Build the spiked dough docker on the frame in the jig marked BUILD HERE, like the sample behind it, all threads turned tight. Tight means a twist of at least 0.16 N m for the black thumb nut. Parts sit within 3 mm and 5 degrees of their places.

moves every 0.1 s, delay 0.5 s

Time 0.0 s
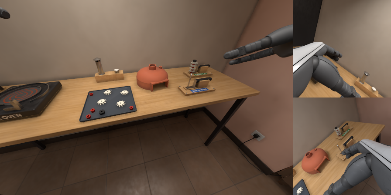C538 R555522320431551552570526567096t515488623i521606624m504606625e622540264 L423498311524543587594513468096t515512623i521394624m504394625e375502229 E502538

hold
R500498500 L500498499
R500494499e498497501 L500494499e502492494
R500488498e497492500 L500488498e503483489
R500482498501500500500e497487498 L500482497501500500500e504476487
R500477498e496483498 L500478498e504473488
R500474499e494480500 L500474500e505471488
R500474500e494479500 L500474500e506471489
R500477500e495480499 L500476499e505473491
R500479500e496481497 L500479500e503475493
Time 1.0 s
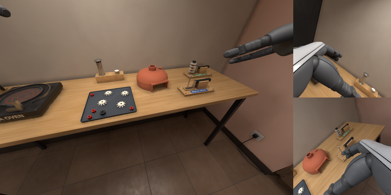C538 R555521321431551552570526567096t515488623i521606624m504606625e621542266 L423498312524543587594513468096t515512623i521394624m504394625e376502228 E502538

R500481500e497482496 L500481500e503475494
R500480500e497482496 L500480500e503475494
R500478500e497481497 L500478500e503475494
R500479501e497481497 L500480500e503475494
R500480501e497481497 L500480501e503475495
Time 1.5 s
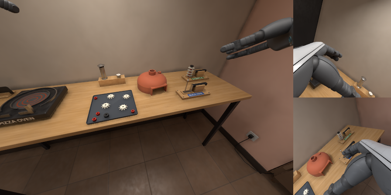C538 R556519326431551552570526567096t515488623i521606624m504606625e619543271 L424496317524542587594513468096t515512623i521394624m504394625e378499227 E502538

R500481500e497482497 L500480501e503476495
R500480500e497482498 L500480500e503476495
R500481500e497483498 L500481500e502476496
R500480501e497482498 L500480501e502475496
R500479501e496481498 L500479501e503475496
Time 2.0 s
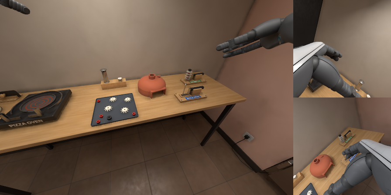C538 R556520331431551552570526567096t515488623i521606624m504606625e617544274 L424497322524542587594513468096t515512623i521394624m504394625e380497229 E502538

R500480501e496481499 L500479500e503476496
R500481500e497482499 L500481500e502477497
R500481501e496483499 L500481501e502476498
R500482501e496483499 L500482501e502475498
R500485501499500500500e497485498 L500485501e501476498
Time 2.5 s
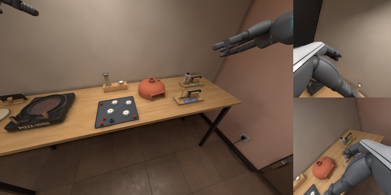C538 R556520335431551552570526567096t515488623i521606624m504606625e616545277 L424497327524542587594513468096t515512623i521394624m504394625e382493230 E502538

R500490501e497491499 L500490501499500500500e501483499
Re497498502 Le501492500
L500499502
hold
L500499500
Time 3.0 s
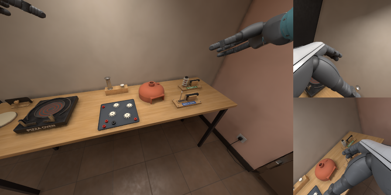C538 R556522339431551552570526567096t515488623i521606624m504606625e614548280 L424499331524542587594513468096t515512623i521394624m504394625e384492233 E502538

hold
hold
L499500500
L497500501
L493502502
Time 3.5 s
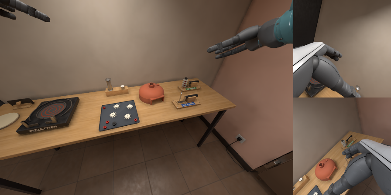C538 R556523340431551551570526567096t515488623i521606624m504606625e613549281 L424500332524543587594513468096t515512623i521394624m504394625e384492233 E502538

L488503504500501501500e488513505
L483506506e483520509
L479508508499500501500e481524510
L475511508499500502500e480528510
L471515509499499502500e478534511
L467520509498498501500e478539512
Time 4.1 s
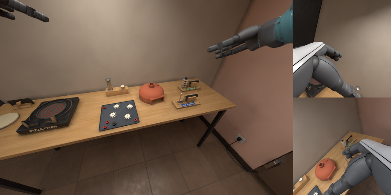C538 R556523340431551551570526567096t515488623i521606624m504606625e613549281 L422500332524543587594513467096t515512623i521394624m504394625e381495234 E502538

L464524510498498501500e479545511
L462530510497497502500e481550510
L460536508496496502500e484555509
L460542506495495501500e488559508
L460547504494494500500
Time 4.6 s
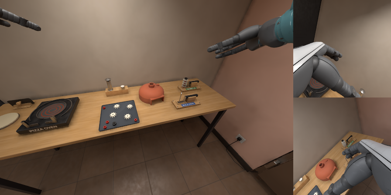C538 R556523340431551551570526567096t515488623i521606624m504606625e613549281 L409506336523545586593515467096t515512623i521394624m504394625e370511240 E502538

L461553502493493500500
L464557499492493501500
L468562495490493500500
L472563492489493499500e512558495
L477563489488493499500e516555495
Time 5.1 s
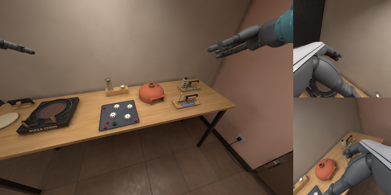C538 R556523340431551551570526567096t515488623i521606624m504606625e613549281 L389525341517552584595515472096t515512623i521394624m504394625e363541244 E502538

L482562486488493499500e519550493
L486560484488494499500e521545491
L491556483488495499500e522539491
L494551483488496498500e521533491
L497544483490496498500e520528492
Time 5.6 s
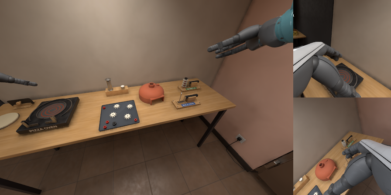C538 R556523340431551551570526567096t515488623i521606624m504606625e613549281 L372553339508564576598511481096t515512623i521394624m504394625e365567243 E502538

L499537485491496498500e518523493
L501529488493498499500e515517495
L501520491494499499500e511512496
L500513494e507507498
L500505497499499500500
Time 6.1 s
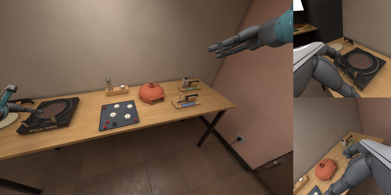C538 R556523340431551551570526567096t515488623i521606624m504606625e613549281 L365585330503579561599505488096t515512623i521394624m504394625e376590238 E502538

hold
hold
hold
B502498501
B507492502
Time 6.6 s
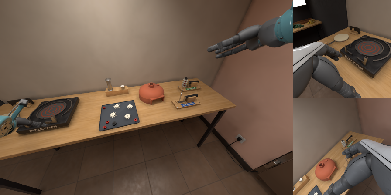C538 R556523340431551551570526567096t515488623i521606624m504606625e613549281 L365599324503585552600502492096t515512623i521394624m504394625e384598235 E502538

B514484504
L502500502499500500500 B521476505
B527469507
B533464509
B537459510
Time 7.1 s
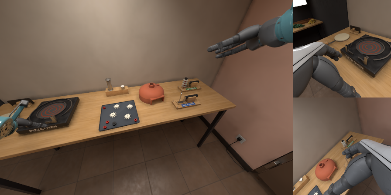C538 R556522340431551552570526567096t515488623i521606624m504606625e613549281 L365599324502585552600502492096t515512623i521394624m504394625e384599235 E502538

B540455511
B543453512
B545451512
B545450512
B544451512
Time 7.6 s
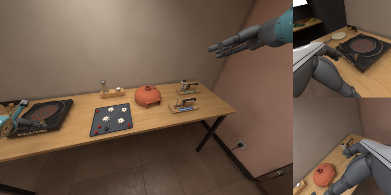C538 R556522340431551552570526567096t515488623i521606624m504606625e611549279 L365599324502586551600502492096t515512623i521394624m504394625e382598234 E502538

B542453512
B539456511
B536460510
B532465508
B527471507
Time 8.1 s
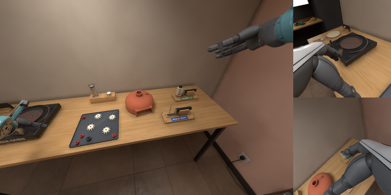C538 R556523340431551551570526567096t515488623i521606624m504606625e610549278 L365599323502586551600502492096t515512623i521394624m504394625e381598233 E502538

B520477506
B514484504
B507492502
hold
hold
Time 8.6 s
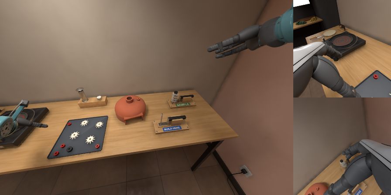C538 R556523340431551551570527567096t515488623i521606624m504606625e613549281 L365599323502586551600502492096t515512623i521394624m504394625e383598235 E502538

hold
hold
hold
hold
hold
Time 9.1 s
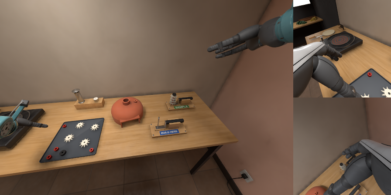C538 R556523340431551551570526567096t515488623i521606624m504606625e613549281 L365599323502586551600502492096t515512623i521394624m504394625e384598235 E502538

E508503
E530511
E557521
E574527
E570526
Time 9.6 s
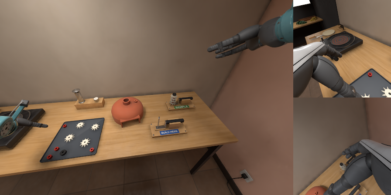C538 R556523340431551552570526567096t515488623i521606624m504606625e613549281 L365599323502586551600502492096t515512623i521394624m504394625e384598235 E502538

E546517
hold
hold
hold
hold
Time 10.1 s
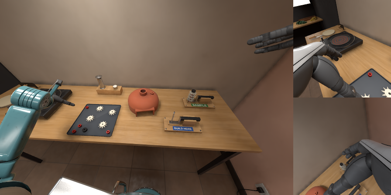C543 R580521324445551566583526549096t515488623i521606624m504606625e621547253 L390598352514586549595502469096t515512623i521394624m504394625e388597262 E516543

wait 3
Li499500500m500508500
Li497500500m500530494
Li495500500m501553474
Li495500500m502550454
Lm501529458
hold
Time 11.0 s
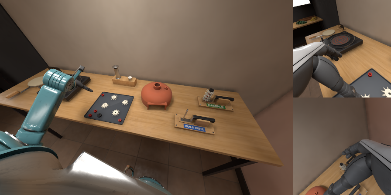C546 R590520314453551572588526539096t515488623i521606624m504606625e623546239 L405597364520586547591502459096t515512623i521394624m504394625e392596275 E522546

hold
Lm500500497
hold
hold
hold
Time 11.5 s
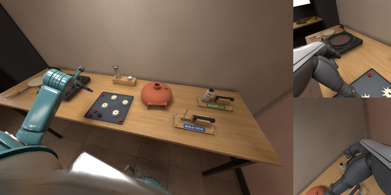C546 R590520314453551572588526539096t515488623i521606624m504606625e623546239 L405597364520586547591502459072t515512623i516395624m506455583e392596275 E522546

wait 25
L501511497500498500500t500498501i500506502
L503524494500495500500t500493502i500513502
L505538491500492500500t500488501i500516498
L505546489500489500500t500488501i500512496e515517480
L506552487500486500500t500490500i500509489e518518480
L506552487500485500500i500507489e522518482
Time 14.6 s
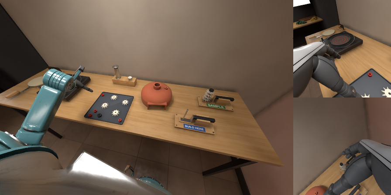C546 R590520314453551572588526539096t515488623i521606624m504606625e623546239 L405597364520586547591502459072t515512623i515395624m506456574e392596275 E522546

L506551487500486500500t500498497i500503492e523517484
L506546489500488500500t500495493i500503493e520514486
L504536491500492500500t500490485e514509489
L503524494t501489491i500503500
L501513497500499500500t501487500i502511496m500500498
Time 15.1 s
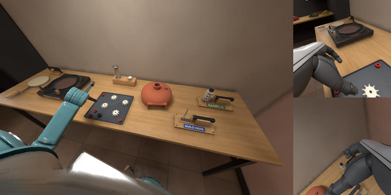C546 R590520314453551572588526539096t515488623i521606624m504606625e623546239 L407620359510586550597502477045t515497625i515417618m506456574e399604266 E522546

Lt499502500i500500499m500501500
L500500500t500501496i500498500m500500501
Lt500504493i499494501
hold
Lt500501496
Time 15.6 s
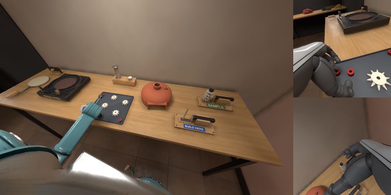C546 R590520314453551572588526539096t515488623i521606624m504606625e623546239 L409639354503586552600502492031t516485613i516422610m506456574e408610260 E522546

L498503503t500497497i501504499
L495509508t500496498
L493514512t500496499
L492518514t501495500i501505500
L493519512t501496500i500504500
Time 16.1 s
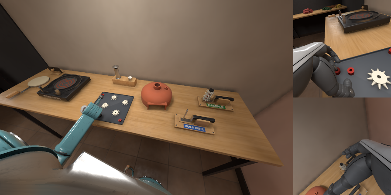C546 R590520314453551572588526539096t515488623i521606624m504606625e623546239 L409639354503586551600502492032t516485609i516421608m506456574e408610259 E522546

L495518508t500499499i500502499
L497514504t500494498i501507498m500500497
L499510502t500499500i500500501m500501500
L500506501t500497499i500504499m500500499
L500503500t500502501i499497501m500500501
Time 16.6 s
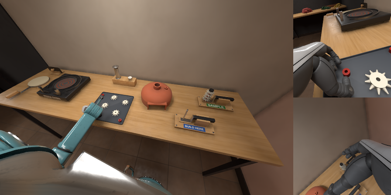C546 R590520314453551572588526539096t515488623i521606624m504606625e623546239 L405647360503586551600502492022t517479607i517428608m506456574e409611263 E522546

hold
hold
Lt501495500i501506500
Lt501489500i502512500
Lt501489500
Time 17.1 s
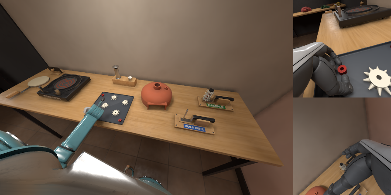C546 R590520314453551572588526539096t515488623i521606624m504606625e623546239 L404651361503586551600502492016t517475606i517432607m506457573e410611263 E522546

Li500505500
Lt499504499i500501498
Lt499503498i500504497m500500499
Lt500500498i501505497m500500497
Lt500497498
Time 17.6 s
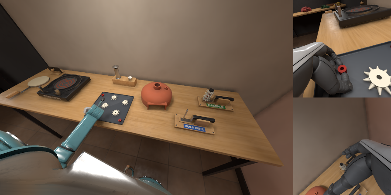C546 R590520314453551572588526539096t515488623i521606624m504606625e623546239 L404651361503586551600502492008t518470607i518438609m506456574e410611263 E522546

Lt501495498i501505499m500500497
Lt500495499m500500497
L500497500i501506498m500500497e496498501
L500491500m500500497
L502482499i501507497m500500497
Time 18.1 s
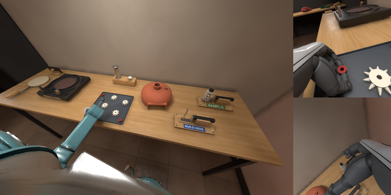C546 R590520314453551572588526539096t515488623i521606624m504606625e623546239 L404651361503586551600502492009t517472606i518440607m506456572e410611263 E522546

L507473499
L518471498500503500500t500496497m500500497
L533475496500508500500e500500502
L544482493500511500500e503502500
L549487493500513500500m500499499e507503500
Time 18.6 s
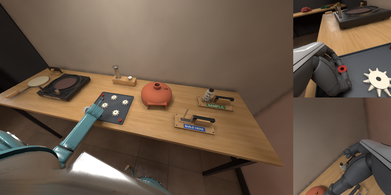C546 R590520314453551572588526539096t515488623i521606624m504606625e623546239 L405649361503586551600502492007t518470607i518439608m506456567e409610264 E522546

L551490493500514500500e509504501
L552491493500515499500e508504502
L551491493500516499500e508503503
L551491493500517500500e508503505
L551491493500518500500e509503506
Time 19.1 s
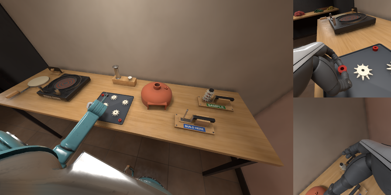C546 R590520314453551572588526539096t515488623i521606624m504606625e623546239 L420636359508586551598502480007t519469607i518439608m506456564e410611264 E522546

L551492493500518500500e509502508
L550491494500518499500
L548492494500519499500
L548492494500519499500
L548492493499518500500e513502514
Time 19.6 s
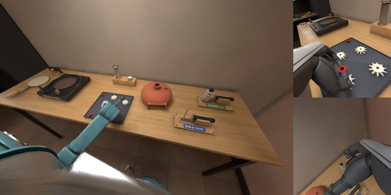C546 R590520314453551572588526539096t515488623i521606624m504606625e623546239 L448631355522586546588502453007t519469607i518439608m506455563e414612266 E522546

L548491493500518500500e514501516
L548492494500518500500e516500515
L549492494500518499500e518500515
L550491494500518499500e520499516
L550491494500518500500e523498517
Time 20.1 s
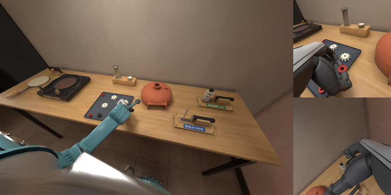C546 R590520314453551572588526539096t515488623i521606624m504606625e623546239 L477627350538586535566502425007t519469607i518439608m506455563e422614272 E522546

L551491494500518500500t498497498e525497517
L552491494500517500500e527496517
L552491493500516499500e528494519
L553490493500516499500e523488527
L553491493500515499500e520481536
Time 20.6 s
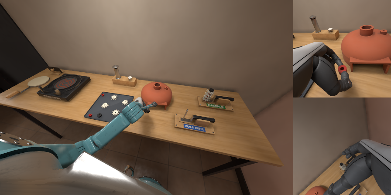C546 R590520314453551572588526539096t515488623i521606624m504606625e623546239 L501623346546586523541502409007t519469607i518439608m506455563e430614279 E522546

L550491494500513500500e520477537
L547492494499510500500e526480526
L540493495499507500500e528487513
L530495495500504499500e524493504
L518496497
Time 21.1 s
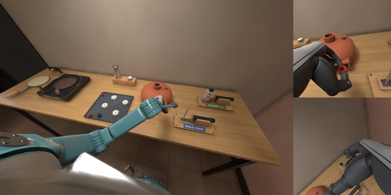C546 R590520314453551572588526539096t515488623i521606624m504606625e623546239 L529618342551586508511502401007t518469607i518439608m506455563e444611290 E522546

hold
hold
hold
L500500500
L502501500
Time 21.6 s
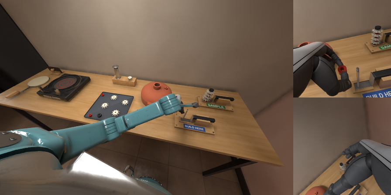C546 R590520314453551572588526539096t515488623i521606624m504606625e623546239 L550614339552586500498502400007t518469607i518439608m506455563e458602301 E522546

L508502501
L515503502
L518504502499500499500
L517505502
L512504502500500499500
L507503501
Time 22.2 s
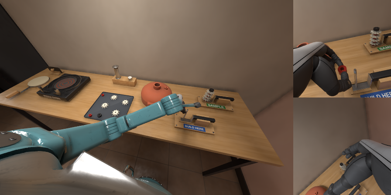C546 R590520314453551572588526539096t515488623i521606624m504606625e623546239 L551614339552586501498502400007t518469607i518439608m506455563e459602301 E522546

L502503501
L500504500
L500504500
L500504500
L500505500
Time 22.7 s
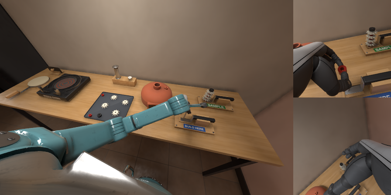C546 R590520314453551572588526539096t515488623i521606624m504606625e623546239 L559616340553585500498501400007t518469607i518439608m506455563e465600300 E522546

L500506500
L499506500
L499509500
L500517500
L500527500
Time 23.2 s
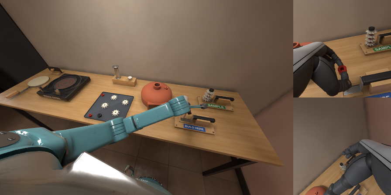C546 R590520314453551572588526539096t515488623i521606624m504606625e623546239 L560618340553585500498501400007t518469607i518439608m506455563e465601299 E522546

L500536500e495506493
L500542500e496506492
L500539500e498506492
L500531499e500505493
L500521500e500503496
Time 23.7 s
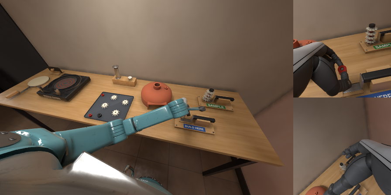C546 R590520314453551572588526539096t515488623i521606624m504606625e623546239 L559623340553585500498501400007t518469607i518439608m506455563e464602298 E522546

L500512500
L500505500
hold
hold
L500499500t500498499i501506498
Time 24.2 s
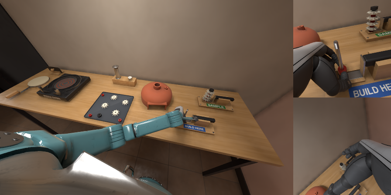C546 R590520314453551572588526539096t515488623i521606624m504606625e623546239 L559642340553585500498501400007t518469607i518439608m506455563e463605294 E522546

L500498500t500499499i500502499
L499496500t500501500i500499500
L498494501t500502500
L492489501t500502500i500498500
L484482500t500503500i500498499
L470480500500499500500t499505500i499493500m500500502
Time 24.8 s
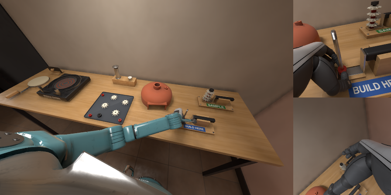C546 R590520314453551572588526539096t515488623i521606624m504606625e623546239 L560645340553585500498501400007t518469607i518439609m506455563e463605293 E522546

L458482501500498500500t499510500i499489499m500501506e462504504
L451485502499495500500t498511501i498486500m500502507e459504502
L449489503499491501500m500501507e462504497
L448492504499488502500t499504500i499495500m500500505e465504493
L448494504499486502500e467503491
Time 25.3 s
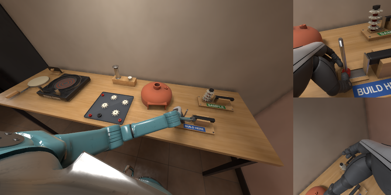C546 R590520314453551572588526539096t515488623i521606624m504606625e623546239 L555639340553585500498501400012t518473607i518436608m506455563e456607294 E522546

L447496505499485501500t500501500e468502490
L447497505499484501500m500500501e470501489
L447497505500483502500e472500489
L448497505499482502500e474499490
L448499505499482502500
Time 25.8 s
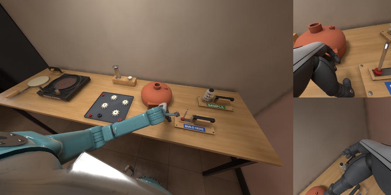C546 R590520314453551572588526539096t515488623i521606624m504606625e623546239 L528632342551586507512501401031t516484608i516421608m506457573e436609293 E522546

L448501505499482502500
L448503505499482502500
L448505505499483502500e476495489
L448508505499483503500e476493490
L449510505499484502500e477493489
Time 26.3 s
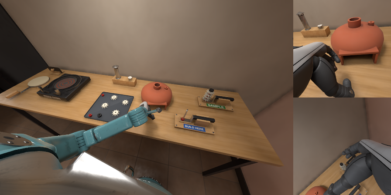C546 R590520314453551572588526539096t515488623i521606624m504606625e623546239 L503631345546587519538500408031t516485608i516421608m506457574e424609288 E522546

L450512505500485502500e477492487
L450515505500486502500e478491487
L453516505499487502500e480491488
L458517504499490501500e482491489
L468514504500494501500e484491491
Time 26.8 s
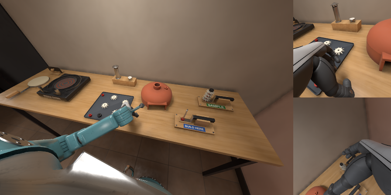C546 R590520314453551572588526539096t515488623i521606624m504606625e623546239 L472633348534589532568500426031t516485608i516421608m506457574e408606280 E522546

L478510502
L489505501
hold
hold
L500500500
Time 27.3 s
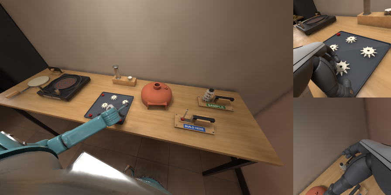C546 R590520314453551572588526539096t515488623i521606624m504606625e623546239 L449640351525589537581501442031t516485608i516421608m506457574e399602275 E522546

L500501501
L500506508500501500500
L500511514500502500500
L500516515500502500500
L500517511
L500514506
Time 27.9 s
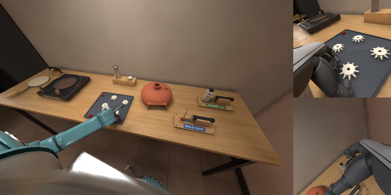C546 R590520314453551572588526539096t515488623i521606624m504606625e623546239 L443643352524590538582502443031t516485608i516421608m506457574e396600273 E522546

L500510501
hold
hold
hold
Lt500498499i500503499
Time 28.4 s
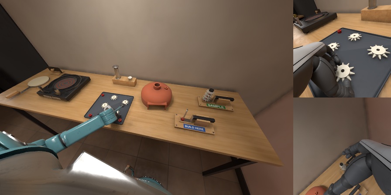C546 R590520314453551572588526539096t515488623i521606624m504606625e623546239 L443649357525590537581502442031t516485608i516421608m506457574e398601275 E522546

Lt501492499i501508499
L499502500t501489499i501512500
Lt500501500i502512500
Lt500500499i500499499
Lt500498499i500499498m500500498
Lm500500497
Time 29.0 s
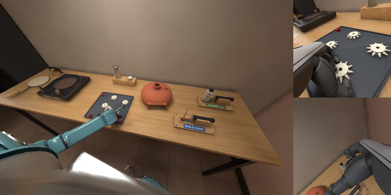C546 R590520314453551572588526539096t515488623i521606624m504606625e623546239 L443651358525589537581502441029t516484607i516423608m506457574e399602275 E522546

Lt500494499i501503499m500500497
Li501505499m500500497
Lm500500497
L500500500m500500497
L500494500
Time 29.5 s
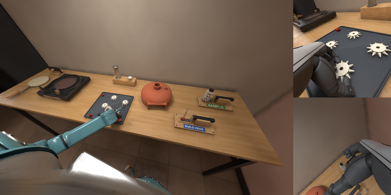C546 R590520314453551572588526539096t515488623i521606624m504606625e623546239 L443652358525590537581502441024t517481607i517427607m506457572e399602275 E522546

L501487500500501500500i500504499m500500497
L505476499t500497499i500503499e495494507
L513468498500503500500m500499498
L529470497500507500500m500499500
L542476495500512500500
L551482494500515500500e518507515
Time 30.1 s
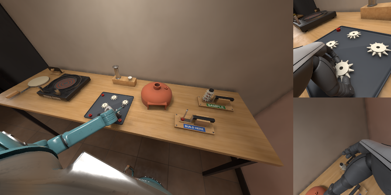C546 R590520314453551572588526539096t515488623i521606624m504606625e623546239 L443651358525590537581502442023t517480606i517427607m506457567e399602275 E522546

L553486494500517500500e520506517
L552488494500518500500e520506516
L551488494500519500500e520505515
L549488494500519500500e520503515
L547489494500519500500
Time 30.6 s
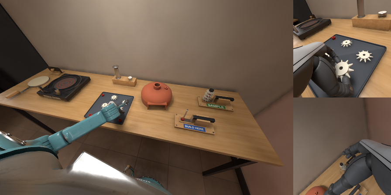C546 R590520314453551572588526539096t515488623i521606624m504606625e623546239 L457636355529590533573502432024t517480606i517427607m506456565e403602282 E522546

L547489495500519500500
L547489495499519500500
L547489495499519500500
L547489494500519500500i501504499m500500499e524496518
L548489494500519500500t500497499e526494519
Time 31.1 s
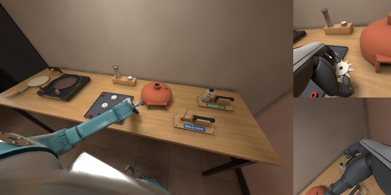C546 R590520314453551572588526539096t515488623i521606624m504606625e623546239 L482630352537590523549502413024t517480606i517427607m506456565e412604288 E522546

L550488494500519500500t500496499i501505499e530494518
L553488494500518500500m500500499e535494517
L554487494500517500500e537492516
L552488494500515500500m500499499
L548488494500513500500
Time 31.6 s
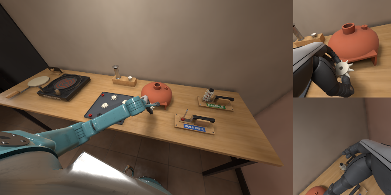C546 R590520314453551572588526539096t515488623i521606624m504606625e623546239 L507625348542590509517502401024t517480606i517427607m506456565e425604297 E522546

L538491495500508500500
L526494497500504499500
L513497499
hold
hold
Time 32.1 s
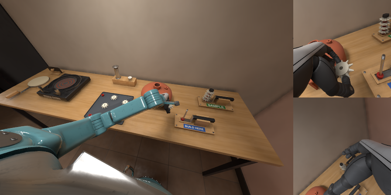C546 R590520314453551572588526539096t515488623i521606624m504606625e623546239 L535618345542591495485502401024t517480606i517427607m506455564e444600305 E522546

hold
hold
hold
L511501497
L522502493
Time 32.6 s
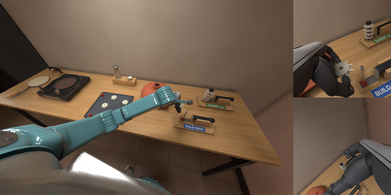C546 R590520314453551572588526539096t515488623i521606624m504606625e623546239 L547616343542591492477502403024t517480606i517427607m506455563e454598307 E522546

L527502492
L524502493
L516502495e514496500
L509503498
L504504499
L501504500
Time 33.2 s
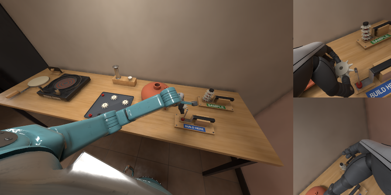C546 R590520314453551572588526539096t515488623i521606624m504606625e623546239 L554616341542591492477502403024t517480606i517427607m506455563e460597306 E522546

L500504500
L499504500
L500504500
L500505500
L500506500
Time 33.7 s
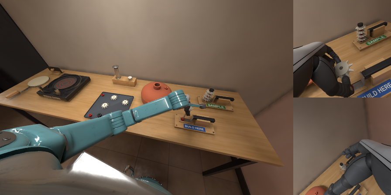C546 R590520314453551572588526539096t515488623i521606624m504606625e623546239 L559618339542591492477502403024t517480606i517427607m506455563e464596305 E522546

L500509500
L500516500
L500525500
L500534500
L499540499t500497500i500504499
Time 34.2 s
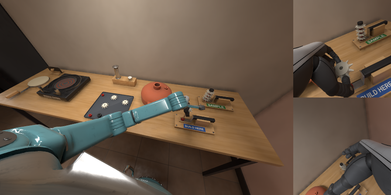C546 R590520314453551572588526539096t515488623i521606624m504606625e623546239 L559620339542590492477502403024t517480606i517427607m506455563e464597304 E522546

L499536500t500499500i500502499m500501501
L500528500m500501502e499503495
L500518500m500501503
L500510500
L500505500
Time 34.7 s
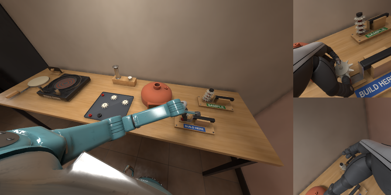C546 R590520314453551572588526539096t515488623i521606624m504606625e623546239 L559632339542591492477502403024t517480606i517427607m506455563e463600301 E522546

hold
Lm500500502
hold
hold
hold
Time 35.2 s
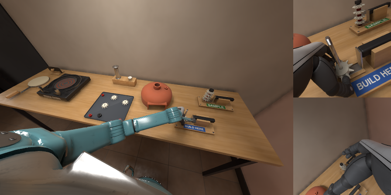C546 R590520314453551572588526539096t515488623i521606624m504606625e623546239 L559644339542590492477502403024t517480607i517427607m506456566e463602298 E522546

Lt500499500i500501500
Lt500501500i500499500m500500499
Lt500502500i500498500
Lt499502500i500498500
Lt499503500i500497500
Lt499504501i499496501
hold
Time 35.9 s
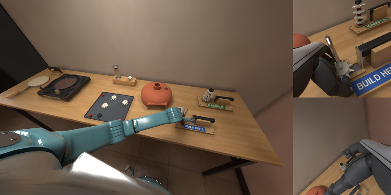C546 R590520314453551572588526539096t515488623i521606624m504606625e623546239 L559644339542590492477502403024t517480607i517427607m506456568e463602298 E522546

Lm500500503
Lm500501505
L499498500m500500505
L498491500m500500504
L495484501
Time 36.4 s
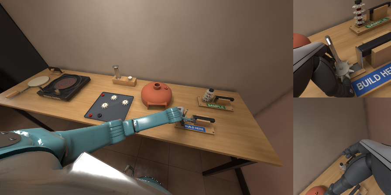C546 R590520314453551572588526539096t515488623i521606624m504606625e623546239 L559644339542591492477502403031t516484607i516422608m506456567e463602298 E522546

L482480504
L468482507500499500500
L455486507500496500500
L450490504500493499500e456505501
L448493501500489499500
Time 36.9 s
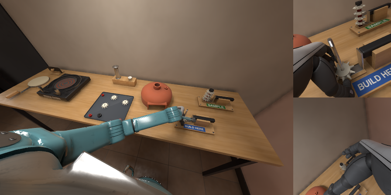C546 R590520314453551572588526539096t515488623i521606624m504606625e623546239 L558640340542591492477502403032t516485608i516421608m506456574e461602299 E522546

L447495498500486498500
L447496495500484498500
L448496494500483498500
L450497494501483498500e466504481
L452498494501482498500e468502481
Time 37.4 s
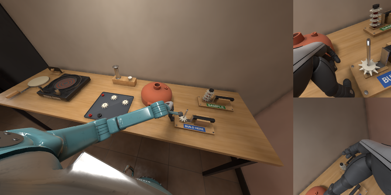C546 R590520314453551572588526539096t515488623i521606624m504606625e623546239 L538634342543590496485503401032t516486608i516421608m506456574e446604301 E522546

L453499494500482498500e471501480
L454501494500482498500e472499479
L454503495501482498500
L453505495501482498500
L452507494501482498500
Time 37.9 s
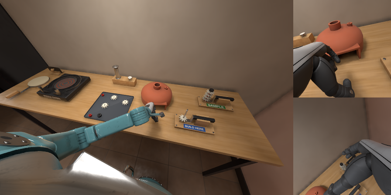C546 R590520314453551572588526539096t515488623i521606624m504606625e623546239 L508631340546588511517504402032t516486608i516421608m506456574e422607290 E522546

L451509494501483498500e472492477
L451513494500483498500e471488478
L451515495500484498500e472486479
L453517495501486499500e474485479
L458518495501489499500e477485482
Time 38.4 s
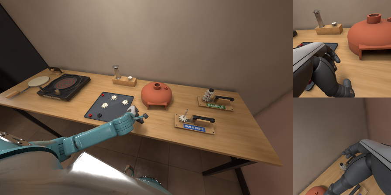C546 R590520314453551572588526539096t515488623i521606624m504606625e623546239 L483632338544586527548503412032t516486608i516421608m506456574e407606278 E522546

L468515496500493500500e482486488
L479511498500497500500
L489505499500499500500
hold
L500500500
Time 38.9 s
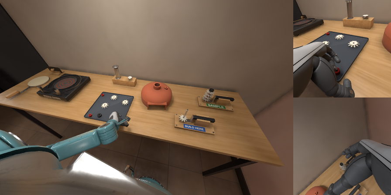C546 R590520314453551572588526539096t515488623i521606624m504606625e623546239 L458640336538584539569502428032t516486608i516421608m506456574e392598267 E522546

hold
L501501500499500500500
L507502501496500497500
L513503502493500493500
L516505503492500491500
L515507503493500492500
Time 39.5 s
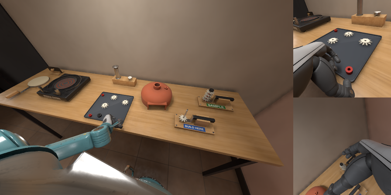C546 R590520314453551572588526539096t515488623i521606624m504606625e623546239 L452643335537584540571502430032t516486608i516421608m506456574e388595265 E522546

L509509501496500495500
L503509500
L497506502
L493503505
L491501506
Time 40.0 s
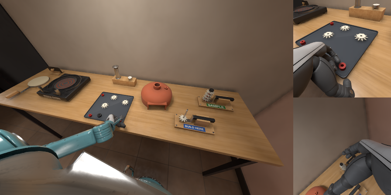C546 R590520314453551572588526539096t515488623i521606624m504606625e623546239 L458645336545583532571488430032t516486608i516421608m506456574e390597267 E522546

L491501506e493492505
L490501506
L490501507
L491501507
L492500506i500498501
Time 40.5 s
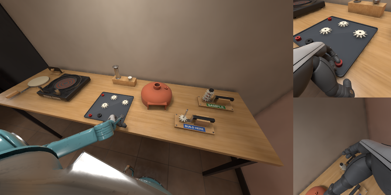C546 R590520314453551572588526539096t515488623i521606624m504606625e623546239 L458647337548583530570485431031t516486608i516422608m506456574e391598267 E522546

L494495503
L495490501500500501500
L492489499504500504500
L488492498508500508500i500501500
L487495498508500509500
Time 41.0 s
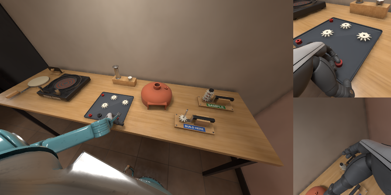C546 R590520314453551572588526539096t515488623i521606624m504606625e623546239 L453647341548583530570485431032t516486608i516422608m506456574e388593269 E522546

L489498498507500507500
L493499499i500500499
hold
hold
hold
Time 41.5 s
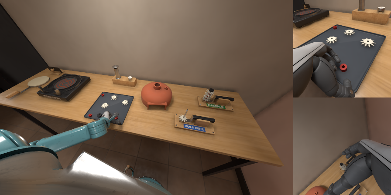C546 R590520314453551572588526539096t515488623i521606624m504606625e623546239 L448643341541584536571495430032t516486608i516421609m506456574e385591268 E522546

L501505508t501495499i501505500e503503506
L501511515500500501500e507506509
L501515515i500504500
L501516511t500496499i500504499
L501514505t500496500i500503500
L500510502t500500499i500502500
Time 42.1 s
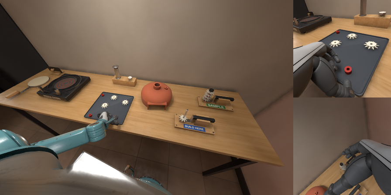C546 R590520314453551572588526539096t515488623i521606624m504606625e623546239 L446643340538584540571501430032t516486608i516421608m506456574e384591266 E522546

Lt500499499i500503499m500500498
Lt500499500i500501500m500500501
Lt499501500i500502499m501500500
Lt500499500i500499500m500500501
Lt500498500i500502500
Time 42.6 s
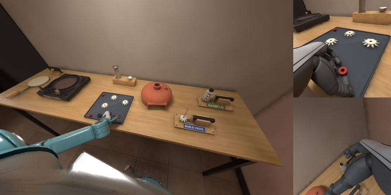C546 R590520314453551572588526539096t515488623i521606624m504606625e623546239 L446651346537584540571502430021t517478607i517428608m506456574e389595269 E522546

Lt501492501i501508501
L500500500t501489501i502511501
Lt501490500i501505500
Li500505500
Lt499505499i500502499
Lt499504498i500505497m500500497
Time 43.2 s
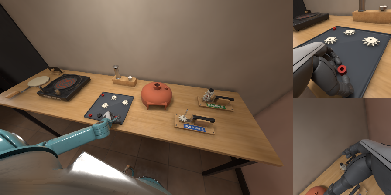C546 R590520314453551572588526539096t515488623i521606624m504606625e623546239 L446651346537584540571502430019t517477606i517430607m506456574e389595268 E522546

Lt500500497i501506496
Li501503498m500500497
Lt501495499i501504499m500500497
L500499500m500500497
L500494500t500496499i501506499m500500497
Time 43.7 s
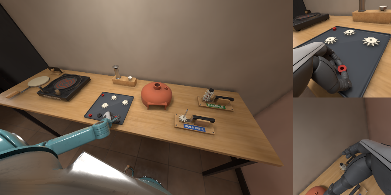C546 R590520314453551572588526539096t515488623i521606624m504606625e623546239 L446651347537584540571502430007t518469607i518438609m506456574e389595268 E522546

L501487500i501507497m500500497
L505478500m500500497
L511471499500501500500e497495509
L525471499500504500500m500500497e504501513
L538476499500508500500e515511514
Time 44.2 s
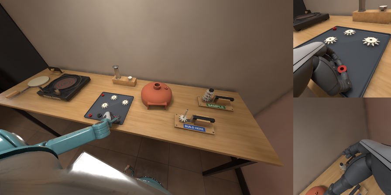C546 R590520314453551572588526539096t515488623i521606624m504606625e623546239 L446651346537584540571502430007t518470606i519439608m506456569e389595268 E522546

L547482498500510500500e523518514
L551486497500511500500m500499499e528520516
L552488498500512500500e530518517
L552488499500513499500e531515517
L552488498500514499500e531513517
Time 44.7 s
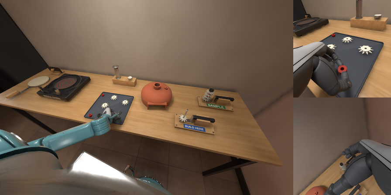C546 R590520314453551572588526539096t515488623i521606624m504606625e623546239 L451640346538584539570502428007t518469607i518439608m506456565e389594272 E522546

L552488498500515500500e532511518
L552488498500515500500e532508519
L552488498500515499500e533505519
L552489498500514499500e534503519
L552489498500514500500
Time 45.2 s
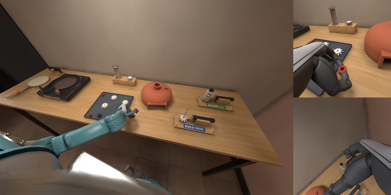C546 R590520314453551572588526539096t515488623i521606624m504606625e623546239 L481631345546584529551502414007t518469607i518439608m506455563e407604282 E522546

L552488498500514500500
L552488498500514499500
L552488498500513499500e538495517
L551488499500511500500e539492517
L550489498500510500500e540491513
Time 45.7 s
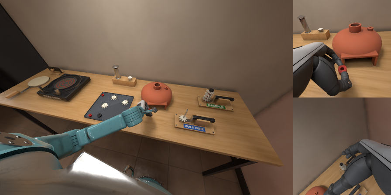C546 R590520314453551572588526539096t515488623i521606624m504606625e623546239 L506626343551584518529502404007t518469607i518439608m506455563e421607290 E522546

L546489498500508499500e537491509
L535492498500505499500
L523494498
L512497499
hold
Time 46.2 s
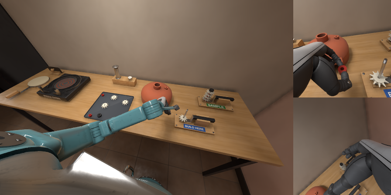C546 R590520314453551572588526539096t515488623i521606624m504606625e623546239 L537619341554584504504502400007t518469607i518439608m506455563e446604300 E522546

hold
hold
hold
L508501500
L516502500
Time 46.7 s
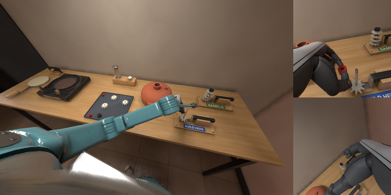C546 R590520314453551572588526539096t515488623i521606624m504606625e623546239 L550616340554584500498502400007t518469607i518439608m506455563e456602301 E522546

L520501500
L517502500
L512502500
L507502500500500500500
L503503500
L501504500
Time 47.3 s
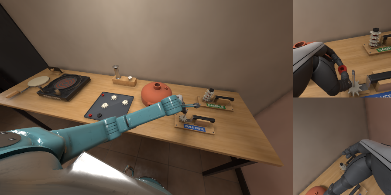C546 R590520314453551572588526539096t515488623i521606624m504606625e623546239 L555616340555584501498502400007t518469607i518439608m506455563e461601301 E522546

L500504500
L499504500
L499505500
L500506500
L500506499
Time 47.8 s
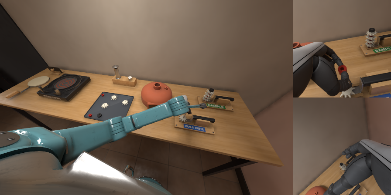C546 R590520314453551572588526539096t515488623i521606624m504606625e623546239 L559617340554584501498502400007t518469607i518439608m506455563e464600300 E522546

L500508499
L500515500e497501499
L500523500
L499530501
L499535500
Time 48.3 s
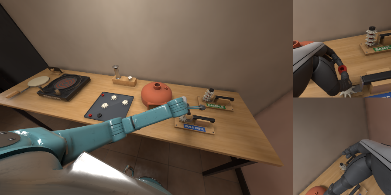C546 R590520314453551572588526539096t515488623i521606624m504606625e623546239 L559620340554584501498502400007t518469607i518439608m506455563e464601300 E522546

L500531500
L500523500
L500514500
L500509500
L500504500
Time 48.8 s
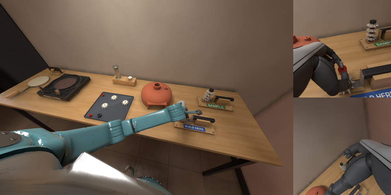C546 R590520314453551572588526539096t515488623i521606624m504606625e623546239 L559631340554584500498502400007t518469607i518439608m506455563e462604297 E522546

hold
hold
L500499500t499499499i500504498
L500497500t500501500i500501500
L499496500i500499500
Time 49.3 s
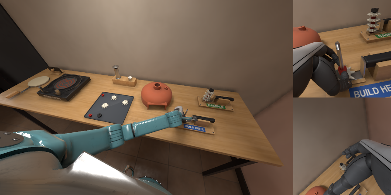C546 R590520314453551572588526539096t515488623i521606624m504606625e623546239 L559641340554584501498502400007t518469607i518439608m506455563e462605294 E522546

L497494500t500502500i500498500
L489488500t500502500i500497500e488500507
L478483501t500503500
L463484504500499500500t499508501i499491499m500501504
L451489506499497501500t498512501i498487499m500502507
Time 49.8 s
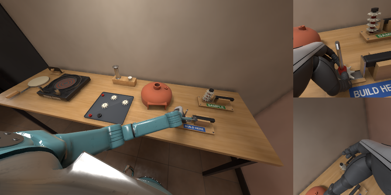C546 R590520314453551572588526539096t515488623i521606624m504606625e623546239 L559640340554584501498502400009t518470607i518439609m506455563e462605295 E522546

L446493510499495501500t498511501i498487500m500502507e456502501
L447495515500492501500m500500506e459499501
L448497519500490501500m500499505e463498500
L449499521499489502500e466497499
L449498522499488502500t500500499e469495499
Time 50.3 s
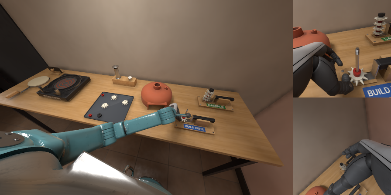C546 R590520314453551572588526539096t515488623i521606624m504606625e623546239 L547633341554584501499502400018t518477608i518432608m506456565e453606297 E522546

L449498522499487502500e470494498
L449498522499486501500e472494498
L449498522499486502500e474493498
L449499522499486502500e476492498
L449498522500486502500e477491498
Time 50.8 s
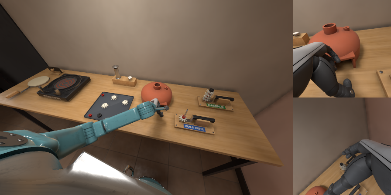C546 R590520314453551572588526539096t515488623i521606624m504606625e623546239 L516631352551585510518501402032t516486608i516421608m506457574e429605297 E522546

L449498522500485502500e479491498
L449498523499485502500e481491499
L449500523499486502500e482490499
L449502522499486502500e483490498
L450505522499487502500e485491498
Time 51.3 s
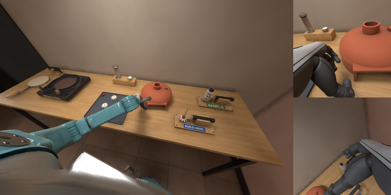C546 R590520314453551572588526539096t515488623i521606624m504606625e623546239 L489630364545587521542500409032t516485607i516421608m506457574e415601296 E522546

L450508522499487502500e487492498
L451512522500488502500e489493498
L452515521500489502500e491494499
L455519520500491501500
L459521518500492501500
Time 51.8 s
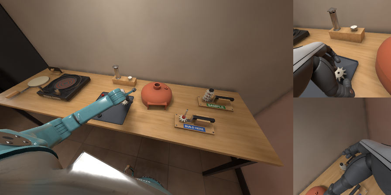C546 R590520314453551572588526539096t515488623i521606624m504606625e623546239 L465630375537588530562500422032t516485607i516421608m506457574e407597295 E522546

L469519513500495501500
L480514508
L490507504
L496502502
hold
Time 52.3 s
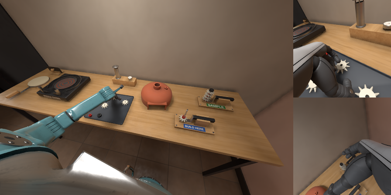C546 R590520314453551572588526539096t515488623i521606624m504606625e623546239 L439638387528589535576501435032t516485607i516421608m506456574e401593295 E522546

hold
L501506507
L501512514
L501516515
L501517512
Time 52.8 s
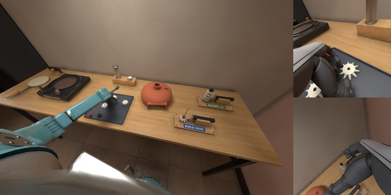C546 R590520314453551572588526539096t515488623i521606624m504606625e623546239 L431643390527590536578502437032t516485607i516421608m506456574e401593294 E522546

L500514506
L500510502
hold
hold
hold
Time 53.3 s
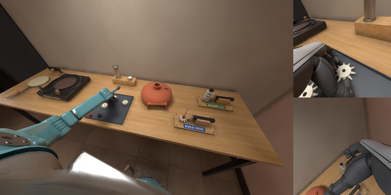C546 R590520314453551572588526539096t515488623i521606624m504606625e623546239 L432648395527590536578502437032t516485607i516421608m506456574e405595297 E522546

Lt499497499i500503499
Lt501491499i501508499
Lt501488499i501511499
L500502499t500501500i502512500
Lt499499499i500501499
Lt499496498i500502497m500500497
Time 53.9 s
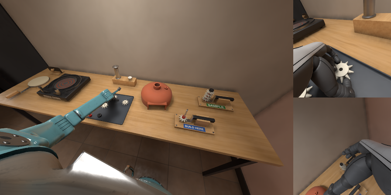C546 R590520314453551572588526539096t515488623i521606624m504606625e623546239 L432651396527589536578502437031t516485607i516421608m506457574e408596298 E522546

Li500501498
Lt500494499i501504499m500500497
Lm500500497
Lm500500497
L500500500m500500497
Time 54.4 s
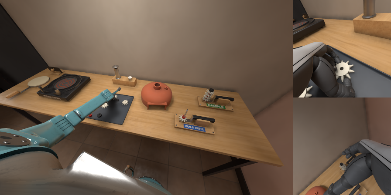C546 R590520314453551572588526539096t515488623i521606624m504606625e623546239 L432651396527589536578502437026t517482607i516426607m506456573e408596298 E522546

L500495501m500500497
L500488500t500497499m500500497
L504477499m500500497e491492502
L510470496500501500500i500504499m500499498
L522471490500504500500t500498500
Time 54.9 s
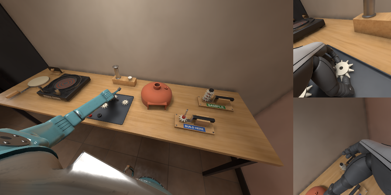C546 R590520314453551572588526539096t515488623i521606624m504606625e623546239 L432651396527590536578502437024t517480606i517427607m506456568e408596298 E522546

L535477484500508500500
L543484481499511501500t500497500
L547488479499512501500m500500499
L548490479500513500500t500497499e505503501
L548490479500514500500e506502503
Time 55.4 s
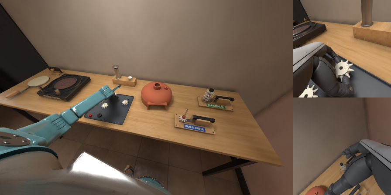C546 R590520314453551572588526539096t515488623i521606624m504606625e623546239 L435641395527589536577502437024t517480606i517427607m506456564e405593298 E522546

L547490479499515501500
L547491479499516501500
L547491479499517500500
L548490479499517500500
L548490480500516501500e516501509
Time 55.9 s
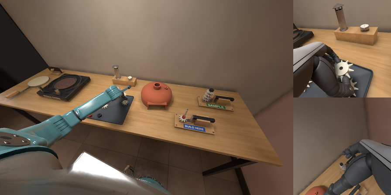C546 R590520314453551572588526539096t515488623i521606624m504606625e623546239 L458634384532590529562503422024t517480607i516427607m506455563e406595298 E522546

L548490479500516501500
L547490479499517500500
L548490479499517500500
L548490480500516501500
L548491479500515501500
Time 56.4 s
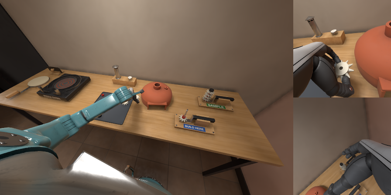C546 R590520314453551572588526539096t515488623i521606624m504606625e623546239 L484629372538591518537503407024t517480606i516427607m506455563e413597300 E522546

L548490479499515500500e528498510
L548490479499515500500e529496511
L547490479500513500500e532497509
L547491479500512501500
L546491480500511501500
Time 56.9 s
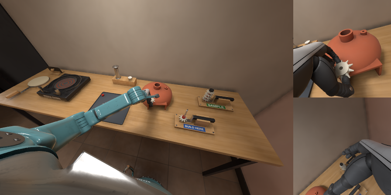C546 R590520314453551572588526539096t515488623i521606624m504606625e623546239 L509623360540592506508503400024t517480606i516427607m506455563e424598305 E522546

L542491482500509500500
L532493486
L521495490
L511498495
L503499498500501500500
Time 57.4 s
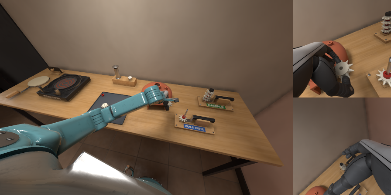C546 R590520314453551572588526539096t515488623i521606624m504606625e623546239 L534618349538592495483502401024t517480606i516427607m506455563e441597309 E522546

hold
hold
hold
hold
L512501497
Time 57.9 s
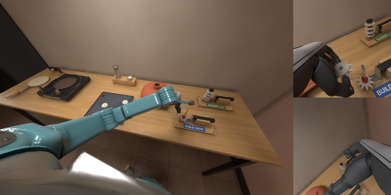C546 R590520314453551572588526539096t515488623i521606624m504606625e623546239 L547616343538592493477502403024t517480606i516427607m506455563e454596309 E522546

L523502494
L528502492e523495498
L525502493501500499500
L517502495
L509502498
L503503499
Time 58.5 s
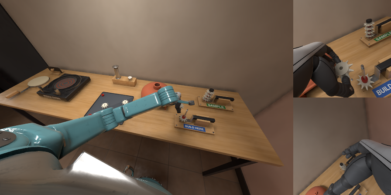C546 R590520314453551572588526539096t515488623i521606624m504606625e623546239 L548616342538592493477502403024t517480606i516427607m506455563e456596309 E522546

L501504500
L500504500
L500504500
L500505500
L500506500
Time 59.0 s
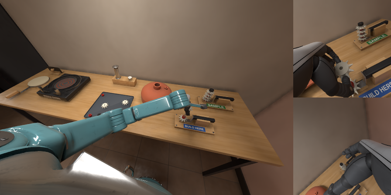C546 R590520314453551572588526539096t515488623i521606624m504606625e623546239 L559617340539592494477503403024t517480606i516427607m506455563e464594307 E522546

L500506500
L500508500
L500513500
L500520499
L500526500
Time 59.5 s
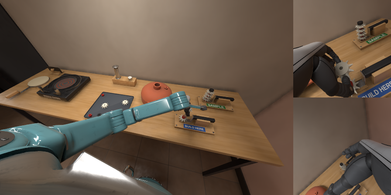C546 R590520314453551572588526539096t515488623i521606624m504606625e623546239 L559619339539592494477503403024t517480606i516427607m506455563e464595306 E522546

L500529500
L500526500
L500518500
L500512500e499500499
L500507500e499499501
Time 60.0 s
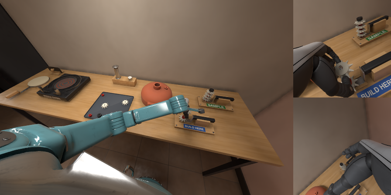C546 R590520314453551572588526539096t515488623i521606624m504606625e623546239 L559626339539592493477503403024t517480606i516427607m506455563e464597305 E522546

L499503500
hold
L500500500
hold
Lt500498500
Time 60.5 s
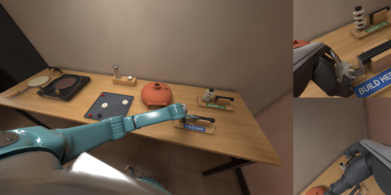C546 R590520314453551572588526539096t515488623i521606624m504606625e623546239 L559637339539592493477503403024t517480606i516427607m506455563e463600302 E522546

Lt500499500i500501500
Lt500501500i500499500
Lt500502500
Lt499502500i500498500
Lt498503500i500497500
Lt499504501i499495501
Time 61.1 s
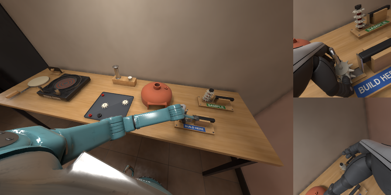C546 R590520314453551572588526539096t515488623i521606624m504606625e623546239 L559638339539592494477503403024t517480607i516427608m506455563e463599302 E522546

Lt500503501i499497501
Lm500501504
Lm500500506
L500499500m500500506
L498491500m500500506
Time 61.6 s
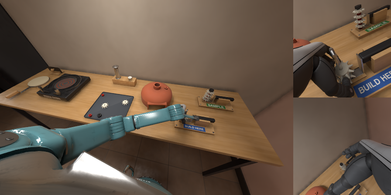C546 R590520314453551572588526539096t515488623i521606624m504606625e623546239 L559638339539592494477503403030t515484607i516423608m506455563e463599302 E522546

L494483502m500501505
L479481505
L463485509500499500500m500500502
L452491512500497500500
L449495515500495499500e455502504
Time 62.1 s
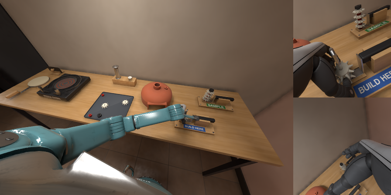C546 R590520314453551572588526539096t515488623i521606624m504606625e623546239 L559637339539592494477503403032t516485608i516421609m506456569e463599302 E522546

L448498517500492499500e454501502
L448500518500491498500e456500498
L448500519501490498500e457499494
L448500519501489498500e459497493
L448500518501488498500e461496492
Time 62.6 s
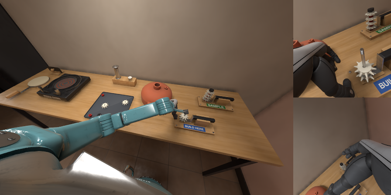C546 R590520314453551572588526539096t515488623i521606624m504606625e623546239 L543630344539592495480503402032t516485608i516421609m506457574e451600305 E522546

L448501518500488497500e462495490
L448500519500487497500e464493489
L448500519501486497500e467491489
L448500519501486497500e468490489
L448501519501486497500e470490489
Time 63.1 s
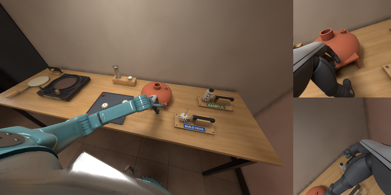C546 R590520314453551572588526539096t515488623i521606624m504606625e623546239 L512629355543590505500505400032t516485608i516421609m506456574e423599303 E522546

L449501519501486498500e473489489
L449500519501486498500e475488489
L448500519501486497500e476487490
L448501518501486497500
L449500518501486497500
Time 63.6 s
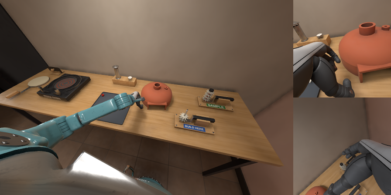C546 R590520314453551572588526539096t515488623i521606624m504606625e623546239 L488629365546587516523505403032t516485608i516421609m506456574e408596298 E522546

L449501519501486497500
L449503519501487498500
L449505519501487498500e488488495
L449508519501488497500
L450511518501489498500
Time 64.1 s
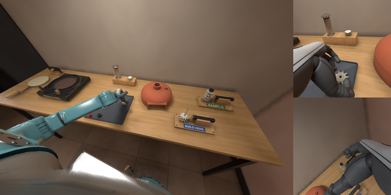C546 R590520314453551572588526539096t515488623i521606624m504606625e623546239 L458629376545584530549505413032t516485608i516421609m506456574e393588291 E522546

L451515518501489498500
L452517518501489498500
L454520517500491498500e502501502
L459520515500493499500
L468516512
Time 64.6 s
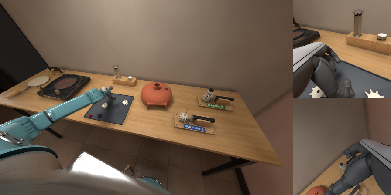C546 R590520314453551572588526539096t515488623i521606624m504606625e623546239 L433632386542582540566503425032t516485608i516421609m506456574e388583289 E522546

L480513507
L490506504
L497502501
hold
L500500500
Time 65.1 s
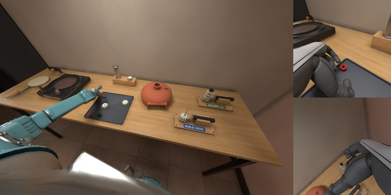C546 R590520314453551572588526539096t515488623i521606624m504606625e623546239 L409641395538580546577501436032t516485608i516421609m506456574e388584289 E522546

L501500500500499499500
L506501502497499496500
L512502504494500492500
L515504505493500491500
L514507505493500492500
L509509503496500495500
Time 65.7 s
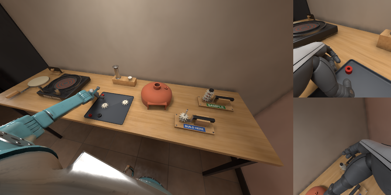C546 R590520314453551572588526539096t515488623i521606624m504606625e623546239 L405643396537580547577501436032t516485608i516421609m506456574e389585290 E522546

L505508501
L506506499
L508502498
L510502497
L511502497
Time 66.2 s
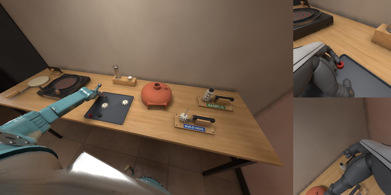C546 R590520314453551572588526539096t515488623i521606624m504606625e623546239 L412646398547579539577485437032t516485608i516421609m506456574e392584295 E522546

L512501497
L512501497i500499500
L512501498
L510500498
L505495499
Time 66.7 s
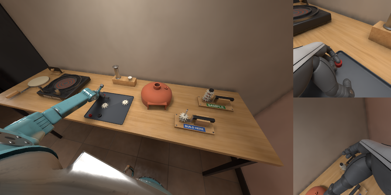C546 R590520314453551572588526539096t515488623i521606624m504606625e623546239 L415647398548579539577485437031t516485608i516422608m506456574e394586295 E522546

L499490499500500501500e493492500
L490490498503500505500
L484494497507500508500
L483498496508500509500
L486498497506500508500
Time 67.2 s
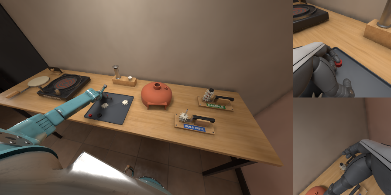C546 R590520314453551572588526539096t515488623i521606624m504606625e623546239 L421647396548579539576485437032t516485608i516421608m506456574e395588294 E522546

L492499498
L497499500501500501500
L500500500
hold
L500501501t500497499i500503499
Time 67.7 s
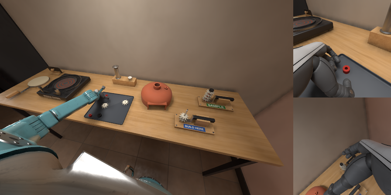C546 R590520314453551572588526539096t515488623i521606624m504606625e623546239 L414644395538580546577500437032t516485608i516421608m506456574e391587291 E522546

L501505508t501495499i501505499
L503510514
L504514515t501495499i501505500
L504515512501501500500i500504500
L502513506t500501500i499500500
L500510502t500499500i500502500m500500499
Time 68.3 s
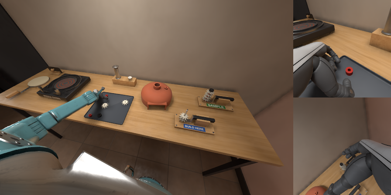C546 R590520314453551572588526539096t515488623i521606624m504606625e623546239 L413644396537580547577502437030t516484607i516422608m506456574e391587290 E522546

Lt500501500i500501500m500500501
Li500501500
Lt500498499i501504499m500500499
Lt500496499i501505499m500500497
hold
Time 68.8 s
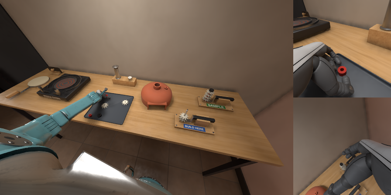C546 R590520314453551572588526539096t515488623i521606624m504606625e623546239 L415651401538580547577502436023t517479606i517428607m506456574e399591295 E522546

Lt500495500i500504499m500500497
Lt500500501i500501501m500500502
Lt501496501i500503501m500500503
Lt501491501i500503502
Li500504500
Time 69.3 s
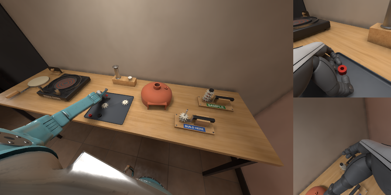C546 R590520314453551572588526539096t515488623i521606624m504606625e623546239 L415651401538580547577502436017t517476605i518433607m506456572e400591295 E522546

Lt500498500i501505500
Lt499504499i500502499
Lt500501498i501504498m500500499
Lt500497497i501504497m500500497
Lt501495498
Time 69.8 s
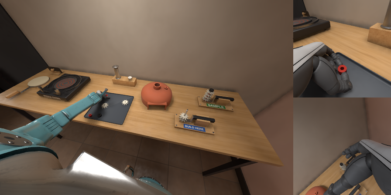C546 R590520314453551572588526539096t515488623i521606624m504606625e623546239 L415651401538580547577502436007t518468607i518436608m506457574e399591295 E522546

Lt501495499i501505499m500500497
L500499500t500497499i500504499m500500497
L500494500t500499500i500503500m500500497
L501486499m500500497
L506476497
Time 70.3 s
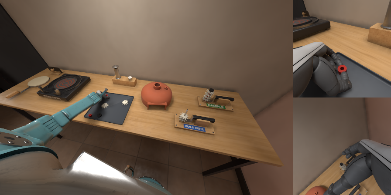C546 R590520314453551572588526539096t515488623i521606624m504606625e623546239 L415651401538580547577502436007t518469606i518438607m506457572e399591295 E522546

L513469494500501500500e484486498
L527472488500504500500
L540480482499506500500i501503498
L548486480499508500500t500498499i501504498m500499499
L550489479500509500500t500497498m500499498
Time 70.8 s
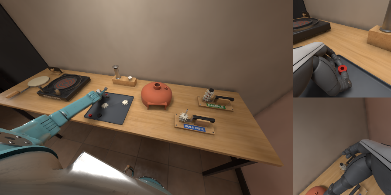C546 R590520314453551572588526539096t515488623i521606624m504606625e623546239 L415647401538580547577502436007t518469607i518438608m506456567e398590295 E522546

L551491478500510500500i501505498m500499498e504505498
L551491478500510500500i500504498m500500498e505505500
L551491478500511500500t499499499i500503499m500500499e508506502
L551492478500512500500m500500501e510508503
L551491479500512499500e512508504
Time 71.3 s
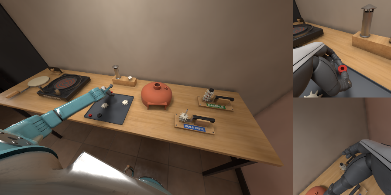C546 R590520314453551572588526539096t515488623i521606624m504606625e623546239 L436635391542580543570502428007t518469607i518439608m506456566e394588292 E522546

L551492478500512499500t500499499m500500502e514509505
L551491479500512500500
L551492478499512500500
L551491479500512500500
L551491479500512500500e522508509
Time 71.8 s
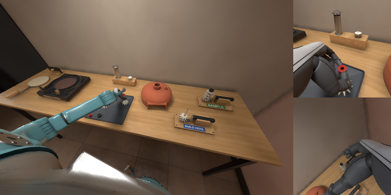C546 R590520314453551572588526539096t515488623i521606624m504606625e623546239 L461631380549580535556502417007t518469606i518438608m506455565e397591293 E522546

L551491478500513499500e524507510
L550491478499512499500e526507509
L551492478500512500500e530508509
L551491478500511500500e532506509
L551491479500511500500e534506509
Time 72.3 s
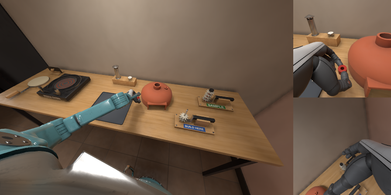C546 R590520314453551572588526539096t515488623i521606624m504606625e623546239 L488626368555580524537502407007t518469606i518438608m506455566e407597295 E522546

L551491479500510500500e536504508
L551491478500509500500e538503506
L551491478500509499500e539501505
L549492479500508499500e539500504
L545492480500506500500
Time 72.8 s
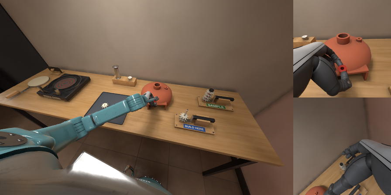C546 R590520314453551572588526539096t515488623i521606624m504606625e623546239 L515622356559580511516502401007t518469606i518438608m506455566e422601300 E522546

L535493484500504500500
L524495489
L512498495
hold
hold
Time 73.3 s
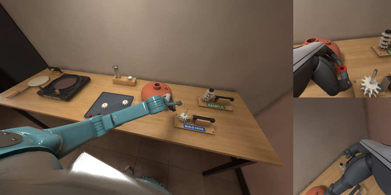C546 R590520314453551572588526539096t515488623i521606624m504606625e623546239 L542617344560580502500502400007t518469606i518438608m506455566e442602303 E522546

hold
hold
L508501499
L517502499
L520502499
L518502499
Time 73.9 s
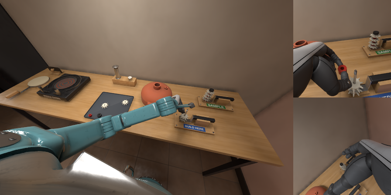C546 R590520314453551572588526539096t515488623i521606624m504606625e623546239 L551615340560580500498502400007t518469606i518438608m506455566e452601303 E522546

L512502500
L506502500
L503503500
L501504500
L500505500
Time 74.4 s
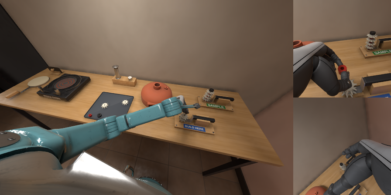C546 R590520314453551572588526539096t515488623i521606624m504606625e623546239 L557616340560580500498502400007t518469606i518438608m506455566e457601302 E522546

L500504500
L500504500e499499502
L500505500
L499506500
L499509500
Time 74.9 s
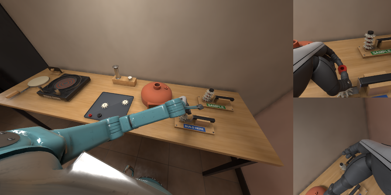C546 R590520314453551572588526539096t515488623i521606624m504606625e623546239 L560618340560580500498502400007t518469606i518438608m506455566e460601301 E522546

L500516500
L500524500
L500527499
L500525500
L500519500
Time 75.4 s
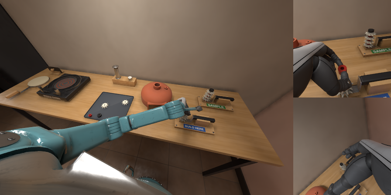C546 R590520314453551572588526539096t515488623i521606624m504606625e623546239 L559621340560580500498502400007t518469606i518438608m506455566e460601301 E522546

L500512500
hold
L500501500
hold
hold
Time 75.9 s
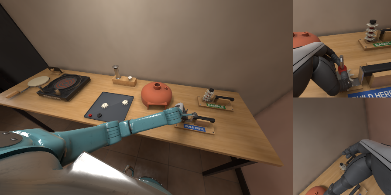C546 R590520314453551572588526539096t515488623i521606624m504606625e623546239 L559633340560580500498502400007t518469606i518438608m506455566e459604298 E522546

L500499500t500500499i500502499
L500498500t499500500i500501500
L499496500t500501500i500499500e499497504
L498494500t500502500i500498500
L491489500t500503500i500497499
L481484501t500503500i500497500
L466485502500499500500t499508500i499492500m500501503
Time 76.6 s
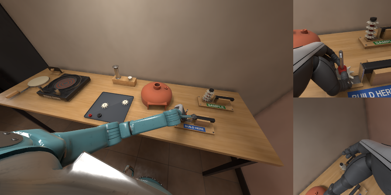C546 R590520314453551572588526539096t515488623i521606624m504606625e623546239 L559634340560580500498502400008t518469606i518438608m506455566e459604297 E522546

L454489503499497501500t497512501i498487500m500501505
L448494504499494501500t498511502i498488500m500500505e457502501
L447497507499491501500t499506501m500500504
L447499510499489502500m500500503
L447501511499487502500
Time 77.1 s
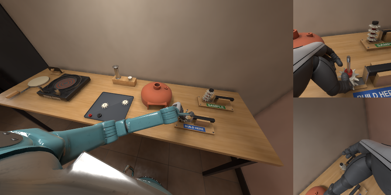C546 R590520314453551572588526539096t515488623i521606624m504606625e623546239 L554629340561580500498502400013t518473606i518434608m506456566e455604299 E522546

L447502511499486502500e467497493
L447502511498485503500e468495494
L448501511498484503500e471495493
L448502511498484502500e473495492
L448502511499484502500e474494492
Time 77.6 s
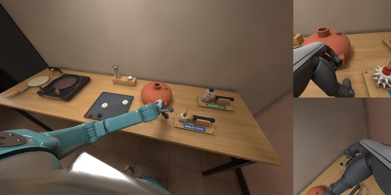C546 R590520314453551572588526539096t515488623i521606624m504606625e623546239 L526626344558581508512501401031t516485608i516421608m506456573e434605298 E522546

L448501512499483503500e476493493
L448501512498483503500e478492493
L449502511498483503500e479492493
L449502511498483503500e479491493
L448502512499483503500e480490494
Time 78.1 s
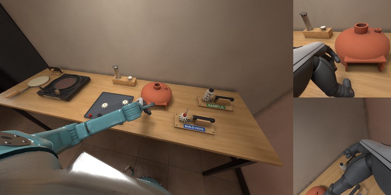C546 R590520314453551572588526539096t515488623i521606624m504606625e623546239 L495627351550584522542499409031t516485608i516421608m506456574e414602293 E522546

L448504512499483503500e480489494
L448506511499484503500
L449508512498485502500
L450511512498485502500
L450514511499486502500e486491494
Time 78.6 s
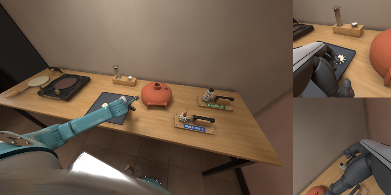C546 R590520314453551572588526539096t515488623i521606624m504606625e623546239 L467628358537586534568499427031t516485608i516421608m506456574e402598290 E522546

L451517511499487502500e487490495
L454520511499489502500
L459521509499491502500
L469518506
L480513505
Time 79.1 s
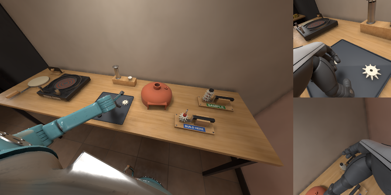C546 R590520314453551572588526539096t515488623i521606624m504606625e623546239 L442632364525588539584500446031t516485608i516421608m506456574e395593286 E522546

L490507502
L497502501
hold
hold
L499506507
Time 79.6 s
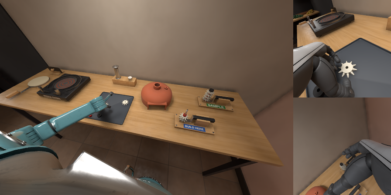C546 R590520314453551572588526539096t515488623i521606624m504606625e623546239 L421643369517590541591501459031t516485608i516421608m506456574e390590283 E522546

L497512514
L497516515
L498517511
L499514505
L500509501
L500505500
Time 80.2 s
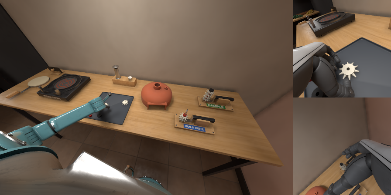C546 R590520314453551572588526539096t515488623i521606624m504606625e623546239 L419644370517590541591502459031t516485608i516421608m506456574e390590283 E522546

L499503500500499500500e500499502
Lm500500501
Lt500501501
L500503499
Lt500498499i500503499
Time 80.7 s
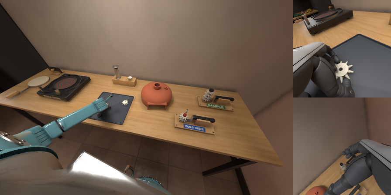C546 R590520314453551572588526539096t515488623i521606624m504606625e623546239 L419651375517589541591502459031t516485607i516421608m506456574e394594285 E522546

Lt501492499i501508499
Lt501489499i502511499
Lt500496500i501507500
Lt500500499i500500499m500500499
Lt500499499i500501498m500500497
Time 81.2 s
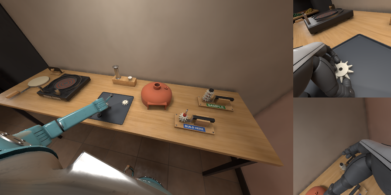C546 R590520314453551572588526539096t515488623i521606624m504606625e623546239 L418651375517589542592502460031t516485607i516421608m506457574e394593286 E522546

Lm500500497
Lt500496499i500503499m500500497
Lm500500497
hold
L500500500m500500497
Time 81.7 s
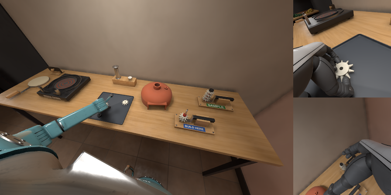C546 R590520314453551572588526539096t515488623i521606624m504606625e623546239 L418651375516589542592502460024t516481607i516427607m506456573e394593286 E522546

L500495500
L500487500i501504500m500500497
L505476498500501501500
L514468497500503501500m500499498
L529471493500507500500
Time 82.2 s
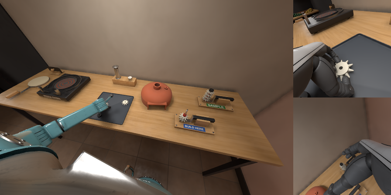C546 R590520314453551572588526539096t515488623i521606624m504606625e623546239 L418652375517589541592501460024t517480606i516426607m506456568e394593286 E522546

L542478490500511500500e503500506
L550485488499514501500m500499498e508504507
L553488488499515501500e512506508
L554490488500516500500e514508508
L554491488500518500500e514508508
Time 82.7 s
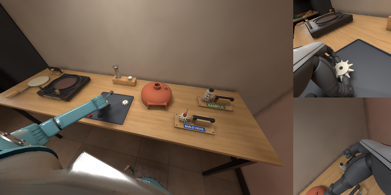C546 R590520314453551572588526539096t515488623i521606624m504606625e623546239 L421643374517590541591502458024t517480606i517426608m506456565e392591286 E522546

L552491488499519500500e515507508
L551491488499519500500e516506509
L550491488500519500500e517506510
L549491489500519501500e518505512
L549491489499519501500
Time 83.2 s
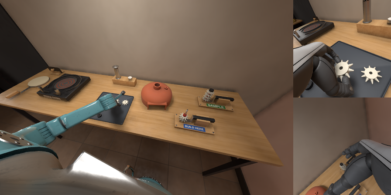C546 R590520314453551572588526539096t515488623i521606624m504606625e623546239 L450634367526590535576503435024t516480606i517427608m506455562e398594291 E522546

L549490489499519500500
L549490489499519500500
L549491489500519500500
L551491489500519500500e526500515
L552491489499519501500e529498517
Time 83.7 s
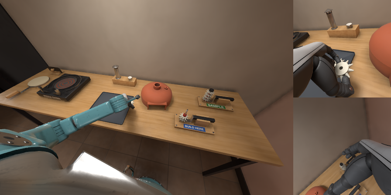C546 R590520314453551572588526539096t515488623i521606624m504606625e623546239 L477629360535591523549503413024t516480606i517427608m506455562e408597296 E522546

L553490488499518501500e533498516
L553490488500518500500
L554489488500517500500
L554490488499515500500
L552490488499513500500
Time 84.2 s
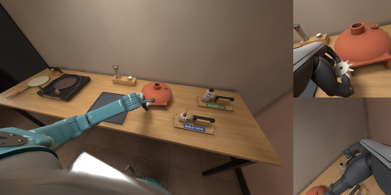C546 R590520314453551572588526539096t515488623i521606624m504606625e623546239 L501624354539591511520503402024t516480606i517427608m506455562e419599302 E522546

L548491488500511500500t500497500i500504498e537492508
L537493491500507500500
L525495494
L513497497
hold
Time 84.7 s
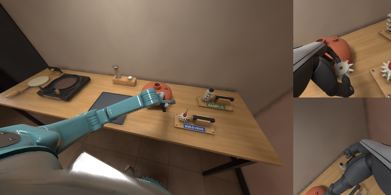C546 R590520314453551572588526539096t515488623i521606624m504606625e623546239 L532619347539592496486502401024t516480606i517427608m506455562e443597309 E522546

hold
hold
hold
L511501497
L523502493
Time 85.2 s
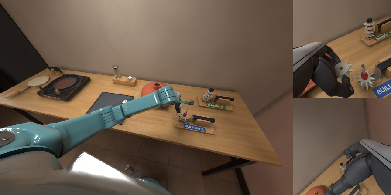C546 R590520314453551572588526539096t515488623i521606624m504606625e623546239 L547616343538592493477501403024t516480607i517427607m506455562e453594310 E522546

L527502492
L524501493
L517502495
L509503497
L503503500
L501504500
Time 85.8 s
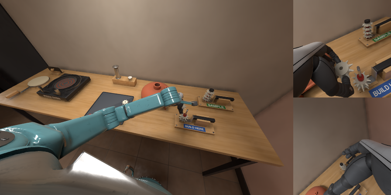C546 R590520314453551572588526539096t515488623i521606624m504606625e623546239 L551616341538592492478501403024t516480607i517427607m506455562e458594309 E522546

L500504500
L500504500
L500505500
L500506500
L500506500
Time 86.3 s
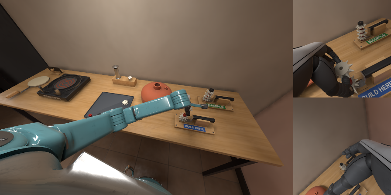C546 R590520314453551572588526539096t515488623i521606624m504606625e623546239 L559617339538592493478502403024t516480607i517427607m506455562e465594308 E522546

L500508500
L500514500
L500519500e496503498
L500521500
L500518500
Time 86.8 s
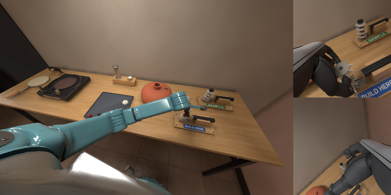C546 R590520314453551572588526539096t515488623i521606624m504606625e623546239 L559620339538592493478501403024t516480607i517427607m506455562e464594307 E522546

L500514500
L500508500
L500504500
hold
hold
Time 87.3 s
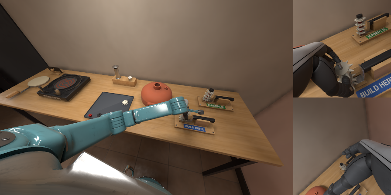C546 R590520314453551572588526539096t515488623i521606624m504606625e623546239 L559629339538592493478501403024t516480607i517427607m506455562e463597305 E522546

hold
Lt500498500i500502500
Lt499500500i500501500
Lt500501500i500499500
Lt500502500i500498500
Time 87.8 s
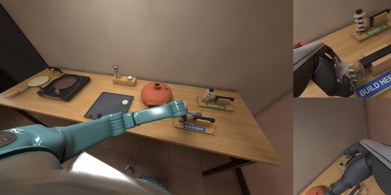C546 R590520314453551572588526539096t515488623i521606624m504606625e623546239 L559632339538592493478502403024t516480607i517427607m506455562e463597304 E522546

Lt500503500i500497500
Lt499503500i499497500
Lt499504501i499496501
Lm500501504
Li500499500m500501506
Lt501500500m500500506
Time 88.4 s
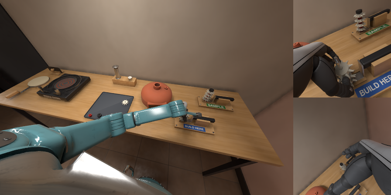C546 R590520314453551572588526539096t515488623i521606624m504606625e623546239 L559632339538592493478502403027t516481607i516425607m506455562e463597304 E522546

L499495500m500500506
L497487500m500501505
L488482503m500501504
L472483507m500501503
L458488508500499500500
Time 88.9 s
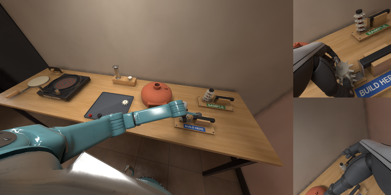C546 R590520314453551572588526539096t515488623i521606624m504606625e623546239 L559632339538592493478502403032t515486608i516422608m506456568e463597304 E522546

L450494507500496500500m500500501e455504504
L447498506500493499500e453504500
L446500504500491499500e452505494
L446502502501490499500e453505490
L446502500501489498500e454504487
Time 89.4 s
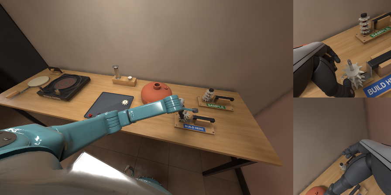C546 R590520314453551572588526539096t515488623i521606624m504606625e623546239 L551625341538592493478502402031t516485608i516422608m506457574e458597307 E522546

L445503500500487498500e455501485
L446503500500487498500e456498484
L446503500501486499500e457495482
L446503499501486499500e458492481
L446503499501485498500e459489481
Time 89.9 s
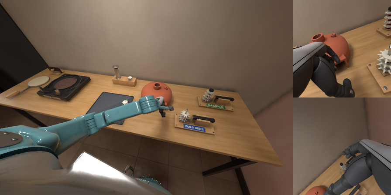C546 R590520314453551572588526539096t515488623i521606624m504606625e623546239 L523624344541591500492503400031t516485608i516422608m506457574e434600305 E522546

L446503500500485498500
L446503500500485498500
L446503500501485498500
L450503499501486499500
L457502500501487499500e473475488
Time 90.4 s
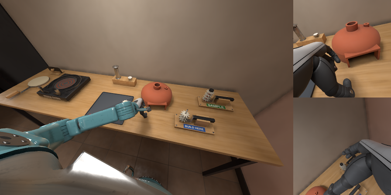C546 R590520314453551572588526539096t515488623i521606624m504606625e623546239 L494626344543589512517504402031t516485608i516422608m506457574e410598296 E522546

L466502500501490499500
L476502500500493499500
L486501500500496500500
L494500500
hold
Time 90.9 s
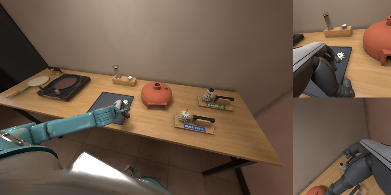C546 R590520314453551572588526539096t515488623i521606624m504606625e623546239 L464627345542587525545504411031t516485608i516422608m506457574e387585285 E522546

hold
hold
Le503510493
Le506520483
Le509525477
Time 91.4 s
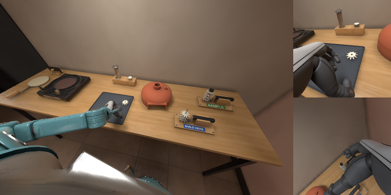C546 R590520314453551572588526539096t515488623i521606624m504606625e623546239 L457627345540587528551504414031t516485608i516422608m506457574e382580283 E522546

L500500500e512526476
Le515527475
Le517526475
Le513518483
hold
hold
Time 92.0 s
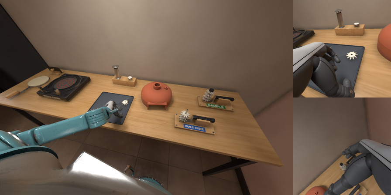C546 R590520314453551572588526539096t515488623i521606624m504606625e623546239 L457627345540587528551504414031t516485608i516422608m506457574e386589275 E522546

hold
L489500500500498500500
L477501500500496499500
L465502500500494499500
L456503500501492499500
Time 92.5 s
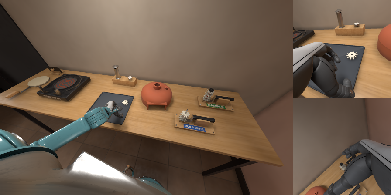C546 R590520314453551572588526539096t515488623i521606624m504606625e623546239 L457627345540587528551505414031t516485608i516422608m506457574e390597268 E522546

L452505500501489499500e483481475
L451506500501488498500
L450509500501488498500
L450512499500487499500
L452515499500487499500e500497479
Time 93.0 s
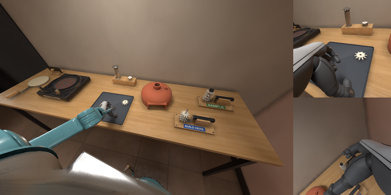C546 R590520314453551572588526539096t515488623i521606624m504606625e623546239 L444628345539586532558504418031t516485608i516422608m506457574e384590261 E522546

L454518500501488499500e501499483
L457521500501490499500e503501486
L462521500501492499500e504503489
L472517500500495499500e504503494
L482513500500497500500e502502497
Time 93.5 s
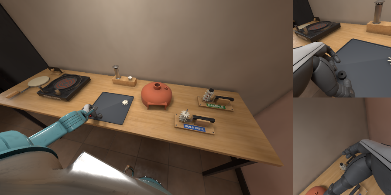C546 R590520314453551572588526539096t515488623i521606624m504606625e623546239 L420632345534585540573503432031t516485608i516422608m506457574e380585250 E522546

L492507500
hold
hold
L507502502497500496500
L513504505494500492500
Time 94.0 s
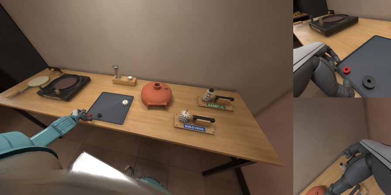C546 R590520314453551572588526539096t515488623i521606624m504606625e623546239 L401642346531584545582501443031t516485608i516422608m506457574e381585243 E522546

L515506506493500490500
L513507505494500491500
L509508503
L505508502499500498500
L504506502
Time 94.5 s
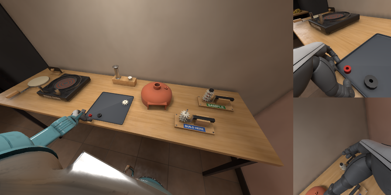C546 R590520314453551572588526539096t515488623i521606624m504606625e623546239 L402644346535584542582495443031t516485608i516422608m506457574e380585246 E522546

L506502504
L507502504
L507501504i500499501e501501507
L504496502i499499501
L499490500500500501500i499498502
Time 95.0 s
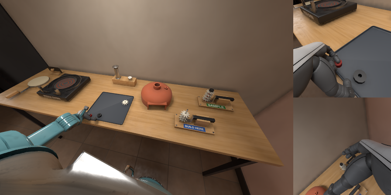C546 R590520314453551572588526539096t515488623i521606624m504606625e623546239 L406647348542583538581485444031t516485608i516422607m506457574e380586250 E522546

L492489497503500505500i500499501
L486492495506500509500
L486495495507500509500i500501499
L488497496506500508500
L493499498503500505500
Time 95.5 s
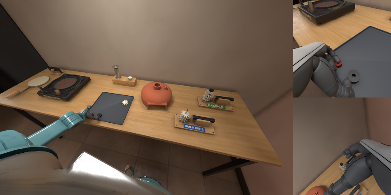C546 R590520314453551572588526539096t515488623i521606624m504606625e623546239 L409647350541583538581485444032t516485608i516421608m506457574e381587252 E522546

L497500499
hold
hold
L500505507t500497499i500503499
L500511515t500495499i500505500
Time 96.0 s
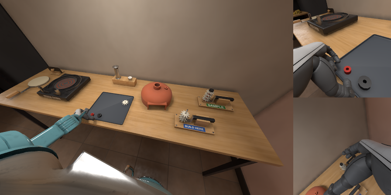C546 R590520314453551572588526539096t515488623i521606624m504606625e623546239 L403643348530584545582501443032t516485608i516421608m506457574e382587246 E522546

L500515516e504508515
L500516511t501495500i501505500e504508511
L500513505e504507506
L500509502t500501499i500501499e504505502
L500505500t499499499i500503499m500500498e502502500
Lt499497499i500504499m500500497
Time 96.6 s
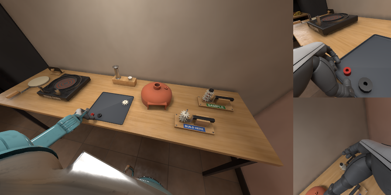C546 R590520314453551572588526539096t515488623i521606624m504606625e623546239 L402646351530584545582502443028t516483607i516424608m506457574e383589248 E522546

Lm500500497
Lt500499500i500499501m500500502
Lt499499501i500501501
Lt500494501i501507501
Lt500489500i501510500
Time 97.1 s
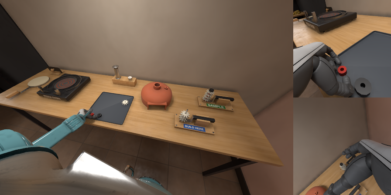C546 R590520314453551572588526539096t515488623i521606624m504606625e623546239 L402651354530584546582502443022t518479606i517429607m506457574e385592252 E522546

Lt499498499i500501499m500500499
Lt499497498i500502498m500500497
Lt500499499
Lm500500497
Lt500498500i500502500m500500497
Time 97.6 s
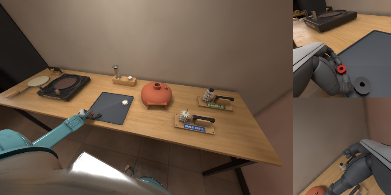C546 R590520314453551572588526539096t515488623i521606624m504606625e623546239 L402651353530584545582501443013t518473607i518435608m506457574e385592251 E522546

L500499500m500500497
L500493500m500500497
L501486500i500503499
L506476500500501500500m500499498
L514469500501502500500t500498499e491489502
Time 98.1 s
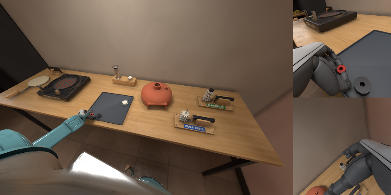C546 R590520314453551572588526539096t515488623i521606624m504606625e623546239 L402651353530584545582502443007t518470606i518438607m506457571e385592251 E522546

L530472498500504500500e495494505
L544479497500506500500e501502509
L552485496500509500500e506508512
L555490496500510500500e508511514
L556491496500511500500e510512516
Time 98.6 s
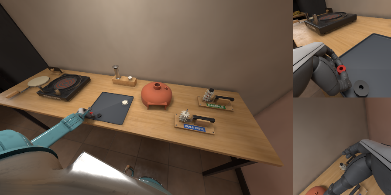C546 R590520314453551572588526539096t515488623i521606624m504606625e623546239 L403646353530584545582502443007t517469606i518438607m506456567e383590251 E522546

L555491496500511499500e512513518
L555492496500512499500e514514519
L555491496500512500500e517515521
L555491496500513500500e520515522
L555491496500513499500e523516522
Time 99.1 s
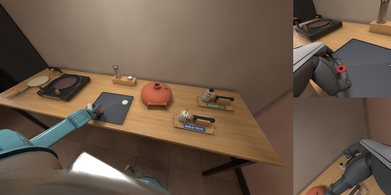C546 R590520314453551572588526539096t515488623i521606624m504606625e623546239 L426635351535584542575502433007t517469606i518438607m506456566e384591256 E522546

L555491496500514499500e526516522
L556491496500514500500e529515522
L555491496500514500500e531513522
L555491497499513500500e533512522
L555492496499513499500t500498499i501504498e535511522
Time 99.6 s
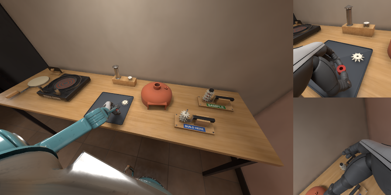C546 R590520314453551572588526539096t515488623i521606624m504606625e623546239 L455630349543584534559502419007t517469606i518438607m506456566e393599266 E522546

L555491496500513499500t500499500i500503499e536509521
L555491496500513500500t500498500i501504499e538507520
L556491496500512500500i500503499e540504520
L556491496500512499500
L555491496500511499500t500498499
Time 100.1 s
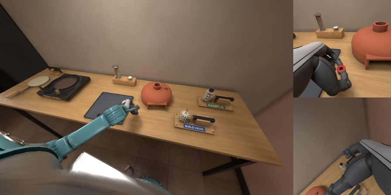C546 R590520314453551572588526539096t515488623i521606624m504606625e623546239 L485626346549584522538502407007t517469606i518438607m506456566e409607278 E522546

L555491496500510500500t500497498i501504498
L555491496500510500500m500500499e542492517
L554491496500509499500t500496499i501505498m500500498e536485523
L549492496500507499500t500496498m500500497e534485520
L538494497t501495498i501506497e530490510
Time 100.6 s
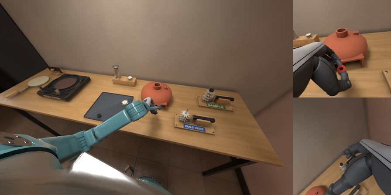C546 R590520314453551572588526539096t515488623i521606624m504606625e623546239 L515621343553584510516502401007t517469607i518438608m506456566e430610289 E522546

L526495498
L513497499t500496498i501505497m500499499
Lt500498499i501503498
Li500503499m500500501
Lm500501503
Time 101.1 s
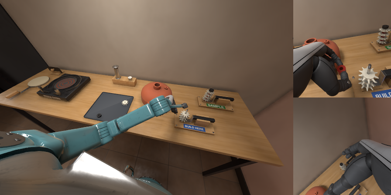C546 R590520314453551572588526539096t515488623i521606624m504606625e623546239 L545616340554584501498502400007t517468606i518438608m506456564e454604299 E522546

L500500500
Lt500499499
L505501500
L513501499
L519501499
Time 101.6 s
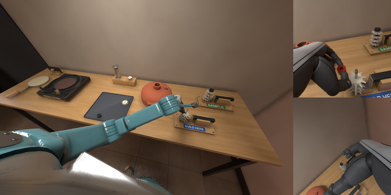C546 R590520314453551572588526539096t515488623i521606624m504606625e623546239 L550616340555584501498502400007t518468606i518438608m506455563e457604299 E522546

L520502499
L516503499
L510502499
L504502500
L501503500
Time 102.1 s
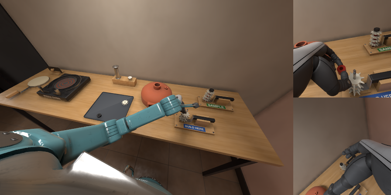C546 R590520314453551572588526539096t515488623i521606624m504606625e623546239 L553616340555584501498502400007t518468606i518438608m506456566e459603298 E522546

L500504500
L500505500
L500505500
L500505500
L500505500
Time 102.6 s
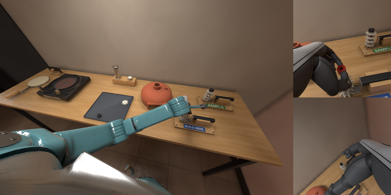C546 R590520314453551572588526539096t515488623i521606624m504606625e623546239 L560617340555584501498502400007t518468606i518438608m506456566e465602298 E522546

L500507500
L500510500
L500514500
L500515500e496501499
L500513500
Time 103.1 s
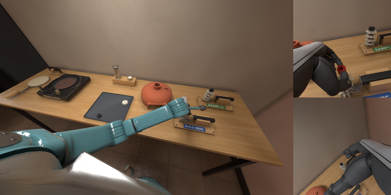C546 R590520314453551572588526539096t515488623i521606624m504606625e623546239 L560620340555584501498502400007t518468606i518438608m506456566e465603297 E522546

L500510500
L500508500
L500505500
hold
hold
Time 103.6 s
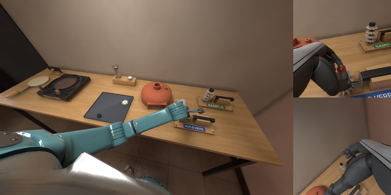C546 R590520314453551572588526539096t515488623i521606624m504606625e623546239 L560625339555584501498502400007t518468606i518438608m506456566e464604296 E522546

hold
L500499500t499500500i500502499
L500498500t499500500i500501500
L499496500t500501500i500499500
L497494500t501502500i500498500
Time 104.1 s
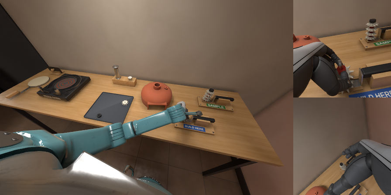C546 R590520314453551572588526539096t515488623i521606624m504606625e623546239 L560629340555584501498502400007t518468606i518438608m506456566e464604295 E522546

L488488501t501503500i500497499
L478483501t500503500i500497500
L463485503t499508501i499492500m500501503
L451491505500500501500t498511502i498488500m500501505e458505505
L446497510500499501500t497511502i498489500m500500506e452503505
L447502515500499501500t499507500m500500505e453500504
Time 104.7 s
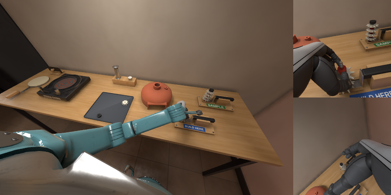C546 R590520314453551572588526539096t515488623i521606624m504606625e623546239 L559627340555584501498502400009t518470606i518436608m506456566e463604295 E522546

L448505519499498502500e455497502
L448506521499498502500m500500502e456494501
L448507521500498502500e457492499
L448507521500497502500e458490498
L449507522500497502500e460487498
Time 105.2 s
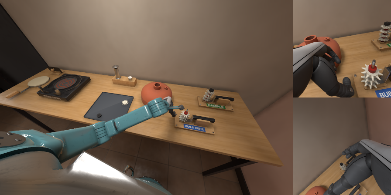C546 R590520314453551572588526539096t515488623i521606624m504606625e623546239 L536621343554584502499502400029t516483608i516423608m506457571e446606298 E522546

L449508522500497503500e461485497
L449511521500497503500
L449512521500497502500
L450514521500498502500
L450515521500498502500
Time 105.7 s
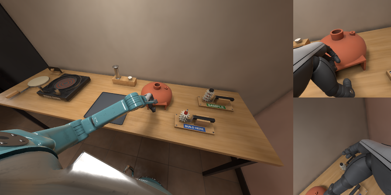C546 R590520314453551572588526539096t515488623i521606624m504606625e623546239 L509625354551586503504502400031t516485607i516422608m506457574e422603298 E522546

L451517520500497502500
L452519520500497502500
L453520520500498502500e482484498
L457520518e486485500
L467516514500499501500
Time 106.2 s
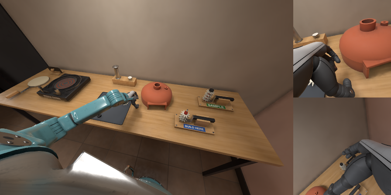C546 R590520314453551572588526539096t515488623i521606624m504606625e623546239 L479632367547588505508502400031t516485607i516422608m506457574e400593294 E522546

L478511509
L489506504
L496502501
hold
hold
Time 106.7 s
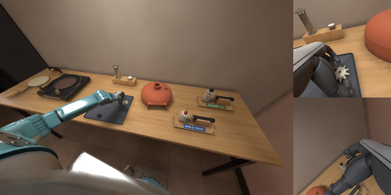C546 R590520314453551572588526539096t515488623i521606624m504606625e623546239 L458641376545589507511502401031t516485607i516422608m506457574e393586293 E522546

L505506505
L510512510
L510517510
L507517507
L504514503
L502509501
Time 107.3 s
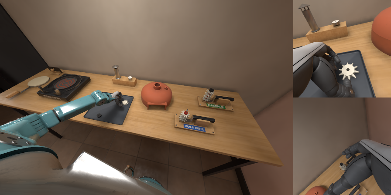C546 R590520314453551572588526539096t515488623i521606624m504606625e623546239 L453643377544589507511502401031t516485607i516422608m506457574e391585293 E522546

L500505500
Lt499500500
hold
hold
Lt500494499i501505500
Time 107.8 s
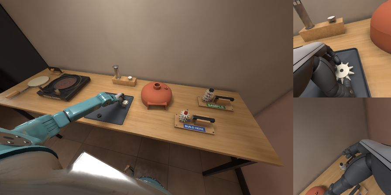C546 R590520314453551572588526539096t515488623i521606624m504606625e623546239 L457651381544589507511502401031t516485607i516422608m506457574e398590295 E522546

Lt500489499i501511500
Lt500495500i501511500
Lt500500499i500500499
Lt499499499i500500498m500500499
Lt499498499i500501498m500500497
Lt500495499i501504499m500500497
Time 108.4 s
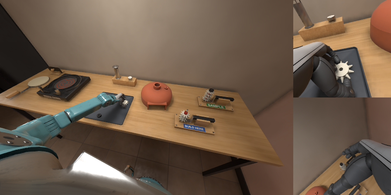C546 R590520314453551572588526539096t515488623i521606624m504606625e623546239 L457651382544589507511502401030t517484607i516423608m506457574e399591296 E522546

Lm500500497
Lm500500497
Lm500500497
L500498500m500500497
L500492500
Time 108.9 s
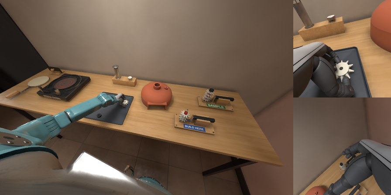C546 R590520314453551572588526539096t515488623i521606624m504606625e623546239 L457651381544589507511502401024t517481606i517427607m506456572e399591295 E522546

L503481499i500504499m500500497
L508471497t500497499m500500497
L518468493500501500500t500499500i500502500m500499498
L532472487500503501500m500499501
L544478482500505501500i500502499m500500503e511505507
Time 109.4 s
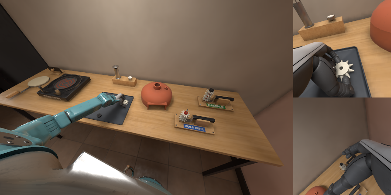C546 R590520314453551572588526539096t515488623i521606624m504606625e623546239 L457651381544589507511502401024t517480606i517427608m506456567e399591295 E522546

L549483480500505501500e517508508
L550486479500506501500i501503499
L550487479499506501500t500498499
L550487479499507501500i501504499m500500499
L551487479500507501500t500497499i500504499
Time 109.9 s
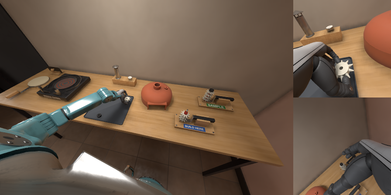C546 R590520314453551572588526539096t515488623i521606624m504606625e623546239 L467637377544590506509502400024t517480607i516427608m506456565e399589297 E522546

L551487479500507501500m500499498
L551487479500507501500
L550487479500507501500e536505512
L550487479500507501500m500500499e537503511
L550487479500506501500e540501509
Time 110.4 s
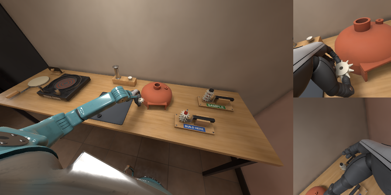C546 R590520314453551572588526539096t515488623i521606624m504606625e623546239 L493630366542591501498502400024t517480606i517427608m506456566e413596301 E522546

L550486479500506501500m500500499
L549486480500506500500
L547488481500505500500
L540490483
L529492487500501500500
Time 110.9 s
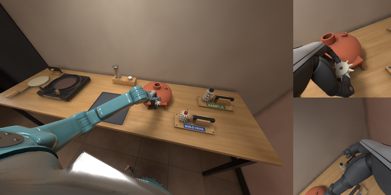C546 R590520314453551572588526539096t515488623i521606624m504606625e623546239 L518623355540592496486502401024t517480606i516427608m506455565e428598306 E522546

L517495492500501500500
L507498497
hold
hold
hold
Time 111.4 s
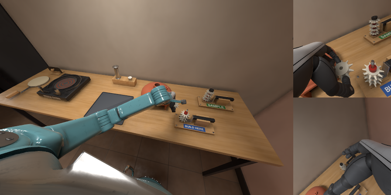C546 R590520314453551572588526539096t515488623i521606624m504606625e623546239 L544617344539592493478502403024t517480606i516427608m506455564e453597307 E522546

L511501497501500500500
L522502494502500500500e518497499
L527502493
L524502494501500500500
L517502495501500499500
L509503497
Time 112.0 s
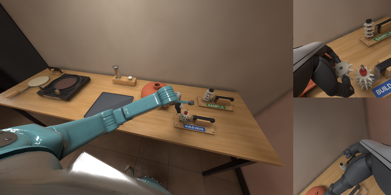C546 R590520314453551572588526539096t515488623i521606624m504606625e623546239 L547616343538592492477502403024t517480606i516427608m506455564e455597307 E522546

L504504499
L501504500
L500504500
L499504500
L500505500
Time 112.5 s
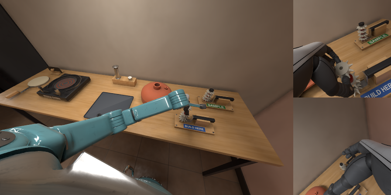C546 R590520314453551572588526539096t515488623i521606624m504606625e623546239 L558617339539592495477504403024t517480606i516427608m506455564e465596306 E522546

L500505500
L500506500
L500508500
L500509500
L500509500
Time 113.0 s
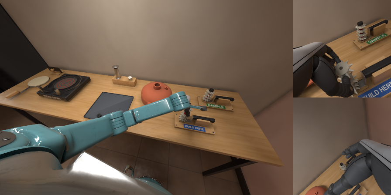C546 R590520314453551572588526539096t515488623i521606624m504606625e623546239 L559619339539592495477504403024t517480606i516427608m506455564e465596305 E522546

L500510500
L499509500
L500505500
L500502500
hold
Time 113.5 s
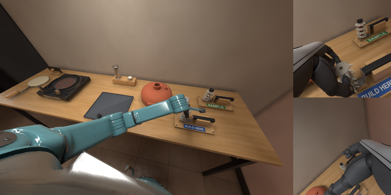C546 R590520314453551572588526539096t515488623i521606624m504606625e623546239 L559623339539592495477504403024t517480606i516427608m506455564e464597304 E522546

hold
Lt500498500i501502500
Lt501500500i500501500
Lt500501500i500499500
Lt499502500i499498500
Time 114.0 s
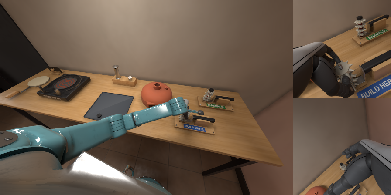C546 R590520314453551572588526539096t515488623i521606624m504606625e623546239 L559626339539592495477504403024t517480606i516427608m506455564e464598303 E522546

Lt499503500i500497500
Lt499503500i500497499
Lt500504501i500496500
Lm500501504
Lt500501501m500501507
Lm500501507
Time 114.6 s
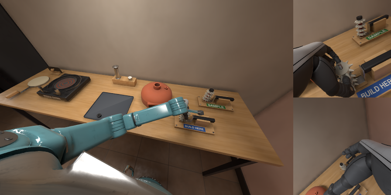C546 R590520314453551572588526539096t515488623i521606624m504606625e623546239 L559626339539592495477504403026t517481607i516426608m506455564e464598303 E522546

L499495501m500500506
L497486501
L486481503e490496509
L470483507m500500501e474499511
L456489509500499501500e463502508
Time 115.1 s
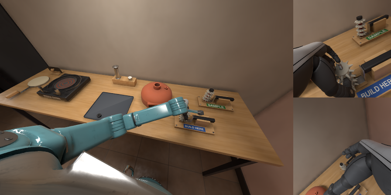C546 R590520314453551572588526539096t515488623i521606624m504606625e623546239 L559626339539592495477504403032t516485608i516421608m507456568e464598303 E522546

L448495508500496502500e458504504
L445499506499494503500
L444503504499493504500
L444504503499492505500
L444505502499491506500
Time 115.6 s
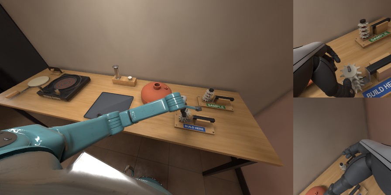C546 R590520314453551572588526539096t515488623i521606624m504606625e623546239 L550619341539592495477504403032t516485608i516421608m506456574e454598307 E522546

L445506502498490506500e462497494
L445506502498489506500e462495494
L445505502498489506500e462494492
L445505502498489506500e463492491
L445505502499489506500e463490490
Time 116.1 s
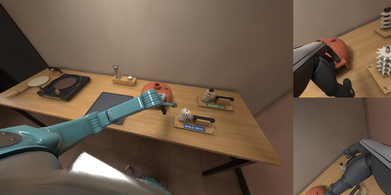C546 R590520314453551572588526539096t515488623i521606624m504606625e623546239 L521619344534594499489503401032t516485608i516421608m506456574e432600305 E522546

L445506502499489507500e464488489
L445506502498489507500e465486488
L445505502498488506500e466483488
L445505502499488506500e466480487
L445505502499489506500e466476487
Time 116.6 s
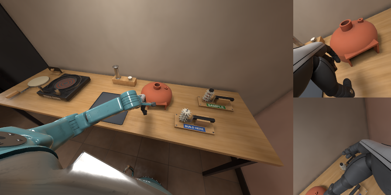C546 R590520314453551572588526539096t515488623i521606624m504606625e623546239 L494622345525597501506500400032t516485608i516421608m506456574e416597302 E522546

L445505502499490506500
L445506502498490506500
L445508502498490506500
L445510502499491505500
L447513502500492504500
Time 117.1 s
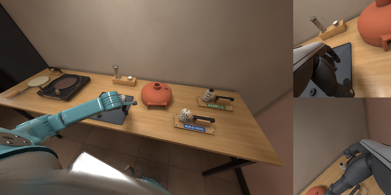C546 R590520314453551572588526539096t515488623i521606624m504606625e623546239 L464625347514599503527499404032t516485608i516421608m506456574e397589295 E522546

L450517502499493504500e483460496
L460519502499495503500e490469500
L473517501
L486512500
L495506500
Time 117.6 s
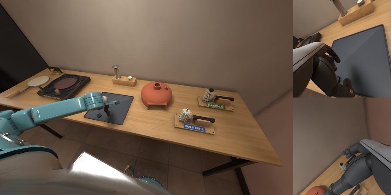C546 R590520314453551572588526539096t515488623i521606624m504606625e623546239 L435629348503600502544501410032t516485608i516421608m506456574e380572288 E522546

L499502500
hold
hold
Lt500501501i500499502m500500501
Lt501504507i500494510m499499512
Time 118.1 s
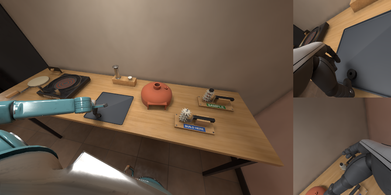C546 R590520314453551572588526539096t515488623i521606624m504606625e623546239 L416637348499600501550502414032t516485608i516421608m506456574e375558287 E522546

Lt503513514i502484516m498486535
Lt500521514i505480513m499463546
Lt498522507i507483505m501443536
Lt500514501i506492501m502454516
Lt498506499i503496500m501472502
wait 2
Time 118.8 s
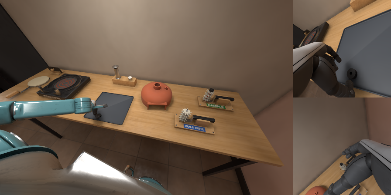C546 R590520314453551572588526539096t515488623i521606624m504606625e623546239 L416637349499600501550502414042t517490616i516412619m505455590e375558287 E522546

hold
hold
hold
hold
hold
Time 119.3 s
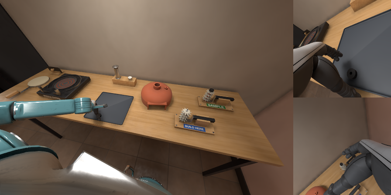C546 R590520314453551572588526539096t515488623i521606624m504606625e623546239 L416637349499600501550502414096t516512623i523395625m506395626e375558287 E522546

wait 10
Lt500492501i500503500m500503500
Lt500487501i500508500m500508500
Lt500485501i500510500m500512500
Lt500487500i501508499m500512500
Lt500487500i501509499m500512500
Lt500486500i500511500m500512500
Lt500493500i500512500m500512500
Lt500496500i500511500m500511500
Lt500497500i500505500m500505500
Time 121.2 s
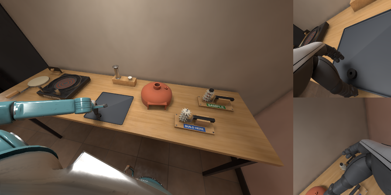C546 R590520314453551572588526539096t515488623i521606624m504606625e623546239 L416637349499600501550502414078t515498624i523406626m506404625e375558287 E522546

Li500503500m501504500
Lt500499500m500501500
Lt500496499i500504499m500504499
Lt500499500i500501500m500501500
Lt500496500i500502500m500503500
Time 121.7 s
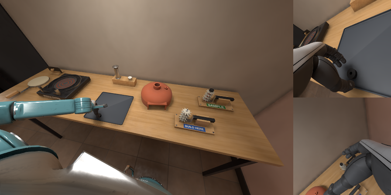C546 R590520314453551572588526539096t515488623i521606624m504606625e623546239 L416637349499600501550502414047t515484624i524423625m506422625e375558287 E522546

Lt500501501i500499501m500499501
Li500499500m500499500
Lt500502500
L500501500
L498508502
L497515503
L497518503
L498518502
L499514501
L500509500
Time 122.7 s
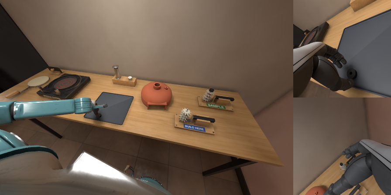C546 R590520314453551572588526539096t515488623i521606624m504606625e623546239 L416638349499600502550502414042t515482624i524425625m506425625e375560287 E522546

L500504500500499500500
hold
hold
hold
Lt500494500i500505500m500505500
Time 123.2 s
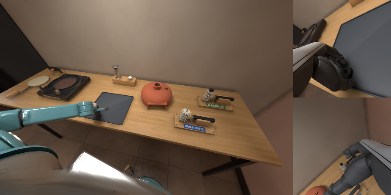C546 R590520314453551572588526539096t515488623i521606624m504606625e623546239 L415646350499600501550501414042t515482624i524425625m506425625e377567285 E522546

Lt500489500i500511500m500511500
Lt500488500i500511500m500512500
Lt500499500i499500500m500501500
Lt500495498i499502499m500501499
Lt501488497i499505499m500504498
Lt501484495i499508498m500508497
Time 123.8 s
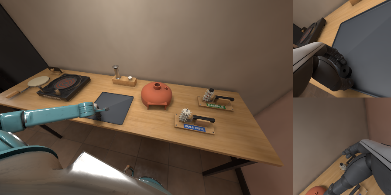C546 R590520314453551572588526539096t515488623i521606624m504606625e623546239 L415647350499600501551501414036t515479624i524427625m506428625e377568285 E522546

Lt501486496i499508498
hold
hold
L500496500
L500491500
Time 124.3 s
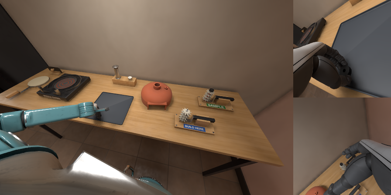C546 R590520314453551572588526539096t515488623i521606624m504606625e623546239 L415647350499600501551501414022t515470624i523433625m506434625e377568285 E522546

L503482500
L507473499500501500500
L517468498500504500500
L532471497500509500500
L544476496500512500500
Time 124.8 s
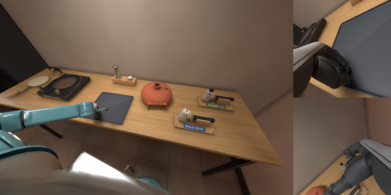C546 R590520314453551572588526539096t515488623i521606624m504606625e623546239 L415645350499600501551502414021t515470624i523433625m507435625e377566285 E522546

L550481495499515500500
L552484495499517500500
L551485495500518500500
L551486495500518500500
L550486495500518500500
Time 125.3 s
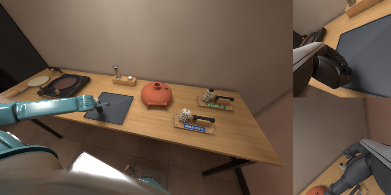C546 R590520314453551572588526539096t515488623i521606624m504606625e623546239 L425632349499600502543502410021t515470624i523433625m507435625e376561287 E522546

L549486495499518500500
L550485495499518499500e529516520
L551485494499518499500
L552485494500517500500
L550486495500515500500
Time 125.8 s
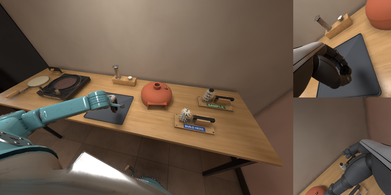C546 R590520314453551572588526539096t515488623i521606624m504606625e623546239 L452623346499600501514501401021t515470624i523433625m507435625e386578292 E522546

L548486496500513499500
L541488496499510499500
L530491496
L518495497500502500500
hold
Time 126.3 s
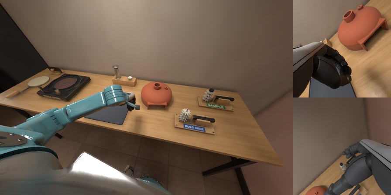C546 R590520314453551572588526539096t515488623i521606624m504606625e623546239 L481615342499600501479500402021t515470624i523433625m507435625e408590304 E522546

hold
hold
hold
B500500499
B505496490
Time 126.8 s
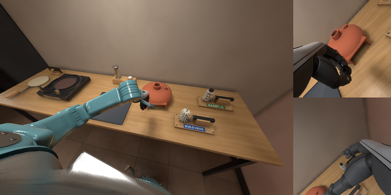C546 R590520314453551572588526539096t515488623i521606624m504606625e623546239 L495611341499600500470500405021t515470624i523433625m507435625e421592310 E522546

B514489473
L503500501 B522482456
Lt502487497i499509498 B528477444
B530474440
B528476444
B523481454
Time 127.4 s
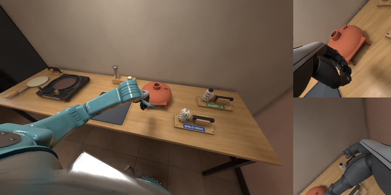C546 R590520314453551572589526539096t515488623i521606624m504606625e626546238 L495611341500600500470500405021t515470624i523433625m507435625e424592312 E522546

B515488470
hold
hold
hold
hold
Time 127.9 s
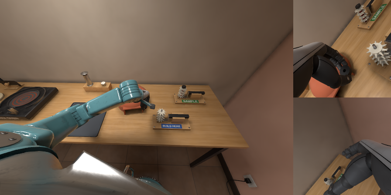C546 R590520314453551572588527539096t515488623i521606624m504606625e624546238 L495611341499600500470500405021t515471624i523434625m507435624e423592311 E522546

hold
hold
hold
hold
hold
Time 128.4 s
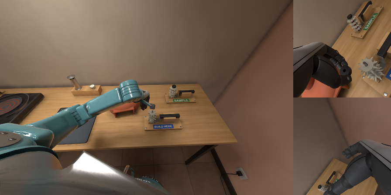C546 R590520314453551572588526539096t515488623i521606624m504606625e624546239 L495611341500600500470500405021t515471624i523434625m507435624e422592310 E522546

hold
L502500499
L510501497t502486496m499505499
L520502494
L524502493
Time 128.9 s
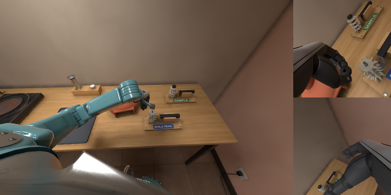C546 R590520314453551572588526539096t515488623i521606624m504606625e623546239 L495611341500600500470500405021t515471624i523434625m507435624e421592310 E522546

L522502494
L515503495
L509503497
L504503499
L501504500
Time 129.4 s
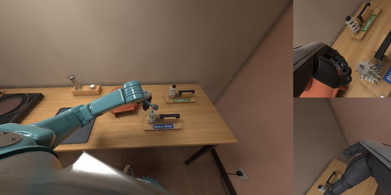C546 R590520314453551572588526539096t515488623i521606624m504606625e623546239 L501612339500600500470500405021t515471624i523434625m506435625e428594310 E522546

L499505500
L499504500
L500504500
L500505500
L500505500
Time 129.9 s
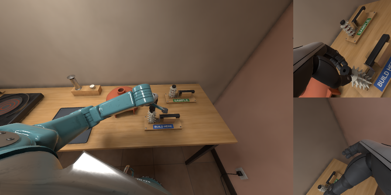C546 R590520314453551572588526539096t515488623i521606624m504606625e623546239 L507613337500600500470500405021t515471624i523434625m506435625e432595310 E522546

L500504500
L500504500
L500504500
hold
hold
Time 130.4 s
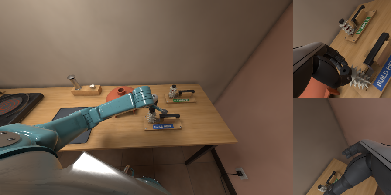C546 R590520314453551572588526539096t515488623i521606624m504606625e623546239 L506615337500600500470500405021t515471624i523434625m506435625e432595309 E522546

L500501500500522500500
L500501500500544500500
L499501500499553500500
L499501501499554500500
L499501501499554500500
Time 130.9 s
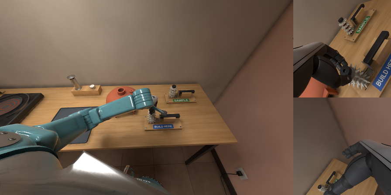C546 R590520314453551572588526539096t515488623i521606624m504606625e623546239 L506617337500600500470500405021t515471624i523434625m506435625e431596309 E522546

L499501501500554500500
L499501501500554500500
L500501501499555500500
L500501501499555500500t500487496
L500501501499555500500
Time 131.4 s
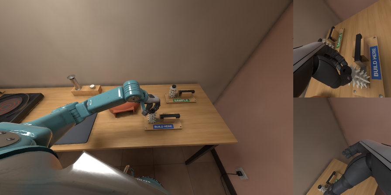C546 R590520314453551572588526539096t515488623i521606624m504606625e623546239 L507617338499600500416499446021t516471624i523434625m506435625e418588312 E522546

L500501501500554500500
L501500500500554500500
L501500500500554501500
L501501500500554501500e547472512
L501500500501554500500e542462512
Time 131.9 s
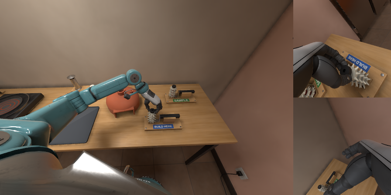C546 R590520314453551572588526539096t515488623i521606624m504606625e623546239 L506617338500600500413500549021t516471624i523434625m506435625e428579321 E522546

L501500500501554500500e540460507
L501500500500554500500e538463502
L501500500500554500500e532468499
L500500500500554500500
L500500499500550500500e516481498
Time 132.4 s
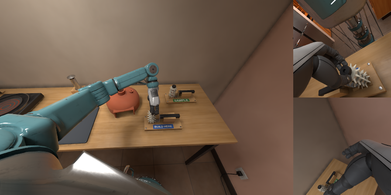C546 R590520314453551572588526539096t515488623i521606624m504606625e623546239 L507617338500600500492500600021t515471624i523434625m506436625e452566327 E522546

L500500499500532500500
hold
hold
hold
Lt500493498i500504499m500502499
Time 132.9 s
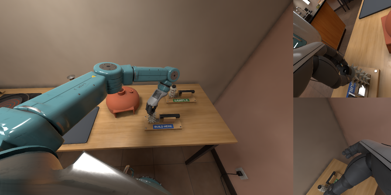C546 R590520314453551572588526539096t515488623i521606624m504606625e623546239 L507617338500600500572500569021t515471624i523434625m506436625e465554327 E522546

L500500500500496500500t501500500i500501500m500501500
L500500500500478500500t500501500i500499500m500499500e497501501
L500500501500459500500t500501500i500498500m500498500
L500500501500449500500t500501500i500497500m500497500
L499501501500447500500t501502500i500497500m500497500e473506506
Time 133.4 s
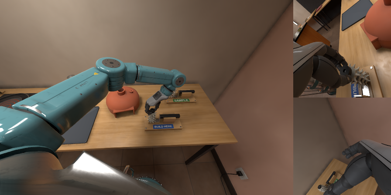C546 R590520314453551572588526539096t515488623i521606624m504606625e623546239 L507617338500600500589500546021t515471624i523434625m506436625e467551327 E522546

L499501501500447499500t501508500i500492500m500492500
L499500500500447500500t500508500i500494500
L499500500500446500500m501495500e450502504
L499500500500446500500
L499500500500447499500
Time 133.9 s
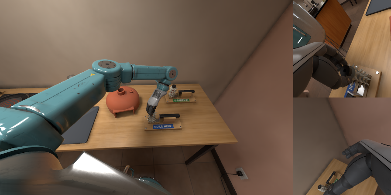C546 R590520314453551572588526539096t515488623i521606624m504606625e623546239 L507617338499600500548500588027t515474624i524431625m506433625e463553328 E522546

L499500500500447499500e448497495
L499500500501447500500
L499500499501448500500e459484492
L499500498500455499500e472478494
L499499499500463499500
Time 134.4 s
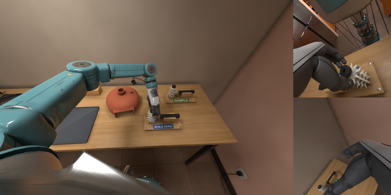C546 R590520314453551572588526539096t515488623i521606624m504606625e623547239 L507617338499600500454499589042t515481624i524425625m506425625e441554331 E522546

L500500499500467499500
L501500499500468499500
L500500498499469499500e495494498
L500500499499469500500
L500500500500467500500
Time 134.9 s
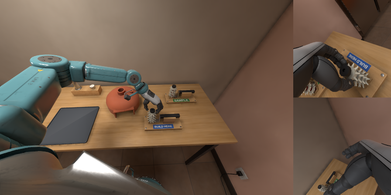C546 R590520314453551572588526539096t515488623i521606624m504606625e623546239 L506617338499600501402499519042t515482624i524425625m507425625e419548328 E522546

L501500500501459500500
L501499500501452500500e517519505
L501499500501448499500
L501500501501446499500e540515509
L501500500500445500500
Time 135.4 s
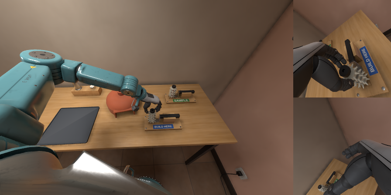C546 R590521314453551572588526539096t515488623i521606624m504606625e623547239 L506618338499600500410499457042t515482624i524425625m507425625e416546327 E522546

L501500500500446500500e551515505
L501501499500446501500e551512502
L501501499500446501500e551498501
L501500499500446501500e549482500
L501499500500451501500e543478498
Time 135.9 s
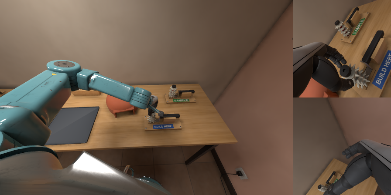C546 R590520314453551572588526539096t515488623i521606624m504606625e623546239 L506617338500600500471500404042t515482624i524425625m507425625e426553329 E522546

L501499500500470501500
Le509494499
hold
hold
L500500500500500500500t500496500i500504500m500503500
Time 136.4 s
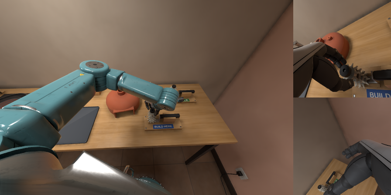C546 R590520314453551572588526539096t515488623i521606624m504606625e623546239 L507617337500600500569500427042t515482624i524425625m507425625e455552330 E522546

Lt500491500i500509500m500509500
Lt500488500i500512500m500512500
Lt500495500i500505500m500505500
Lt500497499i500502499m500501499
Lt501491497i499504498m500502498
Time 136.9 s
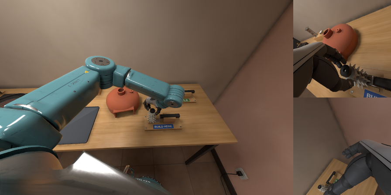C546 R590520314453551572588526539096t515488623i521606624m504606625e623546239 L507617337499600500575500434040t515481624i524425625m507426625e458550330 E522546

Lt501486496i499507498m499506497
hold
L500499500500505500500t501487497i499508498m500506498e499494501
L500499500500524500500m500506498e490481503
L499500500500543500500
L499500500500553500500
L499500500499554500500
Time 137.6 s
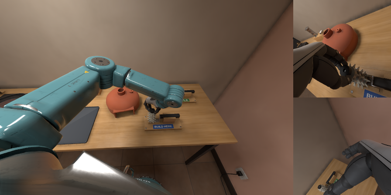C546 R590520314453551572588526539096t515488623i521606624m504606625e623546239 L507617337499600500575500434023t515472624i524434625m506434625e458550330 E522546

L499500500499554500500
L499500500500554500500e453487497
L499500500500554500500
L499500501499554500500e459485492
L499500501499555500500
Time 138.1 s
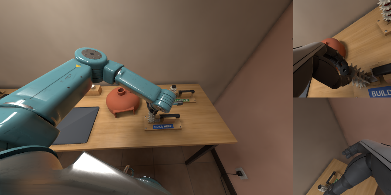C546 R590520314453551572588526539096t515488623i521606624m504606625e623547239 L507618338500600500532500405022t516471624i524434625m506435624e449544332 E522546

L499500501499551500500e485475494
L500500502500534499500
L500500502500519499500
L500500500499512500500
L500500501499510500500
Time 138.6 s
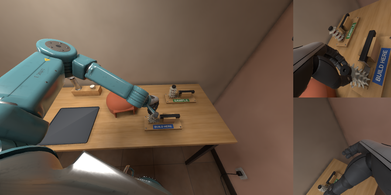C546 R590520314453551572588526539096t515488623i521606624m504606625e623547239 L506617338499600500438500421022t516471624i524434625m506435624e426537330 E522546

L500500501500510500500
L500500500500511500500t499487496m500505499e518479498
L500500500500511501500e516486499
L500500502500510501500t499492498i499506499m500503499e505497500
L500500501500510500500
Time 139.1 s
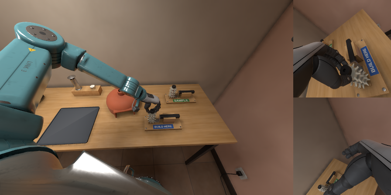C546 R590521314453551572588526539096t515488623i521606624m504606625e623547239 L506618338500600500405500470022t516471624i524434625m506435624e425526328 E522546

L501500499500514500500
L501500499500522500500e472550503
L500500500500529500500e479554502
L499500501500532500500t500490497e492547501
L499500501500540500500t500488497i499507498m500504499
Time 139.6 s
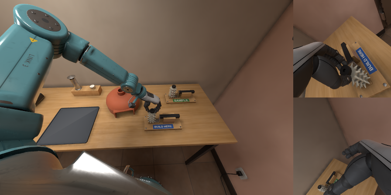C546 R590521314453551572588526539096t515488623i521606624m504606625e623547239 L506618338499600500401499487022t515471624i524434625m506434625e430521327 E522546

L500500501500549500500t500487497m500505499
L501500500500554500500t500487496i499508497m500506498
L501500500500555500500i499508498e549509506
L500500500500555500500
L500500500501555500500e554501500
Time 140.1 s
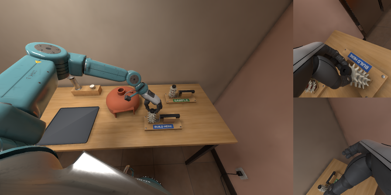C546 R590520314453551572588526539096t515488623i521606624m504606625e623546239 L507617338499600500404499527023t515472624i524434625m506435625e421542329 E522546

L500500499501554500500e552495497
L500500500501554501500
L500500500501554501500e542495492
L500500500500553501500
L500499500500537501500t500491498i499506498m500503499
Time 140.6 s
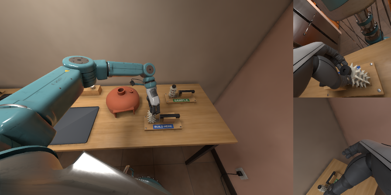C546 R590520314453551572588526538096t515488623i521606624m504606625e623546239 L507617338500600500465500594022t515471624i524434625m506435625e442551331 E522546

L500499500500516500500
Lt500491498
Li499505499
hold
Lt500492498i500504499
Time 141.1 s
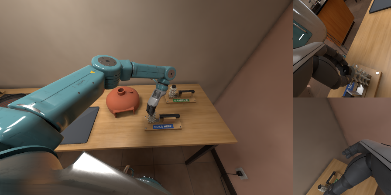C546 R590520314453551572588526539096t515488623i521606624m504606625e623546239 L507618338500600500559500581022t515472624i524434625m506435625e465549328 E522546

Lt500497499i500502499m500501499
L500500500500498500500t500501500i500500499m500499500
L500500500500482500500t500501500i500499500
L499500500500461500500t500502500i500498500m500498500e481502506
L499500501500449500500t500502500i500498500m500498500
L499500501500447500500t500505500i500496500m500495500
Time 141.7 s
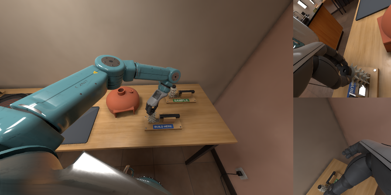C546 R590520314453551572588526539096t515488623i521606624m504606625e623547239 L507618338500600500570500572023t514472624i524434625m506435625e467549327 E522546

L499500500500446500500t500507500i500494500m500493500e454500507
L499500500500446499500t501506500
L499499500500446499500i500496500e446495501
L499500500500446499500
L499500500500446499500e451488494
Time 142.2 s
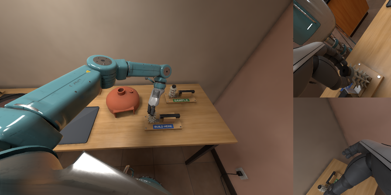C546 R590520314453551572588526539096t515488623i521606624m504606625e623546239 L507617338499600500511500599030t514476624i524431625m506431625e455550330 E522546

L499500499500446499500
L499500499500454499500
L500500499500464499500
L500500500500470500500e496475498
L500500500500472500500
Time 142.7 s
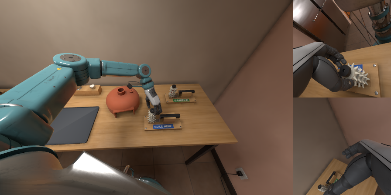C546 R590520314453551572588526539096t515488623i521606624m504606625e623546239 L507617338499600501430499571042t515481624i524425625m506425625e434548331 E522546

L500499499500474500500e503478498
L500499498499476499500
L500500498499476499500
L500501499500476500500
L500500501500471500500e496519500
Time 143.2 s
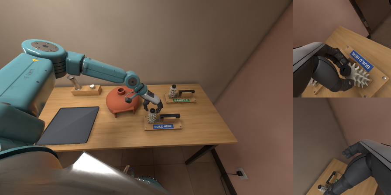C546 R590520314453551572588526539096t515488623i521606624m504606625e623546239 L506617338499600501400499506042t515482624i524425625m506425625e420538328 E522546

L500500501500460500500
L501499500501451500500
L501499500501447500500e530519508
L502500500501446499500
L501500500501446500500e546512508
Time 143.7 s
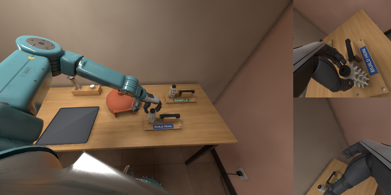C546 R590520314453551572588526539096t515488623i521606624m504606625e623546239 L506618337499600500410499457042t515482624i524425625m506425625e419537328 E522546

L501500500500445500500
L501500499500445501500e549515501
L501501498500446501500e550506498
L501501499500446501500e548487497
L501500500500454501500e540480496
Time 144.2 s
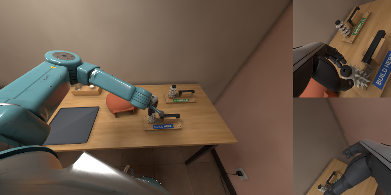C546 R590520314453551572588526539096t515488623i521606624m504606625e623546239 L506617338500600500481500402042t515482624i524425625m506425625e433547331 E522546

L501499500500474500500
L500500500500491500500
hold
hold
Lt500496500i500504500m500504500
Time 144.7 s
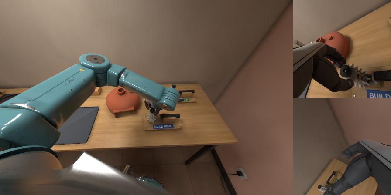C546 R590520314453551572588526539096t515488623i521606624m504606625e623546239 L507617338500600500569500428042t515482624i524425625m506425625e457546330 E522546

L500500500t500490500i500509500m500510500
Lt500489500i500511500m500511500
Lt500490500i500510500m500507500
Lt500499500i499500500m500500499
Lt501493498i499501499m500501499
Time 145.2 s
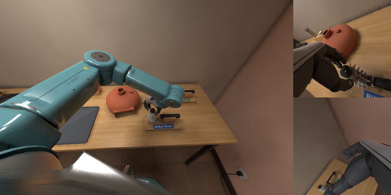C546 R590520314453551572588526539096t515488623i521606624m504606625e623546239 L507617338500600500575500433042t515481624i524425625m506425625e459546330 E522546

Lt501487496i499504498m500504498
Lm500505498
L500500500500509500500t501487496i499508498m500508497
L499500500500529500500m499508498e485487503
L499500500500546500500t501488497
L499500500500553500500
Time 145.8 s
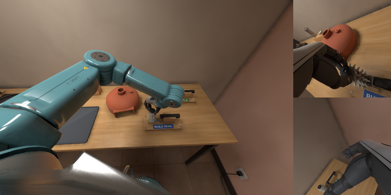C546 R590520314453551572588526539096t515488623i521606624m504606625e623546239 L507617337500600500574500433023t515472624i524433625m506434625e459546330 E522546

L499500500500554500500e460484502
L499500500499554500500
L500500500499555500500t499486496m500505498e455486496
L500500500500555500500
L499500500500554500500e456496492
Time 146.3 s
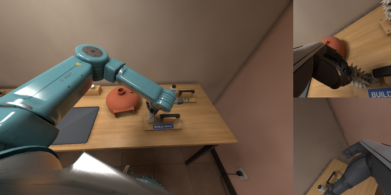C546 R590520314453551572588526539096t515488623i521606624m504606625e623546239 L507617338500600500536500407022t516471624i524434625m506435625e453542331 E522546

L499501500499554500500
Re500500500 L500500501499548500500e490478494
L500500502499532499500
L500500501500518500500
L500500501500511500500t499488497i499506499
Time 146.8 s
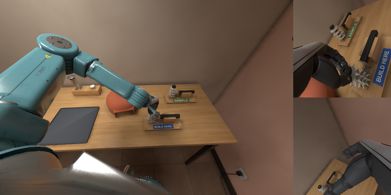C546 R590521314453551572588526539096t515488623i521606624m504606625e623547239 L506618338499600500441500419022t516472624i523434625m506436625e431535330 E522546

L500500500499510500500t498492498i500505499m501503499
L500500500499511500500e516480498
L500500501500511501500e513488499
L500500502501511501500e502498500
L500500501500511500500
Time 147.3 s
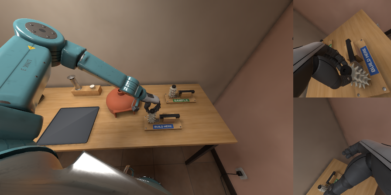C546 R590520314453551572588526539096t515488623i521606624m504606625e623547239 L506618338500600501404500471022t516471624i523434625m506435625e426525328 E522546

L500500500500511500500
L501500499500517500500
L501500500500525500500e476550502
L499500500500531500500e485551501
L499500501500535500500t500490498m500505499
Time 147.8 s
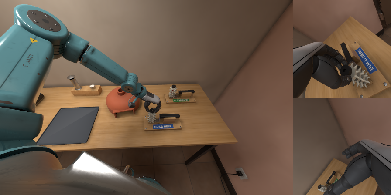C546 R590520314453551572588526539096t515488623i521606624m504606625e623546239 L506617338499600500400499490023t515472624i524434625m507435625e429522328 E522546

L500500501500544500500t501488497i499506498m499506498
L501500500500551500500t501487496i499507498
L501500500500555500500m500507497e545512506
L500500500500555500500
L500500500500555500500e554503501
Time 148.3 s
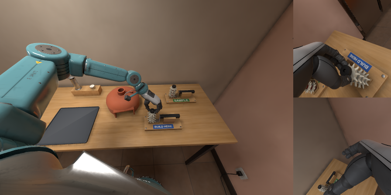C546 R590520314453551572588526539096t515488623i521606624m504606625e623546239 L506617338499600500406499535023t514472624i524434625m507434625e422544329 E522546

L500500499501555501500t500488497m500506498
L500500500501555501500t500492498i499505499m500504499e551495494
L500500500500555501500
L500500500500555501500e537493491
L500500499500548500500
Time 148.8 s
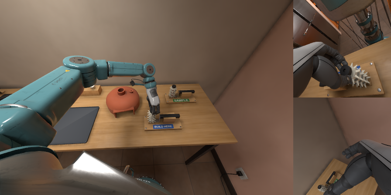C546 R590520314453551572588526538096t515488623i521606624m504606625e623546239 L507618338500600500466501594022t515471624i524434625m507435625e440550331 E522546

L499500500501528500500
hold
L500500500500501500500
L500500500
hold
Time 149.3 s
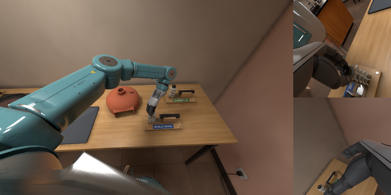C546 R590520314453551572588526539096t515488623i521606624m504606625e623546239 L507617338500600500566500575023t515472624i524434625m507435625e466548328 E522546

Lt500494498i499503499m500502499
Lt500499500i500501500m500501500
L500500500500493500500t500501500i500499500m500499500
L500500500500473500500t500501500i500498500m500498500
L499500501500455500500t500501500i500498500m500498500e477503506
L499500502500447500500t500502500i500497500m500498500
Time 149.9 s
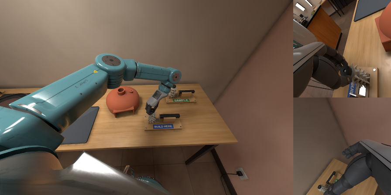C546 R590520314453551572588526539096t515488623i521606624m504606625e623546239 L507617338500600500572500569023t515472624i524434625m507435625e467548327 E522546

L499500501500446500500t500507500i500493500m500492500
L499500500500445499500e450499507
L499500500500445499500
L499499500500445500500e445493499
L499500500500445500500
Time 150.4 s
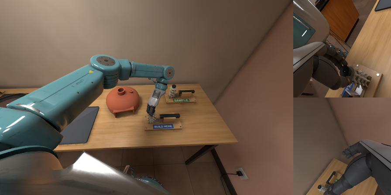C546 R590520314453551572588526539096t515488623i521606624m504606625e623546239 L507617338499600500525500597028t515475624i524431625m507432625e459549330 E522546

L499500500500445499500e451486493
L499500499500449499500
L500499499500458499500t501501500
L501499499501467499500e488477496
L500500499500471500500
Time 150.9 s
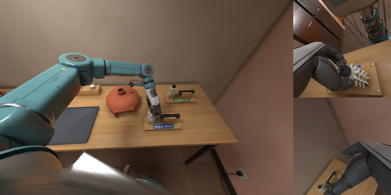C546 R590520314453551572588526539096t515488623i521606624m504606625e623546239 L506618339499600500439499580041t515481624i524425625m507425625e438549331 E522546

L500500499500473500500
L500500499500475500500e506476499
L500500498499477499500
Re500501500 L500500499499478499500e494505499
L500500500500478500500
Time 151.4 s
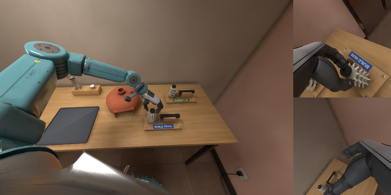C546 R590520314453551572588526539096t515488623i521606624m504606625e623546239 L506617339499600501401499513042t515481624i524425625m507425625e421539329 E522546

L500500500500474501500
L500500500500462500500
L500500501501452499500e511525504
L501499501501447499500
L502499500501445500500e541513510
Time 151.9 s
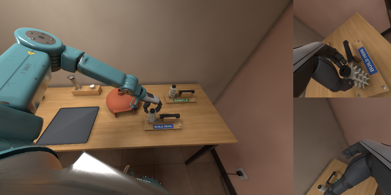C546 R590520314453551572588526539096t515488623i521606624m504606625e623547239 L506618338500600500404500471042t515482624i524425625m507425625e422531328 E522546

L501500499500444500500
L501500500501445500500
L501500500500445501500e548514501
L501501498499445501500e550505498
L501501498500445501500e549489496
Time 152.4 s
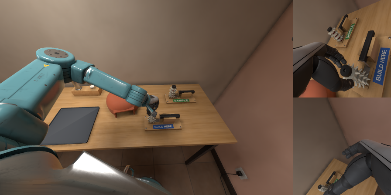C546 R590520314453551572588526539096t515488623i521606624m504606625e623547239 L506618338500600500461500408042t515482624i524425625m507425625e429545331 E522546

L501501499500452501500e542481495
L501499501500472501500
L500499500500490500500
L499500500
hold
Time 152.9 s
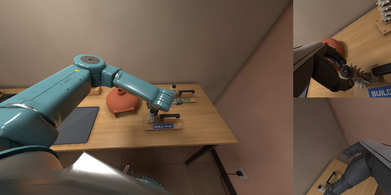C546 R590520314453551572588526539096t515488623i521606624m504606625e623547239 L507618337500600500557499418042t515482624i524425625m507425625e454548331 E522546

Lt500497500i500503500m500504500
Lt500491500i500509500m500509500
Lt500489500i500511500m500512500
Lt500490500i500510500m500510500
Lt500498500i500505500
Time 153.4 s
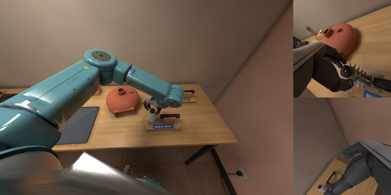C546 R590520314453551572588526539096t515488623i521606624m504606625e623547239 L507618338500600500576500435042t515482624i524425625m507424625e460545330 E522546

Lt500498499i499501499m499501499
Lt500492498i499503499m499503498
Lt501485496i499506498m499506497
L500500500500507500500
L500500500500526500500t501485496i499508498m500508497e487489503
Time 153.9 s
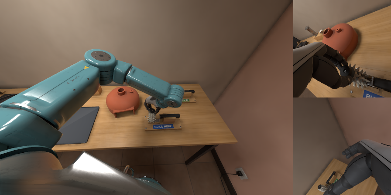C546 R590520314453551572588526539096t515488623i521606624m504606625e623547239 L507617338500600500576500435024t515474625i524435626m507435626e459545330 E522546

L499500500500544500500
L499500500500552500500e468481504
L499500500500554500500
L499500500500554500500e456484501
L499500500500554500500
L499500500499554500500
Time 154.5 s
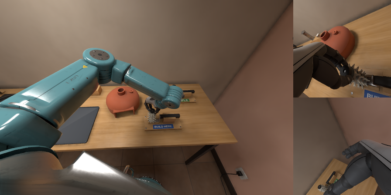C546 R590520314453551572588526539096t515488623i521606624m504606625e623547239 L507617338500600500558500418022t516472624i524435625m506435625e454542331 E522546

L498500501499554500500
L498501501500554500500
L499501501500548500500
L500500502500533499500
L500500502499519499500
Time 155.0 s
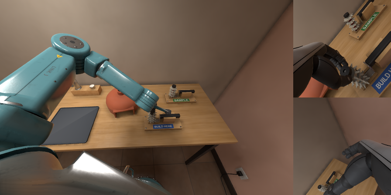C546 R590520314453551572588526539096t515488623i521606624m504606625e623546240 L506617337499600500464500407022t516472624i524435625m506436625e432534330 E522546

L499500501499512500500
L499500501500511500500
L500500501500511500500t499486496
L500500501500511501500e516485499
L499500501500511501500e510489499
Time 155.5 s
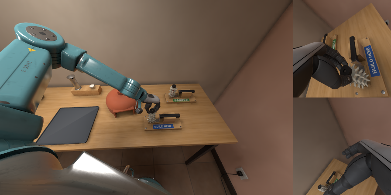C546 R590520314453551572588526539096t515488623i521606624m504606625e623546240 L506617338500600501408500461022t516472624i524435625m506436625e424527328 E522546

L499500501500511500500e502498500
L500500501500512500500e495510502
L501501500500518500500e478533504
L500501499500525500500
L498500500500529500500
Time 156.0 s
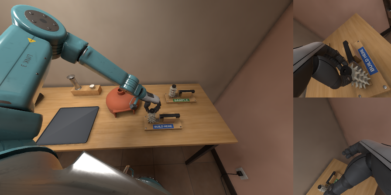C546 R590520314453551572588526539096t515488623i521606624m504606625e623546239 L506617338499600500402499481022t516472624i524435625m506436625e431520327 E522546

L499500501500533500500
L500500501500542500500e515527505
L500500500500550500500
L501500500500554500500e543516507
L501501500500555500500
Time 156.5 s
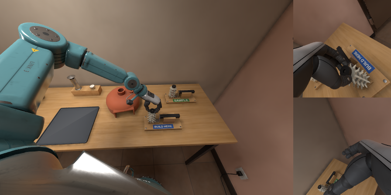C546 R590520314453551572588526539096t515488623i521606624m504606625e623547239 L507618338500600500400500508022t516472624i524436625m506436625e424532329 E522546

L500500500500555500500e554507502
L500500500501554501500
L500500500501554501500
L500500500501554500500e545499493
L501500500501554500500
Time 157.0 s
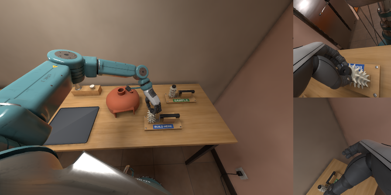C546 R590520314453551572588526539096t515488623i521606624m504606625e623547239 L507618338500600500443500582022t515472624i524436625m506436625e439547331 E522546

L501500500501548501500
L500500500501528501500
L499500501501510501500
hold
hold
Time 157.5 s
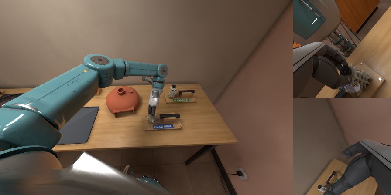C546 R590520314453551572588526539096t515488623i521606624m504606625e623547239 L507618338501600499527501596022t515472624i524436625m506436625e459549330 E522546

hold
Lt499487497m500506498
L500500500500496500500t500494499i499503499m500503499
L500500500500478499500t501500500i500499500m500499500e491499504
L500500501500459499500t501501500
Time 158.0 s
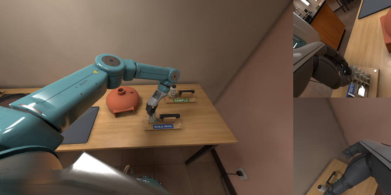C546 R590520314453551572588526539096t515488623i521606624m504606625e623547239 L507618338499600500566501575022t515472624i524436625m506436625e467548327 E522546

L499500502501449500500t501502500i500498500m500499500
L499500501500447500500t500502500i500498500m500499500e458500508
L499500500500447500500t500504500i500496500m500497500
L499500500500446500500t500508500i500491500m500491499e448495503
L499500500500446499500t500506500
L499499500500447499500m500495500e448490496
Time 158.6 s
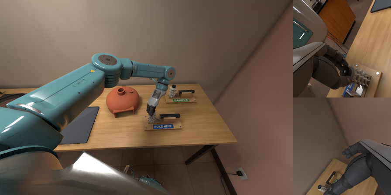C546 R590520314453551572588526539096t515488623i521606624m504606625e623547239 L507618338500600500532500595025t515474624i524435625m507433626e458549330 E522546

L499500500500447499500
L499500500500448499500e464478493
L500499499500457499500m500501500
L500499499500466499500
L501500499500471499500
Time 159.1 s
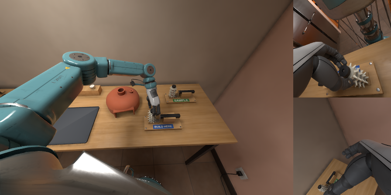C546 R590520314453551572588526539096t515488623i521606624m504606625e623547239 L507618339499600501447499585040t515481624i524426625m507426625e438547331 E522546

L501500500500474500500
L500499500500480500500
L499499499499486500500e522471497
L499500498499489500500e505490498
L500501498499489500500e489511501
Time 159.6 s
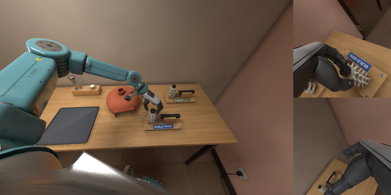C546 R590520314453551572588526539096t515488623i521606624m504606625e623547239 L506618339499600501401499513042t515482624i524424625m507425625e423533329 E522546

L500501500500489500500
L500499502501489500500
L500500501501489500500
L500500500500489499500
L500500501500489499500
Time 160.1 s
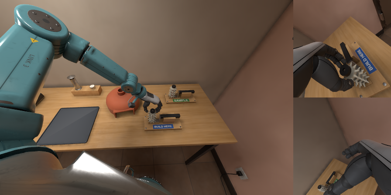C546 R590520314453551572588526539096t515488623i521606624m504606625e623547239 L506618338499600500401499485042t515482624i524424625m507425625e430521328 E522546

L500500500500481500500
L500500499500465501500e502522503
L501500499500452500500
L501499500501447499500e529518508
L501500500501446500500
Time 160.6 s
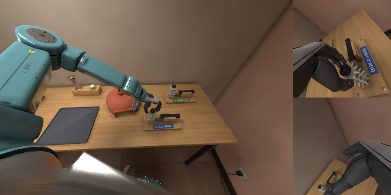C546 R590520314453551572588526539096t515488623i521606624m504606625e623547239 L506618338500600500407500463042t515482624i524424625m507425625e421532328 E522546

L501500499500446500500e546512507
L501501499500447500500e549508504
L501501500500447501500
L501500499500446501500e545515497
L500501498500446501500e542509495
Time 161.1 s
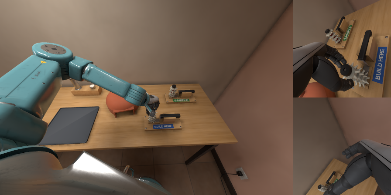C546 R590520314453551572588526539096t515488623i521606624m504606625e623546239 L506617338500600500447500415042t515482624i524424625m507425625e426541330 E522546

L500500499500457501500e534496495
L501499500500477501500
hold
hold
hold
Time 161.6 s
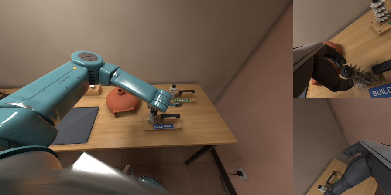C546 R590520314453551572588526539096t515488623i521606624m504606625e623547239 L507618338500600500550500413042t515482624i524424625m507425625e454549331 E522546

L500501500t500495500i500505500m500505500
Lt500490500i500511500m500511500
Lt500489500i500512500m500512500
Lt500490500i500506500m500505500
Lt500501500i500501500
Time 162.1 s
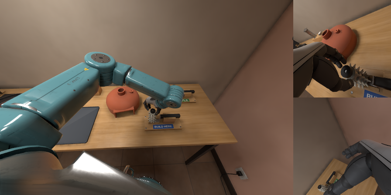C546 R590520314453551572588526539096t515488623i521606624m504606625e623547239 L507618338499600500573500432042t515482624i524424625m507425625e459547330 E522546

Lt501496499i499503499m500502499
Lt501490497i499507498m499505498
Lt502485495i499508497m499507497
L500500500500510500500t502486496
L499500500500530500500t502485496i498509498m500507498e483488504
L499499500500546500500i498510498
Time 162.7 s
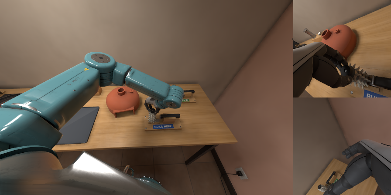C546 R590520314453551572588526539096t515488623i521606624m504606625e623547239 L507618338499600500573500432023t515473624i524435626m507436625e458547330 E522546

L499499500500552500500t500486496m500506498e465482504
L499500500500553500500
L499500500499553500500e457485499
L499500500499553500500
L499500501499553500500e455485494
L499500501499553500500e458490492
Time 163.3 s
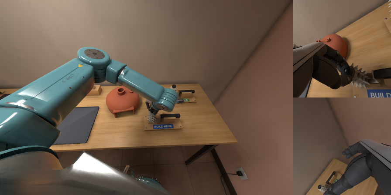C546 R590520314453551572588526539096t515488623i521606624m504606625e623546239 L507618338499600500543500410021t516472624i524435626m506438625e452543331 E522546

L499500500499553500500
L499500501499545499500
L500500501499529499500
L501500501500516500500
L500500501500511500500t499486496m500505498
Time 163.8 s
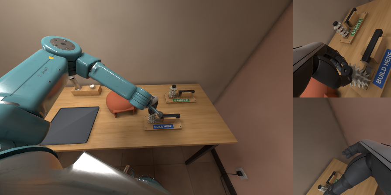C546 R590520314453551572588526539096t515488623i521606624m504606625e623546239 L506618338499600500449500414020t516472624i524435626m506438625e430535330 E522546

L499500501499510500500
L500500500499511500500
L500500501500511501500e519478498
L499500500500511501500e514487499
L499500501500510501500
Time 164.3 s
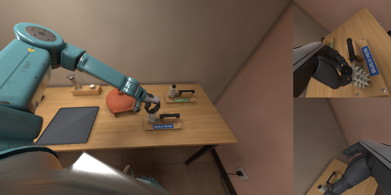C546 R590520314453551572588526539096t515488623i521606624m504606625e623546239 L506617338500600500407500465020t516472624i524435626m506438625e424528328 E522546

L500500501500511500500e494510502
L500500500500518500500e478534504
L500500500500526500500
L499500500500530500500
L499500500500534500500
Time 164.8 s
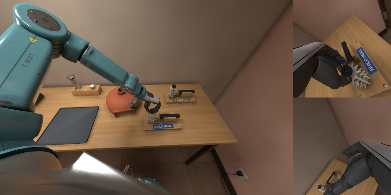C546 R590520314453551572588526539096t515488623i521606624m504606625e623546239 L506618338500600500401499484020t515472624i524435626m506438625e430520327 E522546

L500500500500542500500e516526505
L500500501500550500500t499486496
L500500501500553500500e541516506
L500500500500554500500
L500500499501554500500e553505502
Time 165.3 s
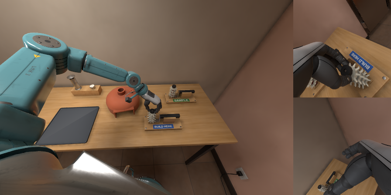C546 R590520314453551572588526539096t515488623i521606624m504606625e623546239 L507618338499600500402499520020t515472624i524435626m506438625e423536329 E522546

L500500499501554501500
L500500500501553501500
L500500500500553501500e545500492
L500500500501553500500
L500500500501545500500
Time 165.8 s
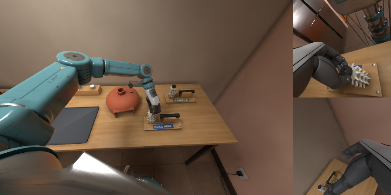C546 R590520314453551572588526539096t515488623i521606624m504606625e623546239 L507618338500600499461501592020t514472624i524435626m506438625e445548331 E522546

L500500500500525501500
L500500500500508501500
hold
hold
Lt500491498i499506498m500503499
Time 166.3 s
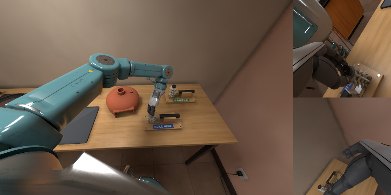C546 R590520314453551572588526539096t515488623i521606624m504606625e623546239 L507618338500600500545500589020t514472624i524435626m506438625e463548329 E522546

L500500500500496499500t500499500i500501500m500501500
L500500501501477499500t500501500i500499500m500499500e489498504
L499500501501458500500t500501500i500498500m500499500
L499500501500447500500t500501500i500498500m500498500
L499501501500445499500t501502500i500497500m500498500e454500508
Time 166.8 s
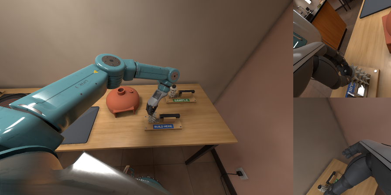C546 R590520314453551572588526539096t515488623i521606624m504606625e623546239 L507618338499600500564501577021t514472624i524435626m506438625e467548327 E522546

L499500501500444499500t502507500i500492500m500491500
L499499500500444499500t502508500i500492500m500488500e446494503
L499499500499444499500t501505500m500492500
L499499500499445499500m500497500e451488496
L499500500500447499500
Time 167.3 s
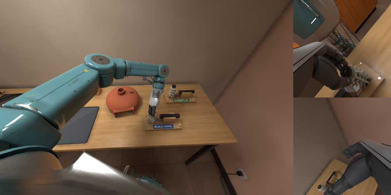C546 R590520314453551572588526539096t515488623i521606624m504606625e623547239 L507618338499600501509499600026t513475624i524433626m506434625e458549330 E522546

L499500499500449499500
L500499499500462499500e483476495
L500499499499478499500
L500500500500486500500
L500500499500488500500
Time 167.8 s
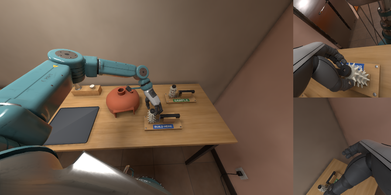C546 R590520314453551572588526539096t515488623i521606624m504606625e623547239 L507618339499600501421499561043t515482624i524425626m506424625e431545331 E522546

L500499499500489500500
L500500500500489500500
L501501500500489500500
L501500500500489500500
L499500500500489500500e516475497
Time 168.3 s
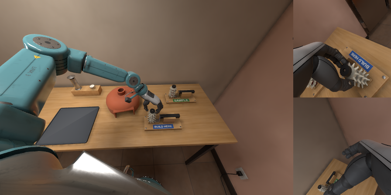C546 R590520314453551572588526539096t515488623i521606624m504606625e623547239 L506618338499600500401499513043t515482624i524424626m506424625e423535329 E522546

L499500498499488500500e504490498
L500501497499484500500
L500500500500480500500
L499499503501477500500
L500499502501477500500
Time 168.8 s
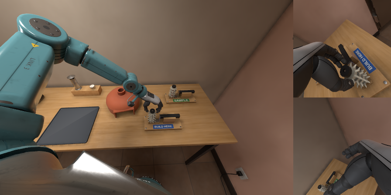C546 R590520314453551572588526539096t515488623i521606624m504606625e623547239 L506618338500600501400500491043t515482624i524424626m506424625e430522328 E522546

L501500500500473500500
L501500499500461500500
L500500500501450499500e522521506
L501500500501446499500
L501500500500445500500e544512508
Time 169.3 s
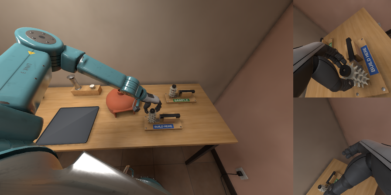C546 R590520314453551572588526539096t515488623i521606624m504606625e623546240 L506617338499600500408499461043t515482624i524424626m506424625e422531328 E522546

L501501499500444501500
L501500499500444501500e553510502
L500501499500445501500
L500500499500445501500e544509496
L500501498500445501500e542495495
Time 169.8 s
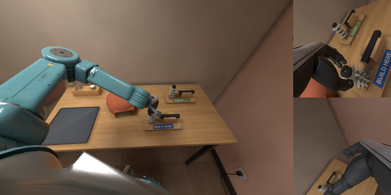C546 R590520314453551572588526539096t515488623i521606624m504606625e623547239 L507618338500600500464500407043t515482624i524424626m506424625e428543330 E522546

L501500499500452501500e538483494
L501499500501472501500
L501499500501490500500
hold
hold
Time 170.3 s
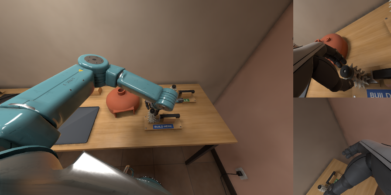C546 R590520314453551572588526539096t515488623i521606624m504606625e623547239 L507618338500600499560499420043t515482624i524424626m506424625e452549331 E522546

Lt500496500i500505500m500504500
Lt500490500i500511500m500510500
Lt500488500i500514500m500512500
Lt500489500i500507499m500511500
Lt500497500i500501499m500505500
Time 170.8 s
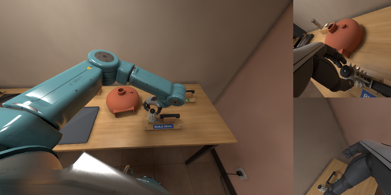C546 R590520314453551572588526539096t515488623i521606624m504606625e623547239 L507618338500600500584500446043t515482624i524424626m506424625e462546329 E522546

L500500500t501496499i499506499m500502499
Lt501489496i498510498m500504497
Lt502486495i498511497m500506496
L500500500500507500500m500506497
L500500500500526500500t502485496i499511497m500506498e489489503
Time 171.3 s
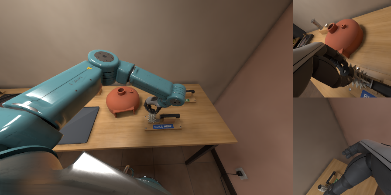C546 R590520314453551572588526539096t515488623i521606624m504606625e623547239 L507618338500600500584500446023t515473625i524434626m506435626e462546329 E522546

L499500500499544500500
L499500500499552500500t501484496e471481505
L499500500500554500500t501482495i498512497m499507498
L499500500500554500500t502480494i497513496e461484502
L498500500500553500500t502478494m499508497
L498500500499553500500
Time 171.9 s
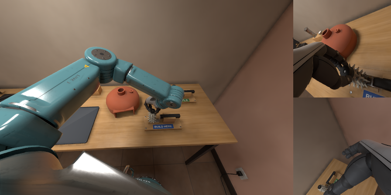C546 R590520314453551572588526539096t515488623i521606624m504606625e623547239 L507618338500600500561500421021t515472624i525436626m507437625e457542330 E522546

L499500500499554500500i498514496e449496495
Re500499500 L499501501499554500500e452503492
L499501501499552500500
L498501500500547500500
L499502499499543500500e514462496
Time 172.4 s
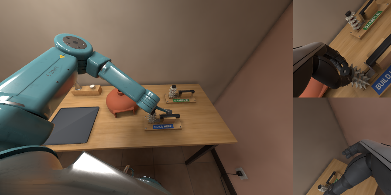C546 R590520314453551572588526539096t515488623i521606624m504606625e623547239 L507618338500600500468500405020t515472624i524436626m506437625e437535331 E522546

L499501501499534500500e528459497
L499500504500520500500e521476498
L499501504500512500500t502480493e505495500
L499501501500511500500e494511502
L500500501500511500500
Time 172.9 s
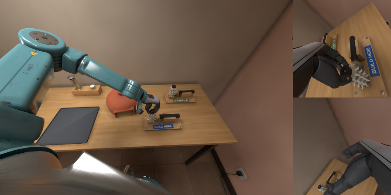C546 R590520314453551572588526539096t515488623i521606624m504606625e623546239 L506618337499600500405499468020t514471624i525436626m506437625e426527328 E522546

L500501501500511501500
L499500500500511501500
L499500500500511500500e487524500
L499501500500511500500
L499500501500511500500
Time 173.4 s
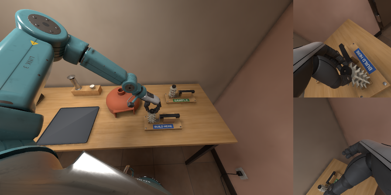C546 R590520314453551572588526539096t515488623i521606624m504606625e623547239 L506618338500600500400500495020t515471624i525435627m506437625e427526328 E522546

L499500500500508500500e496512500
Lt498480494i497516495
hold
Lt497481494m501506498
Lt497483495i498513496m501505498
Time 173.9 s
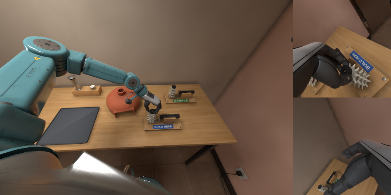C546 R590521314453551572588526539096t515488623i521606624m504606625e623547239 L507619338500600500401500515020t517471624i525435627m505438625e422538329 E522546

Lt499493498i499506498m500502499
L500501500500500501500t500501500i500499500m499500500
L500501500500493501500t500501500i500499500m499499500
L499501500501485501500t500502500i500499500m500498500
L499500500501480500500t500502500i500498500m500498500e505477499
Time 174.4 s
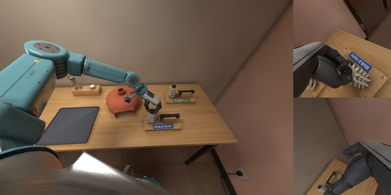C546 R590520314453551572588526539096t515488623i521606624m504606625e623547239 L506618338500600500402500517020t517472624i524435627m506438625e421539329 E522546

L499500500500479500500t500504500i500496500m500496500e504482499
Re500500500 L500500499499479500500t499509500i499489499m501490500e497498499
L501500498499475500500t498507500i499492499m501489499e485521498
L501500499500469500500i500496499m501494500e482539498
L500499502501466499500i500501499e486540497
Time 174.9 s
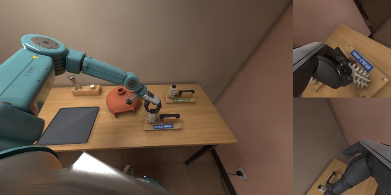C546 R590520314453551572588526539096t515488623i521606624m504606625e623547239 L506618338499600501400499499026t518474624i524432627m505434625e422532328 E522546

L500499503501477499500
L501498502501491499500t499500500i500501500
hold
hold
Lt500498500i500502500m500503500
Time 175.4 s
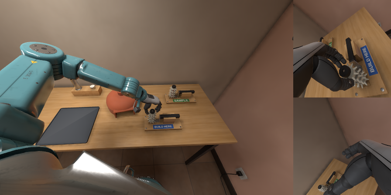C546 R590520314453551572588526539096t515488623i521606624m504606625e623546239 L506618337499600499409499458043t516482624i524423626m506424625e418539328 E522546

Lt500492500i500508500m500508500
Lt500488500i500512500m500512500
Lt500488500i500512500m500511500
Lt500498499i500502499m500502499
Lt501493497i499503498m500502498
Lt501484495i499507497m500505497
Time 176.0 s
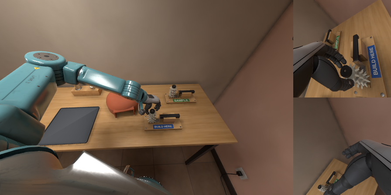C546 R590520314453551572588526539096t515488623i521606624m504606625e623547239 L506618338500600500416500445042t515481624i524425625m506425625e417545327 E522546

Lt501482494i499509497m500507497
L500499500500501500500
L500500500500514500500t502482495i498511497m499509497
L500500499500529501500
L500500499500533500500t500483495m500508497e507475502
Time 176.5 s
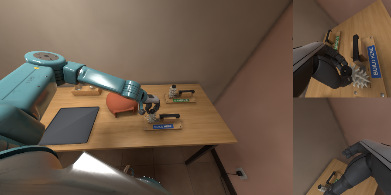C546 R590521314453551572588526539096t515488623i521606624m504606625e623547239 L506618338500600500416500445024t515473624i524433625m506434625e417545327 E522546

L500500500499530500500
L500500500500526500500
L500499500500517500500t493483494i499512497
hold
L500500499500502500500
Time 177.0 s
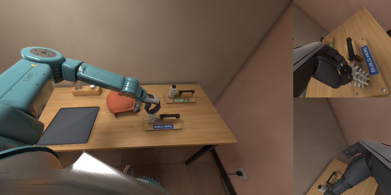C546 R590520314453551572588526539096t515488623i521606624m504606625e623547239 L506618338499600500403499474021t520470624i524433625m505437624e418539327 E522546

Lt490483494m500506498
hold
hold
hold
L500499499500506500500t490483494i499510497
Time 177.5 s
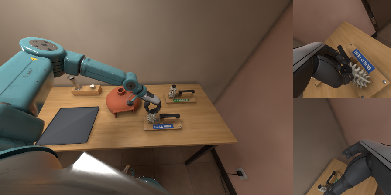C546 R590520314453551572588526539096t515488623i521606624m504606625e623546239 L506618338500600500400500498020t522470624i524434625m506437624e420537328 E522546

L500499499500510500500
L500499499500508500500t489483494
hold
hold
hold
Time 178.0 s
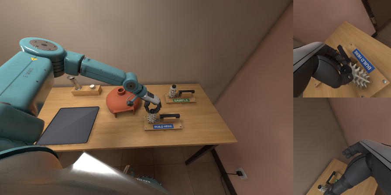C546 R590520314453551572588526539096t515488623i521606624m504606625e623546239 L506618338500600500400500501020t520470624i524434625m505436625e420537328 E522546

hold
hold
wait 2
L500499499t494492498i499505499m501504499
L500497499t501500500i500500501m500501500
L500493499t500501500i500499500m500499500
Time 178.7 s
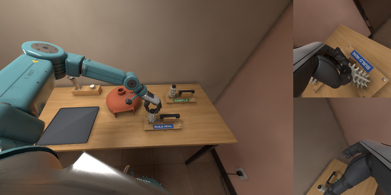C546 R590520314453551572588526539096t515488623i521606624m504606625e623546239 L506618338500600500400500507021t518470624i524434625m505436625e420539328 E522546

L499488499t500501500i500498500m500499500
L496478499t499502499i500498499m500498499
L490470498500499500500t499503500i500497500m500497500
L477470495500494500500t498509500i500492500m500491500
L465474492500488500500t497514500i500487500m501486500
L459479491499483500500t497515500i500487500m501486500
L460483491499482500500
L460485491499482500500
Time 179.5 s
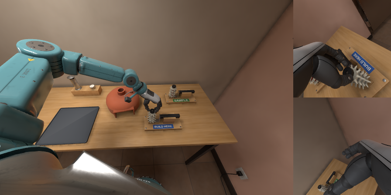C546 R590520314453551572588526539096t515488623i521606624m504606625e623546239 L506613338500600500400500508025t519472624i524432625m505434625e418537327 E522546

L462486491500483501500
L468488492500487501500m500499500
L477491495500491500500
L488495498
hold
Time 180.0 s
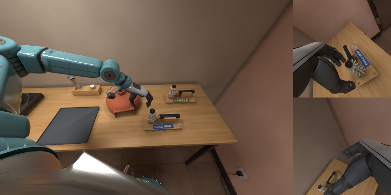C546 R590520314453551572588526539096t515488623i521606624m504606625e623547239 L489600334500600500401500486057t516489624i524417625m506417625e398532316 E522546

hold
hold
hold
hold
hold
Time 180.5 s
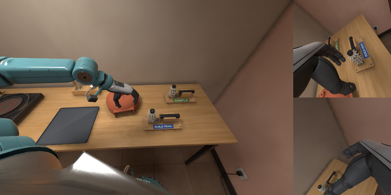C546 R590520314453551572588526539096t515488623i521606624m504606625e623547239 L474594331501600500406501465060t515491624i524416625m506416625e383537302 E522546

L500501501
hold
hold
hold
hold
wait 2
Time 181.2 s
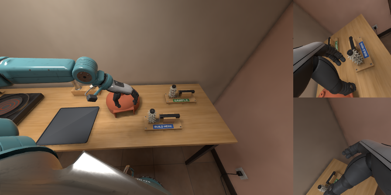C546 R590520314453551572588526539096t515488623i521606624m504606625e623547239 L474594331500600500406500465060t515491624i524416625m506416625e383537302 E522546

hold
hold
hold
hold
hold
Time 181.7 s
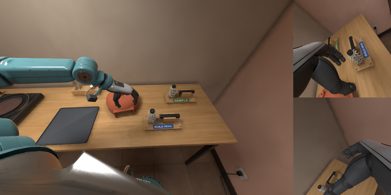C546 R590520314453551572588526539096t515488623i521606624m504606625e623547239 L474594331500600500406500465060t515491624i524416625m506416625e383537302 E522546

hold
hold
hold
hold
hold
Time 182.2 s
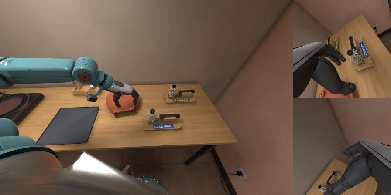C546 R590520314453551572588526539096t515488623i521606624m504606625e623547239 L474594331500600500406500465060t515491624i524416625m506416625e383537302 E522546

done
